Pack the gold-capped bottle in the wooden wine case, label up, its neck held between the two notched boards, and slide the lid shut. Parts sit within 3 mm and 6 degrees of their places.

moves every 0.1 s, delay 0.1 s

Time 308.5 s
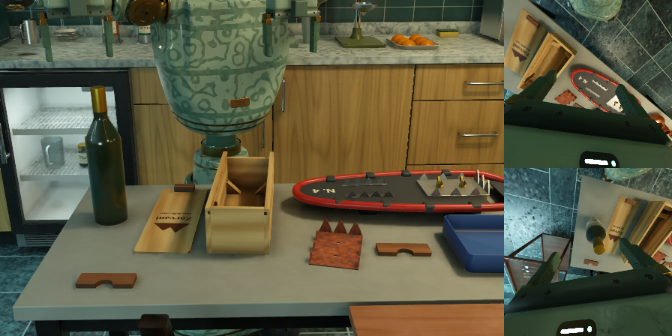C521 R409555550500600501591500542110e362522599 L522560591500600501591500542110e579499636

hold
R500500501 B501499500
B504498501
B508495503
L500500500 B513492505
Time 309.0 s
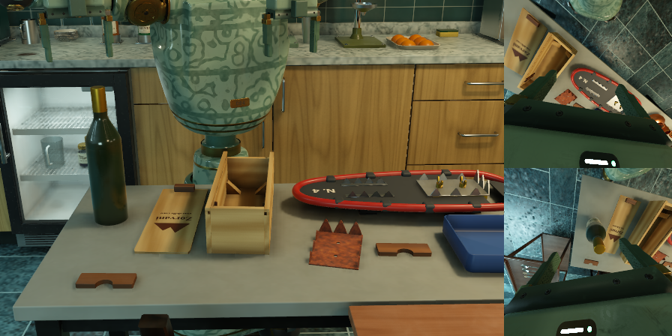C521 R409555549500600501591500542110e362522598 L522560591500600500591500542110e578500635

B517490506
R500500499 B520488507
B523487508
B525485509
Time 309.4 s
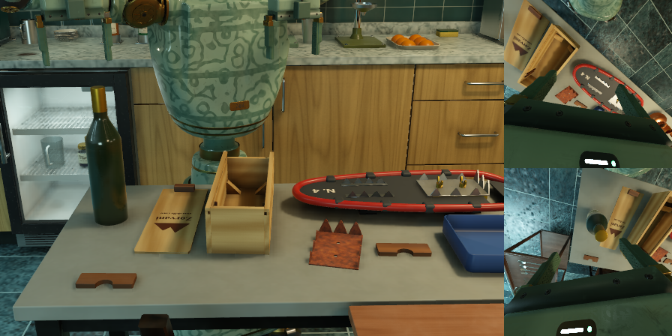C521 R411555540500600501590499544110e363522589 L522561584500600501590500544110e579500629

B526485509
B527484509
B528484509
B527484510
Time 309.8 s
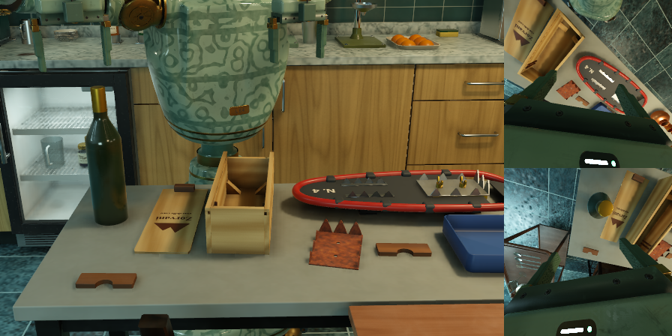C521 R414555524500600501589499546110e364522573 L524561571500600501589500546110e579499619

B526484509
B524485508
B522487507
B519489507
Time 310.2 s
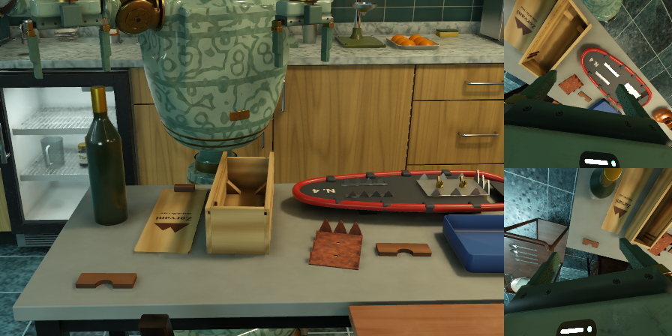C521 R416555510500600501587499549110e366522558 L526561560500600501587500549110e579499609

B516491506
B512493504
B507496502
hold
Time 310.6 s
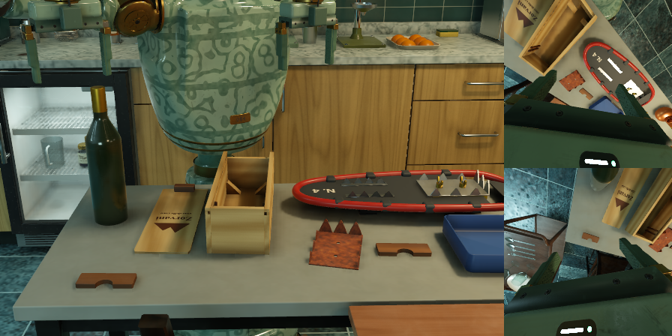C521 R419555503500600501587499550110e367522548 L527561554500600501587500550110e580499603

hold
hold
hold
hold
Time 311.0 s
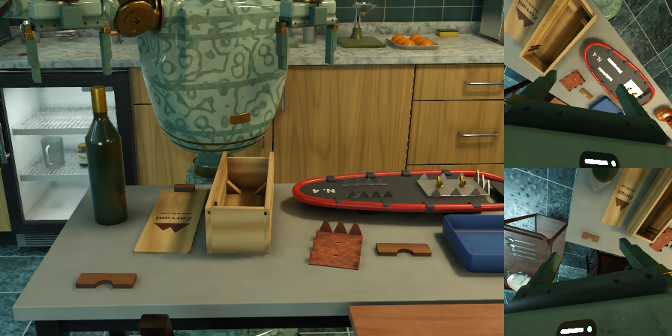C521 R419555502500600501587500550110e368522547 L527560554500600501587500550110e580499603

R500504499500498499500
R501510497499496499500
R501520493498492498500
R502530489498488497500
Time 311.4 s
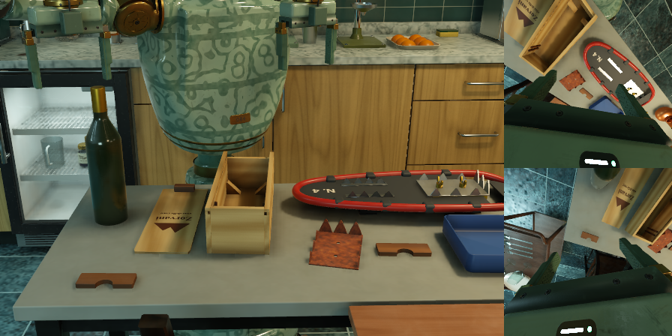C521 R419558501501600500585499553110e367523547 L527561554500600501587500550110e580499603

R502539486498484495500
R502545484497482494460
R502547483496482494460
R502547483496482495460
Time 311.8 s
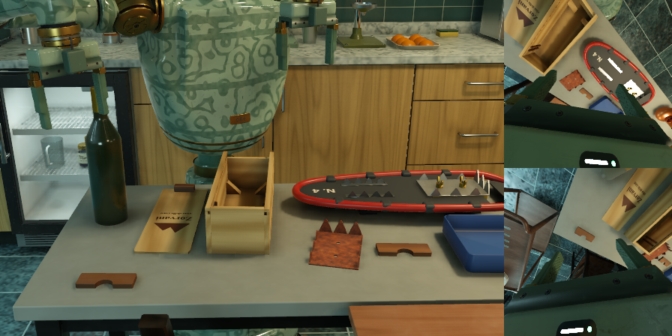C521 R420575495508600498570496571083e366528548 L527561554500600501587500550110e580499603

R502547483496481495487
R503547483496481494500
R503547484497481494500e507506492 Le500500499
R502547484497482494500
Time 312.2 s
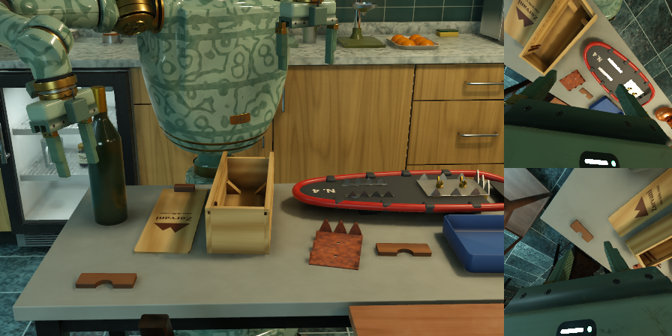C521 R420595488516599497548495588058e367530546 L527561554500600501587500550110e580499603

R503548484496482494500
R503547483496482494500
R503547484496482494500
R503547485496482494500
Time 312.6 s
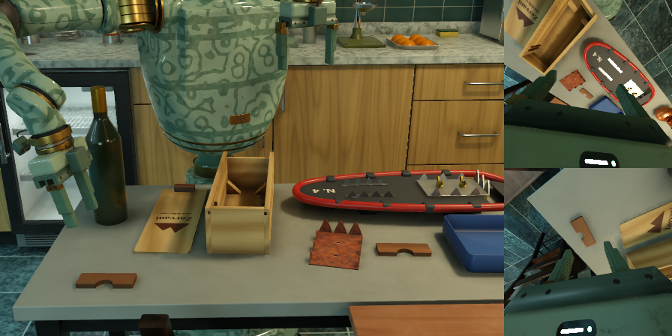C521 R421615481525597499523496597058e373533540 L527561554500600501587500550110e580500603

R502544488497486495500
R502539491498490497500
R501529495498495498500
R501519499
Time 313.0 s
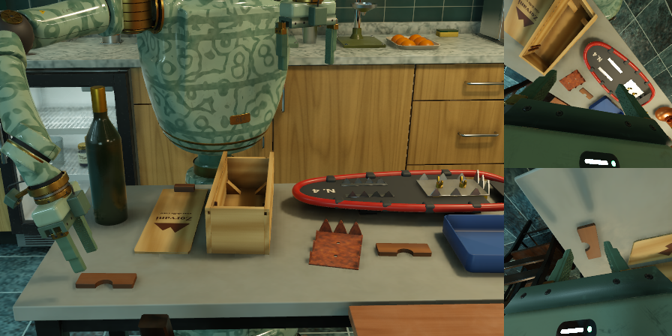C521 R421632477530595501504498600058e382539533 L527561554500600501587500550110e580500603

R500508500499500500500
R500502500
hold
hold
R499503503
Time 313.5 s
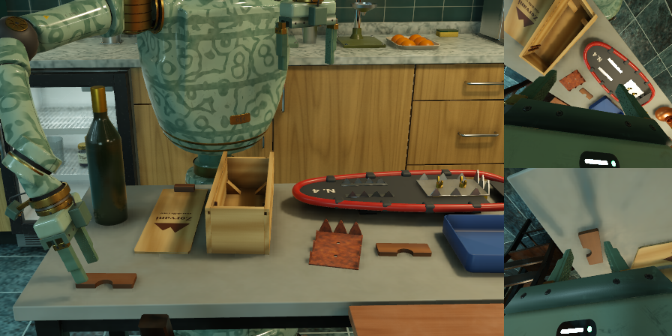C521 R421636476531595500504499600058e384542531 L527561554500600501587500550110e580500603

R498507505499500500500
R498511504
R499513503
R500511501
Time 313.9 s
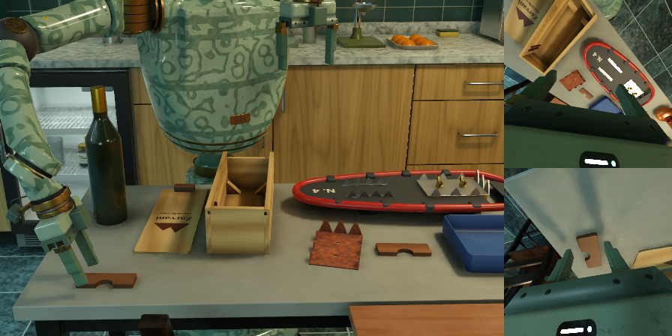C521 R421639478531595499503500600058e384543532 L527561554500600501587500550110e580500603

R500508501
R500504500
hold
R499501501500500500460
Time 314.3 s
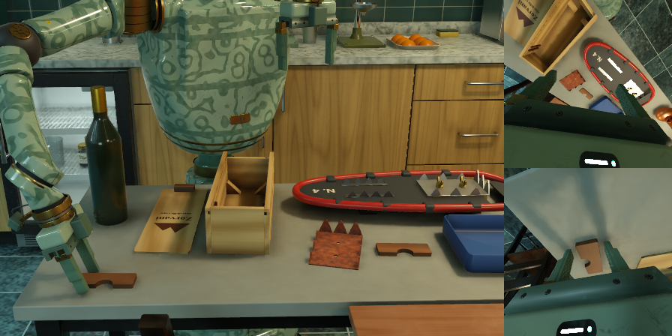C521 R421642478531595499504500600057e385545531 L527560554500600501587500550110e580500603

R499501501500500500460
R500501500500500500460
R500501500500500500490
R500501500500500500490
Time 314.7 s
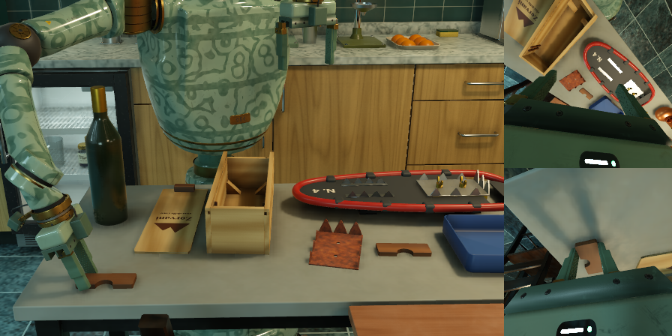C521 R421642478531595499504500600037e385545531 L527561554500600501587500550110e580500603

R500501501500500500490
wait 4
R500495501 L501499500499502502500
R500487501 L502498499499504504500
R502472501499499499500 L503497498498507507500
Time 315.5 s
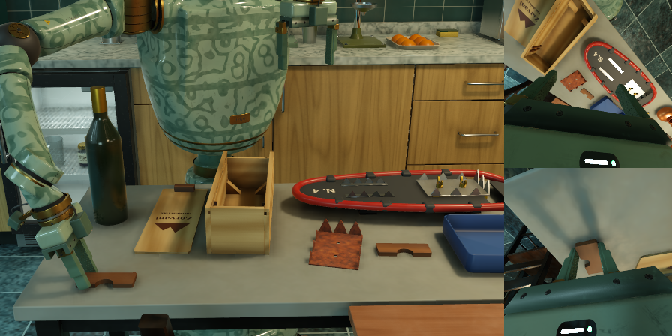C521 R421641478531595499504500600037e385544531 L527560553498600500587502548110e580500603

R506460503498498499500 L504496497497510510460
R515455509497494497500e481480513 L505496497496512512460
R525458515495490494500e482484514 L506496497496513513460
R533466520493486492500 L506496497497513513468
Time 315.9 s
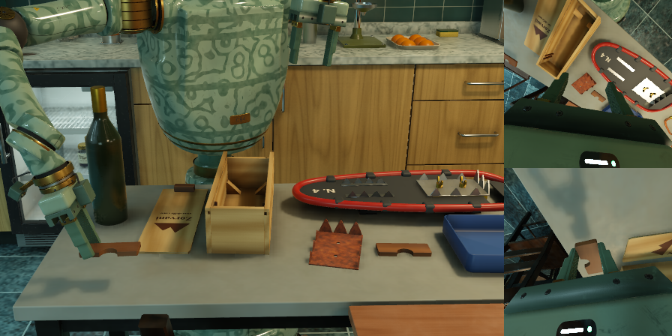C521 R425625480534594497498504600037e378538535 L529559552483599497592517535056e587506606

R536474522492485492500 L505495497497512512500
R537479523492485491500 L505495497496512512500
R538479523492485491500 L505495497496513512500
R538479524492484491500 L506496497497512512500
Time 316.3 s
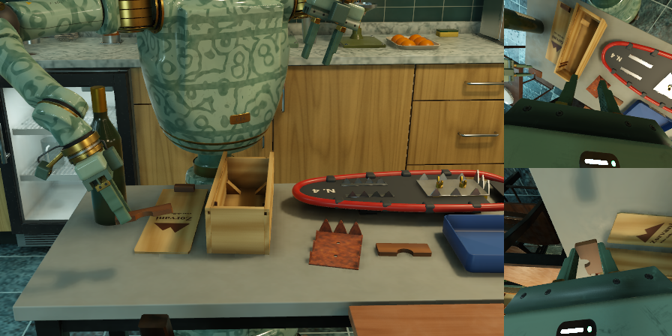C521 R440615489545589494478517596037e373535540 L531557551465594497592535516038e593515609

R538479524491484491500 L505496498497511511500
R538479524491485491500 L504496499497509509500
R538479524492485491500 L502497499498506506500
R538479524492485491500
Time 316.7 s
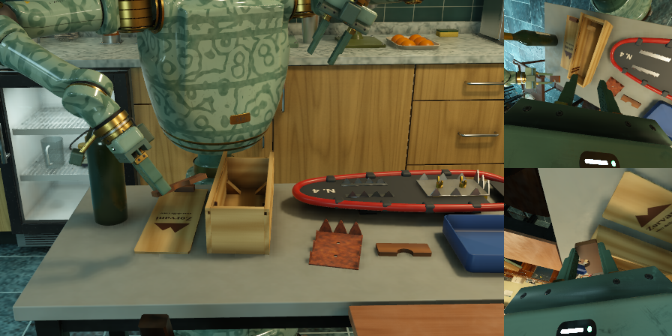C521 R457606498557582494461533586037e372535541 L533555550451587500587549501038e596522611

R537479524492484491500e507497493
R537479524492484491500e508496492 L500500501500500500500
R537478524492485491500e509496491
R537479525491485491500
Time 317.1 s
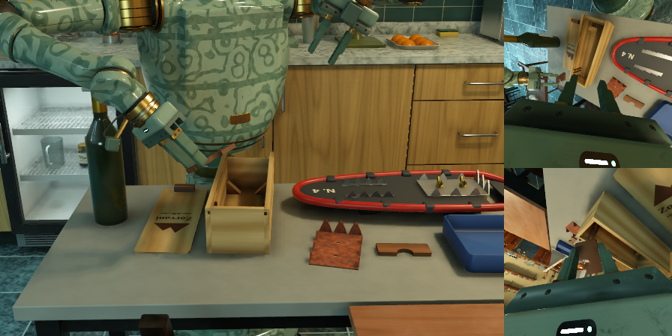C521 R473597508567574499448548570037e374534539 L533555549450587500587550499038e596523611

R537479525491485491500
R537479525492485490500
R537479525492485491500
R537478525491485491500
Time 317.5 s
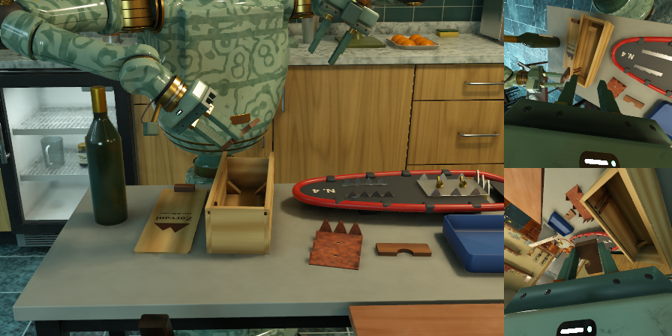C521 R489589517576565506442563551037e380534534 L533555549450587500587550500038e596523611

R537478525491484491500e523497485
R536479525492484491500e525497485
R536479525492485491500e526500486
R536479526492485491500e528501486
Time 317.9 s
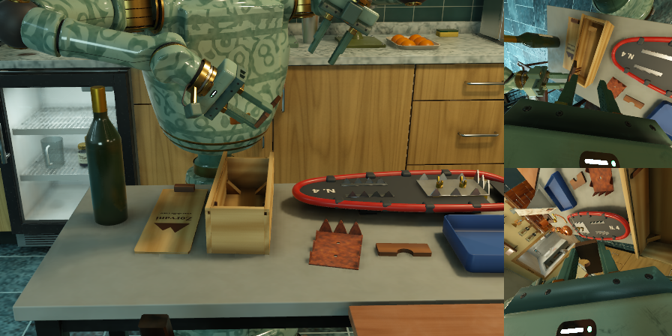C521 R505580527581557516441576528037e389533527 L533555549450587500587550500038e596523611

R535479525492485491500e530501487
R532481523492487492500
R528483520493489493500
R519488515495492495500
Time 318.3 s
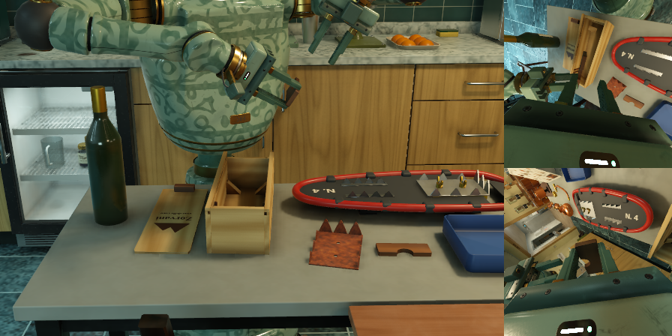C521 R518572536582551525446583509037e402533522 L533555549450587500587550500038e596523611

R511492509497495496500
R505496504499497498500
hold
hold
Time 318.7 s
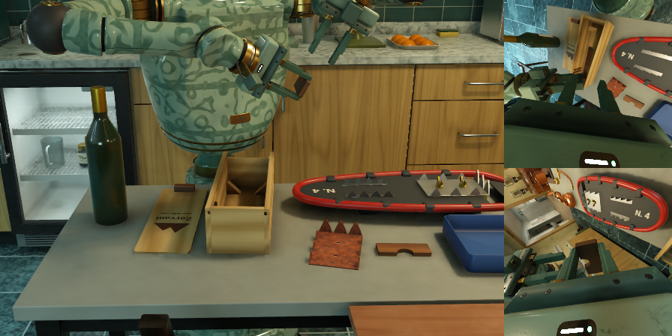C521 R524569540582548531450587500037e407534520 L533555549450587500587550500038e596523611

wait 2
B500500499
B500501493
B500502481
B500504467
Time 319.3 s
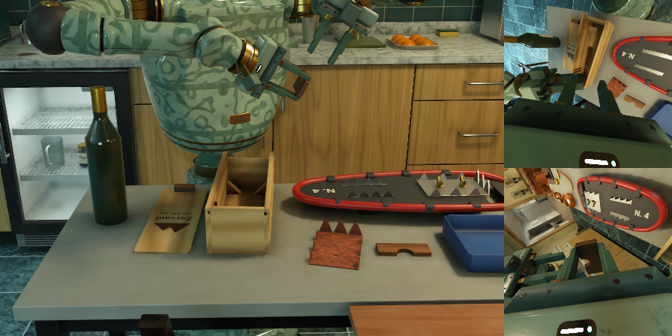C521 R523569540583548530450586501037e407534520 L533555549450587501587550499038e596523610

B500505454
B500506443
B500507433
B500509427
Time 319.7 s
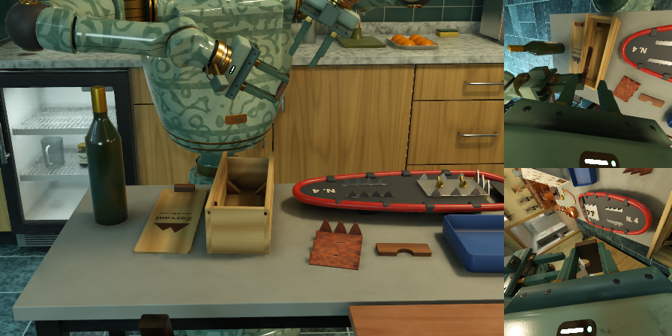C521 R510569534586548517450586508037e394534530 L521555542451587508585550486038e593523596

B500509424
L500499501 B500509423
B500508425
B500508429
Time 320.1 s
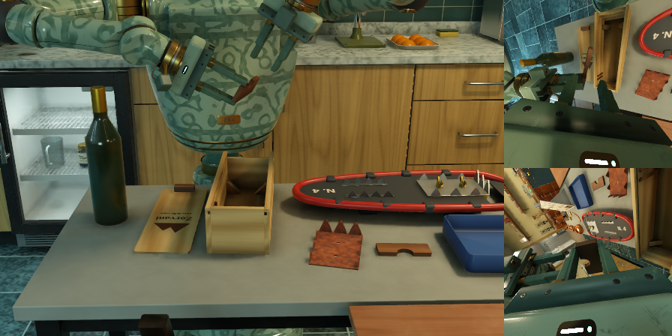C521 R491569530588548500453587518037e375534552 L504555536453587518581550470038e583523572

B500507437
B500506447
B500504459
B500503472
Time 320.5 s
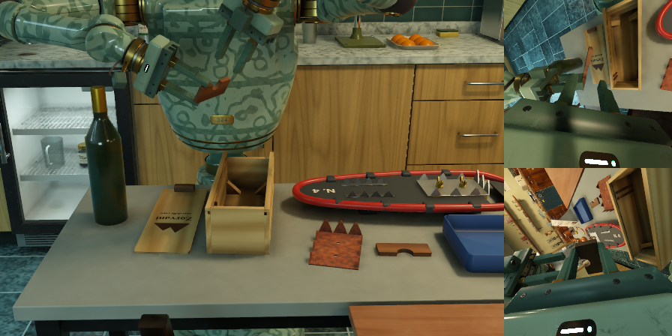C521 R471569530586548483458587527037e363534573 L485555533458587527573550454038e571523554

B500502486
hold
hold
hold
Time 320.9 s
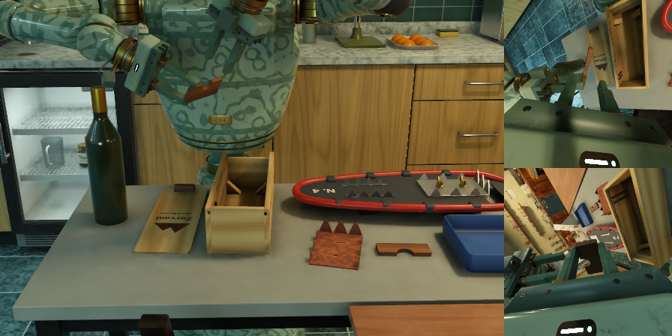C521 R468569531585548479459586528037e360534579 L481555533459587528572550451038e567523549

hold
L497504503
L495510506
L490518509
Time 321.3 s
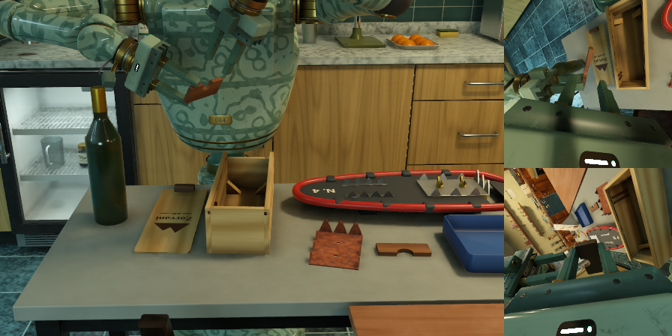C521 R468569531585548479459587528037e360534579 L481556534459587528572550451038e567523549

L487523511
L487525511500500501500
L489523509
L492517506
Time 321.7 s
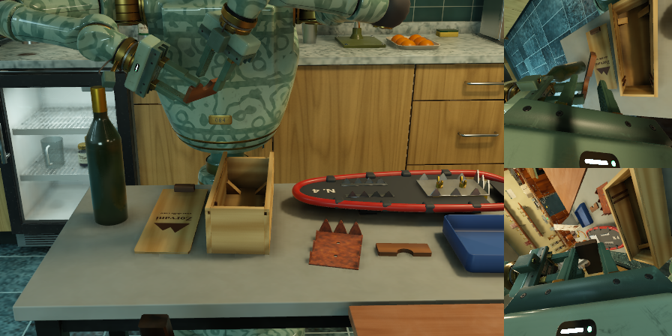C521 R468569531585548479459587528037e360534579 L476566538458586528571550451038e566529548

L494511504
hold
L499501501
hold
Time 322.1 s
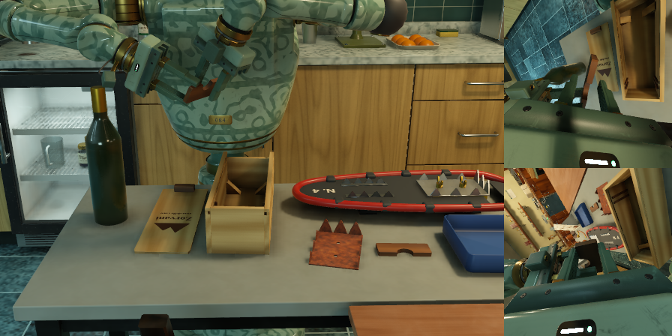C521 R468569531585548479459587528037e360534579 L473570539458586528571550451038e564532547

L500500501500500500462
hold
hold
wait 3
R500499501500500500521
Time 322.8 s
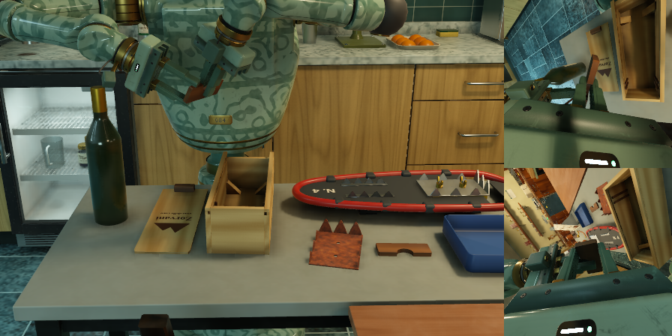C521 R468569531585548479459586528037e360534579 L473570539458586528571550451008e564532547

hold
hold
hold
R497498501
R492496502
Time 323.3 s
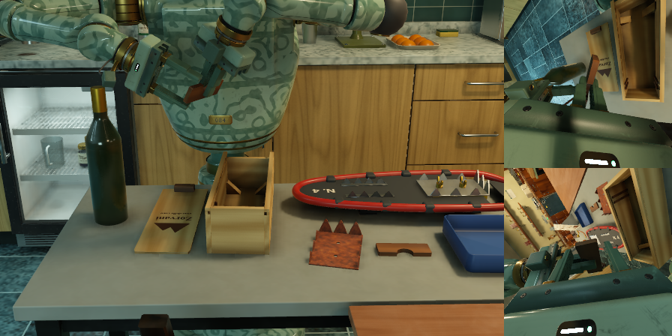C521 R468569531585548479459586528058e360534579 L473570539458586528571550451008e564532547

R483490504 L501501500499501500500
R472483506501500500500 L502504498498503499500
R466472508503502498540 L505509495497507498500
R467462509507504496540 L507515492495511497500
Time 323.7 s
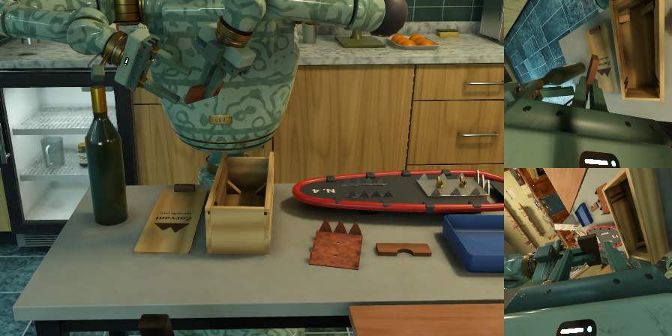C521 R461565532585548479459586529058e356534585 L474571539459587528571550449008e564532547

R470458509511505494540e484487528 L509520490493514496500
R474462508514506492517 L511522488492516496500
R475471508515507492500 L512523487492516496500
R475481508516508492500 L511524487491517496500
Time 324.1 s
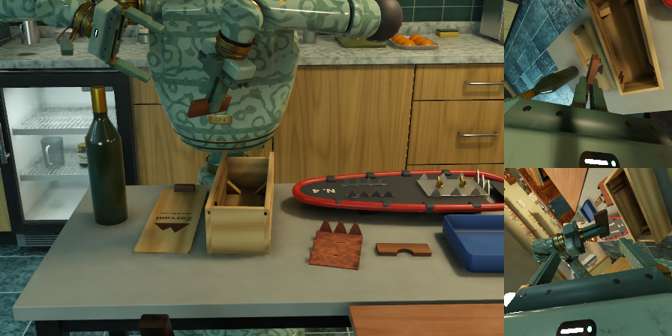C521 R449551535587544479466585541110e349530597 L477578535467590527563543435008e562535547

R475489508516508491500 L511524486491517495500
R476494508516508491500 L511523486491516495500
R476497508516508491500 L511523486492516496500
R476498508515508492500 L511523487492516496500
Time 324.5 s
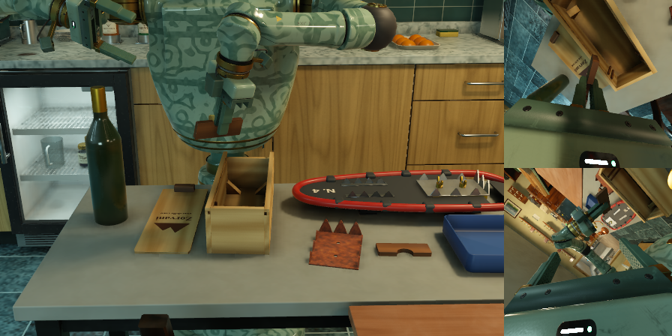C521 R438544539590537478485575565110e345531608 L482589529480595522545529415008e559540546

R478499507513506493500 L510520488493515496500
R484499506510504494500e497507517 L507514491494511497500
R489499504508504495500e499511511 L505510494495508498500
R490500503507503496500e499513510 L504509495496507498500
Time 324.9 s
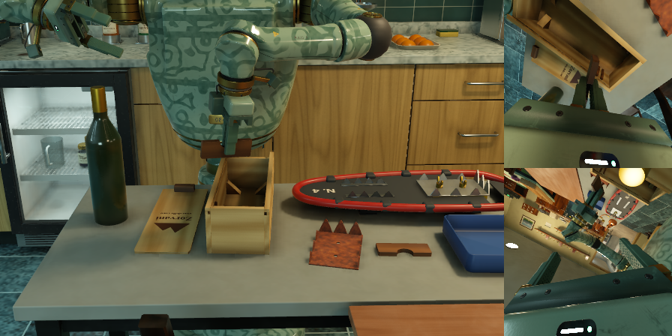C521 R429543542592531475500562578110e342533617 L486597524489598516527519406008e557544546

R490499503506503496500e500514509 L505509495497507498500
R489499503506503496500e499511510 L504509494497506499500
R489500504506504496500e500511510 L504509494496506499500
R489500503506504496500e500513511 L505509495496507498500
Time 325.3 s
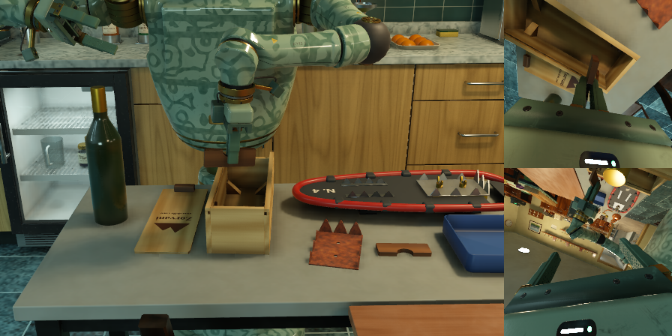C521 R425543544592529474507554584110e342538621 L488602521492599512518513402008e557546547

R488500503506504496500e501513509 L505509495497507498500
R488500504506503496500e501512509 L504509494497507498500
R486502504508504495500e501515513 L505511493496508498500
R482505505511506494500e503524516 L506513491494510498500
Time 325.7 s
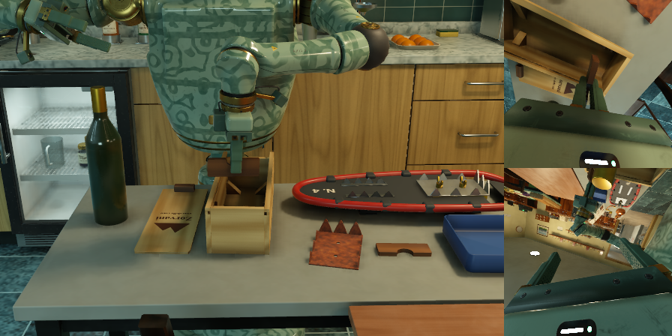C521 R421543545592527472513547587110e342542626 L489605519495600508509509401008e556549547

R478509507513507493500e507536517 L507514491494510498500
R476516508514507493500e511544518 L505511493496508498500
R477527507513507493500e515544519 L503507496497505498500
R482541505511506494500 L502503498
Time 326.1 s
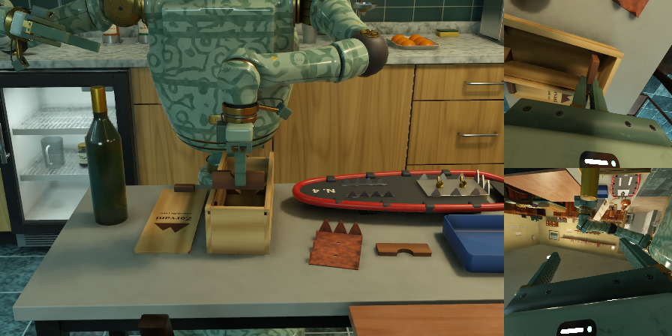C521 R413546547592523468524531592110e345556633 L492611515499600502496502400008e557553548

R487550504509504495500
R491554503507503496500 L501500500500500500500
R493555502505502497500
R494556502504502498500
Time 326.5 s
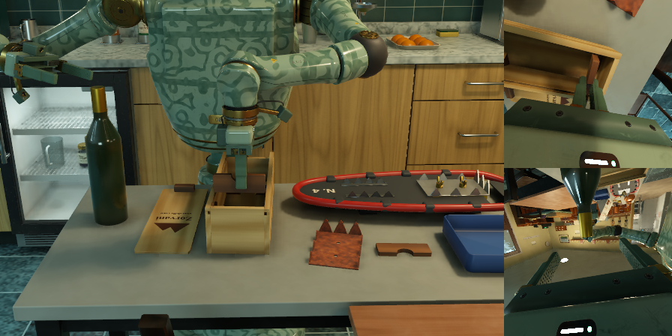C521 R405567549591520464534513593110e351570640 L492612515500600500492500400008e556553548

R494555502504502499500e512518507
R494555502505502499500e512516505
R494554502505502498500e513517502
R495549502504502498500e513517500
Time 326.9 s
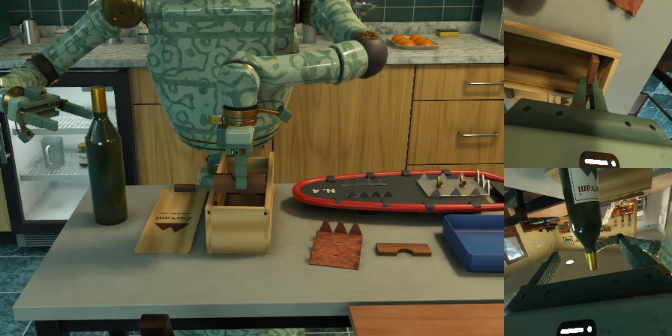C521 R402591550591519462537506593110e357579643 L492612515500600500492500400008e556553548

R496541502503502499500e511514499
R497528501
R498516501501501500500
R499507500
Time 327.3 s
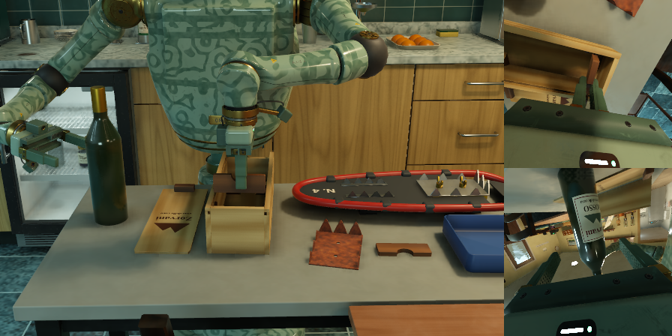C521 R400607551590518461539501592110e362585643 L492612514500600500492500400008e556553548

hold
hold
hold
hold
hold
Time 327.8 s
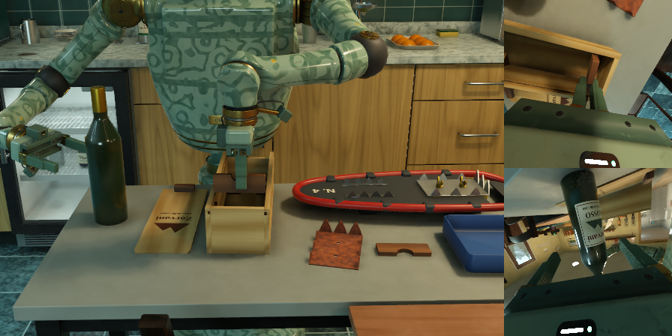C521 R400610551590519461540501592110e363586643 L492612514500600500492500400008e556553548

R500499501
R500498501
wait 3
L500503502
L499507503
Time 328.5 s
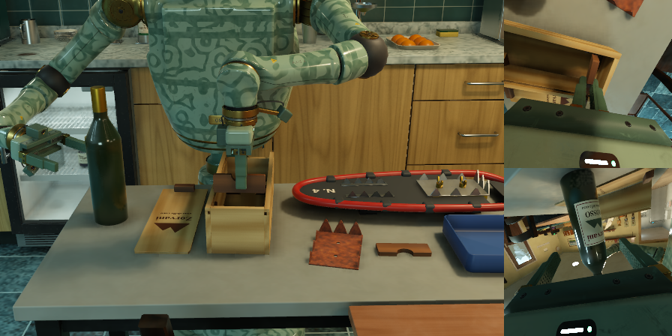C521 R400609551590519461540501592110e363585643 L492612514500600500492500400008e556553548

L499510502
L500512501
L500513501
L500514501
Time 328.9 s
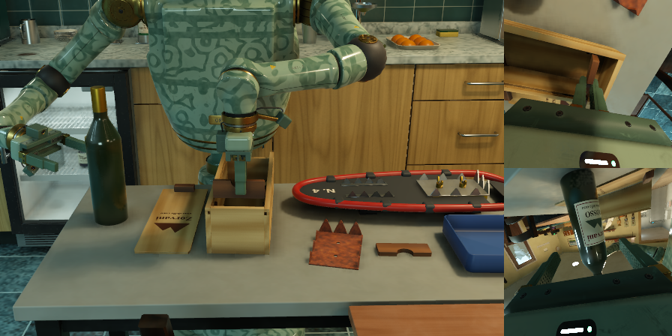C521 R400609551590519461540501592110e363585643 L492615515500600500492500400008e556555549

L500515500
L500517500
L500521501
L500524501
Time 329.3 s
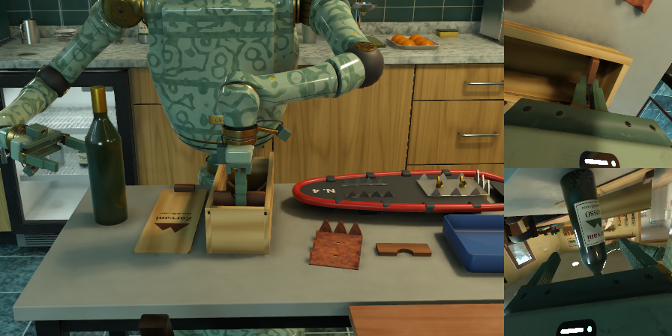C521 R400609551590519461540501592110e363585643 L492623515500600500492500400008e555559550

L500526500
L501525500
L501520500
L500515500
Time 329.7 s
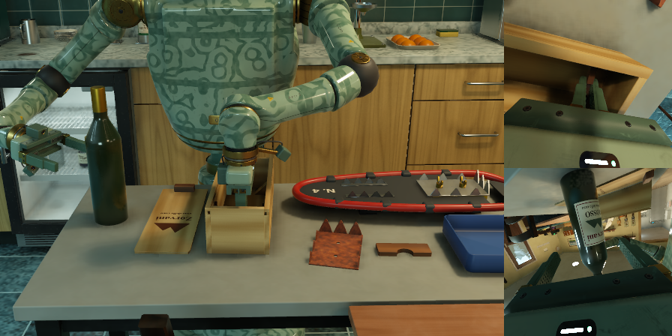C521 R400609551590519461540501592110e363585643 L492632515500600500492500400008e553565552

L500510500
L500507501
L500504501
hold
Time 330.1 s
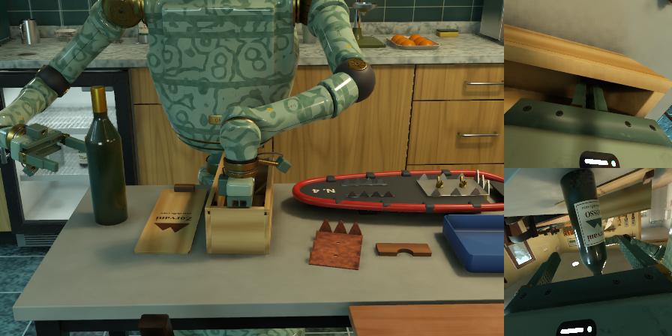C521 R400609551590519461540501592110e363585643 L492638515500600500492500400008e552568553

hold
L500501500501500500513
hold
hold
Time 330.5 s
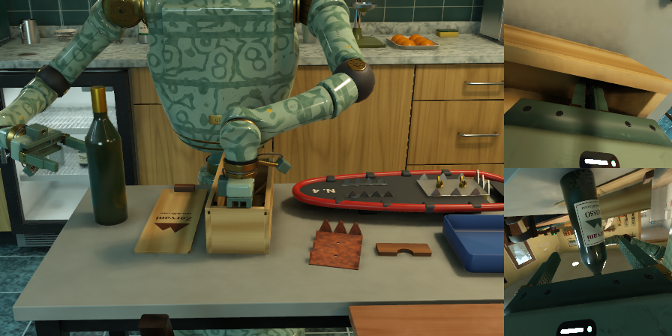C521 R400609551590519461540501592110e363585643 L492639515500600500492500400010e552568553

hold
R501499501 L500498501
R501497503499498501500 L500493501
R502494507498496502460 L501485500
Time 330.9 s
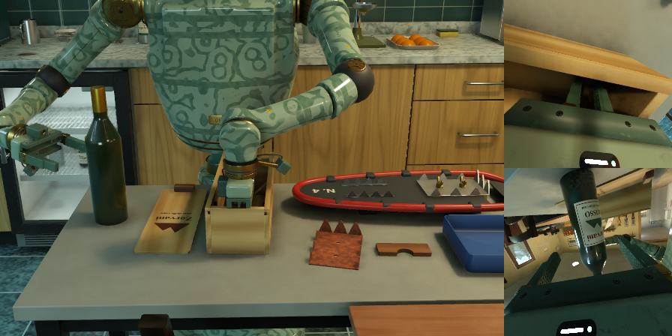C521 R400609551590519461540501592110e363585643 L492639515500600500492500400021e552568553

R504488514496493504460 L501472500
R506483520494490506465 L500459500
R507478524492488508500 L499450500499500500500
R508477525491487508500 L499448501499501500500
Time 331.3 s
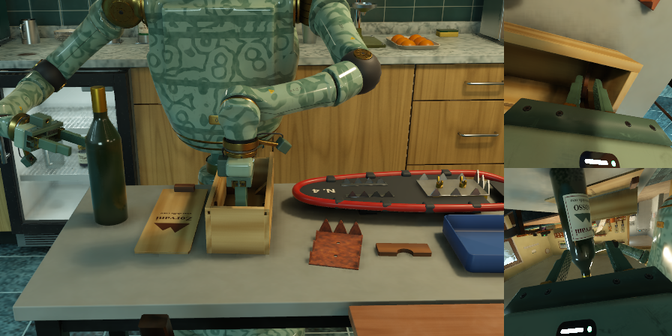C521 R402605556592522468531508595064e360582645 L492628515500600500492500400021e554563551

R508477524491486508500 L498453502497504498500
R507479522491486508500 L495462503494507496500
R507480519490486508500 L492475503491510495500
R507481517490486508500 L490485504489513494500
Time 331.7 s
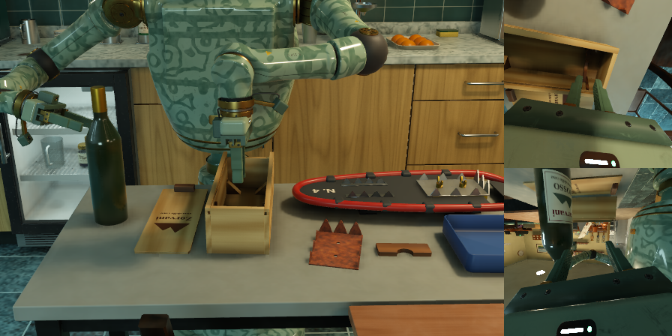C521 R405595566594531483510522597064e356575647 L491609516502600495487495401021e556551547

R507481515491485508500 L490491504488514493500
R506482514491485508500 L489493504488514493500
R506483511491486508500 L489494504488514493500
R506484510491486508500 L488494504488514493500
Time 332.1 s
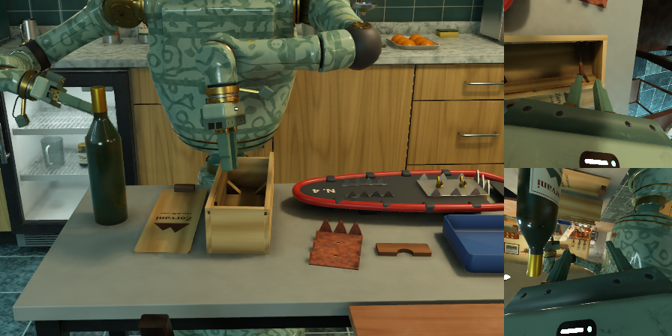C521 R408588572591540498486535593064e352569646 L487604517508597477467481407021e553548546

R506484508491486508500 L488494504488514493500
R505485507491486508500 L489493504488514493540
R505486505491486508500 L488493505488514494540
R505487503491486508500 L488493505488514494540
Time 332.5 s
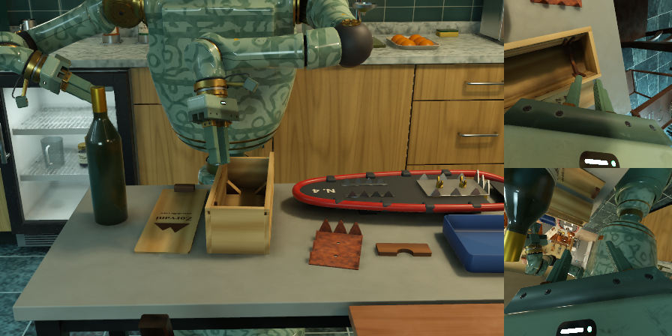C521 R410581576584553511461544581064e348562640 L481601519511589456444469423039e548547545

R506487501491486508500 L488493505488514493540
R506488500491486508500e491470478 L488493504488513493540
R505489499491487507500e492467481 L488493505489513494518
R504490498491487507500e496478480 L488493505489513494500
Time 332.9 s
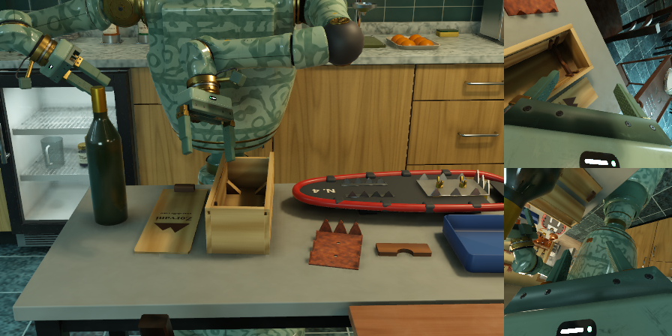C521 R413576576573565520440548564064e344552631 L476598521508579439428463442110e543546545

R504490497491487507500e501498477 L488493505489513494500
R504490495491486508500 L488493505488513494500
R504491493491486508500 L487492505488514493500
R504490491491486509500 L487492505488514493500
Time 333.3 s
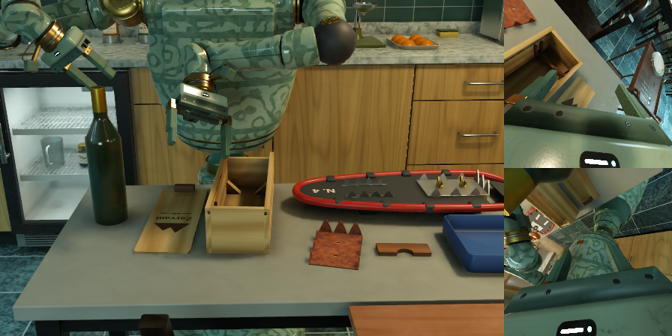C521 R413572575563574524426547548064e343549622 L472596523503569428416462461110e539546545

R504490491490486509500 L487492506488514494500
R504491490490486509500e507492469 L486492506488513494500
R504492489491486508500e505484473 L486492507488514493500
R503492488491486508500e506482474 L486492507488514493500
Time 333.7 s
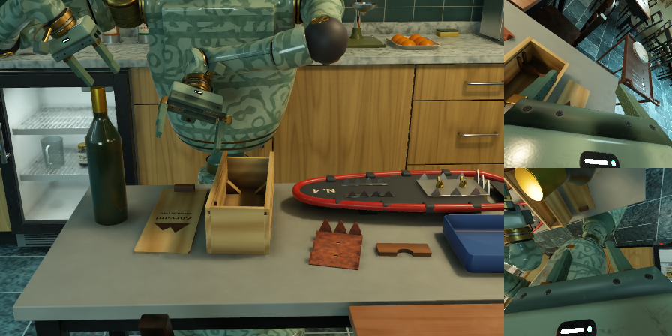C521 R415568570546585525411541523064e347551608 L465592525491554416407466488110e535545545

R503492486490486508500e508484474 L486492507488514494500
R504492485490486508500e509485474 L486492507488514494500
R503493484490486508500e511488475 L486493507488514494500
R503494482491486508500e512489475 L486492507488514493500
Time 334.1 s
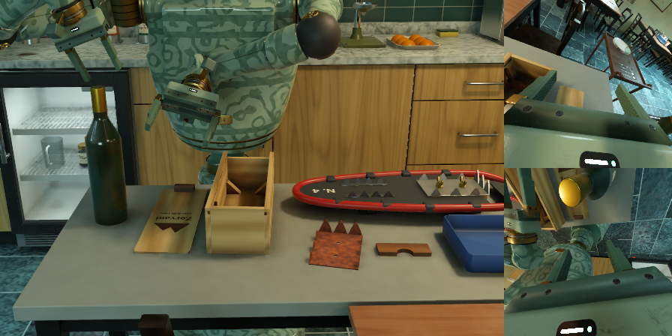C521 R416565564530593521405531499064e350544597 L459589528478540411404475513110e531542545

R503495481491487508500e512489477 L485492508488514493500
R503495480490487508500e511486480 L486493508488514493500
R503495478490486508500e512484481 L486492508488514494500
R503495477490486509500e512486482 L486492508489513494500
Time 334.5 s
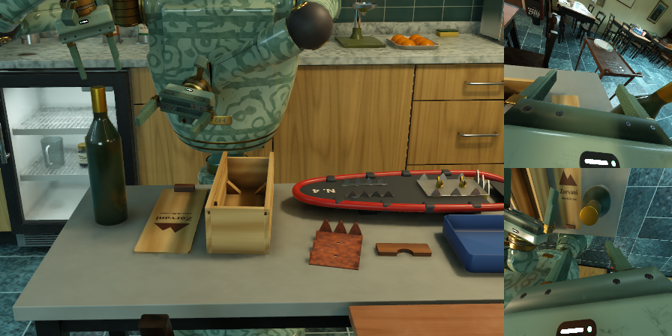C521 R417563555516598513405518476064e354539587 L453586531463527411407489536110e527538545

R503496478491487508500e512487484 L489494507491510495500
R503496478491487507500e512487486 L492496505494507497500
R503497482493490506500e508491490 L496498503497504498500
R502498489495494504500e505495494
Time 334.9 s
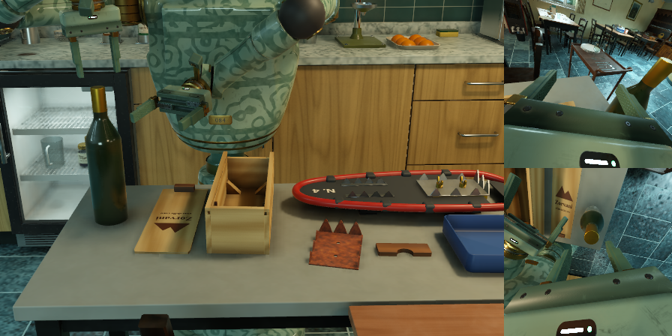C521 R418562546502600503410504456064e360533580 L449584533452519414413500549110e523533545

R501499495497497502500e502497498
hold
R500499500
hold
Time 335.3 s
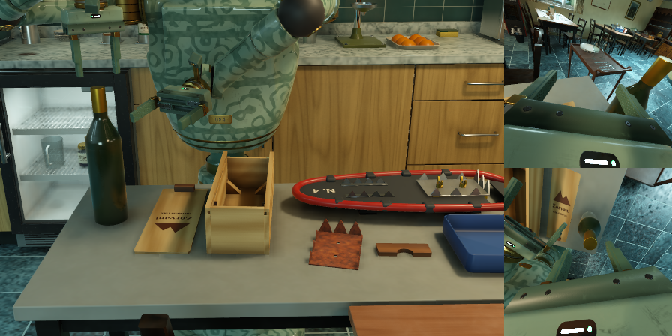C521 R418562544500600500412499453064e361531578 L449584533452519414413500549110e523532546

hold
R499503501
R499508501
R498516501e496507504
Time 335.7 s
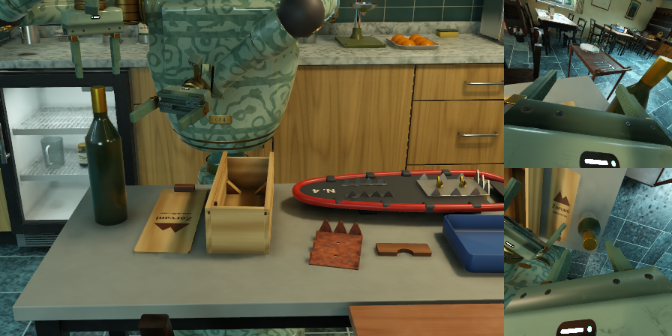C521 R418562544500600500412499453064e361531578 L449584533452519414413500549110e523532546

R497524501e496511505
R498528501
R499530501
R500527501
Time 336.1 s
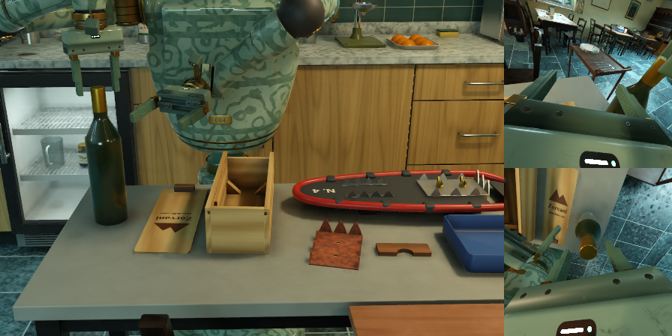C521 R417571544499600500412499453064e360537580 L449584533452519414413500549110e523532545

R500521501
R500515501
R500511501
R500506500
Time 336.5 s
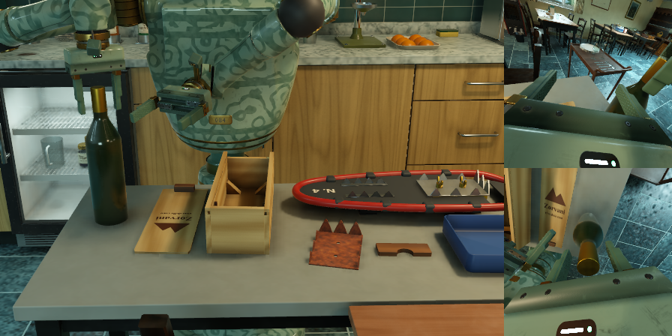C521 R417581544499600500412499453064e359544581 L449584533452519414413500549110e523532545

R501502500
R501500500500500499500
R500499501500500499460
R500499501500500500460
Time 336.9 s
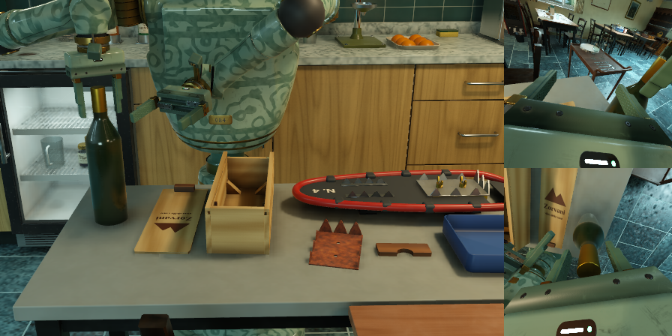C521 R417583544500600500412500453061e359545582 L449584533452519414413500549110e523532545

R500499501500500500460
R501500500500500500490
R501500500500500500490
R501500501500500500490
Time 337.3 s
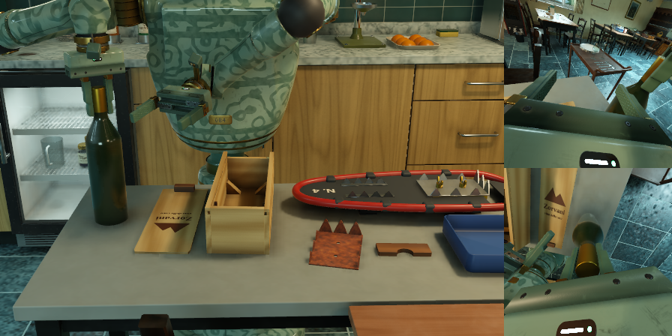C521 R417582544500600500412500453029e359545582 L449584533452519414413500549110e523532545

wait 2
R501494500
R500487500
R500474500
R499464501499500500500
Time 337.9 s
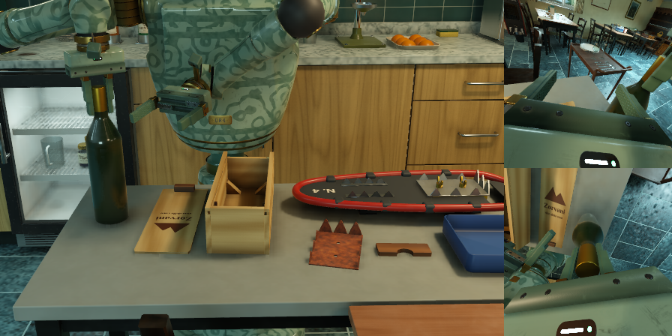C521 R417581544500600501412500453029e359544581 L449584533452519414413500549110e523532545

R495461500
R488468497
R476475494
R467479492498499500500e486489518
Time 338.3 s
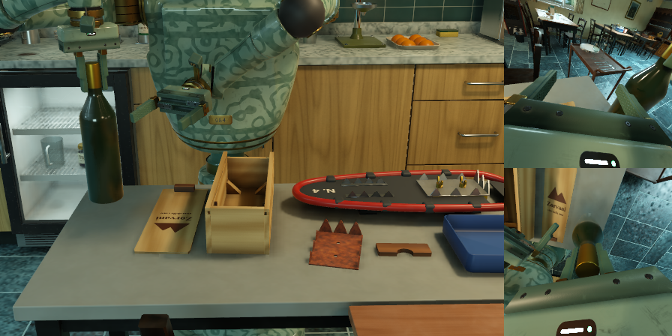C521 R415569544500600502412500453029e358534581 L449584533452519414413500549110e523532545

R462479490e487488518
R464478486499499500500e490486515
R475477481e497483506
R489477476498499500500e505481495
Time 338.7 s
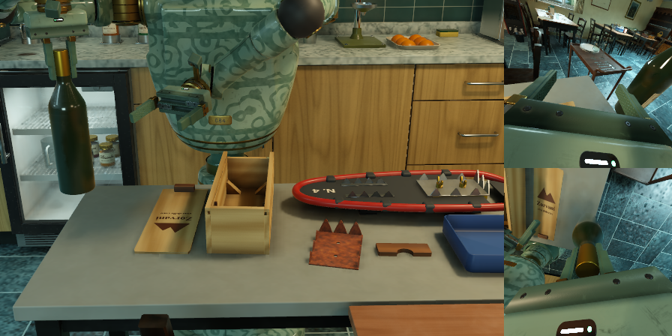C521 R401563541499600501412500452029e354530588 L449584533452519414413500549110e523532545

R508482477499498500500e513484484
R523488478e518489478 L501499501
R535492480e523491474
R540493482499499500500
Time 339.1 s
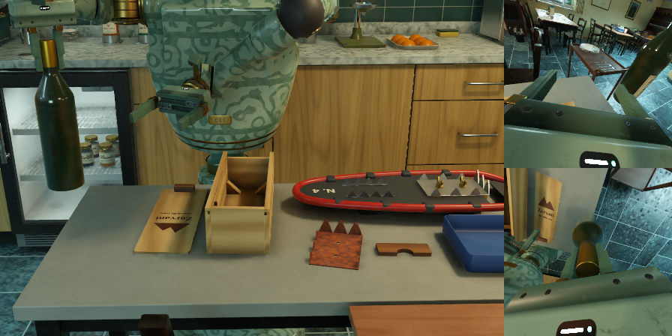C521 R399556531500600501413500450029e358524582 L449584533452519414413500549110e523532545

R543495484
R544497486500499501500
R545498488
R544498489
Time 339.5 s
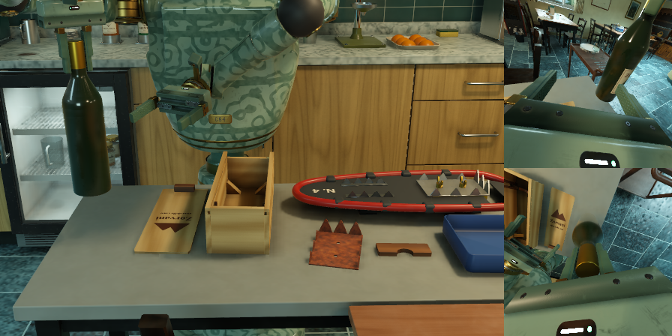C521 R417556522500600500414500449029e369522571 L449584533452519414413500549110e523532546

R542499491500499500500
R539499492
R530498495
R520497497
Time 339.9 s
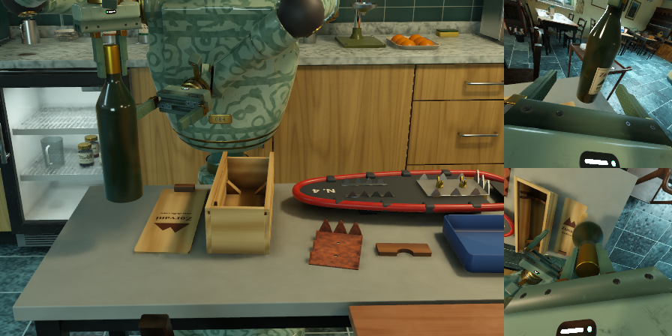C521 R433557517500600500414500448029e382522562 L449584533452519414413500549110e523532546

hold
R503496501
hold
hold
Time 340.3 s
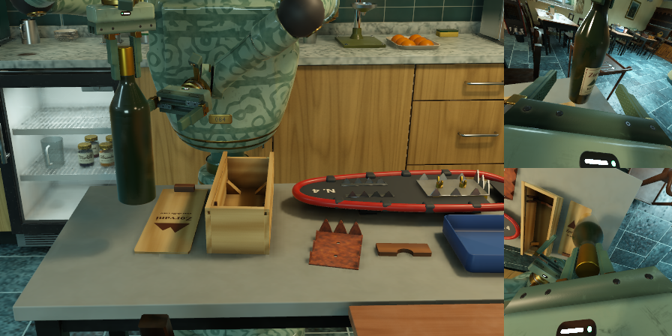C521 R438558515500600500414500448029e386522560 L449584533452519414413500549110e523532546

hold
hold
hold
R501495502
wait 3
B500504500
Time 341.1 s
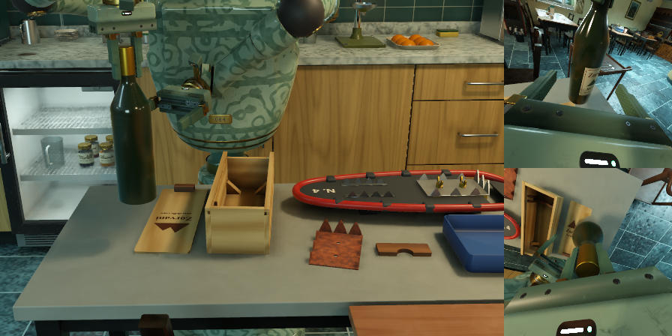C521 R439558516500600500414500448029e386521560 L449584533452519414413500549110e523532546

B499515499
B499529498
B499539498
B498540499
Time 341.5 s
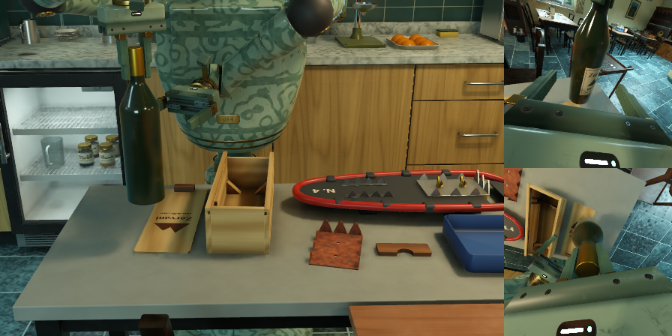C521 R445558516500600500414500449029e392521560 L456584533452519415413500549110e529532545

B498533499
B499519499
hold
hold
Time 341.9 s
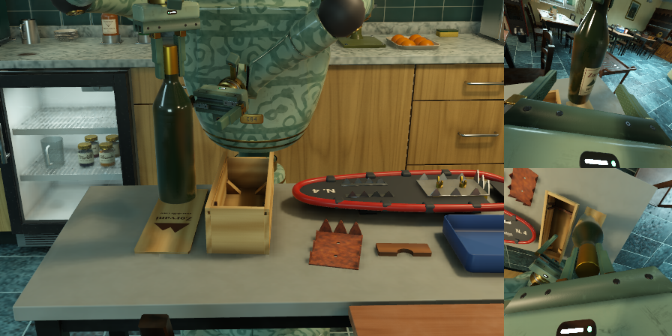C521 R458557515500600500414500449029e405521560 L469584533451519415413500549110e542532545

hold
hold
hold
hold
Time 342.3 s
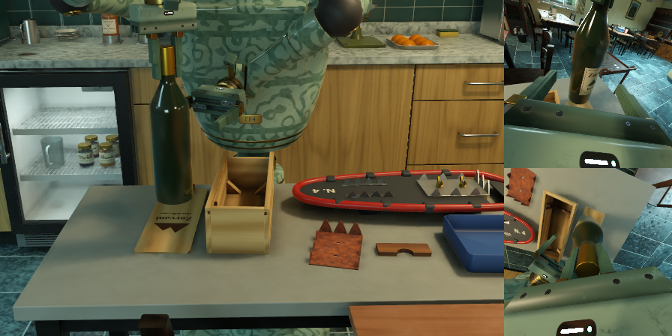C521 R457558515500600500414500449029e405521560 L468584533452519415413500549110e542532545

hold
L499500497
L497501491500499500500
L493503483
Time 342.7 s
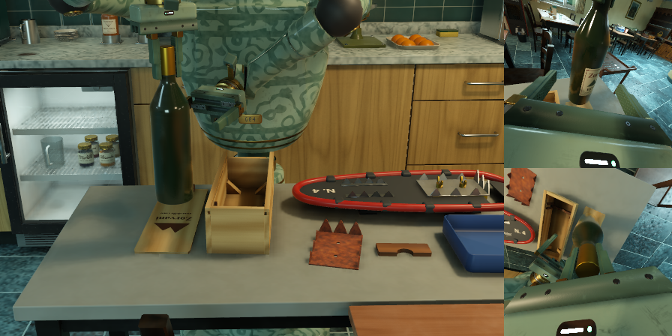C521 R457558515500600500414500449029e405521560 L467584532452519415413500549110e542532545

L490505476500499499500
L487505473
L487505473e497504501
L488504477e500508500
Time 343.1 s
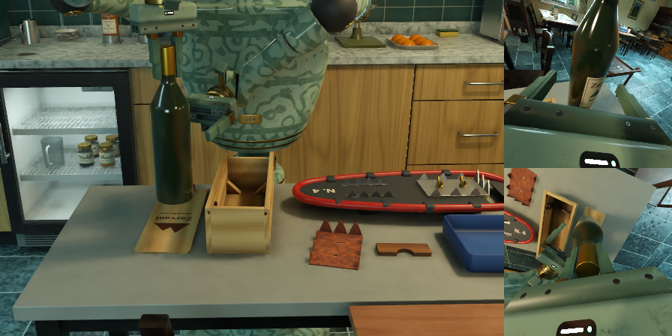C521 R457558515500600500414500449029e405521560 L462587521453519414412501548110e539530546

L490504481e500510500
L492502487e500509500
L495501491e503508499
Le503504499
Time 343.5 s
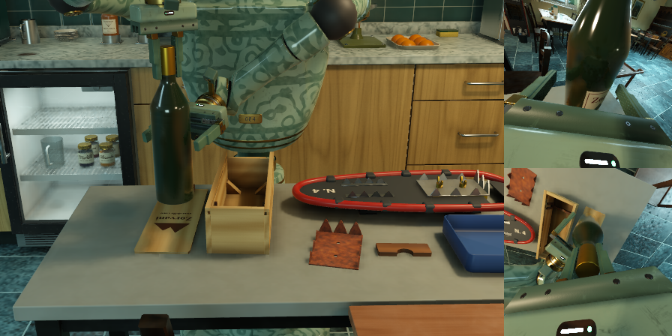C521 R457558515500600500414500449029e405521560 L458589514453520414412501548110e539533546

hold
hold
L500499501500500500460
L500500501500500500460
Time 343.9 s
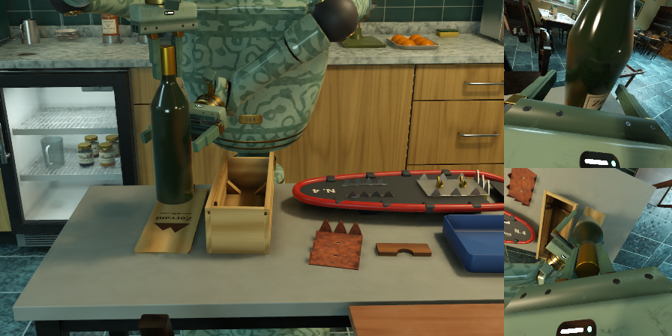C521 R457558515500600500414500449029e405521560 L458589513453520414412501548110e540534545

L500500501499500500460
L501499502499500500460
L501499502500500500490
L500499502500500500490
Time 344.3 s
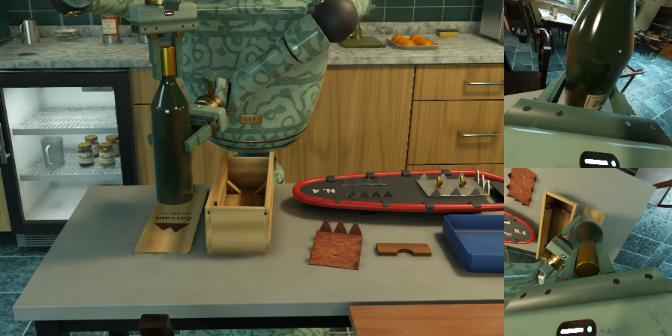C521 R457558515500600500414500449029e405522560 L458589513453520414412501548075e540535545

L500499501500500500490
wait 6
L501499503
hold
hold
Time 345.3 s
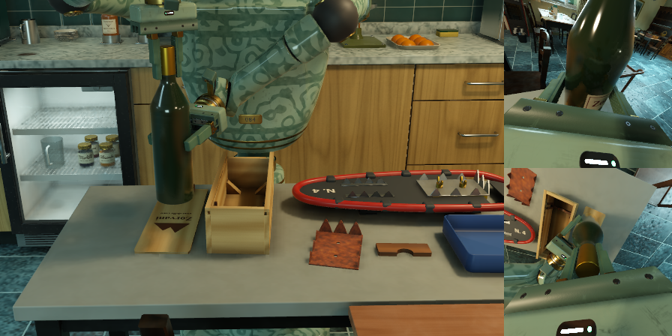C521 R457558515500600500414500449029e405521560 L458589513453520414412501548075e540534545

hold
R500499501499500500535
hold
hold
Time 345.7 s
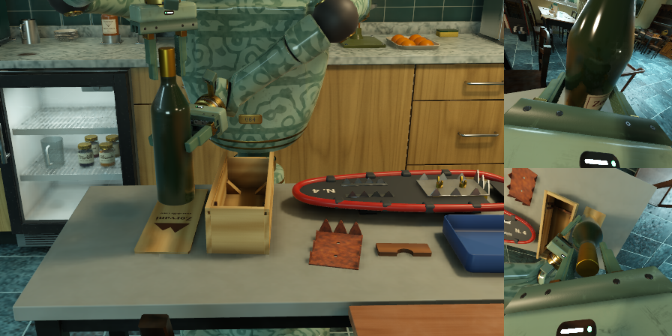C521 R457558515500600500414500449058e405521560 L458590513453521414412501548075e540535545

L500494500498500501500
R499499504
R496498509
R491496517
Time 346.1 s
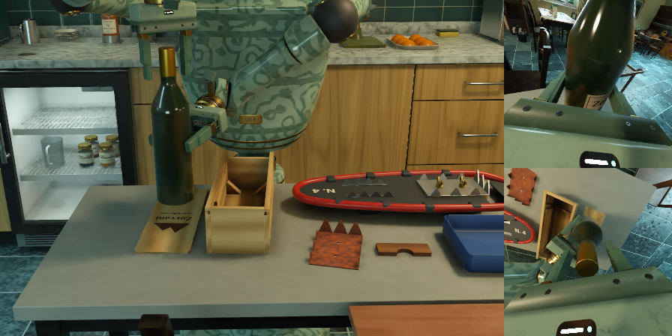C521 R457557516500600500414500449064e405521561 L458589513453520414412501548075e540535545

R485493525
R477492527501503500500 L501495503500499500500
R470493522501507500500 L503493505502499500500
R463495515500511500500 L507489508506498499500
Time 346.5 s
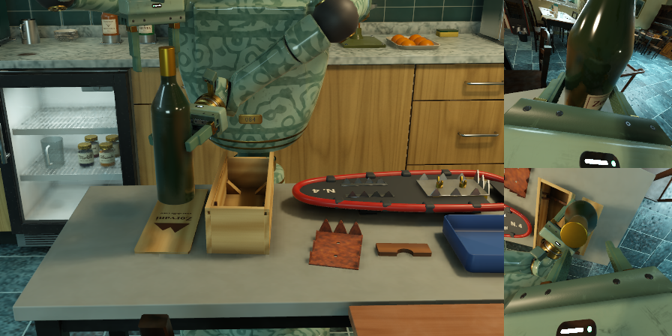C521 R449555525500600500413500451064e396519566 L458589513454521414412501547075e540535545

R458496509500515500500 L512485512510496497500
R455496505501518500500 L515482515513495496500
R455496504501518500500 L518480519514495496500e512474500
R463499502500517501500 L519483520515494496500e511474501
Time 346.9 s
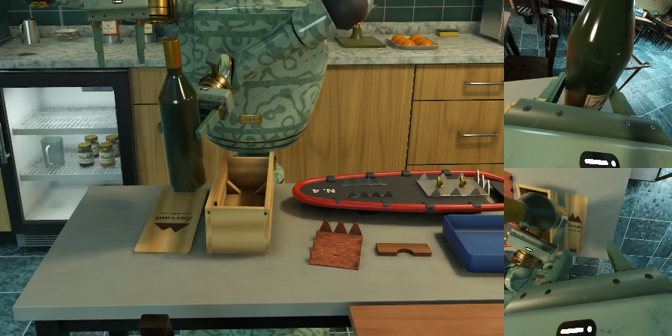C521 R432554529501600500404501472064e384518576 L463584518460538417409498542075e544528544

R476503500500515501500 L519487520516494496500e510478502
R494509497500511500500 L519492519516494496500e510482502
R512516493500508500500 L520495520516494496500e510484502
R527521491500506500488e507505491 L520498520516494496500e509486502
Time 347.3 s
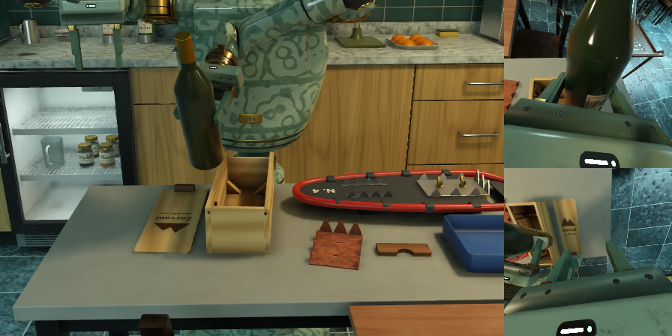C521 R424556528501600500400501491064e379519581 L472581526471560425406495533075e549518545

R538526489500505501500e520512477 L520500521516494495500e508488502
R543527488499505501500 L519502521516494495500e509487502
R545529488499505500500 L519504522517494496500e508488503
R544528488499505499500 L520506521517494496500e510491502
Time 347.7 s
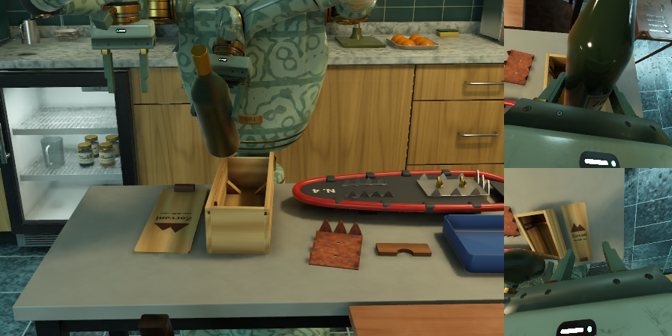C521 R439568522500600500400500499052e387524572 L480582534482578441403495524075e553513545

R545528488499504499500 L519506522516494495500e509495501
R542528489500504500500 L519510523516494495500
R538524489499504500500 L519512522517493495500
R530519492499503500500 L518518521516494496500
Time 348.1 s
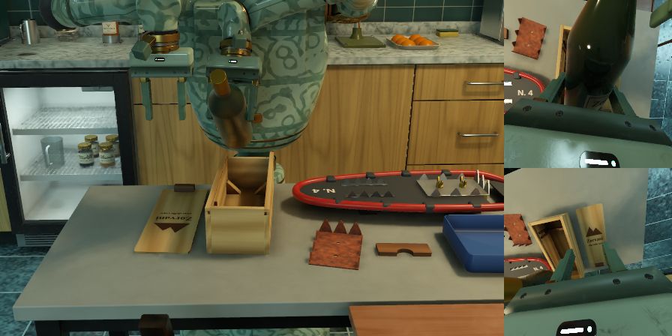C521 R457579517500600501400500505052e400530562 L488587543492591460401498514075e557512546

R520512495499502499500 L515523518513495496500
R511506498 L511523514509496497500
R504502500 L505517508505498499500
L501509504
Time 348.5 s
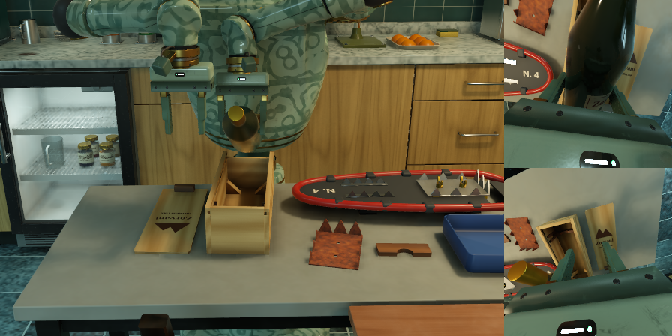C521 R464584514500600500400500508052e408533558 L493596548499597475400501508075e559517544

R500499501
L500497502
hold
hold
L501501502
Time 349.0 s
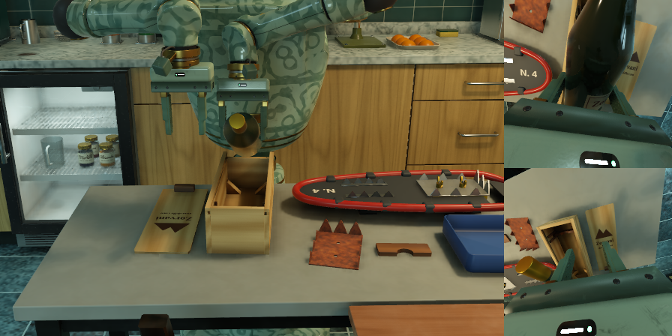C521 R464585514500600500400500508052e408534558 L493599549499597476400501507075e559520544

R501499501 L501507502501501500500
R505500501 L501516502
R511501501 L501522501
R521503500 L501527502
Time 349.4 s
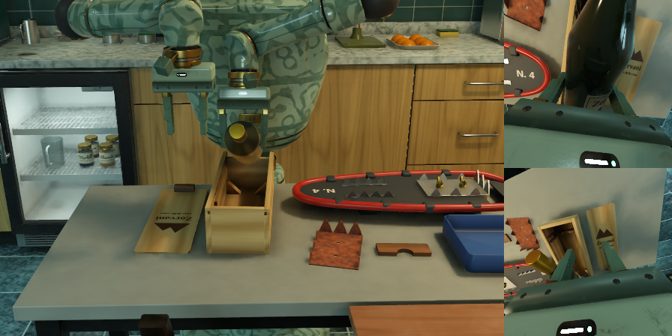C521 R466585514500600500400500508052e408534558 L494605549499597477400501508075e559524543

R531504500 L501527502
R540506500 L500523502
R544508499 L501518502
R538515499 L500513502
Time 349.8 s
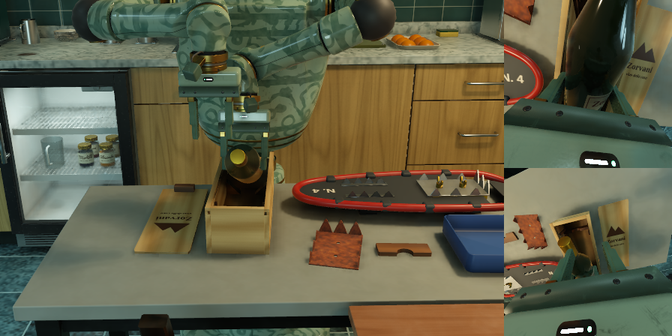C521 R479587513500600500400500508052e418534555 L494618549499597477400501508075e558533543

R527523500 L500510501
R514529500 L500506501
R505532501 L500503501
R501528501 L500500502
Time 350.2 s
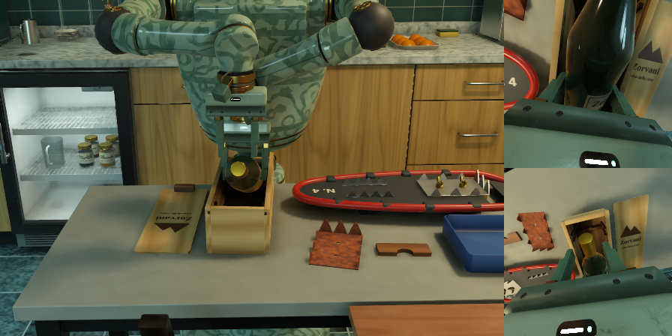C521 R489598513500600500400500508052e430540553 L494623549499597477400501508075e557538543

R500521501
R500514501
R500510501
hold
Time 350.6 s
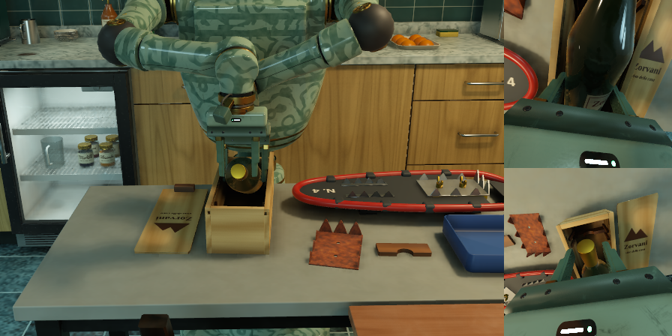C521 R489606513500600500400500508052e430546554 L494624550499597478400501508075e557539543

R500501501
hold
R500499501500500500460
R500499501500500500460
R500499501500500500460
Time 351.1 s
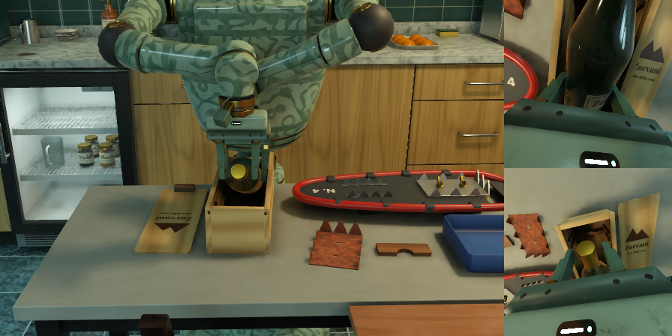C521 R489607513500600500400500508052e430547554 L494624550499597478400501508075e557539543

R500499501500500500472
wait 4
L500500500500500500510
L500500500500500500506
hold
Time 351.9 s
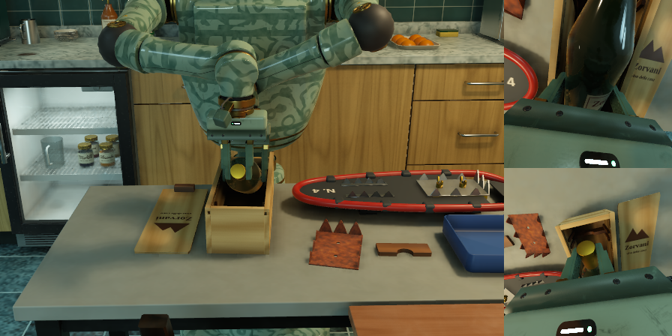C521 R489607513500600500400500508029e430547554 L494624549499597478400501508082e557539543

L500496501
L500500501
hold
R501500500 L501501502500500500514
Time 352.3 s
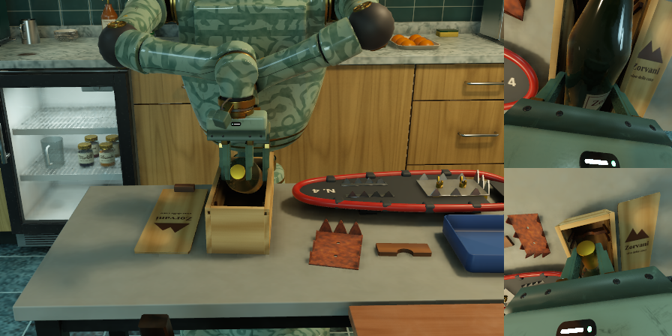C521 R489608513500600500400500508029e430547554 L494623549499597478400501508081e557538543

R501504499
R500509498 L500499501
R500512498
R500516498
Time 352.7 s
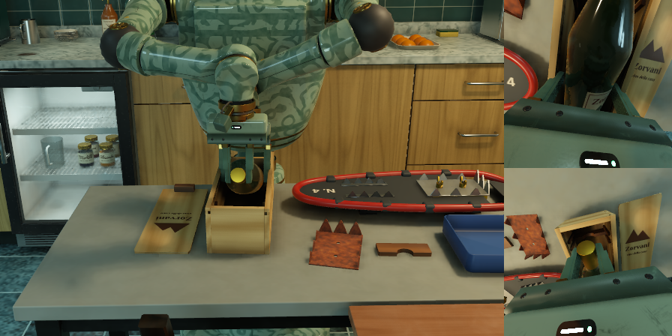C521 R489610512500600501400500508029e431549554 L494624550499597478400501508084e557539543

R500518497
R500519497
R500520498
R501520498
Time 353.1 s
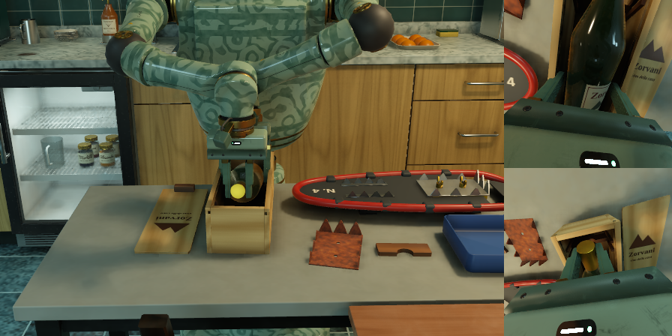C521 R489617510500600501400500508029e434553555 L494624550499597478400501508084e557539543

R500520499
R500519499
R501518500
R501515500
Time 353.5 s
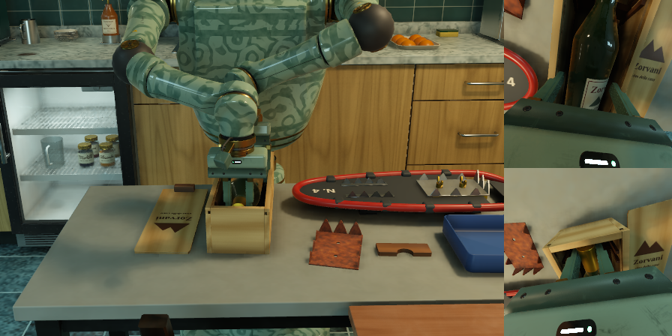C521 R489625510500600501400500508029e436558556 L494624550499597478400501508084e557539543

R500514501
R500512501
R501510501
R501508501
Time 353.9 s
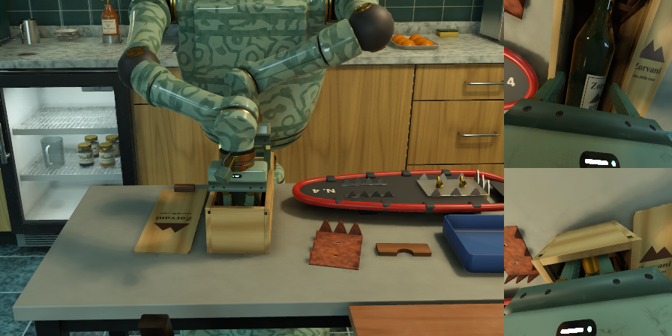C521 R488633509500600501400500508029e439561558 L494624550499597478400501508084e557539543

R501507501
R500504501
hold
hold
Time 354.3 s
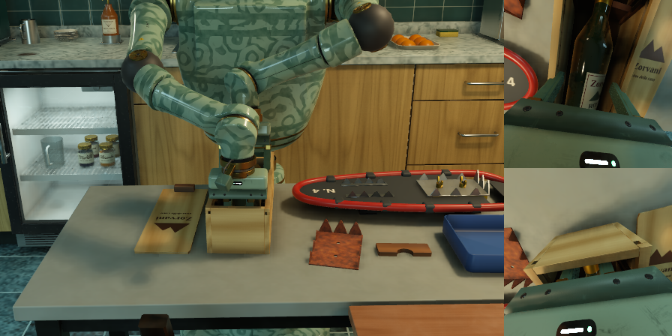C521 R489636509500600501400500508029e440563558 L494624550499597478400501508084e557539543

hold
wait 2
R500501501499501499513 L500499500499500500490
L500499500499500500490
R500500501500500500500
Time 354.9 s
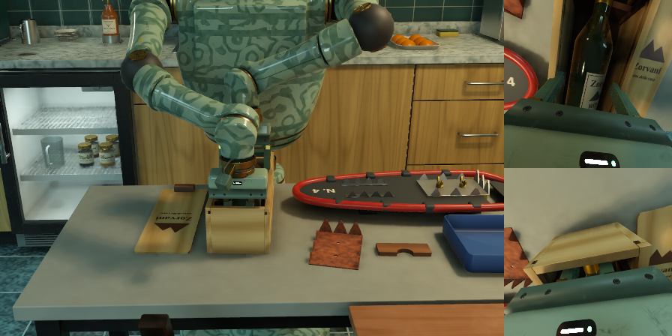C521 R489636510500600500400500508039e439563558 L494624550499597478400501508080e557539543

L500500501500500500503
L500499501
R500495500 L500495502
R500488500 L500488503
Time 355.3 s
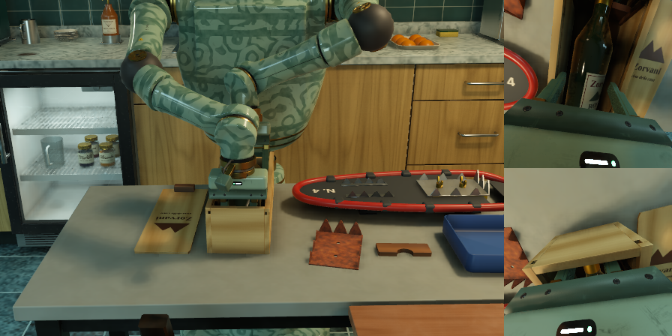C521 R489636510500600500400500508042e439563558 L494624550499597477400501508077e557539543

R500478501 L501477506
R500469501e489482492 L501468509
R499459501 L500464509
R499455501 L501465507
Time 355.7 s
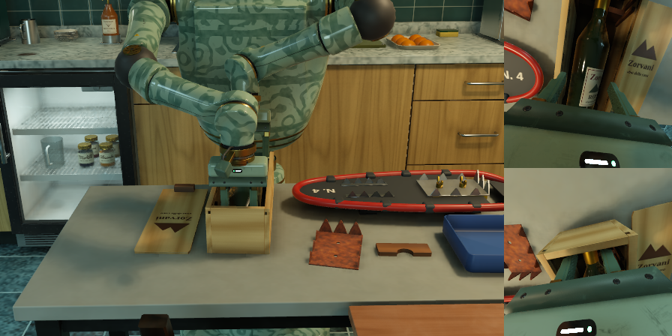C521 R489628510500600500400500508042e436559557 L494615552498597477400500508077e557532543

R500456500 L500472505
R500463501 L500482503
R500474501 L500492501
R500484501
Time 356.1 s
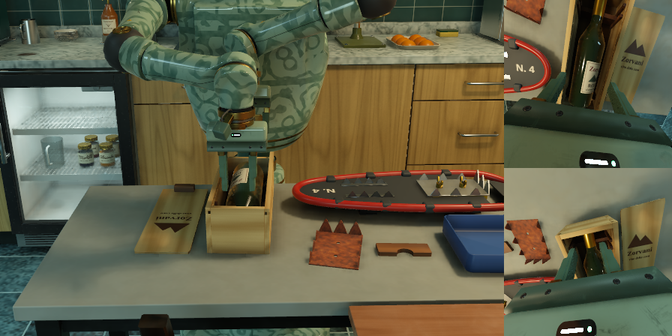C521 R489612510500600499400500508042e432549554 L494604554499597477400500508077e558522543

R500492500
hold
hold
hold
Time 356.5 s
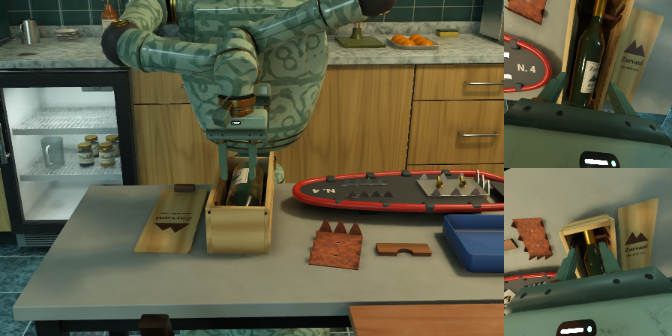C521 R489606510500600500400500508042e432547553 L494603554499597477400501508077e558522543

hold
R500500500
L500500500
R500500500
L500499500
L500499500
hold
R499502500500500499495
R499506500500500498500
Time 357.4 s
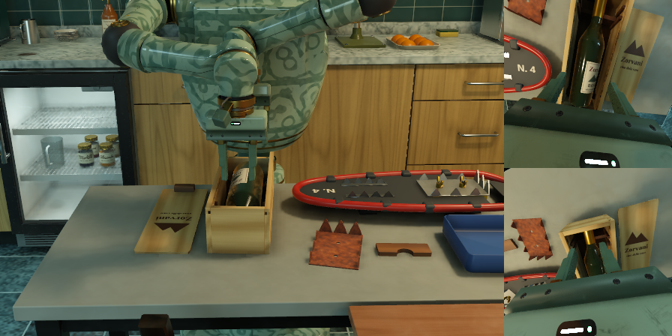C521 R489606509500600500400500508042e432547553 L494603553499597477400501508077e558522543

R498513500499500495500
R497522500499500492500
R496530500499500490500
R497534500499500490500
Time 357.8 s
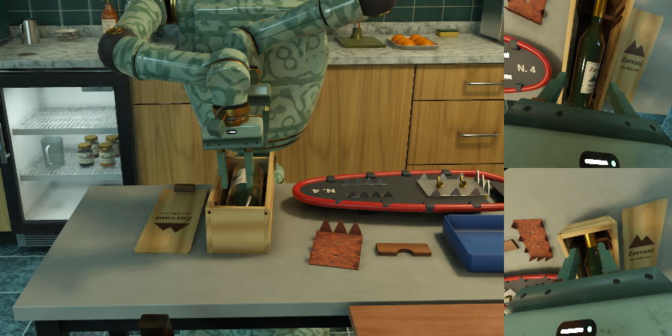C521 R488612509507600499401507508037e429552555 L494603553499597477400501508077e558522543

R500535500499500492500
R503534499
R505530499500500498500
R505523500
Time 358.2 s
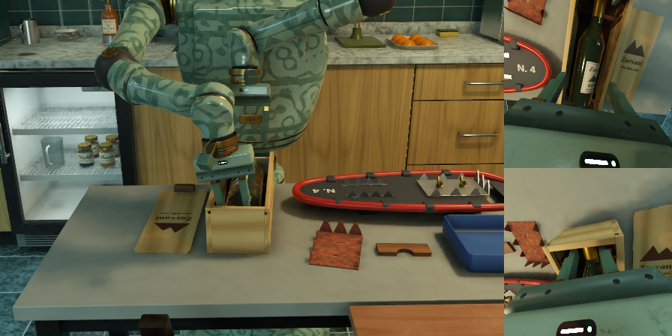C521 R488627509517598498402517508037e427562559 L494603553499597477400501508077e558522543

R503517501
R502512501
R501507500
hold
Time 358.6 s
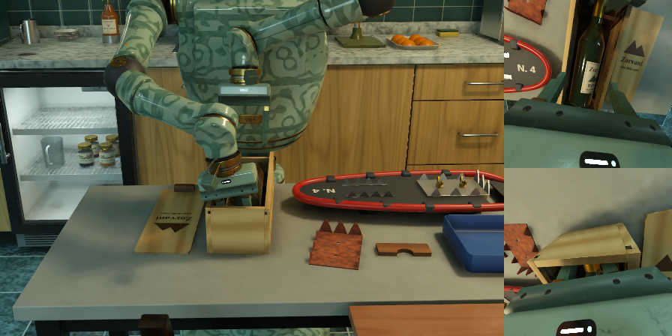C521 R489635509518598499402518508037e430567560 L494603553499597477400501508077e558522543

R500500500
R500500501499500500463
hold
hold
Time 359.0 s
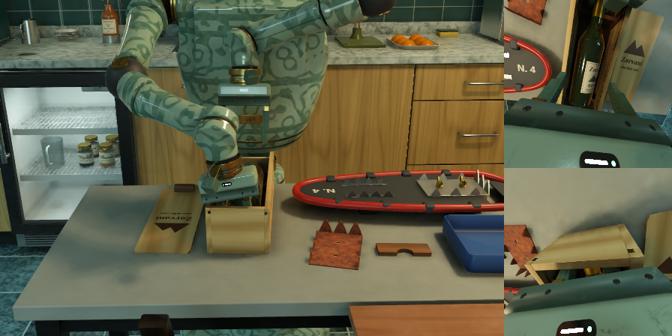C521 R489636509518598498402518508035e430567560 L494603553499597477400501508077e558522543

hold
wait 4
R500499500500500501500
R500499500500500503500
R499499500501500506500
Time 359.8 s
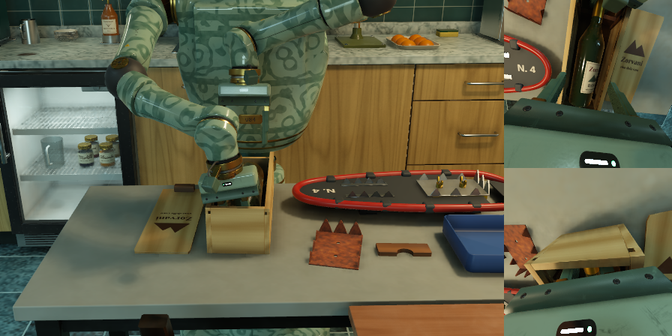C521 R489636509517598498402518508029e430567560 L494603553499597477400501508077e558522543

R499500501501500509500
R499500501501500511500
R499500501501500513500
R499500501501500513500
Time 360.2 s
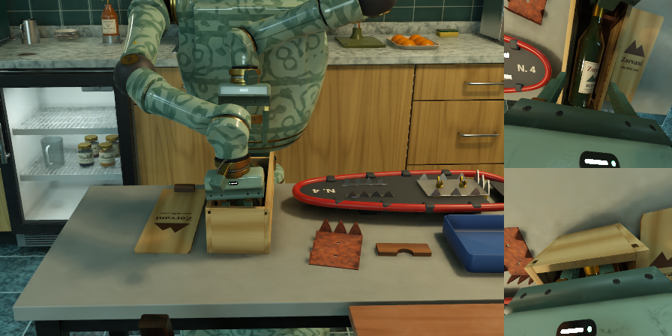C521 R489636509505600499400505508029e436565559 L494603553499597477400501508077e558522543

R499500501501500513500
R499500501500500512500
R499500501500500510500
R499500501500500508500
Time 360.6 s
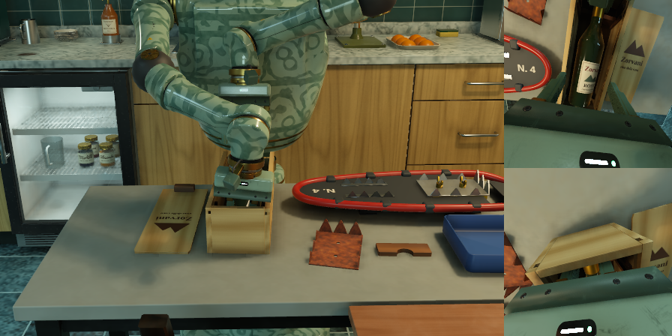C521 R488636509489599501401489508029e446563558 L494603553499597477400501508077e558522543

hold
hold
hold
R500500500500500501510
R500500500500500501508
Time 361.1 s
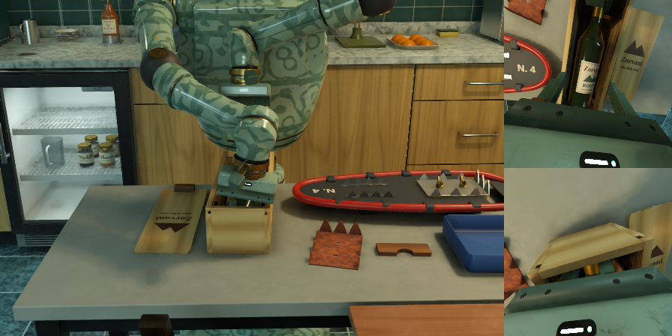C521 R488636509482598501402482508029e450562558 L494603553499597477400501508077e558522543

hold
hold
hold
hold
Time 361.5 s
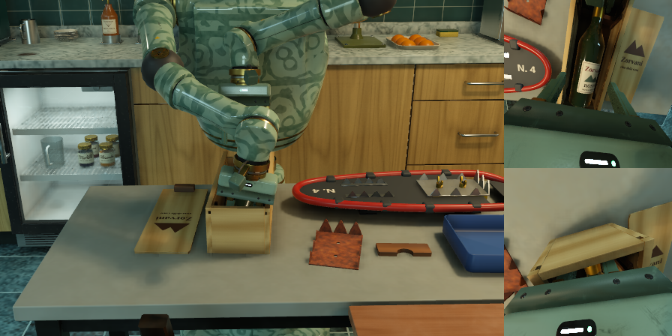C521 R488636509482598501402481508037e451562558 L494603553499597477400501508077e558522543

R501499501500500498500
R501499501499500496500
R500500500499500492500
R500500500499500487500e473501498
R501500500499500484500
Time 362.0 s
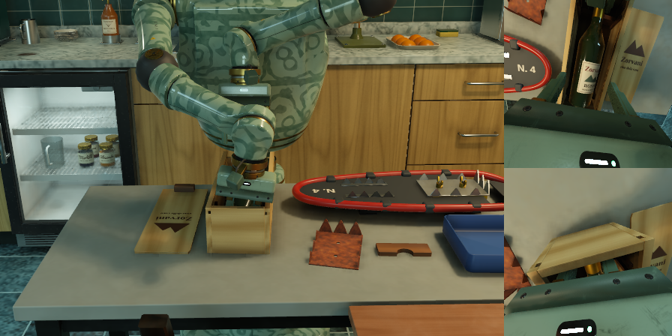C521 R489636509487599500401487508037e446563558 L494603553499597477400501508077e558522543

R502499501499500483500
R502500501500500486500
R501499500500500490500
R501499500499500494500
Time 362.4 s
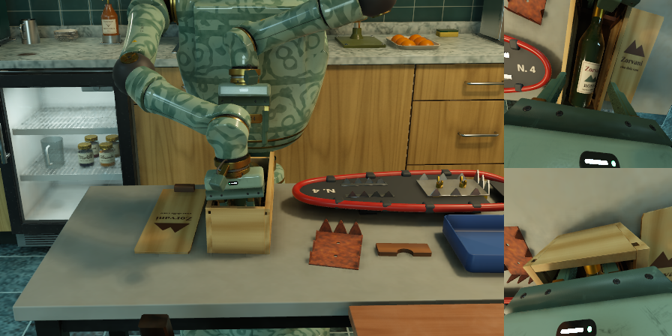C521 R489636509509600499401509508037e434565559 L494603553499597477400501508077e558522544

R500499500499500497500
hold
hold
R500500501500500500463
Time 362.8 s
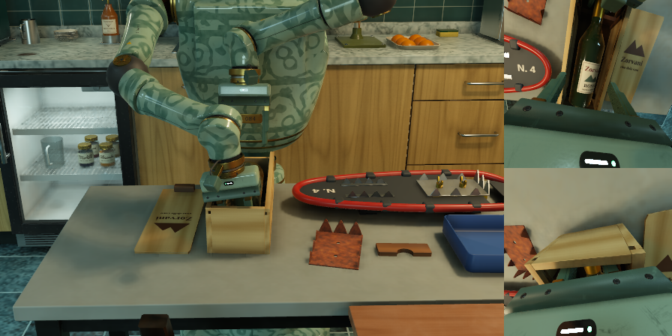C521 R489636509515599498402515508037e431566560 L494603553499597477400501508077e558522544

hold
hold
hold
hold
hold
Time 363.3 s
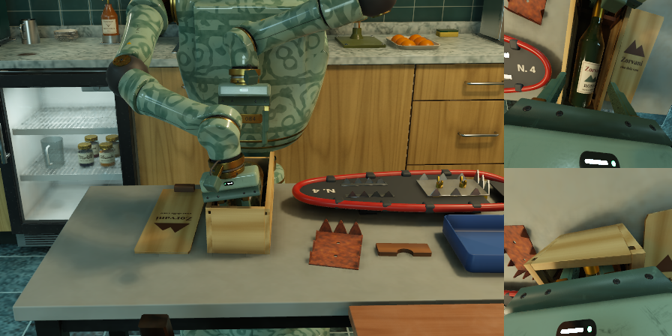C521 R489636509515599498402515508029e431566560 L494603553499597477400501508077e558522544

R500499501501500501500
R500500501501500503500
R499500501501500506500
R499500501501500509500
R499500501501500511500
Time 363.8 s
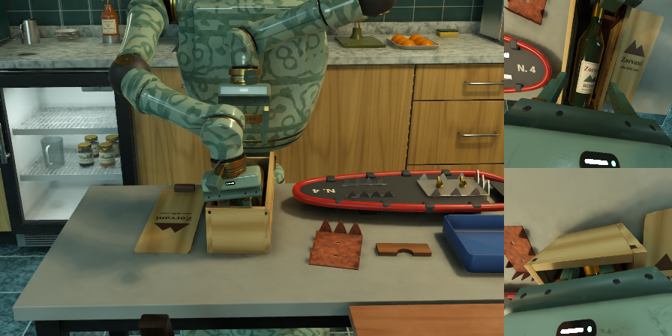C521 R489636509511599498401511509029e433565559 L494603553499597477400501508077e558522544

R499500501501500512500
R499500501501500512500
R499500501500499511500
R499500501500500510500
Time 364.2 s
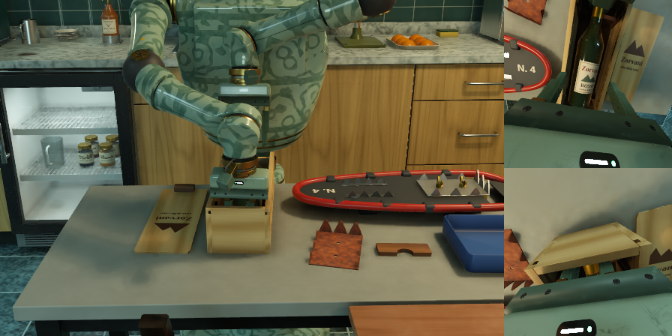C521 R489636509498600500400498509029e442563558 L494603553499597477400501508077e558522544

R499500500500500508500
R499500500500500505510
R500500500500500502508
hold
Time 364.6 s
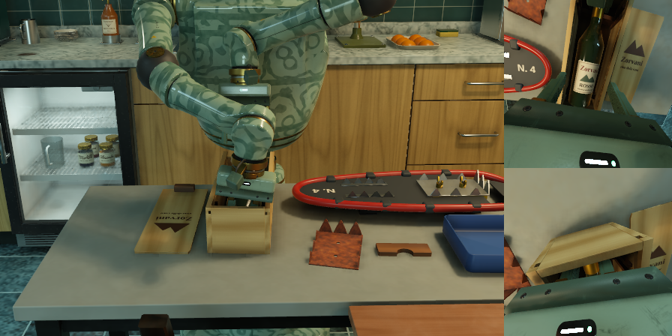C521 R488636509485599501401485508029e448562558 L494603553499597477400501508077e558522544

hold
hold
hold
R500499500500500499500
R500499500500500497500
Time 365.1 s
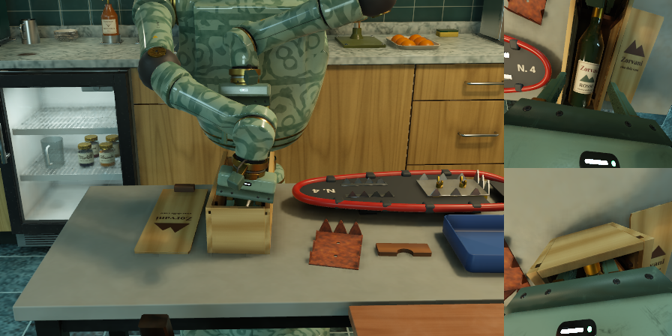C521 R488636509484599501402484508037e449562558 L494603553499597477400501508077e558522544

R500500501499500493500
R501501501499500488500
R501500500499500485500
R501499500499500484500
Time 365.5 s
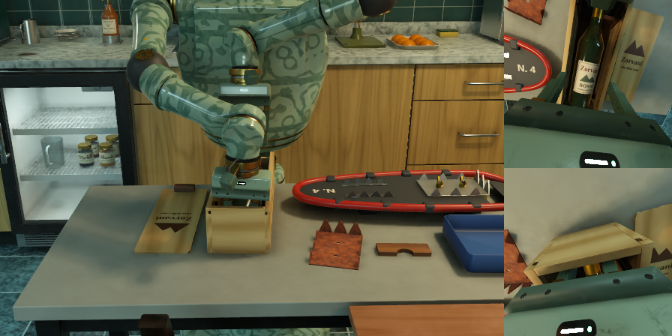C521 R489636509494600500401494508037e443563558 L494603553499597477400501508077e558522544

R502499500499500486500
R501499500500500490500
R501499500500500495500
R501499500500500498500
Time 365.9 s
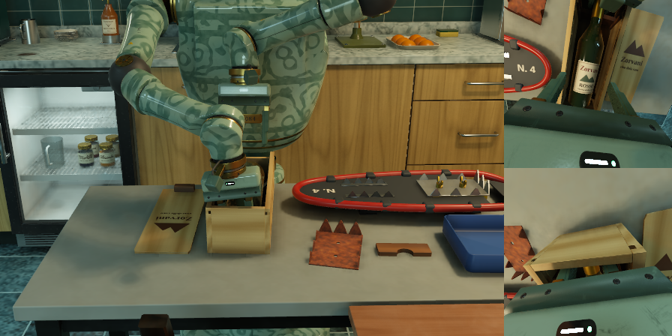C521 R489636509514599498401514508037e433566560 L494603553499597477400501508077e558522544

hold
hold
R499500501500500500463
hold
hold
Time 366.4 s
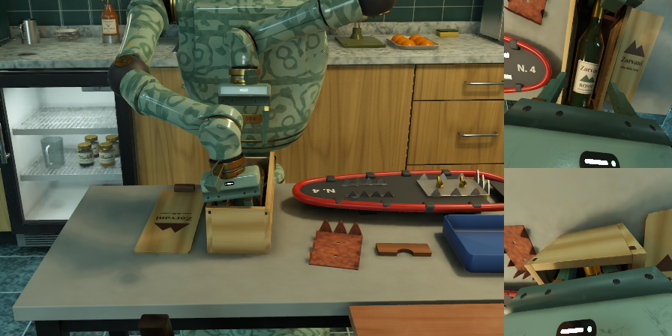C521 R489636509515599498401515508032e432566560 L494603553499597477400501508077e558522544

hold
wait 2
R500500501500500502500
R500500501500500505500
R499500501500500508500
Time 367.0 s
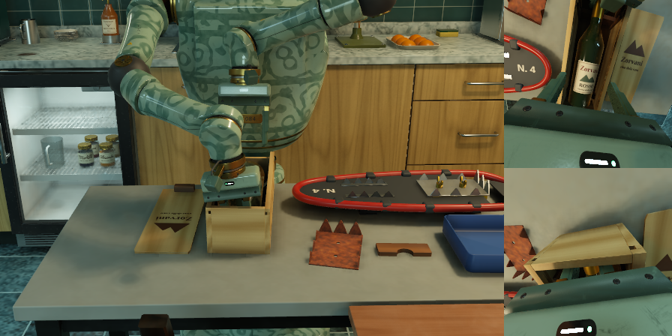C521 R489636509513599498401513508029e432566560 L494603553499597477400501508077e558522544

R499500501501500511500
R498500501501500513500
R498500501501500514500
R499501500501500513500
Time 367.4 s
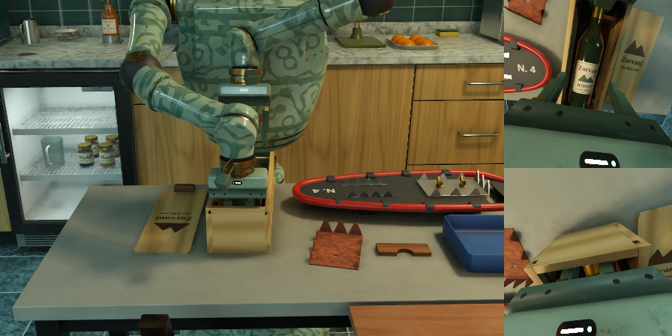C521 R489636509498600500400498509029e439564558 L494603553499597477400501508077e558522544

R499500500500500511500
R499500500500500507500
hold
hold
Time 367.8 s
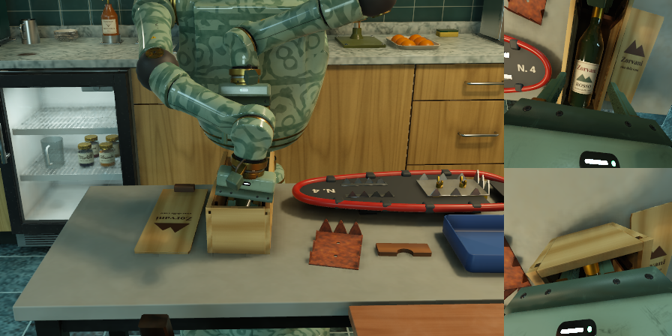C521 R488636509486599501401486508029e448562558 L494603553499597477400501508077e558522544

R499500500500500502500
R499500500500500504500
R499500501500500505500
R500500501500500505510
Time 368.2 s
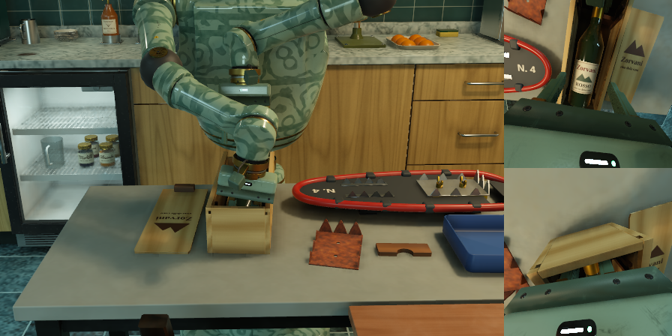C521 R488636509482598501402482508029e450562558 L494603553499597477400501508077e558522544

R500500501500500503506
hold
hold
hold
hold
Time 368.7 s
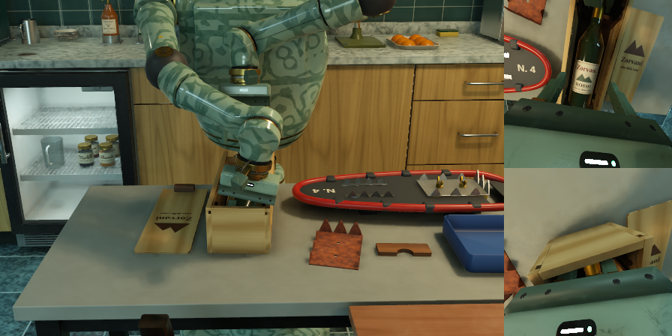C521 R488636510479598502403479508035e453562559 L494603553499597477400501508077e558522544

hold
R500499500500500497500
R501497500499500494507
R501489500499500492500e476495494
R501478501500500490500e471490492
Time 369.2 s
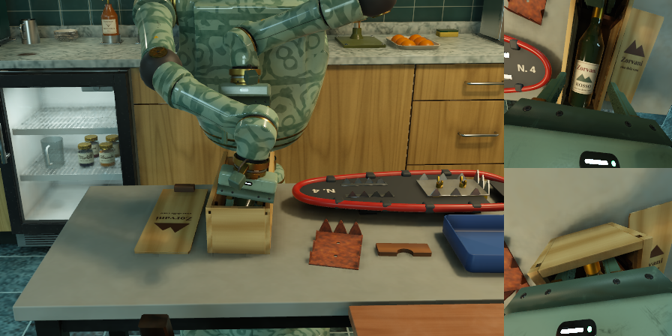C521 R489635509484599501402484508042e450562558 L494603553499597477400501508077e558522544

R501464501500500490500
R501452501500500492500
R501449501500500495500
R500454501500500497500
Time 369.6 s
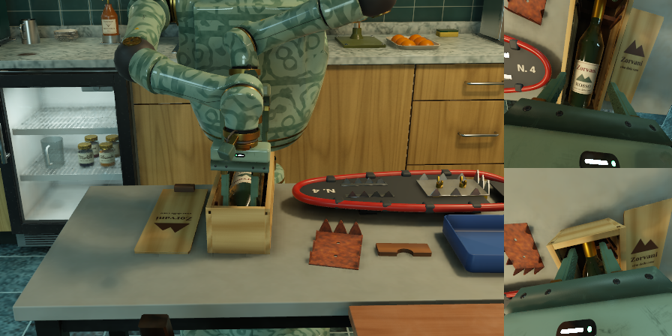C521 R489619509497600500400497508042e437556555 L494603553499597477400501508077e558522544

R499467501500500498500
R499479501
R500490501501500499500
R500496500
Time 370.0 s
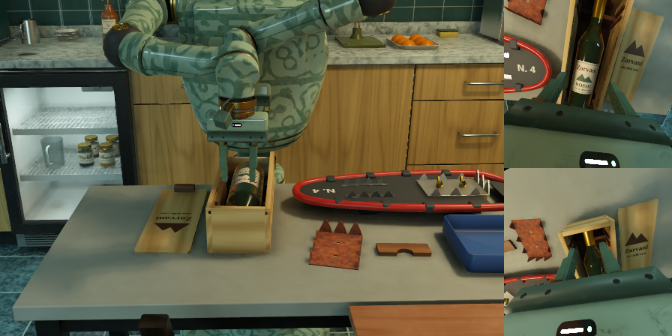C521 R489607510499600499400499508042e433549554 L494603553499597477400501508077e558522544

hold
hold
B500500501
B501502507
B502505519
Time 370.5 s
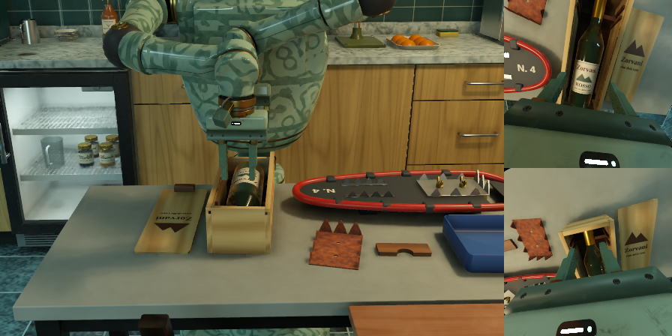C521 R489606509500600500400500508042e433548554 L494603553499597477400501508077e558522544

B502509533
B503513546
B504516557
B505518566
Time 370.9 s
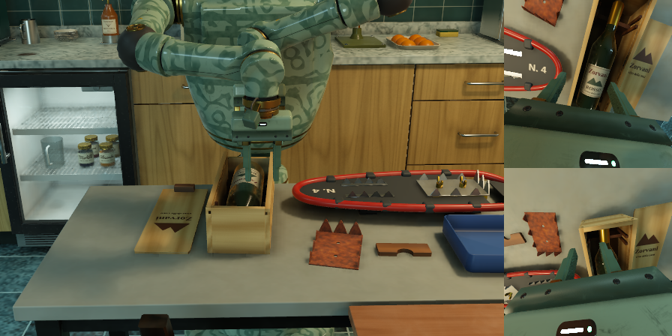C521 R500607508500600500400500501042e444548547 L502603552501597477400501501077e570522548

B505519573
B505521577
B505521578
B505521576
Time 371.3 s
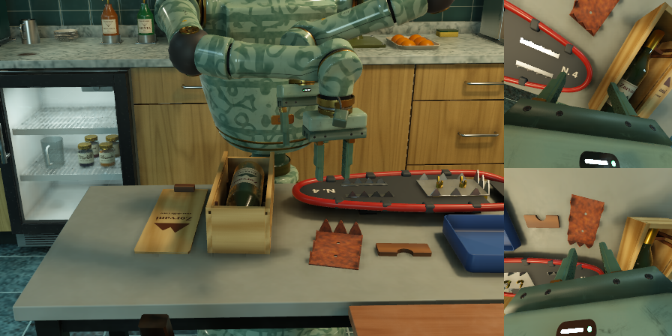C521 R539607509500600500402500479042e473548535 L532603552506597478402501479077e596522562

B505519571
B504517564
B504515555
B503512543
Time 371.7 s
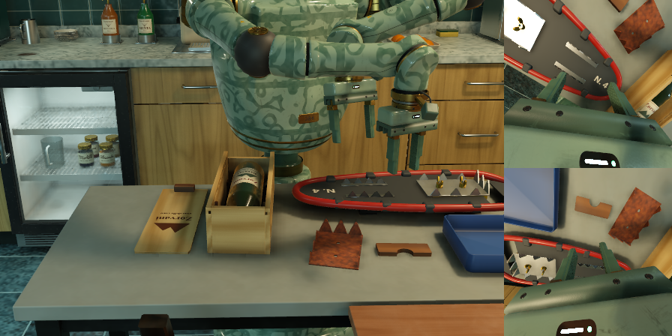C521 R574607518500600500409500459042e504548530 L558603559510597480409501459077e618522581

B502508529
B501504516
hold
hold
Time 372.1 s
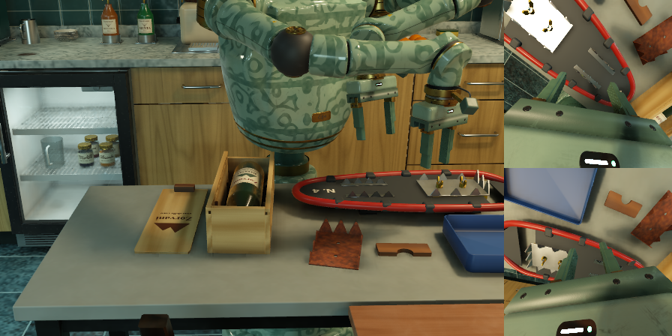C521 R590606524500600500413499451042e518548529 L569603564512597481413500450077e627522591

hold
hold
R500500500
R497502498500502500500
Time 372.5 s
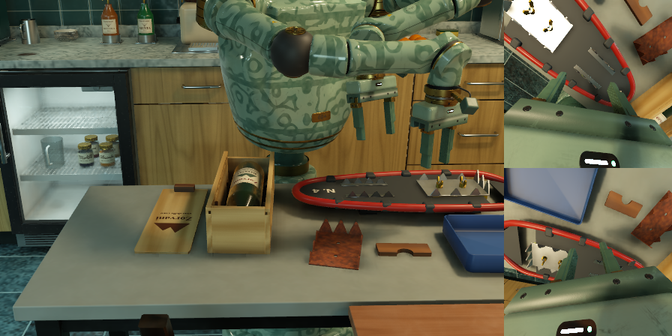C521 R589606524500600500413500451042e518548529 L569603563512597481413501450077e627522591

R494506494500505500500
R489512488500509500500
R485518482500513500540
R481523477500517500540
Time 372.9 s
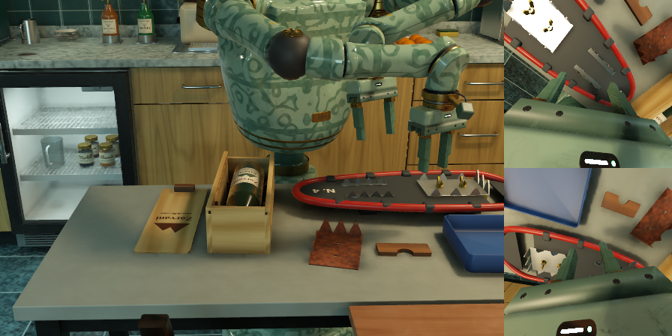C521 R587609522500600500410500457042e516550528 L569603563512597481413501450077e627522591

R478525475500519500540
R478526474500519499536
R478525474500519499500
R480523476500518500500
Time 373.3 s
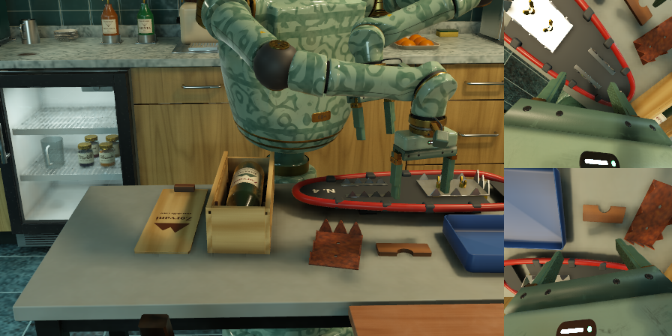C521 R578620512500600500402500481110e509555526 L569603563512597481413501450077e627522591

R483520480500515500500
R488515486499511500500
R492509491499507500500
R496504496
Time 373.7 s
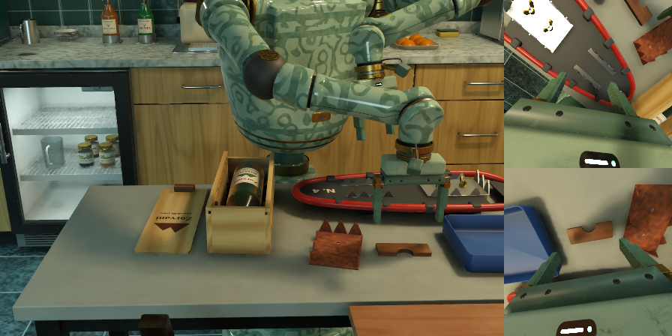C521 R571628504500600500400500502110e505559526 L569603563512597481413501450077e627522591

R498500499500501500500
hold
R500499500
hold
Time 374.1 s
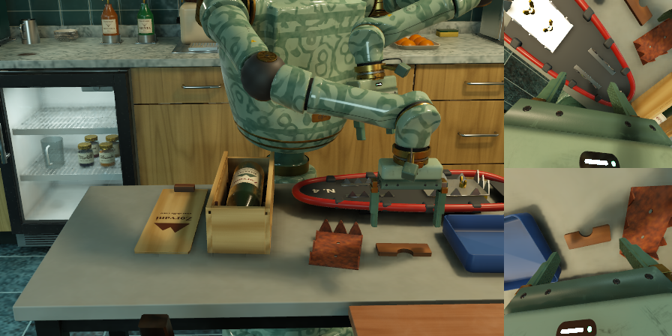C521 R570629502500600500400500506110e504559526 L569603563512597481413501450077e627522591

hold
R500504500
R500510500
R500518499
R500524498
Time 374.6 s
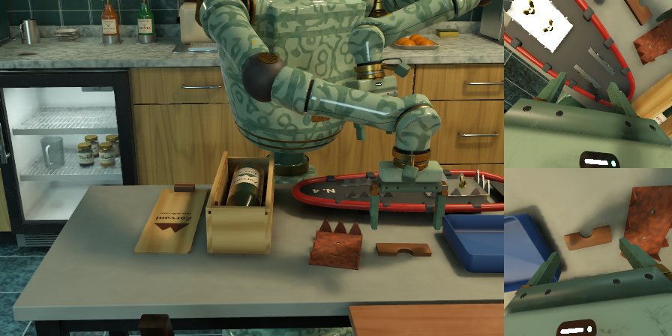C521 R570631502500600500400500506110e505560527 L569603563512597481413501450077e627522591

R500524499
R500519500
R500513500
R500509500
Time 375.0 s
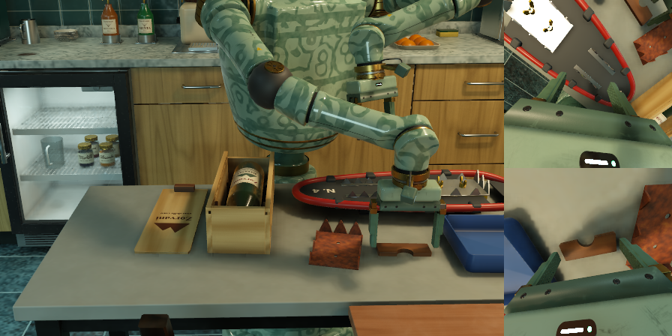C521 R570640501499600500400499506110e507565530 L569603563512597481413501450077e627522591

hold
hold
R500500500500500499460
R500500500500500499460
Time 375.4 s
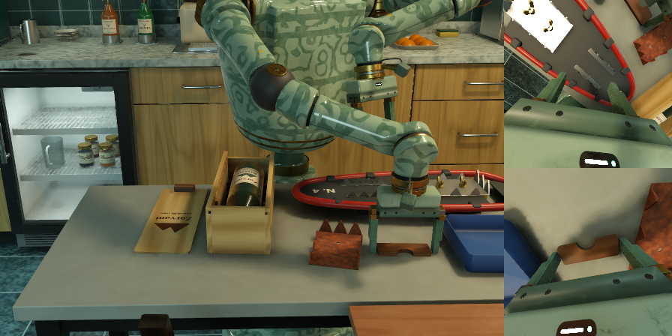C521 R570643501500600500400500506110e508566531 L569603563512597481413501450077e627522591

R500500501500500500460
R500501501500500500490
R500500501500500500490
R500500500500500500490
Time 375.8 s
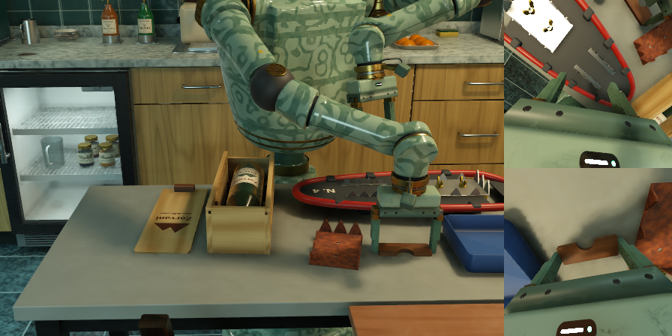C521 R570643501500600500400500506102e508566531 L569603563512597481413501450077e627522591

hold
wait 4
R499494500 L500498499499499502500
R499486501 L500496497497498505500
R499472502501501500500 L500493495494497508500
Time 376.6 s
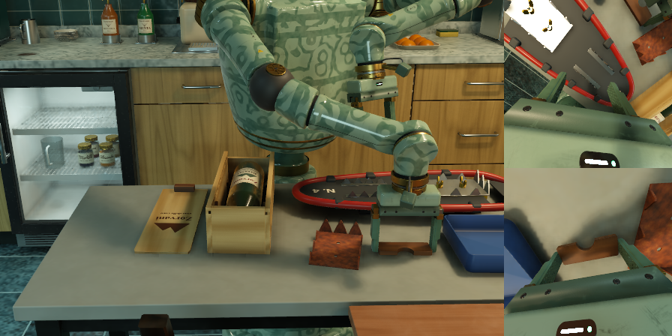C521 R570642501500600500400500506102e508566530 L569603563510597480414498450077e628522592

R498460505502502499500e487480486 L500491494492496511500
R496452512506504498500e482476484 L500489493491495513500
R493451521510507498500e478477485 L500488491490494514460
R490455527513510498500 L500489491490494514500
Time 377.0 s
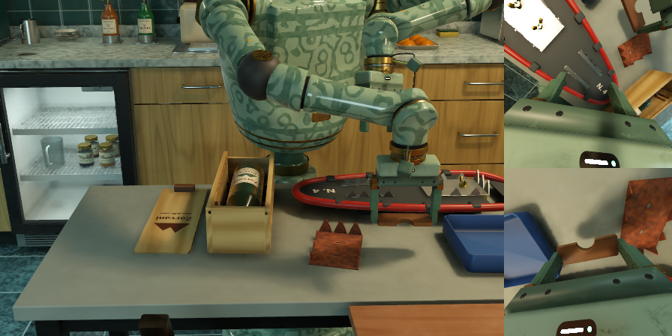C521 R569625505502600504401502511102e502558525 L569599560496595469419479445075e636525597

R489461530514512497500 L500488491490495514500
R489464531515513496500 L501488491490495514500
R489465532516513496500 L501488491490494514500
R489465532516513496500 L501487491490494515500
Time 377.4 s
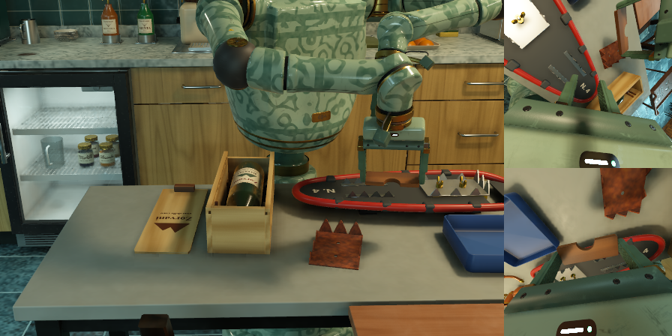C521 R565609517511597522404504529102e491552521 L569594556480587455430455444037e645531606

R489465531515512497500 L500487492490495515500
R491468528514511497500 L501487492490495514500
R492472525513510497500 L501487491490494514500
R494479518510507498500 L502487491490494514500
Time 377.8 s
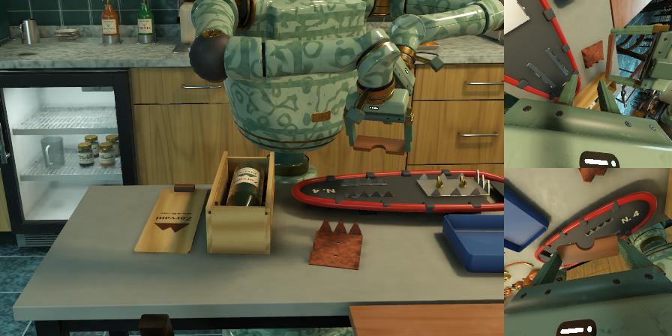C521 R561596529521590537411502545102e480548519 L569589552467574442447434447037e651539616

R496487511506504499500 L502487492490494514500
R499493506503502499500 L502487492490495514500
L502487493491495513500
L502490494493496510500
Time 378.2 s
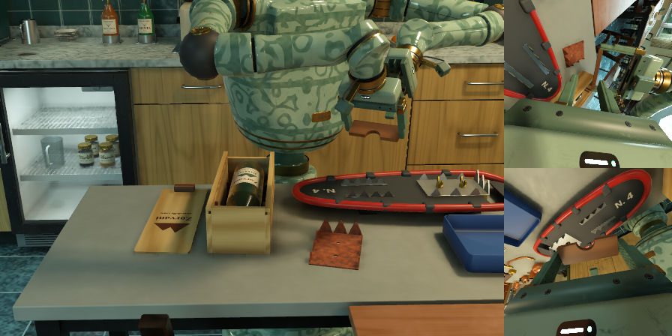C521 R560591533525587543414500550102e476547519 L570584549460560431464420452037e654548624

L501494496495498506500
L500497498497499503500
hold
hold
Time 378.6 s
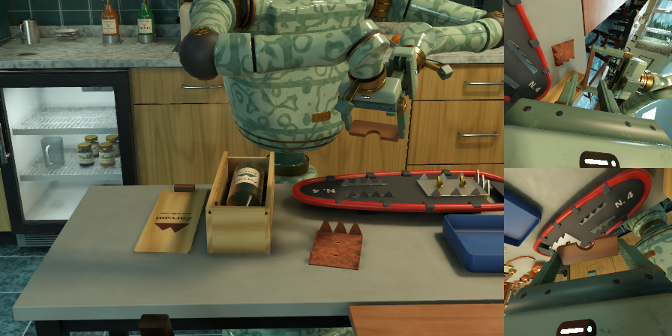C521 R560591533525587543414500550102e476547519 L571581547457550425474413457037e655552628

B500500499
B498498493
B496496481
B493492467
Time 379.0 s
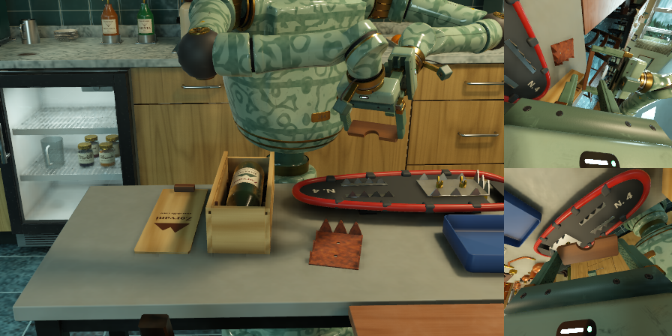C521 R559591533525587543414500551102e475547519 L570581547456550425474413457037e655553627

B489490453
B486487442
B485486433
B484484428
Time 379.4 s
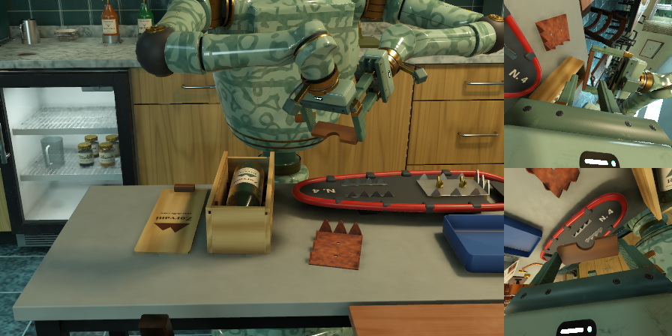C521 R536591531532587538423500563102e454547528 L548581543445550433468413462037e646553613

B482484424
B482483423
B482484425
B484485431
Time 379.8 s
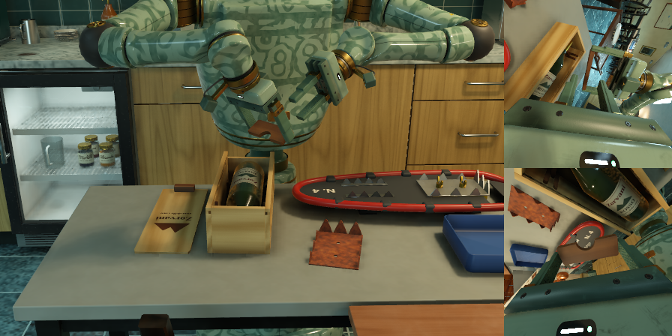C521 R502591534540587531438500579102e422547549 L517581543432550446460413470037e628553590

B486487438
B489489449
B491491460
B494494474
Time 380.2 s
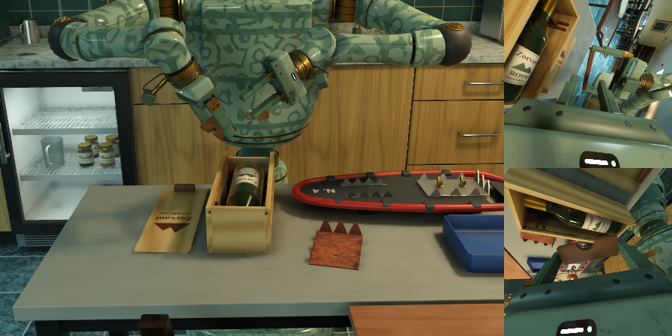C521 R477591542544587523453500588102e399547572 L493581548424550459456413477037e609553574

B497497488
hold
hold
hold
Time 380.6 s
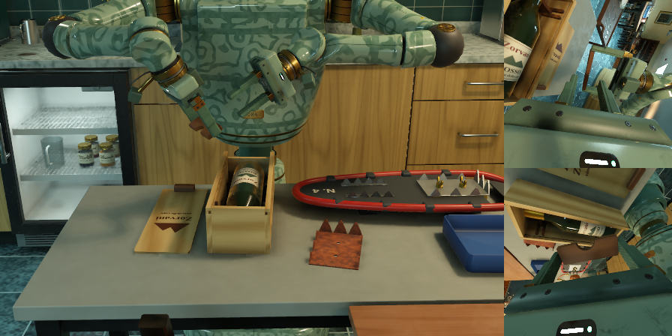C521 R472591544545587522456500590102e394547579 L489581550422550461455413478037e604553571

hold
L495502500
L489505498
L480510495
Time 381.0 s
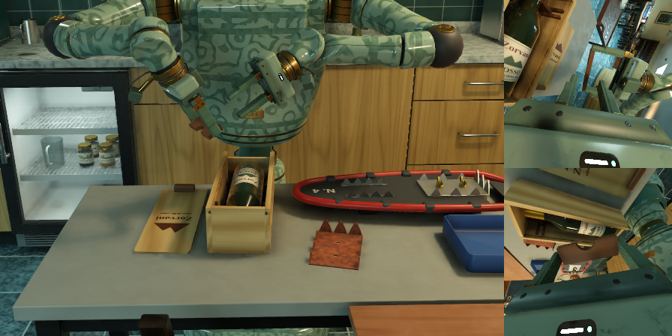C521 R472591544545587522456500590102e394547579 L487582550422550461455413478037e603553571

L475514493
L475515492501499501500
L479512492
L485509493
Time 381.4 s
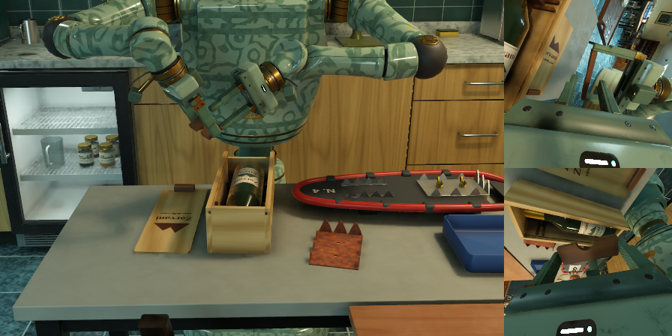C521 R472591544545587522456500590102e394547579 L479587547422550461455413478037e594558567

L490505495499500500500
L495503498
hold
hold
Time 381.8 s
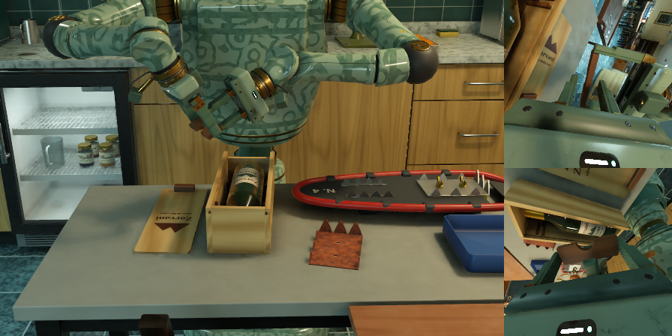C521 R472591544545587522455500590102e394547579 L474590545422549461456413478037e589561566

L500499500500500500462
hold
hold
hold
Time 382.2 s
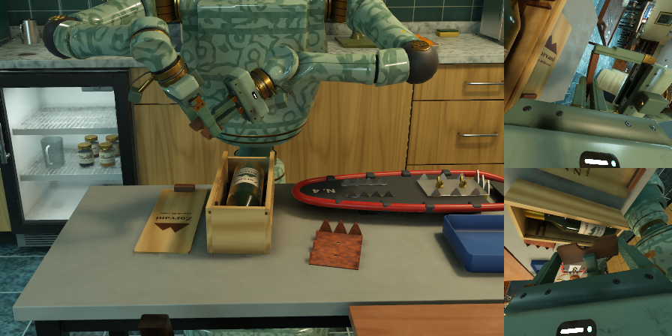C521 R472591544545587522456500590102e394547579 L474590545422549461456413478008e589561566

hold
hold
R500500501500500500510
hold
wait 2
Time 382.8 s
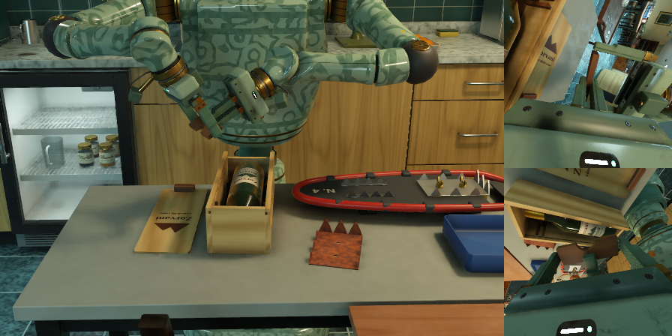C521 R472591544545587522456500590110e394547579 L474590545422549461456413478008e589561566

R499497499
R496492498
R491483497 L501500500501499499500
R485474495 L502501498503498498500
R476473496500501501500 L503504494505495497500
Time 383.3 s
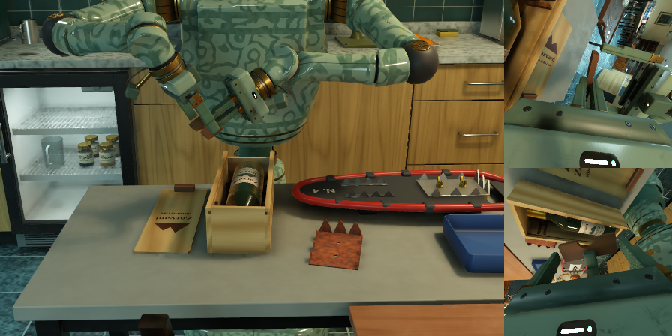C521 R470588543545587522456500590110e393545579 L474590544423550461455413477008e589561566

R468481501500502502500 L505506490508492495500
R460492507499503504460 L506508487510489493500
R453501513499505505460 L507509486511488492500
R450509518499506506460 L508509486512488492500
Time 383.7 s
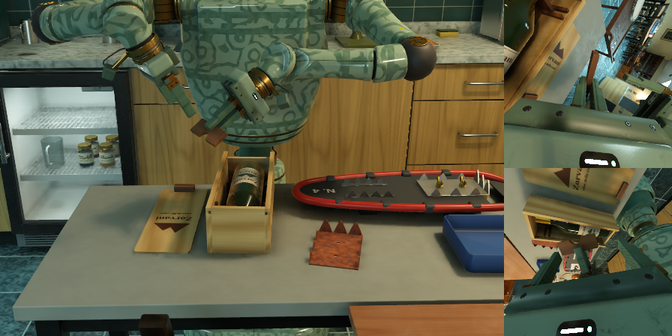C521 R458580543543588520458500591090e386539584 L476592541431559459453420463008e586558564

R451516521499507507470 L508509487512488492500
R456522524498509509500 L508509486512488492500
R463529528498510511500 L508509487512488492500
R475535531498511512500 L508508487512488492500
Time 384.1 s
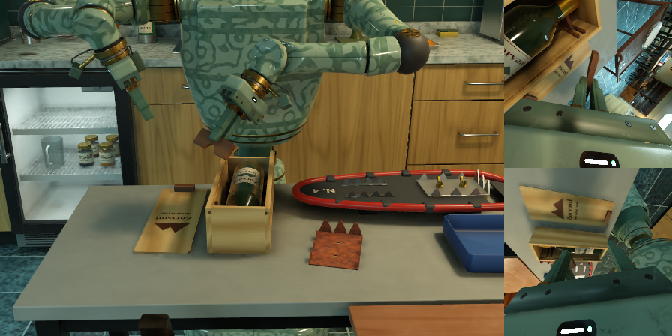C521 R440584550537592515467498594069e373539600 L478596535444572459452431445008e581553561

R489540532498512512500 L508508487512488492500
R502542530498512512500 L508509487512488492500
R513542528498511511500 L508509487512488492500
R522540526498510510500 L508508488512488492500
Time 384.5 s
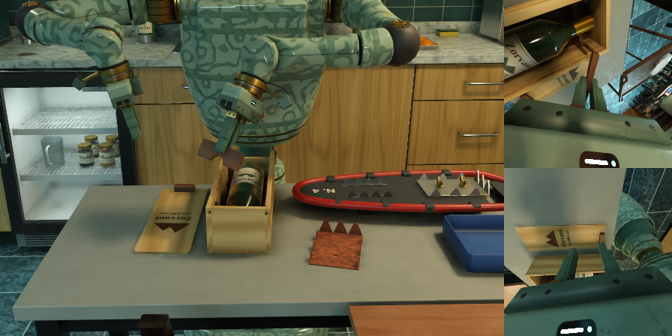C521 R432600563522597507483497599040e368542610 L482600529460584464457448426008e575549558

R528537523498509509500 L508507488512488492500
R533534520498508508500 L508508488512488492500
R537533518499507508500 L508508488511488492500
R534532515499506506500 L508508488511488492500
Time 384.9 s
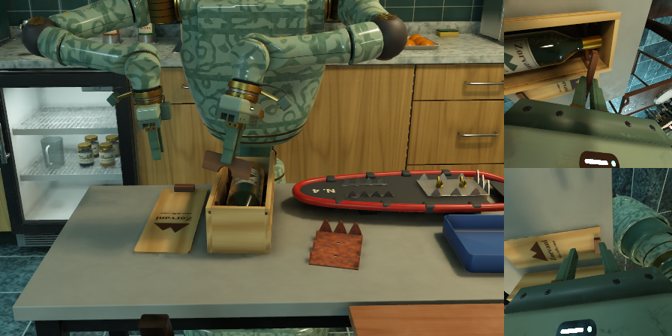C521 R443618574507600502499499600040e374552602 L485604523478595476467470410008e567545556

R527532511499505504500 L508507489512488492500
R517528507499503502500 L508506489512488492500
R508520503499501501500 L507506490511489492500
R502512501 L506505492509491493500
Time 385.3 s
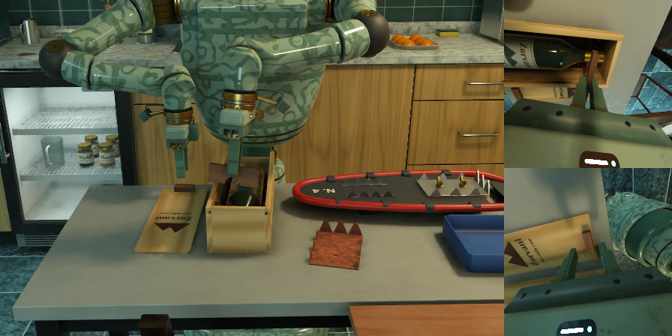C521 R454630579501600500506500600040e386563593 L488607519491599488480487403008e557543556

R500505501 L504504494506493495500
L502502497503496498500
L501500499501498499500
hold
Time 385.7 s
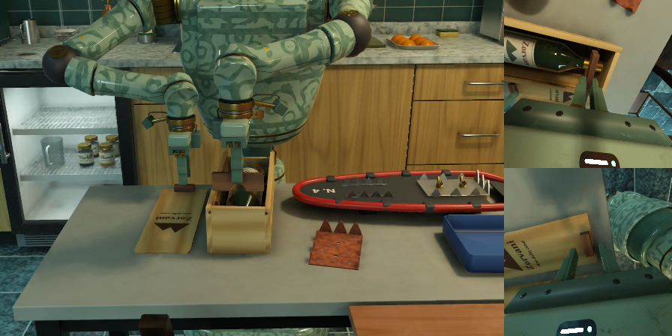C521 R455635579500600500506500600040e387565593 L490609515500600500491500400008e549544557

hold
hold
L502504501
L503508501500500501500
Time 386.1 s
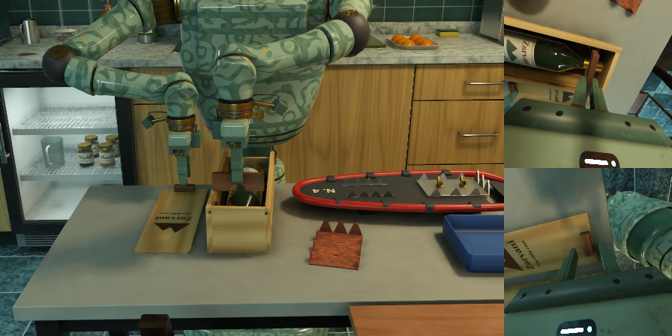C521 R455635579500600500506500600040e387565593 L490609515501600500492500400008e549543557

L502512501
L501513500
L500515501
L500515501
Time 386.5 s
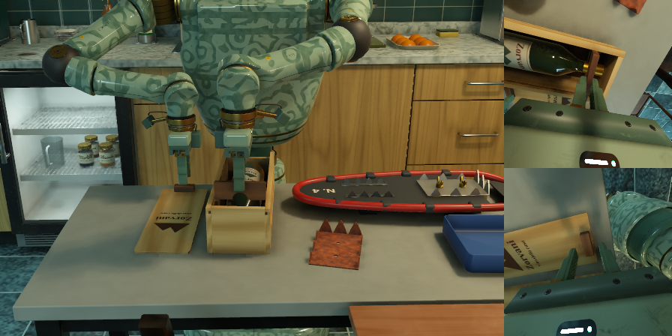C521 R455635579500600500506500600040e387565593 L491614515500600500492500400008e549546557

L500517501
L500518500
L500518501
L500516501
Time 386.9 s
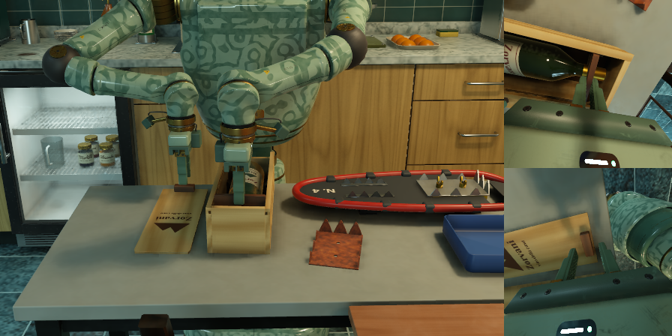C521 R455635579500600500506500600040e386565593 L491622515500600500492500400008e548550558

L500513501
L500509501
L500504501
hold
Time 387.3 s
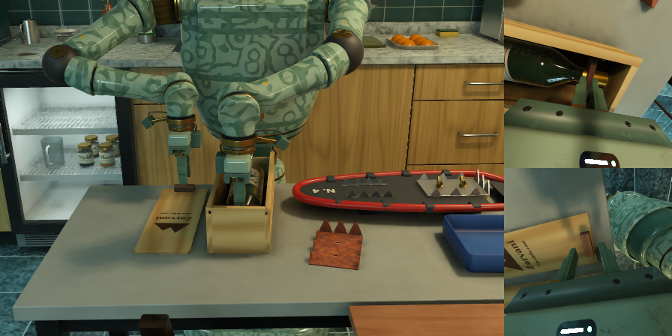C521 R455635579500600500506500600040e387565593 L491626515500600500492500400008e546554559

hold
L500501501500500501513
hold
hold
L500499500
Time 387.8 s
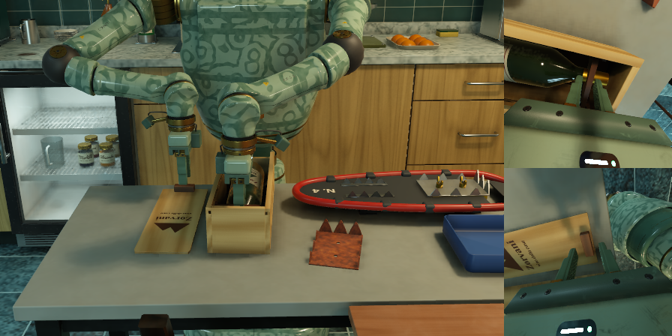C521 R455635579500600500506500600040e387565593 L491627516500600500492500400021e547554559

R500502500 L500496500
R500505499 L500492500
R500509500 L500483500
R500513500 L500473500
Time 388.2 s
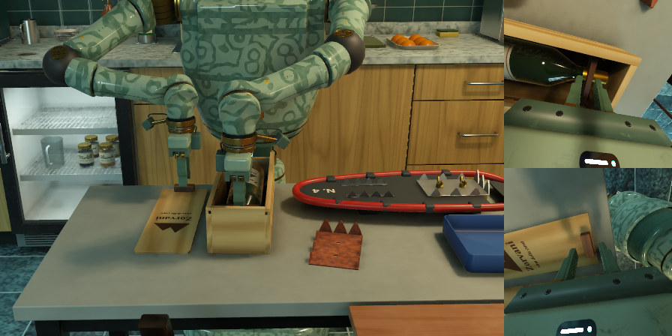C521 R455636579500600500506500600040e387565593 L491626516499600500492500400021e547553559

R500513500 L500466501500500499500e506478494
R500510500e503502499 L501464501e505476494
R500506501 L500469501
L500478500
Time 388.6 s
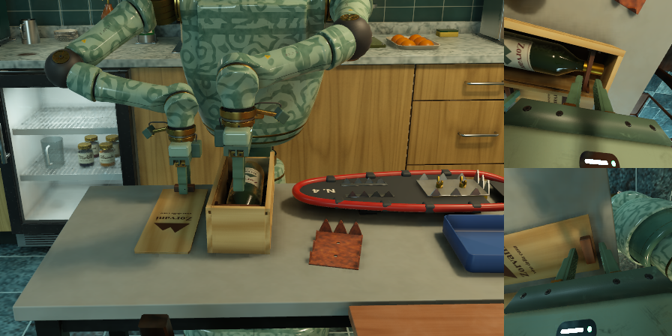C521 R455641579500600500506500600040e388567594 L491611516500600500492500400021e550546557

L500488500
R500500500
hold
L501500501
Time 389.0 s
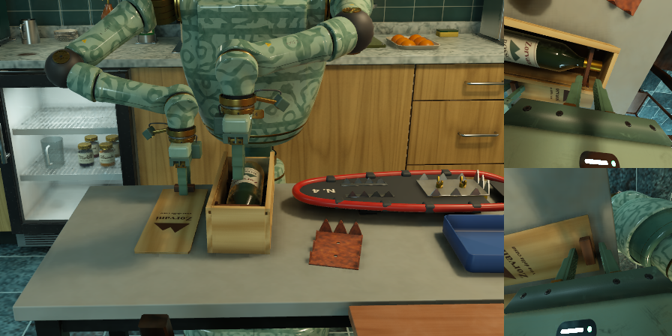C521 R455642579500600500506500600040e388567594 L491607515500600500492500400021e550542556

R500499500500500500460
hold
hold
hold
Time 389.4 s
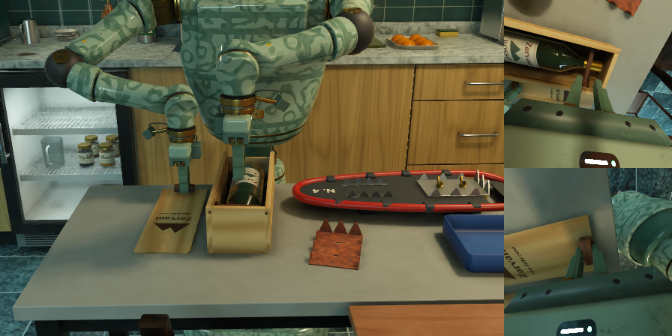C521 R455642579500600500506500600017e388567594 L491607516500600500492500400021e550542556

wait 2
R500495501 L500499500500503500500
R500488501 L501498500500506500500
R500476500 L503498501500511500500
R500466500 L504498501500515500500
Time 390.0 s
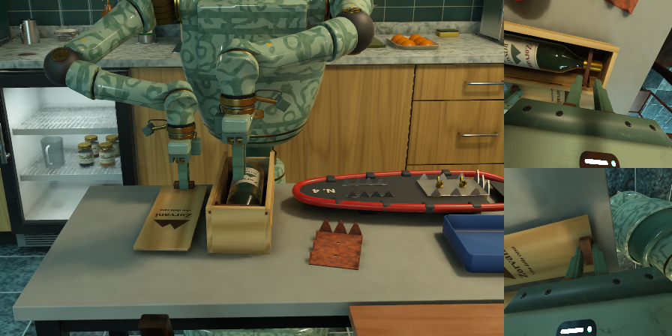C521 R455638579500600500506500600017e387566593 L491607515500600500486500401021e550542556

R502457502 L504497501500518500500
R504453504 L504497501500518500500
R510451507500500501500 L505497501499518500500
R516454511 L505497500499518500540
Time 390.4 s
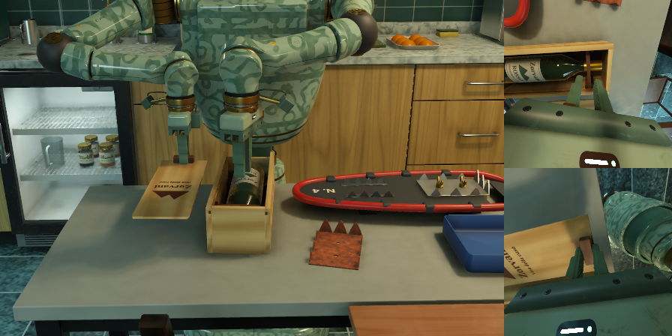C521 R456620580501600500506500600017e386557590 L493606516500600500462500408021e553543556

R522462514 L505496500500519500540
R525473516 L504497501500518500540
R526489517 L504497501500518500533
R524502517 L505497501500518500500
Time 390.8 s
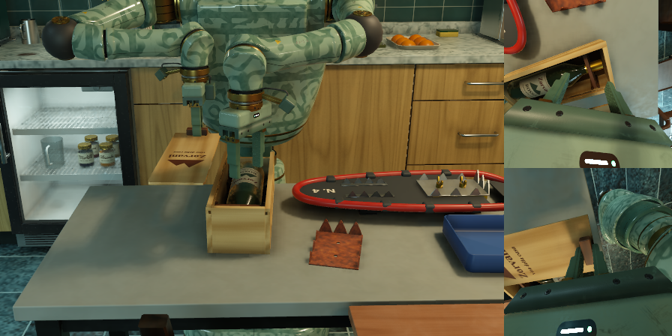C521 R464607584500600500507500600017e393548579 L495605516500600500441500419066e555544556

R518508512500500500500 L505497501500518500500
R511508507 L504497500500518500500
R505505504 L504497500500519500500
R502501502 L504497501500518500500
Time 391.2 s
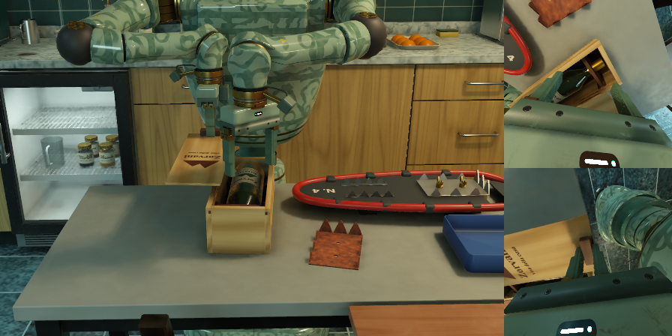C521 R473609589500600500507500600017e403550574 L497603516500600500420500440090e557545556

L505497501500518500500
L505497501500518500500
L504497501500518500500
L504497501499518500500
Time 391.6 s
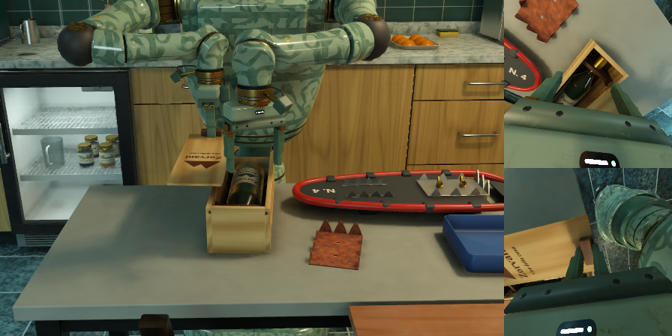C521 R473609590500600500507500600017e403550573 L499603516500600500408500461090e559546556

L504497501499518500500
L505497501500518500500
L504497500500518499500e503498500
L504497500500517499500
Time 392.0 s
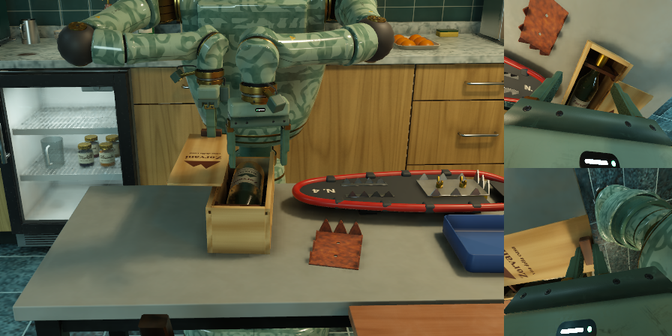C521 R473609590500600500507500600017e403550573 L501601516500600500401500490090e561546556

L503497501500513500500
L502498501500508500500
L501499501500504500500
hold
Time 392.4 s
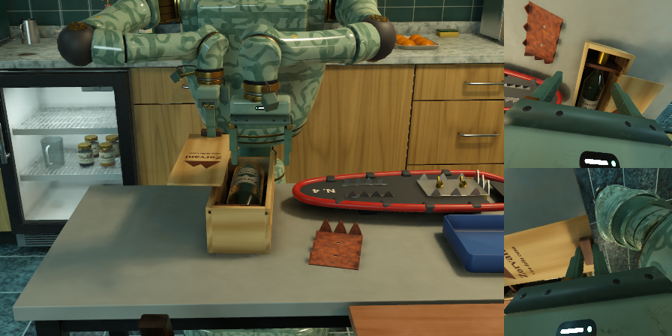C521 R473609590500600500507500600017e403550573 L502601516500600500400500506090e562546556

hold
hold
B498501500
B490503500
B479507499
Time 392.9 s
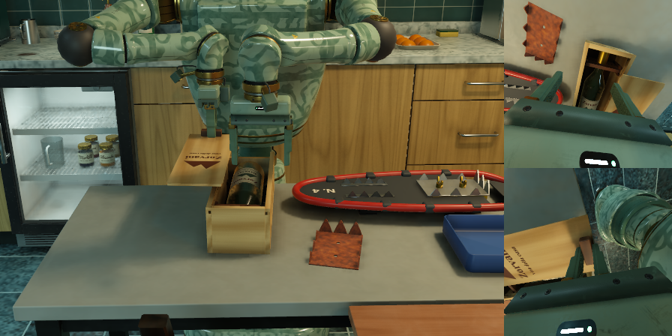C521 R473610590500600500507500600017e403550574 L502601516500600500400500507090e562546556

B468511499
B458514499
B449516499
B443519499
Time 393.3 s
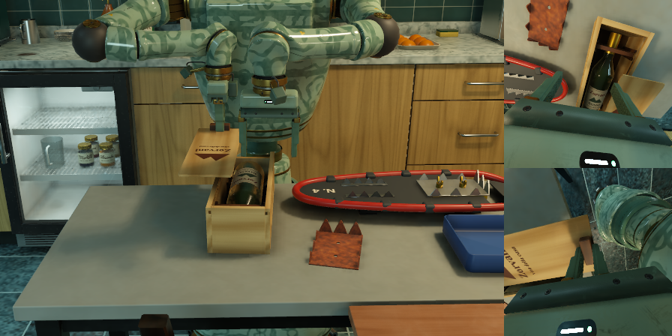C521 R478609602500600500507500600017e408550586 L506601528500600500400500507090e567546568

B438521499
L501499501 B436521498
B435521498
B437521499
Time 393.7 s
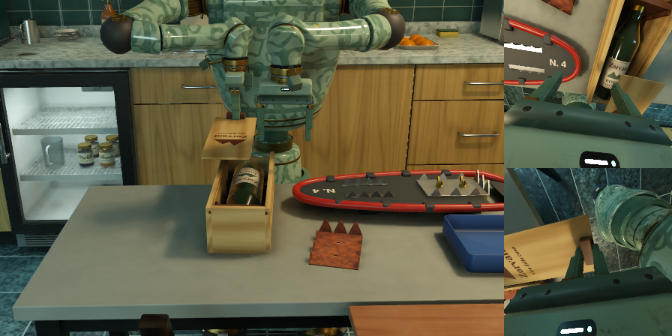C521 R489609630500600500507500600017e417550611 L517601556500600500400500508090e576546593

B441520499
B447518499
B454515499
B462512499
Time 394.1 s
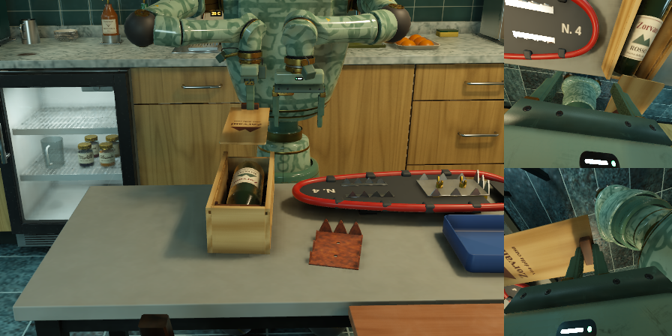C521 R498609654500600500508500600017e427550636 L526600580500600499400500508090e586546617

B473509499
B484505499
hold
hold
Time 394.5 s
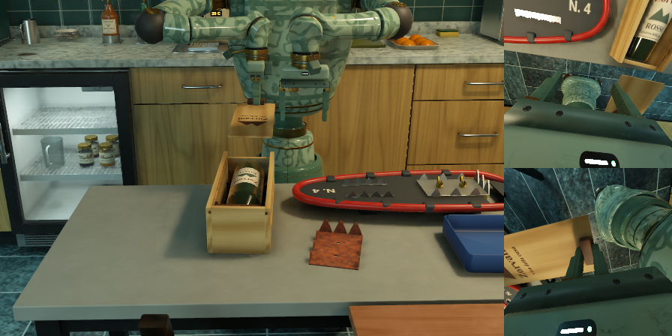C521 R502609664500600500508500600017e432550648 L530600590500600499400500508090e590546629

hold
hold
hold
hold
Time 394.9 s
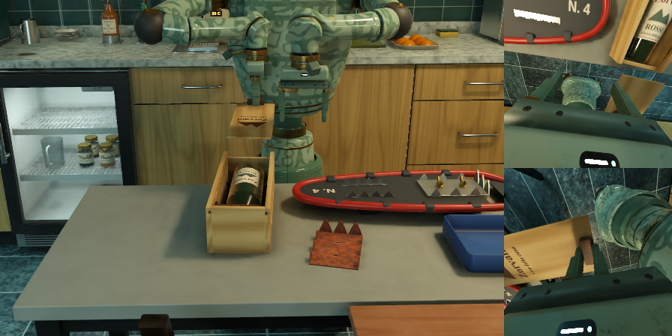C521 R502609663500600500508500600017e432550648 L529601589500600500400500508090e590546629

hold
R500504500
R501510499
R501516498499500499500
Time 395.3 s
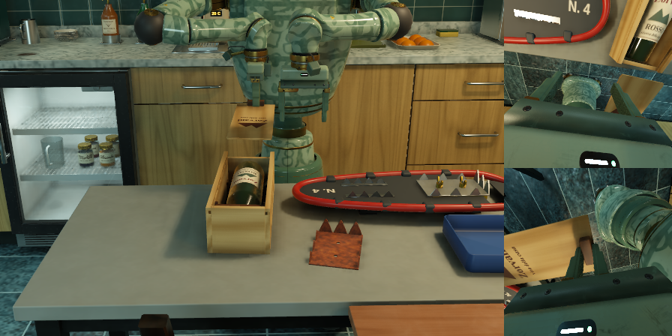C521 R501610663500600500508500600017e432551648 L529601589500600500400500508090e590546629

R501519497
R500517497
R500513498
R500507499
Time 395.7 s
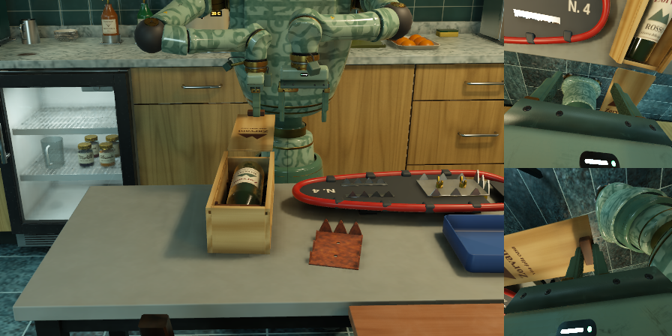C521 R502617662501600500508500600017e431556650 L529601589500600500400500508090e590546629

R501502500
hold
hold
R499499498
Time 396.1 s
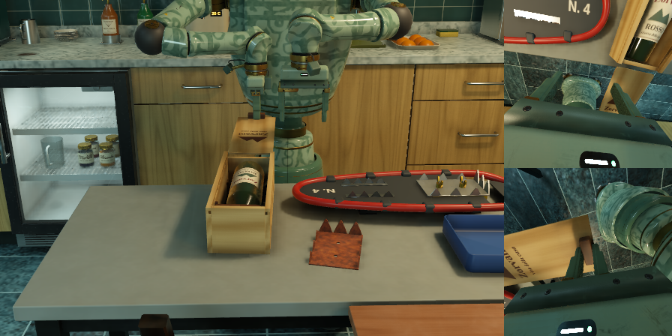C521 R502620662501600500508500600017e431558651 L529601589500600500400500508090e590546629

R498499495
R498499491
R499499489
R500499489
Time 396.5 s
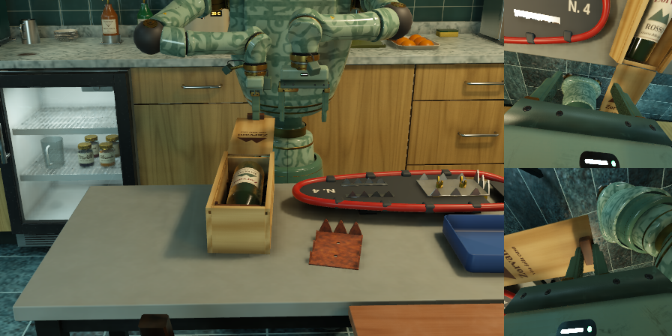C521 R501619659501600500508500600017e430557651 L529601589500600500400500508090e590546629

R500499492
R500499495
hold
hold
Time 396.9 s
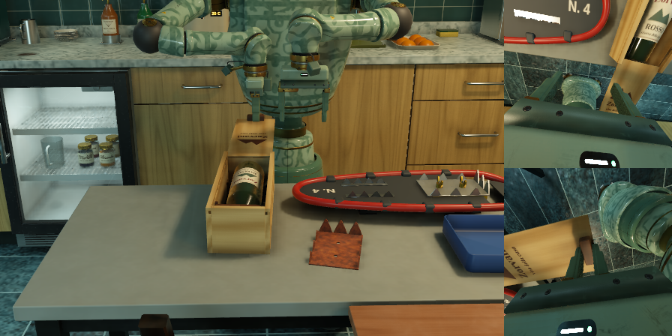C521 R501619656501600500508500600017e430557651 L529601589500600500400500508090e590546629

hold
R499500495
R499500487
R499500475
R499499466499500499500
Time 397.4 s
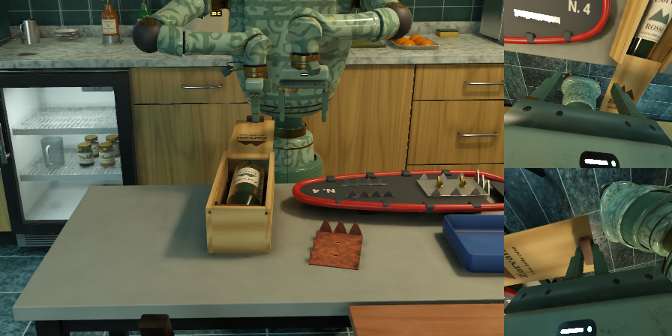C521 R501620652501600500508500600017e429557652 L529601589500600500400500508090e590546629

R498499459e499500501
R497500456499501500510
R498500455499501500506
R498499455
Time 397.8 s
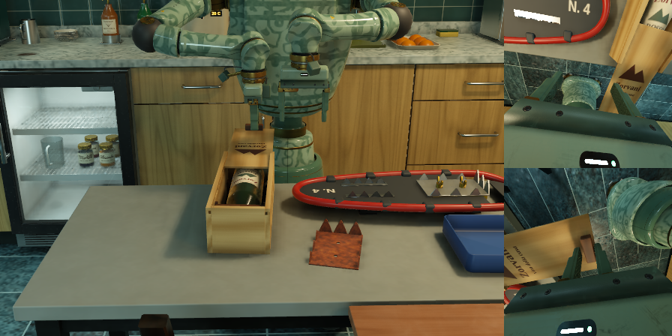C521 R499620638501600500508500600025e429556651 L529601589500600500400500508090e590546629

R498499454
R498499454
R498498455
R498498455
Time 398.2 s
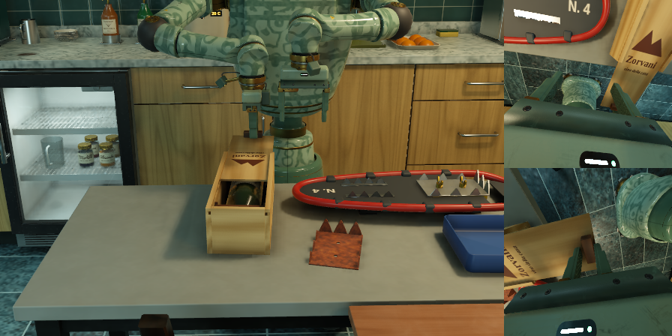C521 R498620618501600500508500600023e433555649 L529601589500600500400500508090e590546629

R498498455
R497498455
R497498456
R498498458
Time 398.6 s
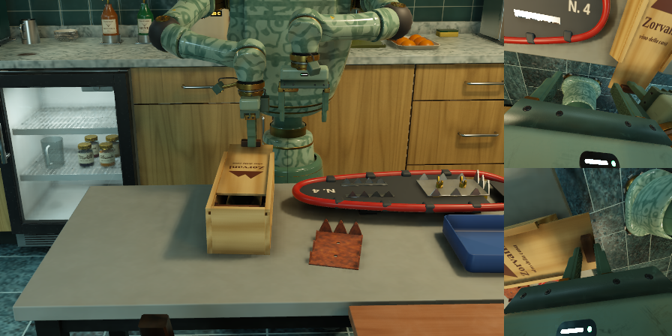C521 R497619599501600501508499600023e442555645 L529601589500600500400500508090e590546629

R499499465
R499499472
R499499480
R500499486
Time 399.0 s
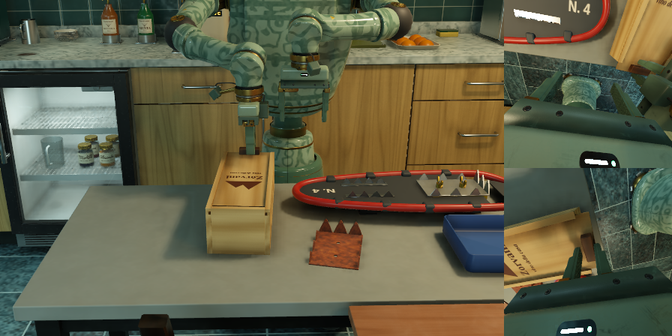C521 R495619583502600501509499600023e452554641 L529601589500600500400500508090e590546629

R500499490
R500500492
R500500495499500500500
hold
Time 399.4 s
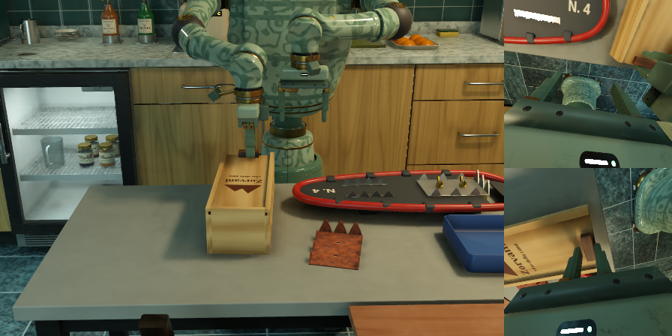C521 R495619579501600500508500600023e457554640 L529601589500600500400500508090e590546629

hold
hold
R500499500499500500512
hold
R500499500500500500500
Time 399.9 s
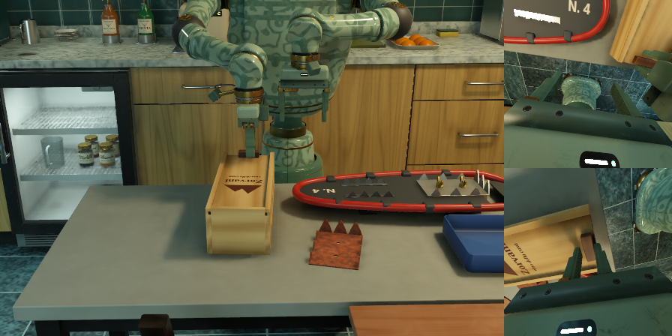C521 R495619579501600500508500600032e457554640 L529601589500600500400500508090e590546629

hold
hold
R500494501
R499488501
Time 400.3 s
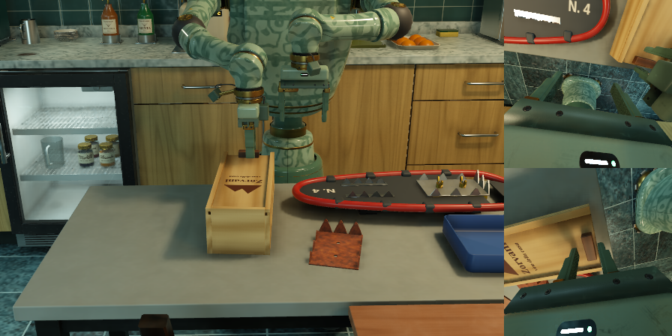C521 R495619579501600500508500600036e458553640 L529601589500600500400500508090e590546629

R499476503
R500467508500500500540
R501462519500500500540
R501463530501500500537
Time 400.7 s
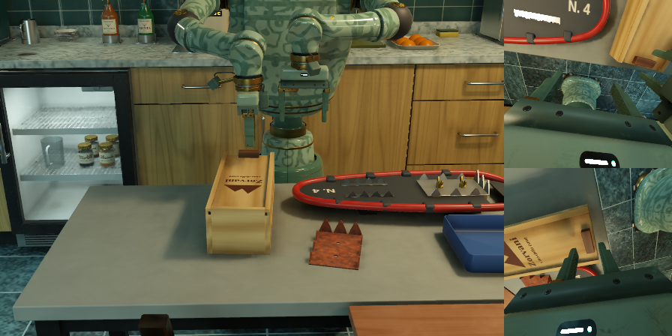C521 R495612579502600499508501600038e454549640 L529601589500600500400500508090e590546629

R501468535
R501476533
R501483525
R500490516
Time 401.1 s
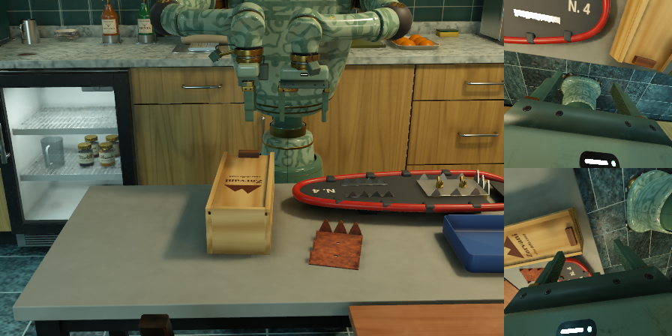C521 R496598591502600499508501600090e443543642 L529601589500600500400500508090e590546629

R500495508
hold
hold
hold
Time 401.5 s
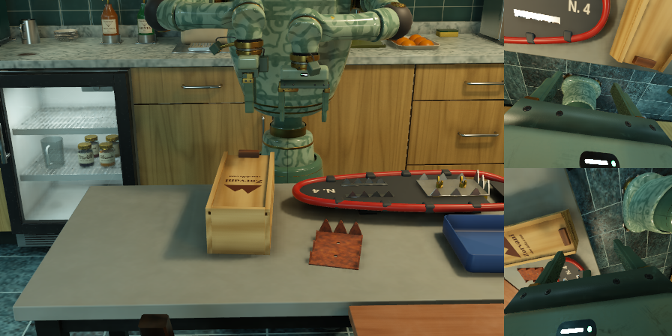C521 R496594596502600500509500600090e440541642 L529601589500600500400500508090e590546629

hold
hold
hold
hold
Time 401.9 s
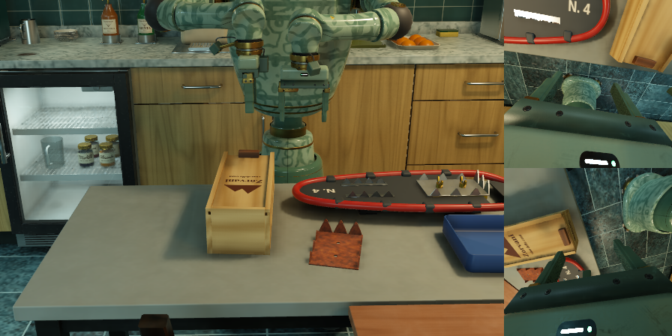C521 R496594596502600500508500600090e440541642 L529601589500600500400500508090e590546629

hold
hold
hold
hold
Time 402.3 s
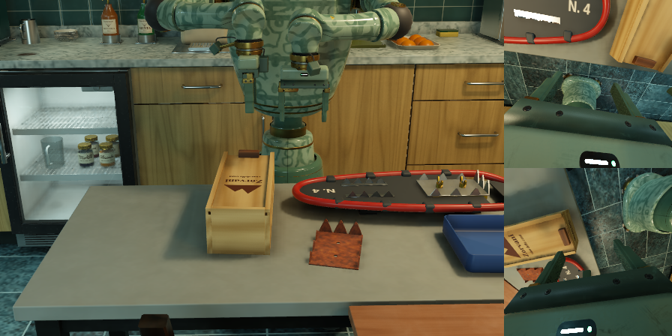C521 R496594596502600500508500600090e440541642 L529601589500600500400500508090e590546629

done
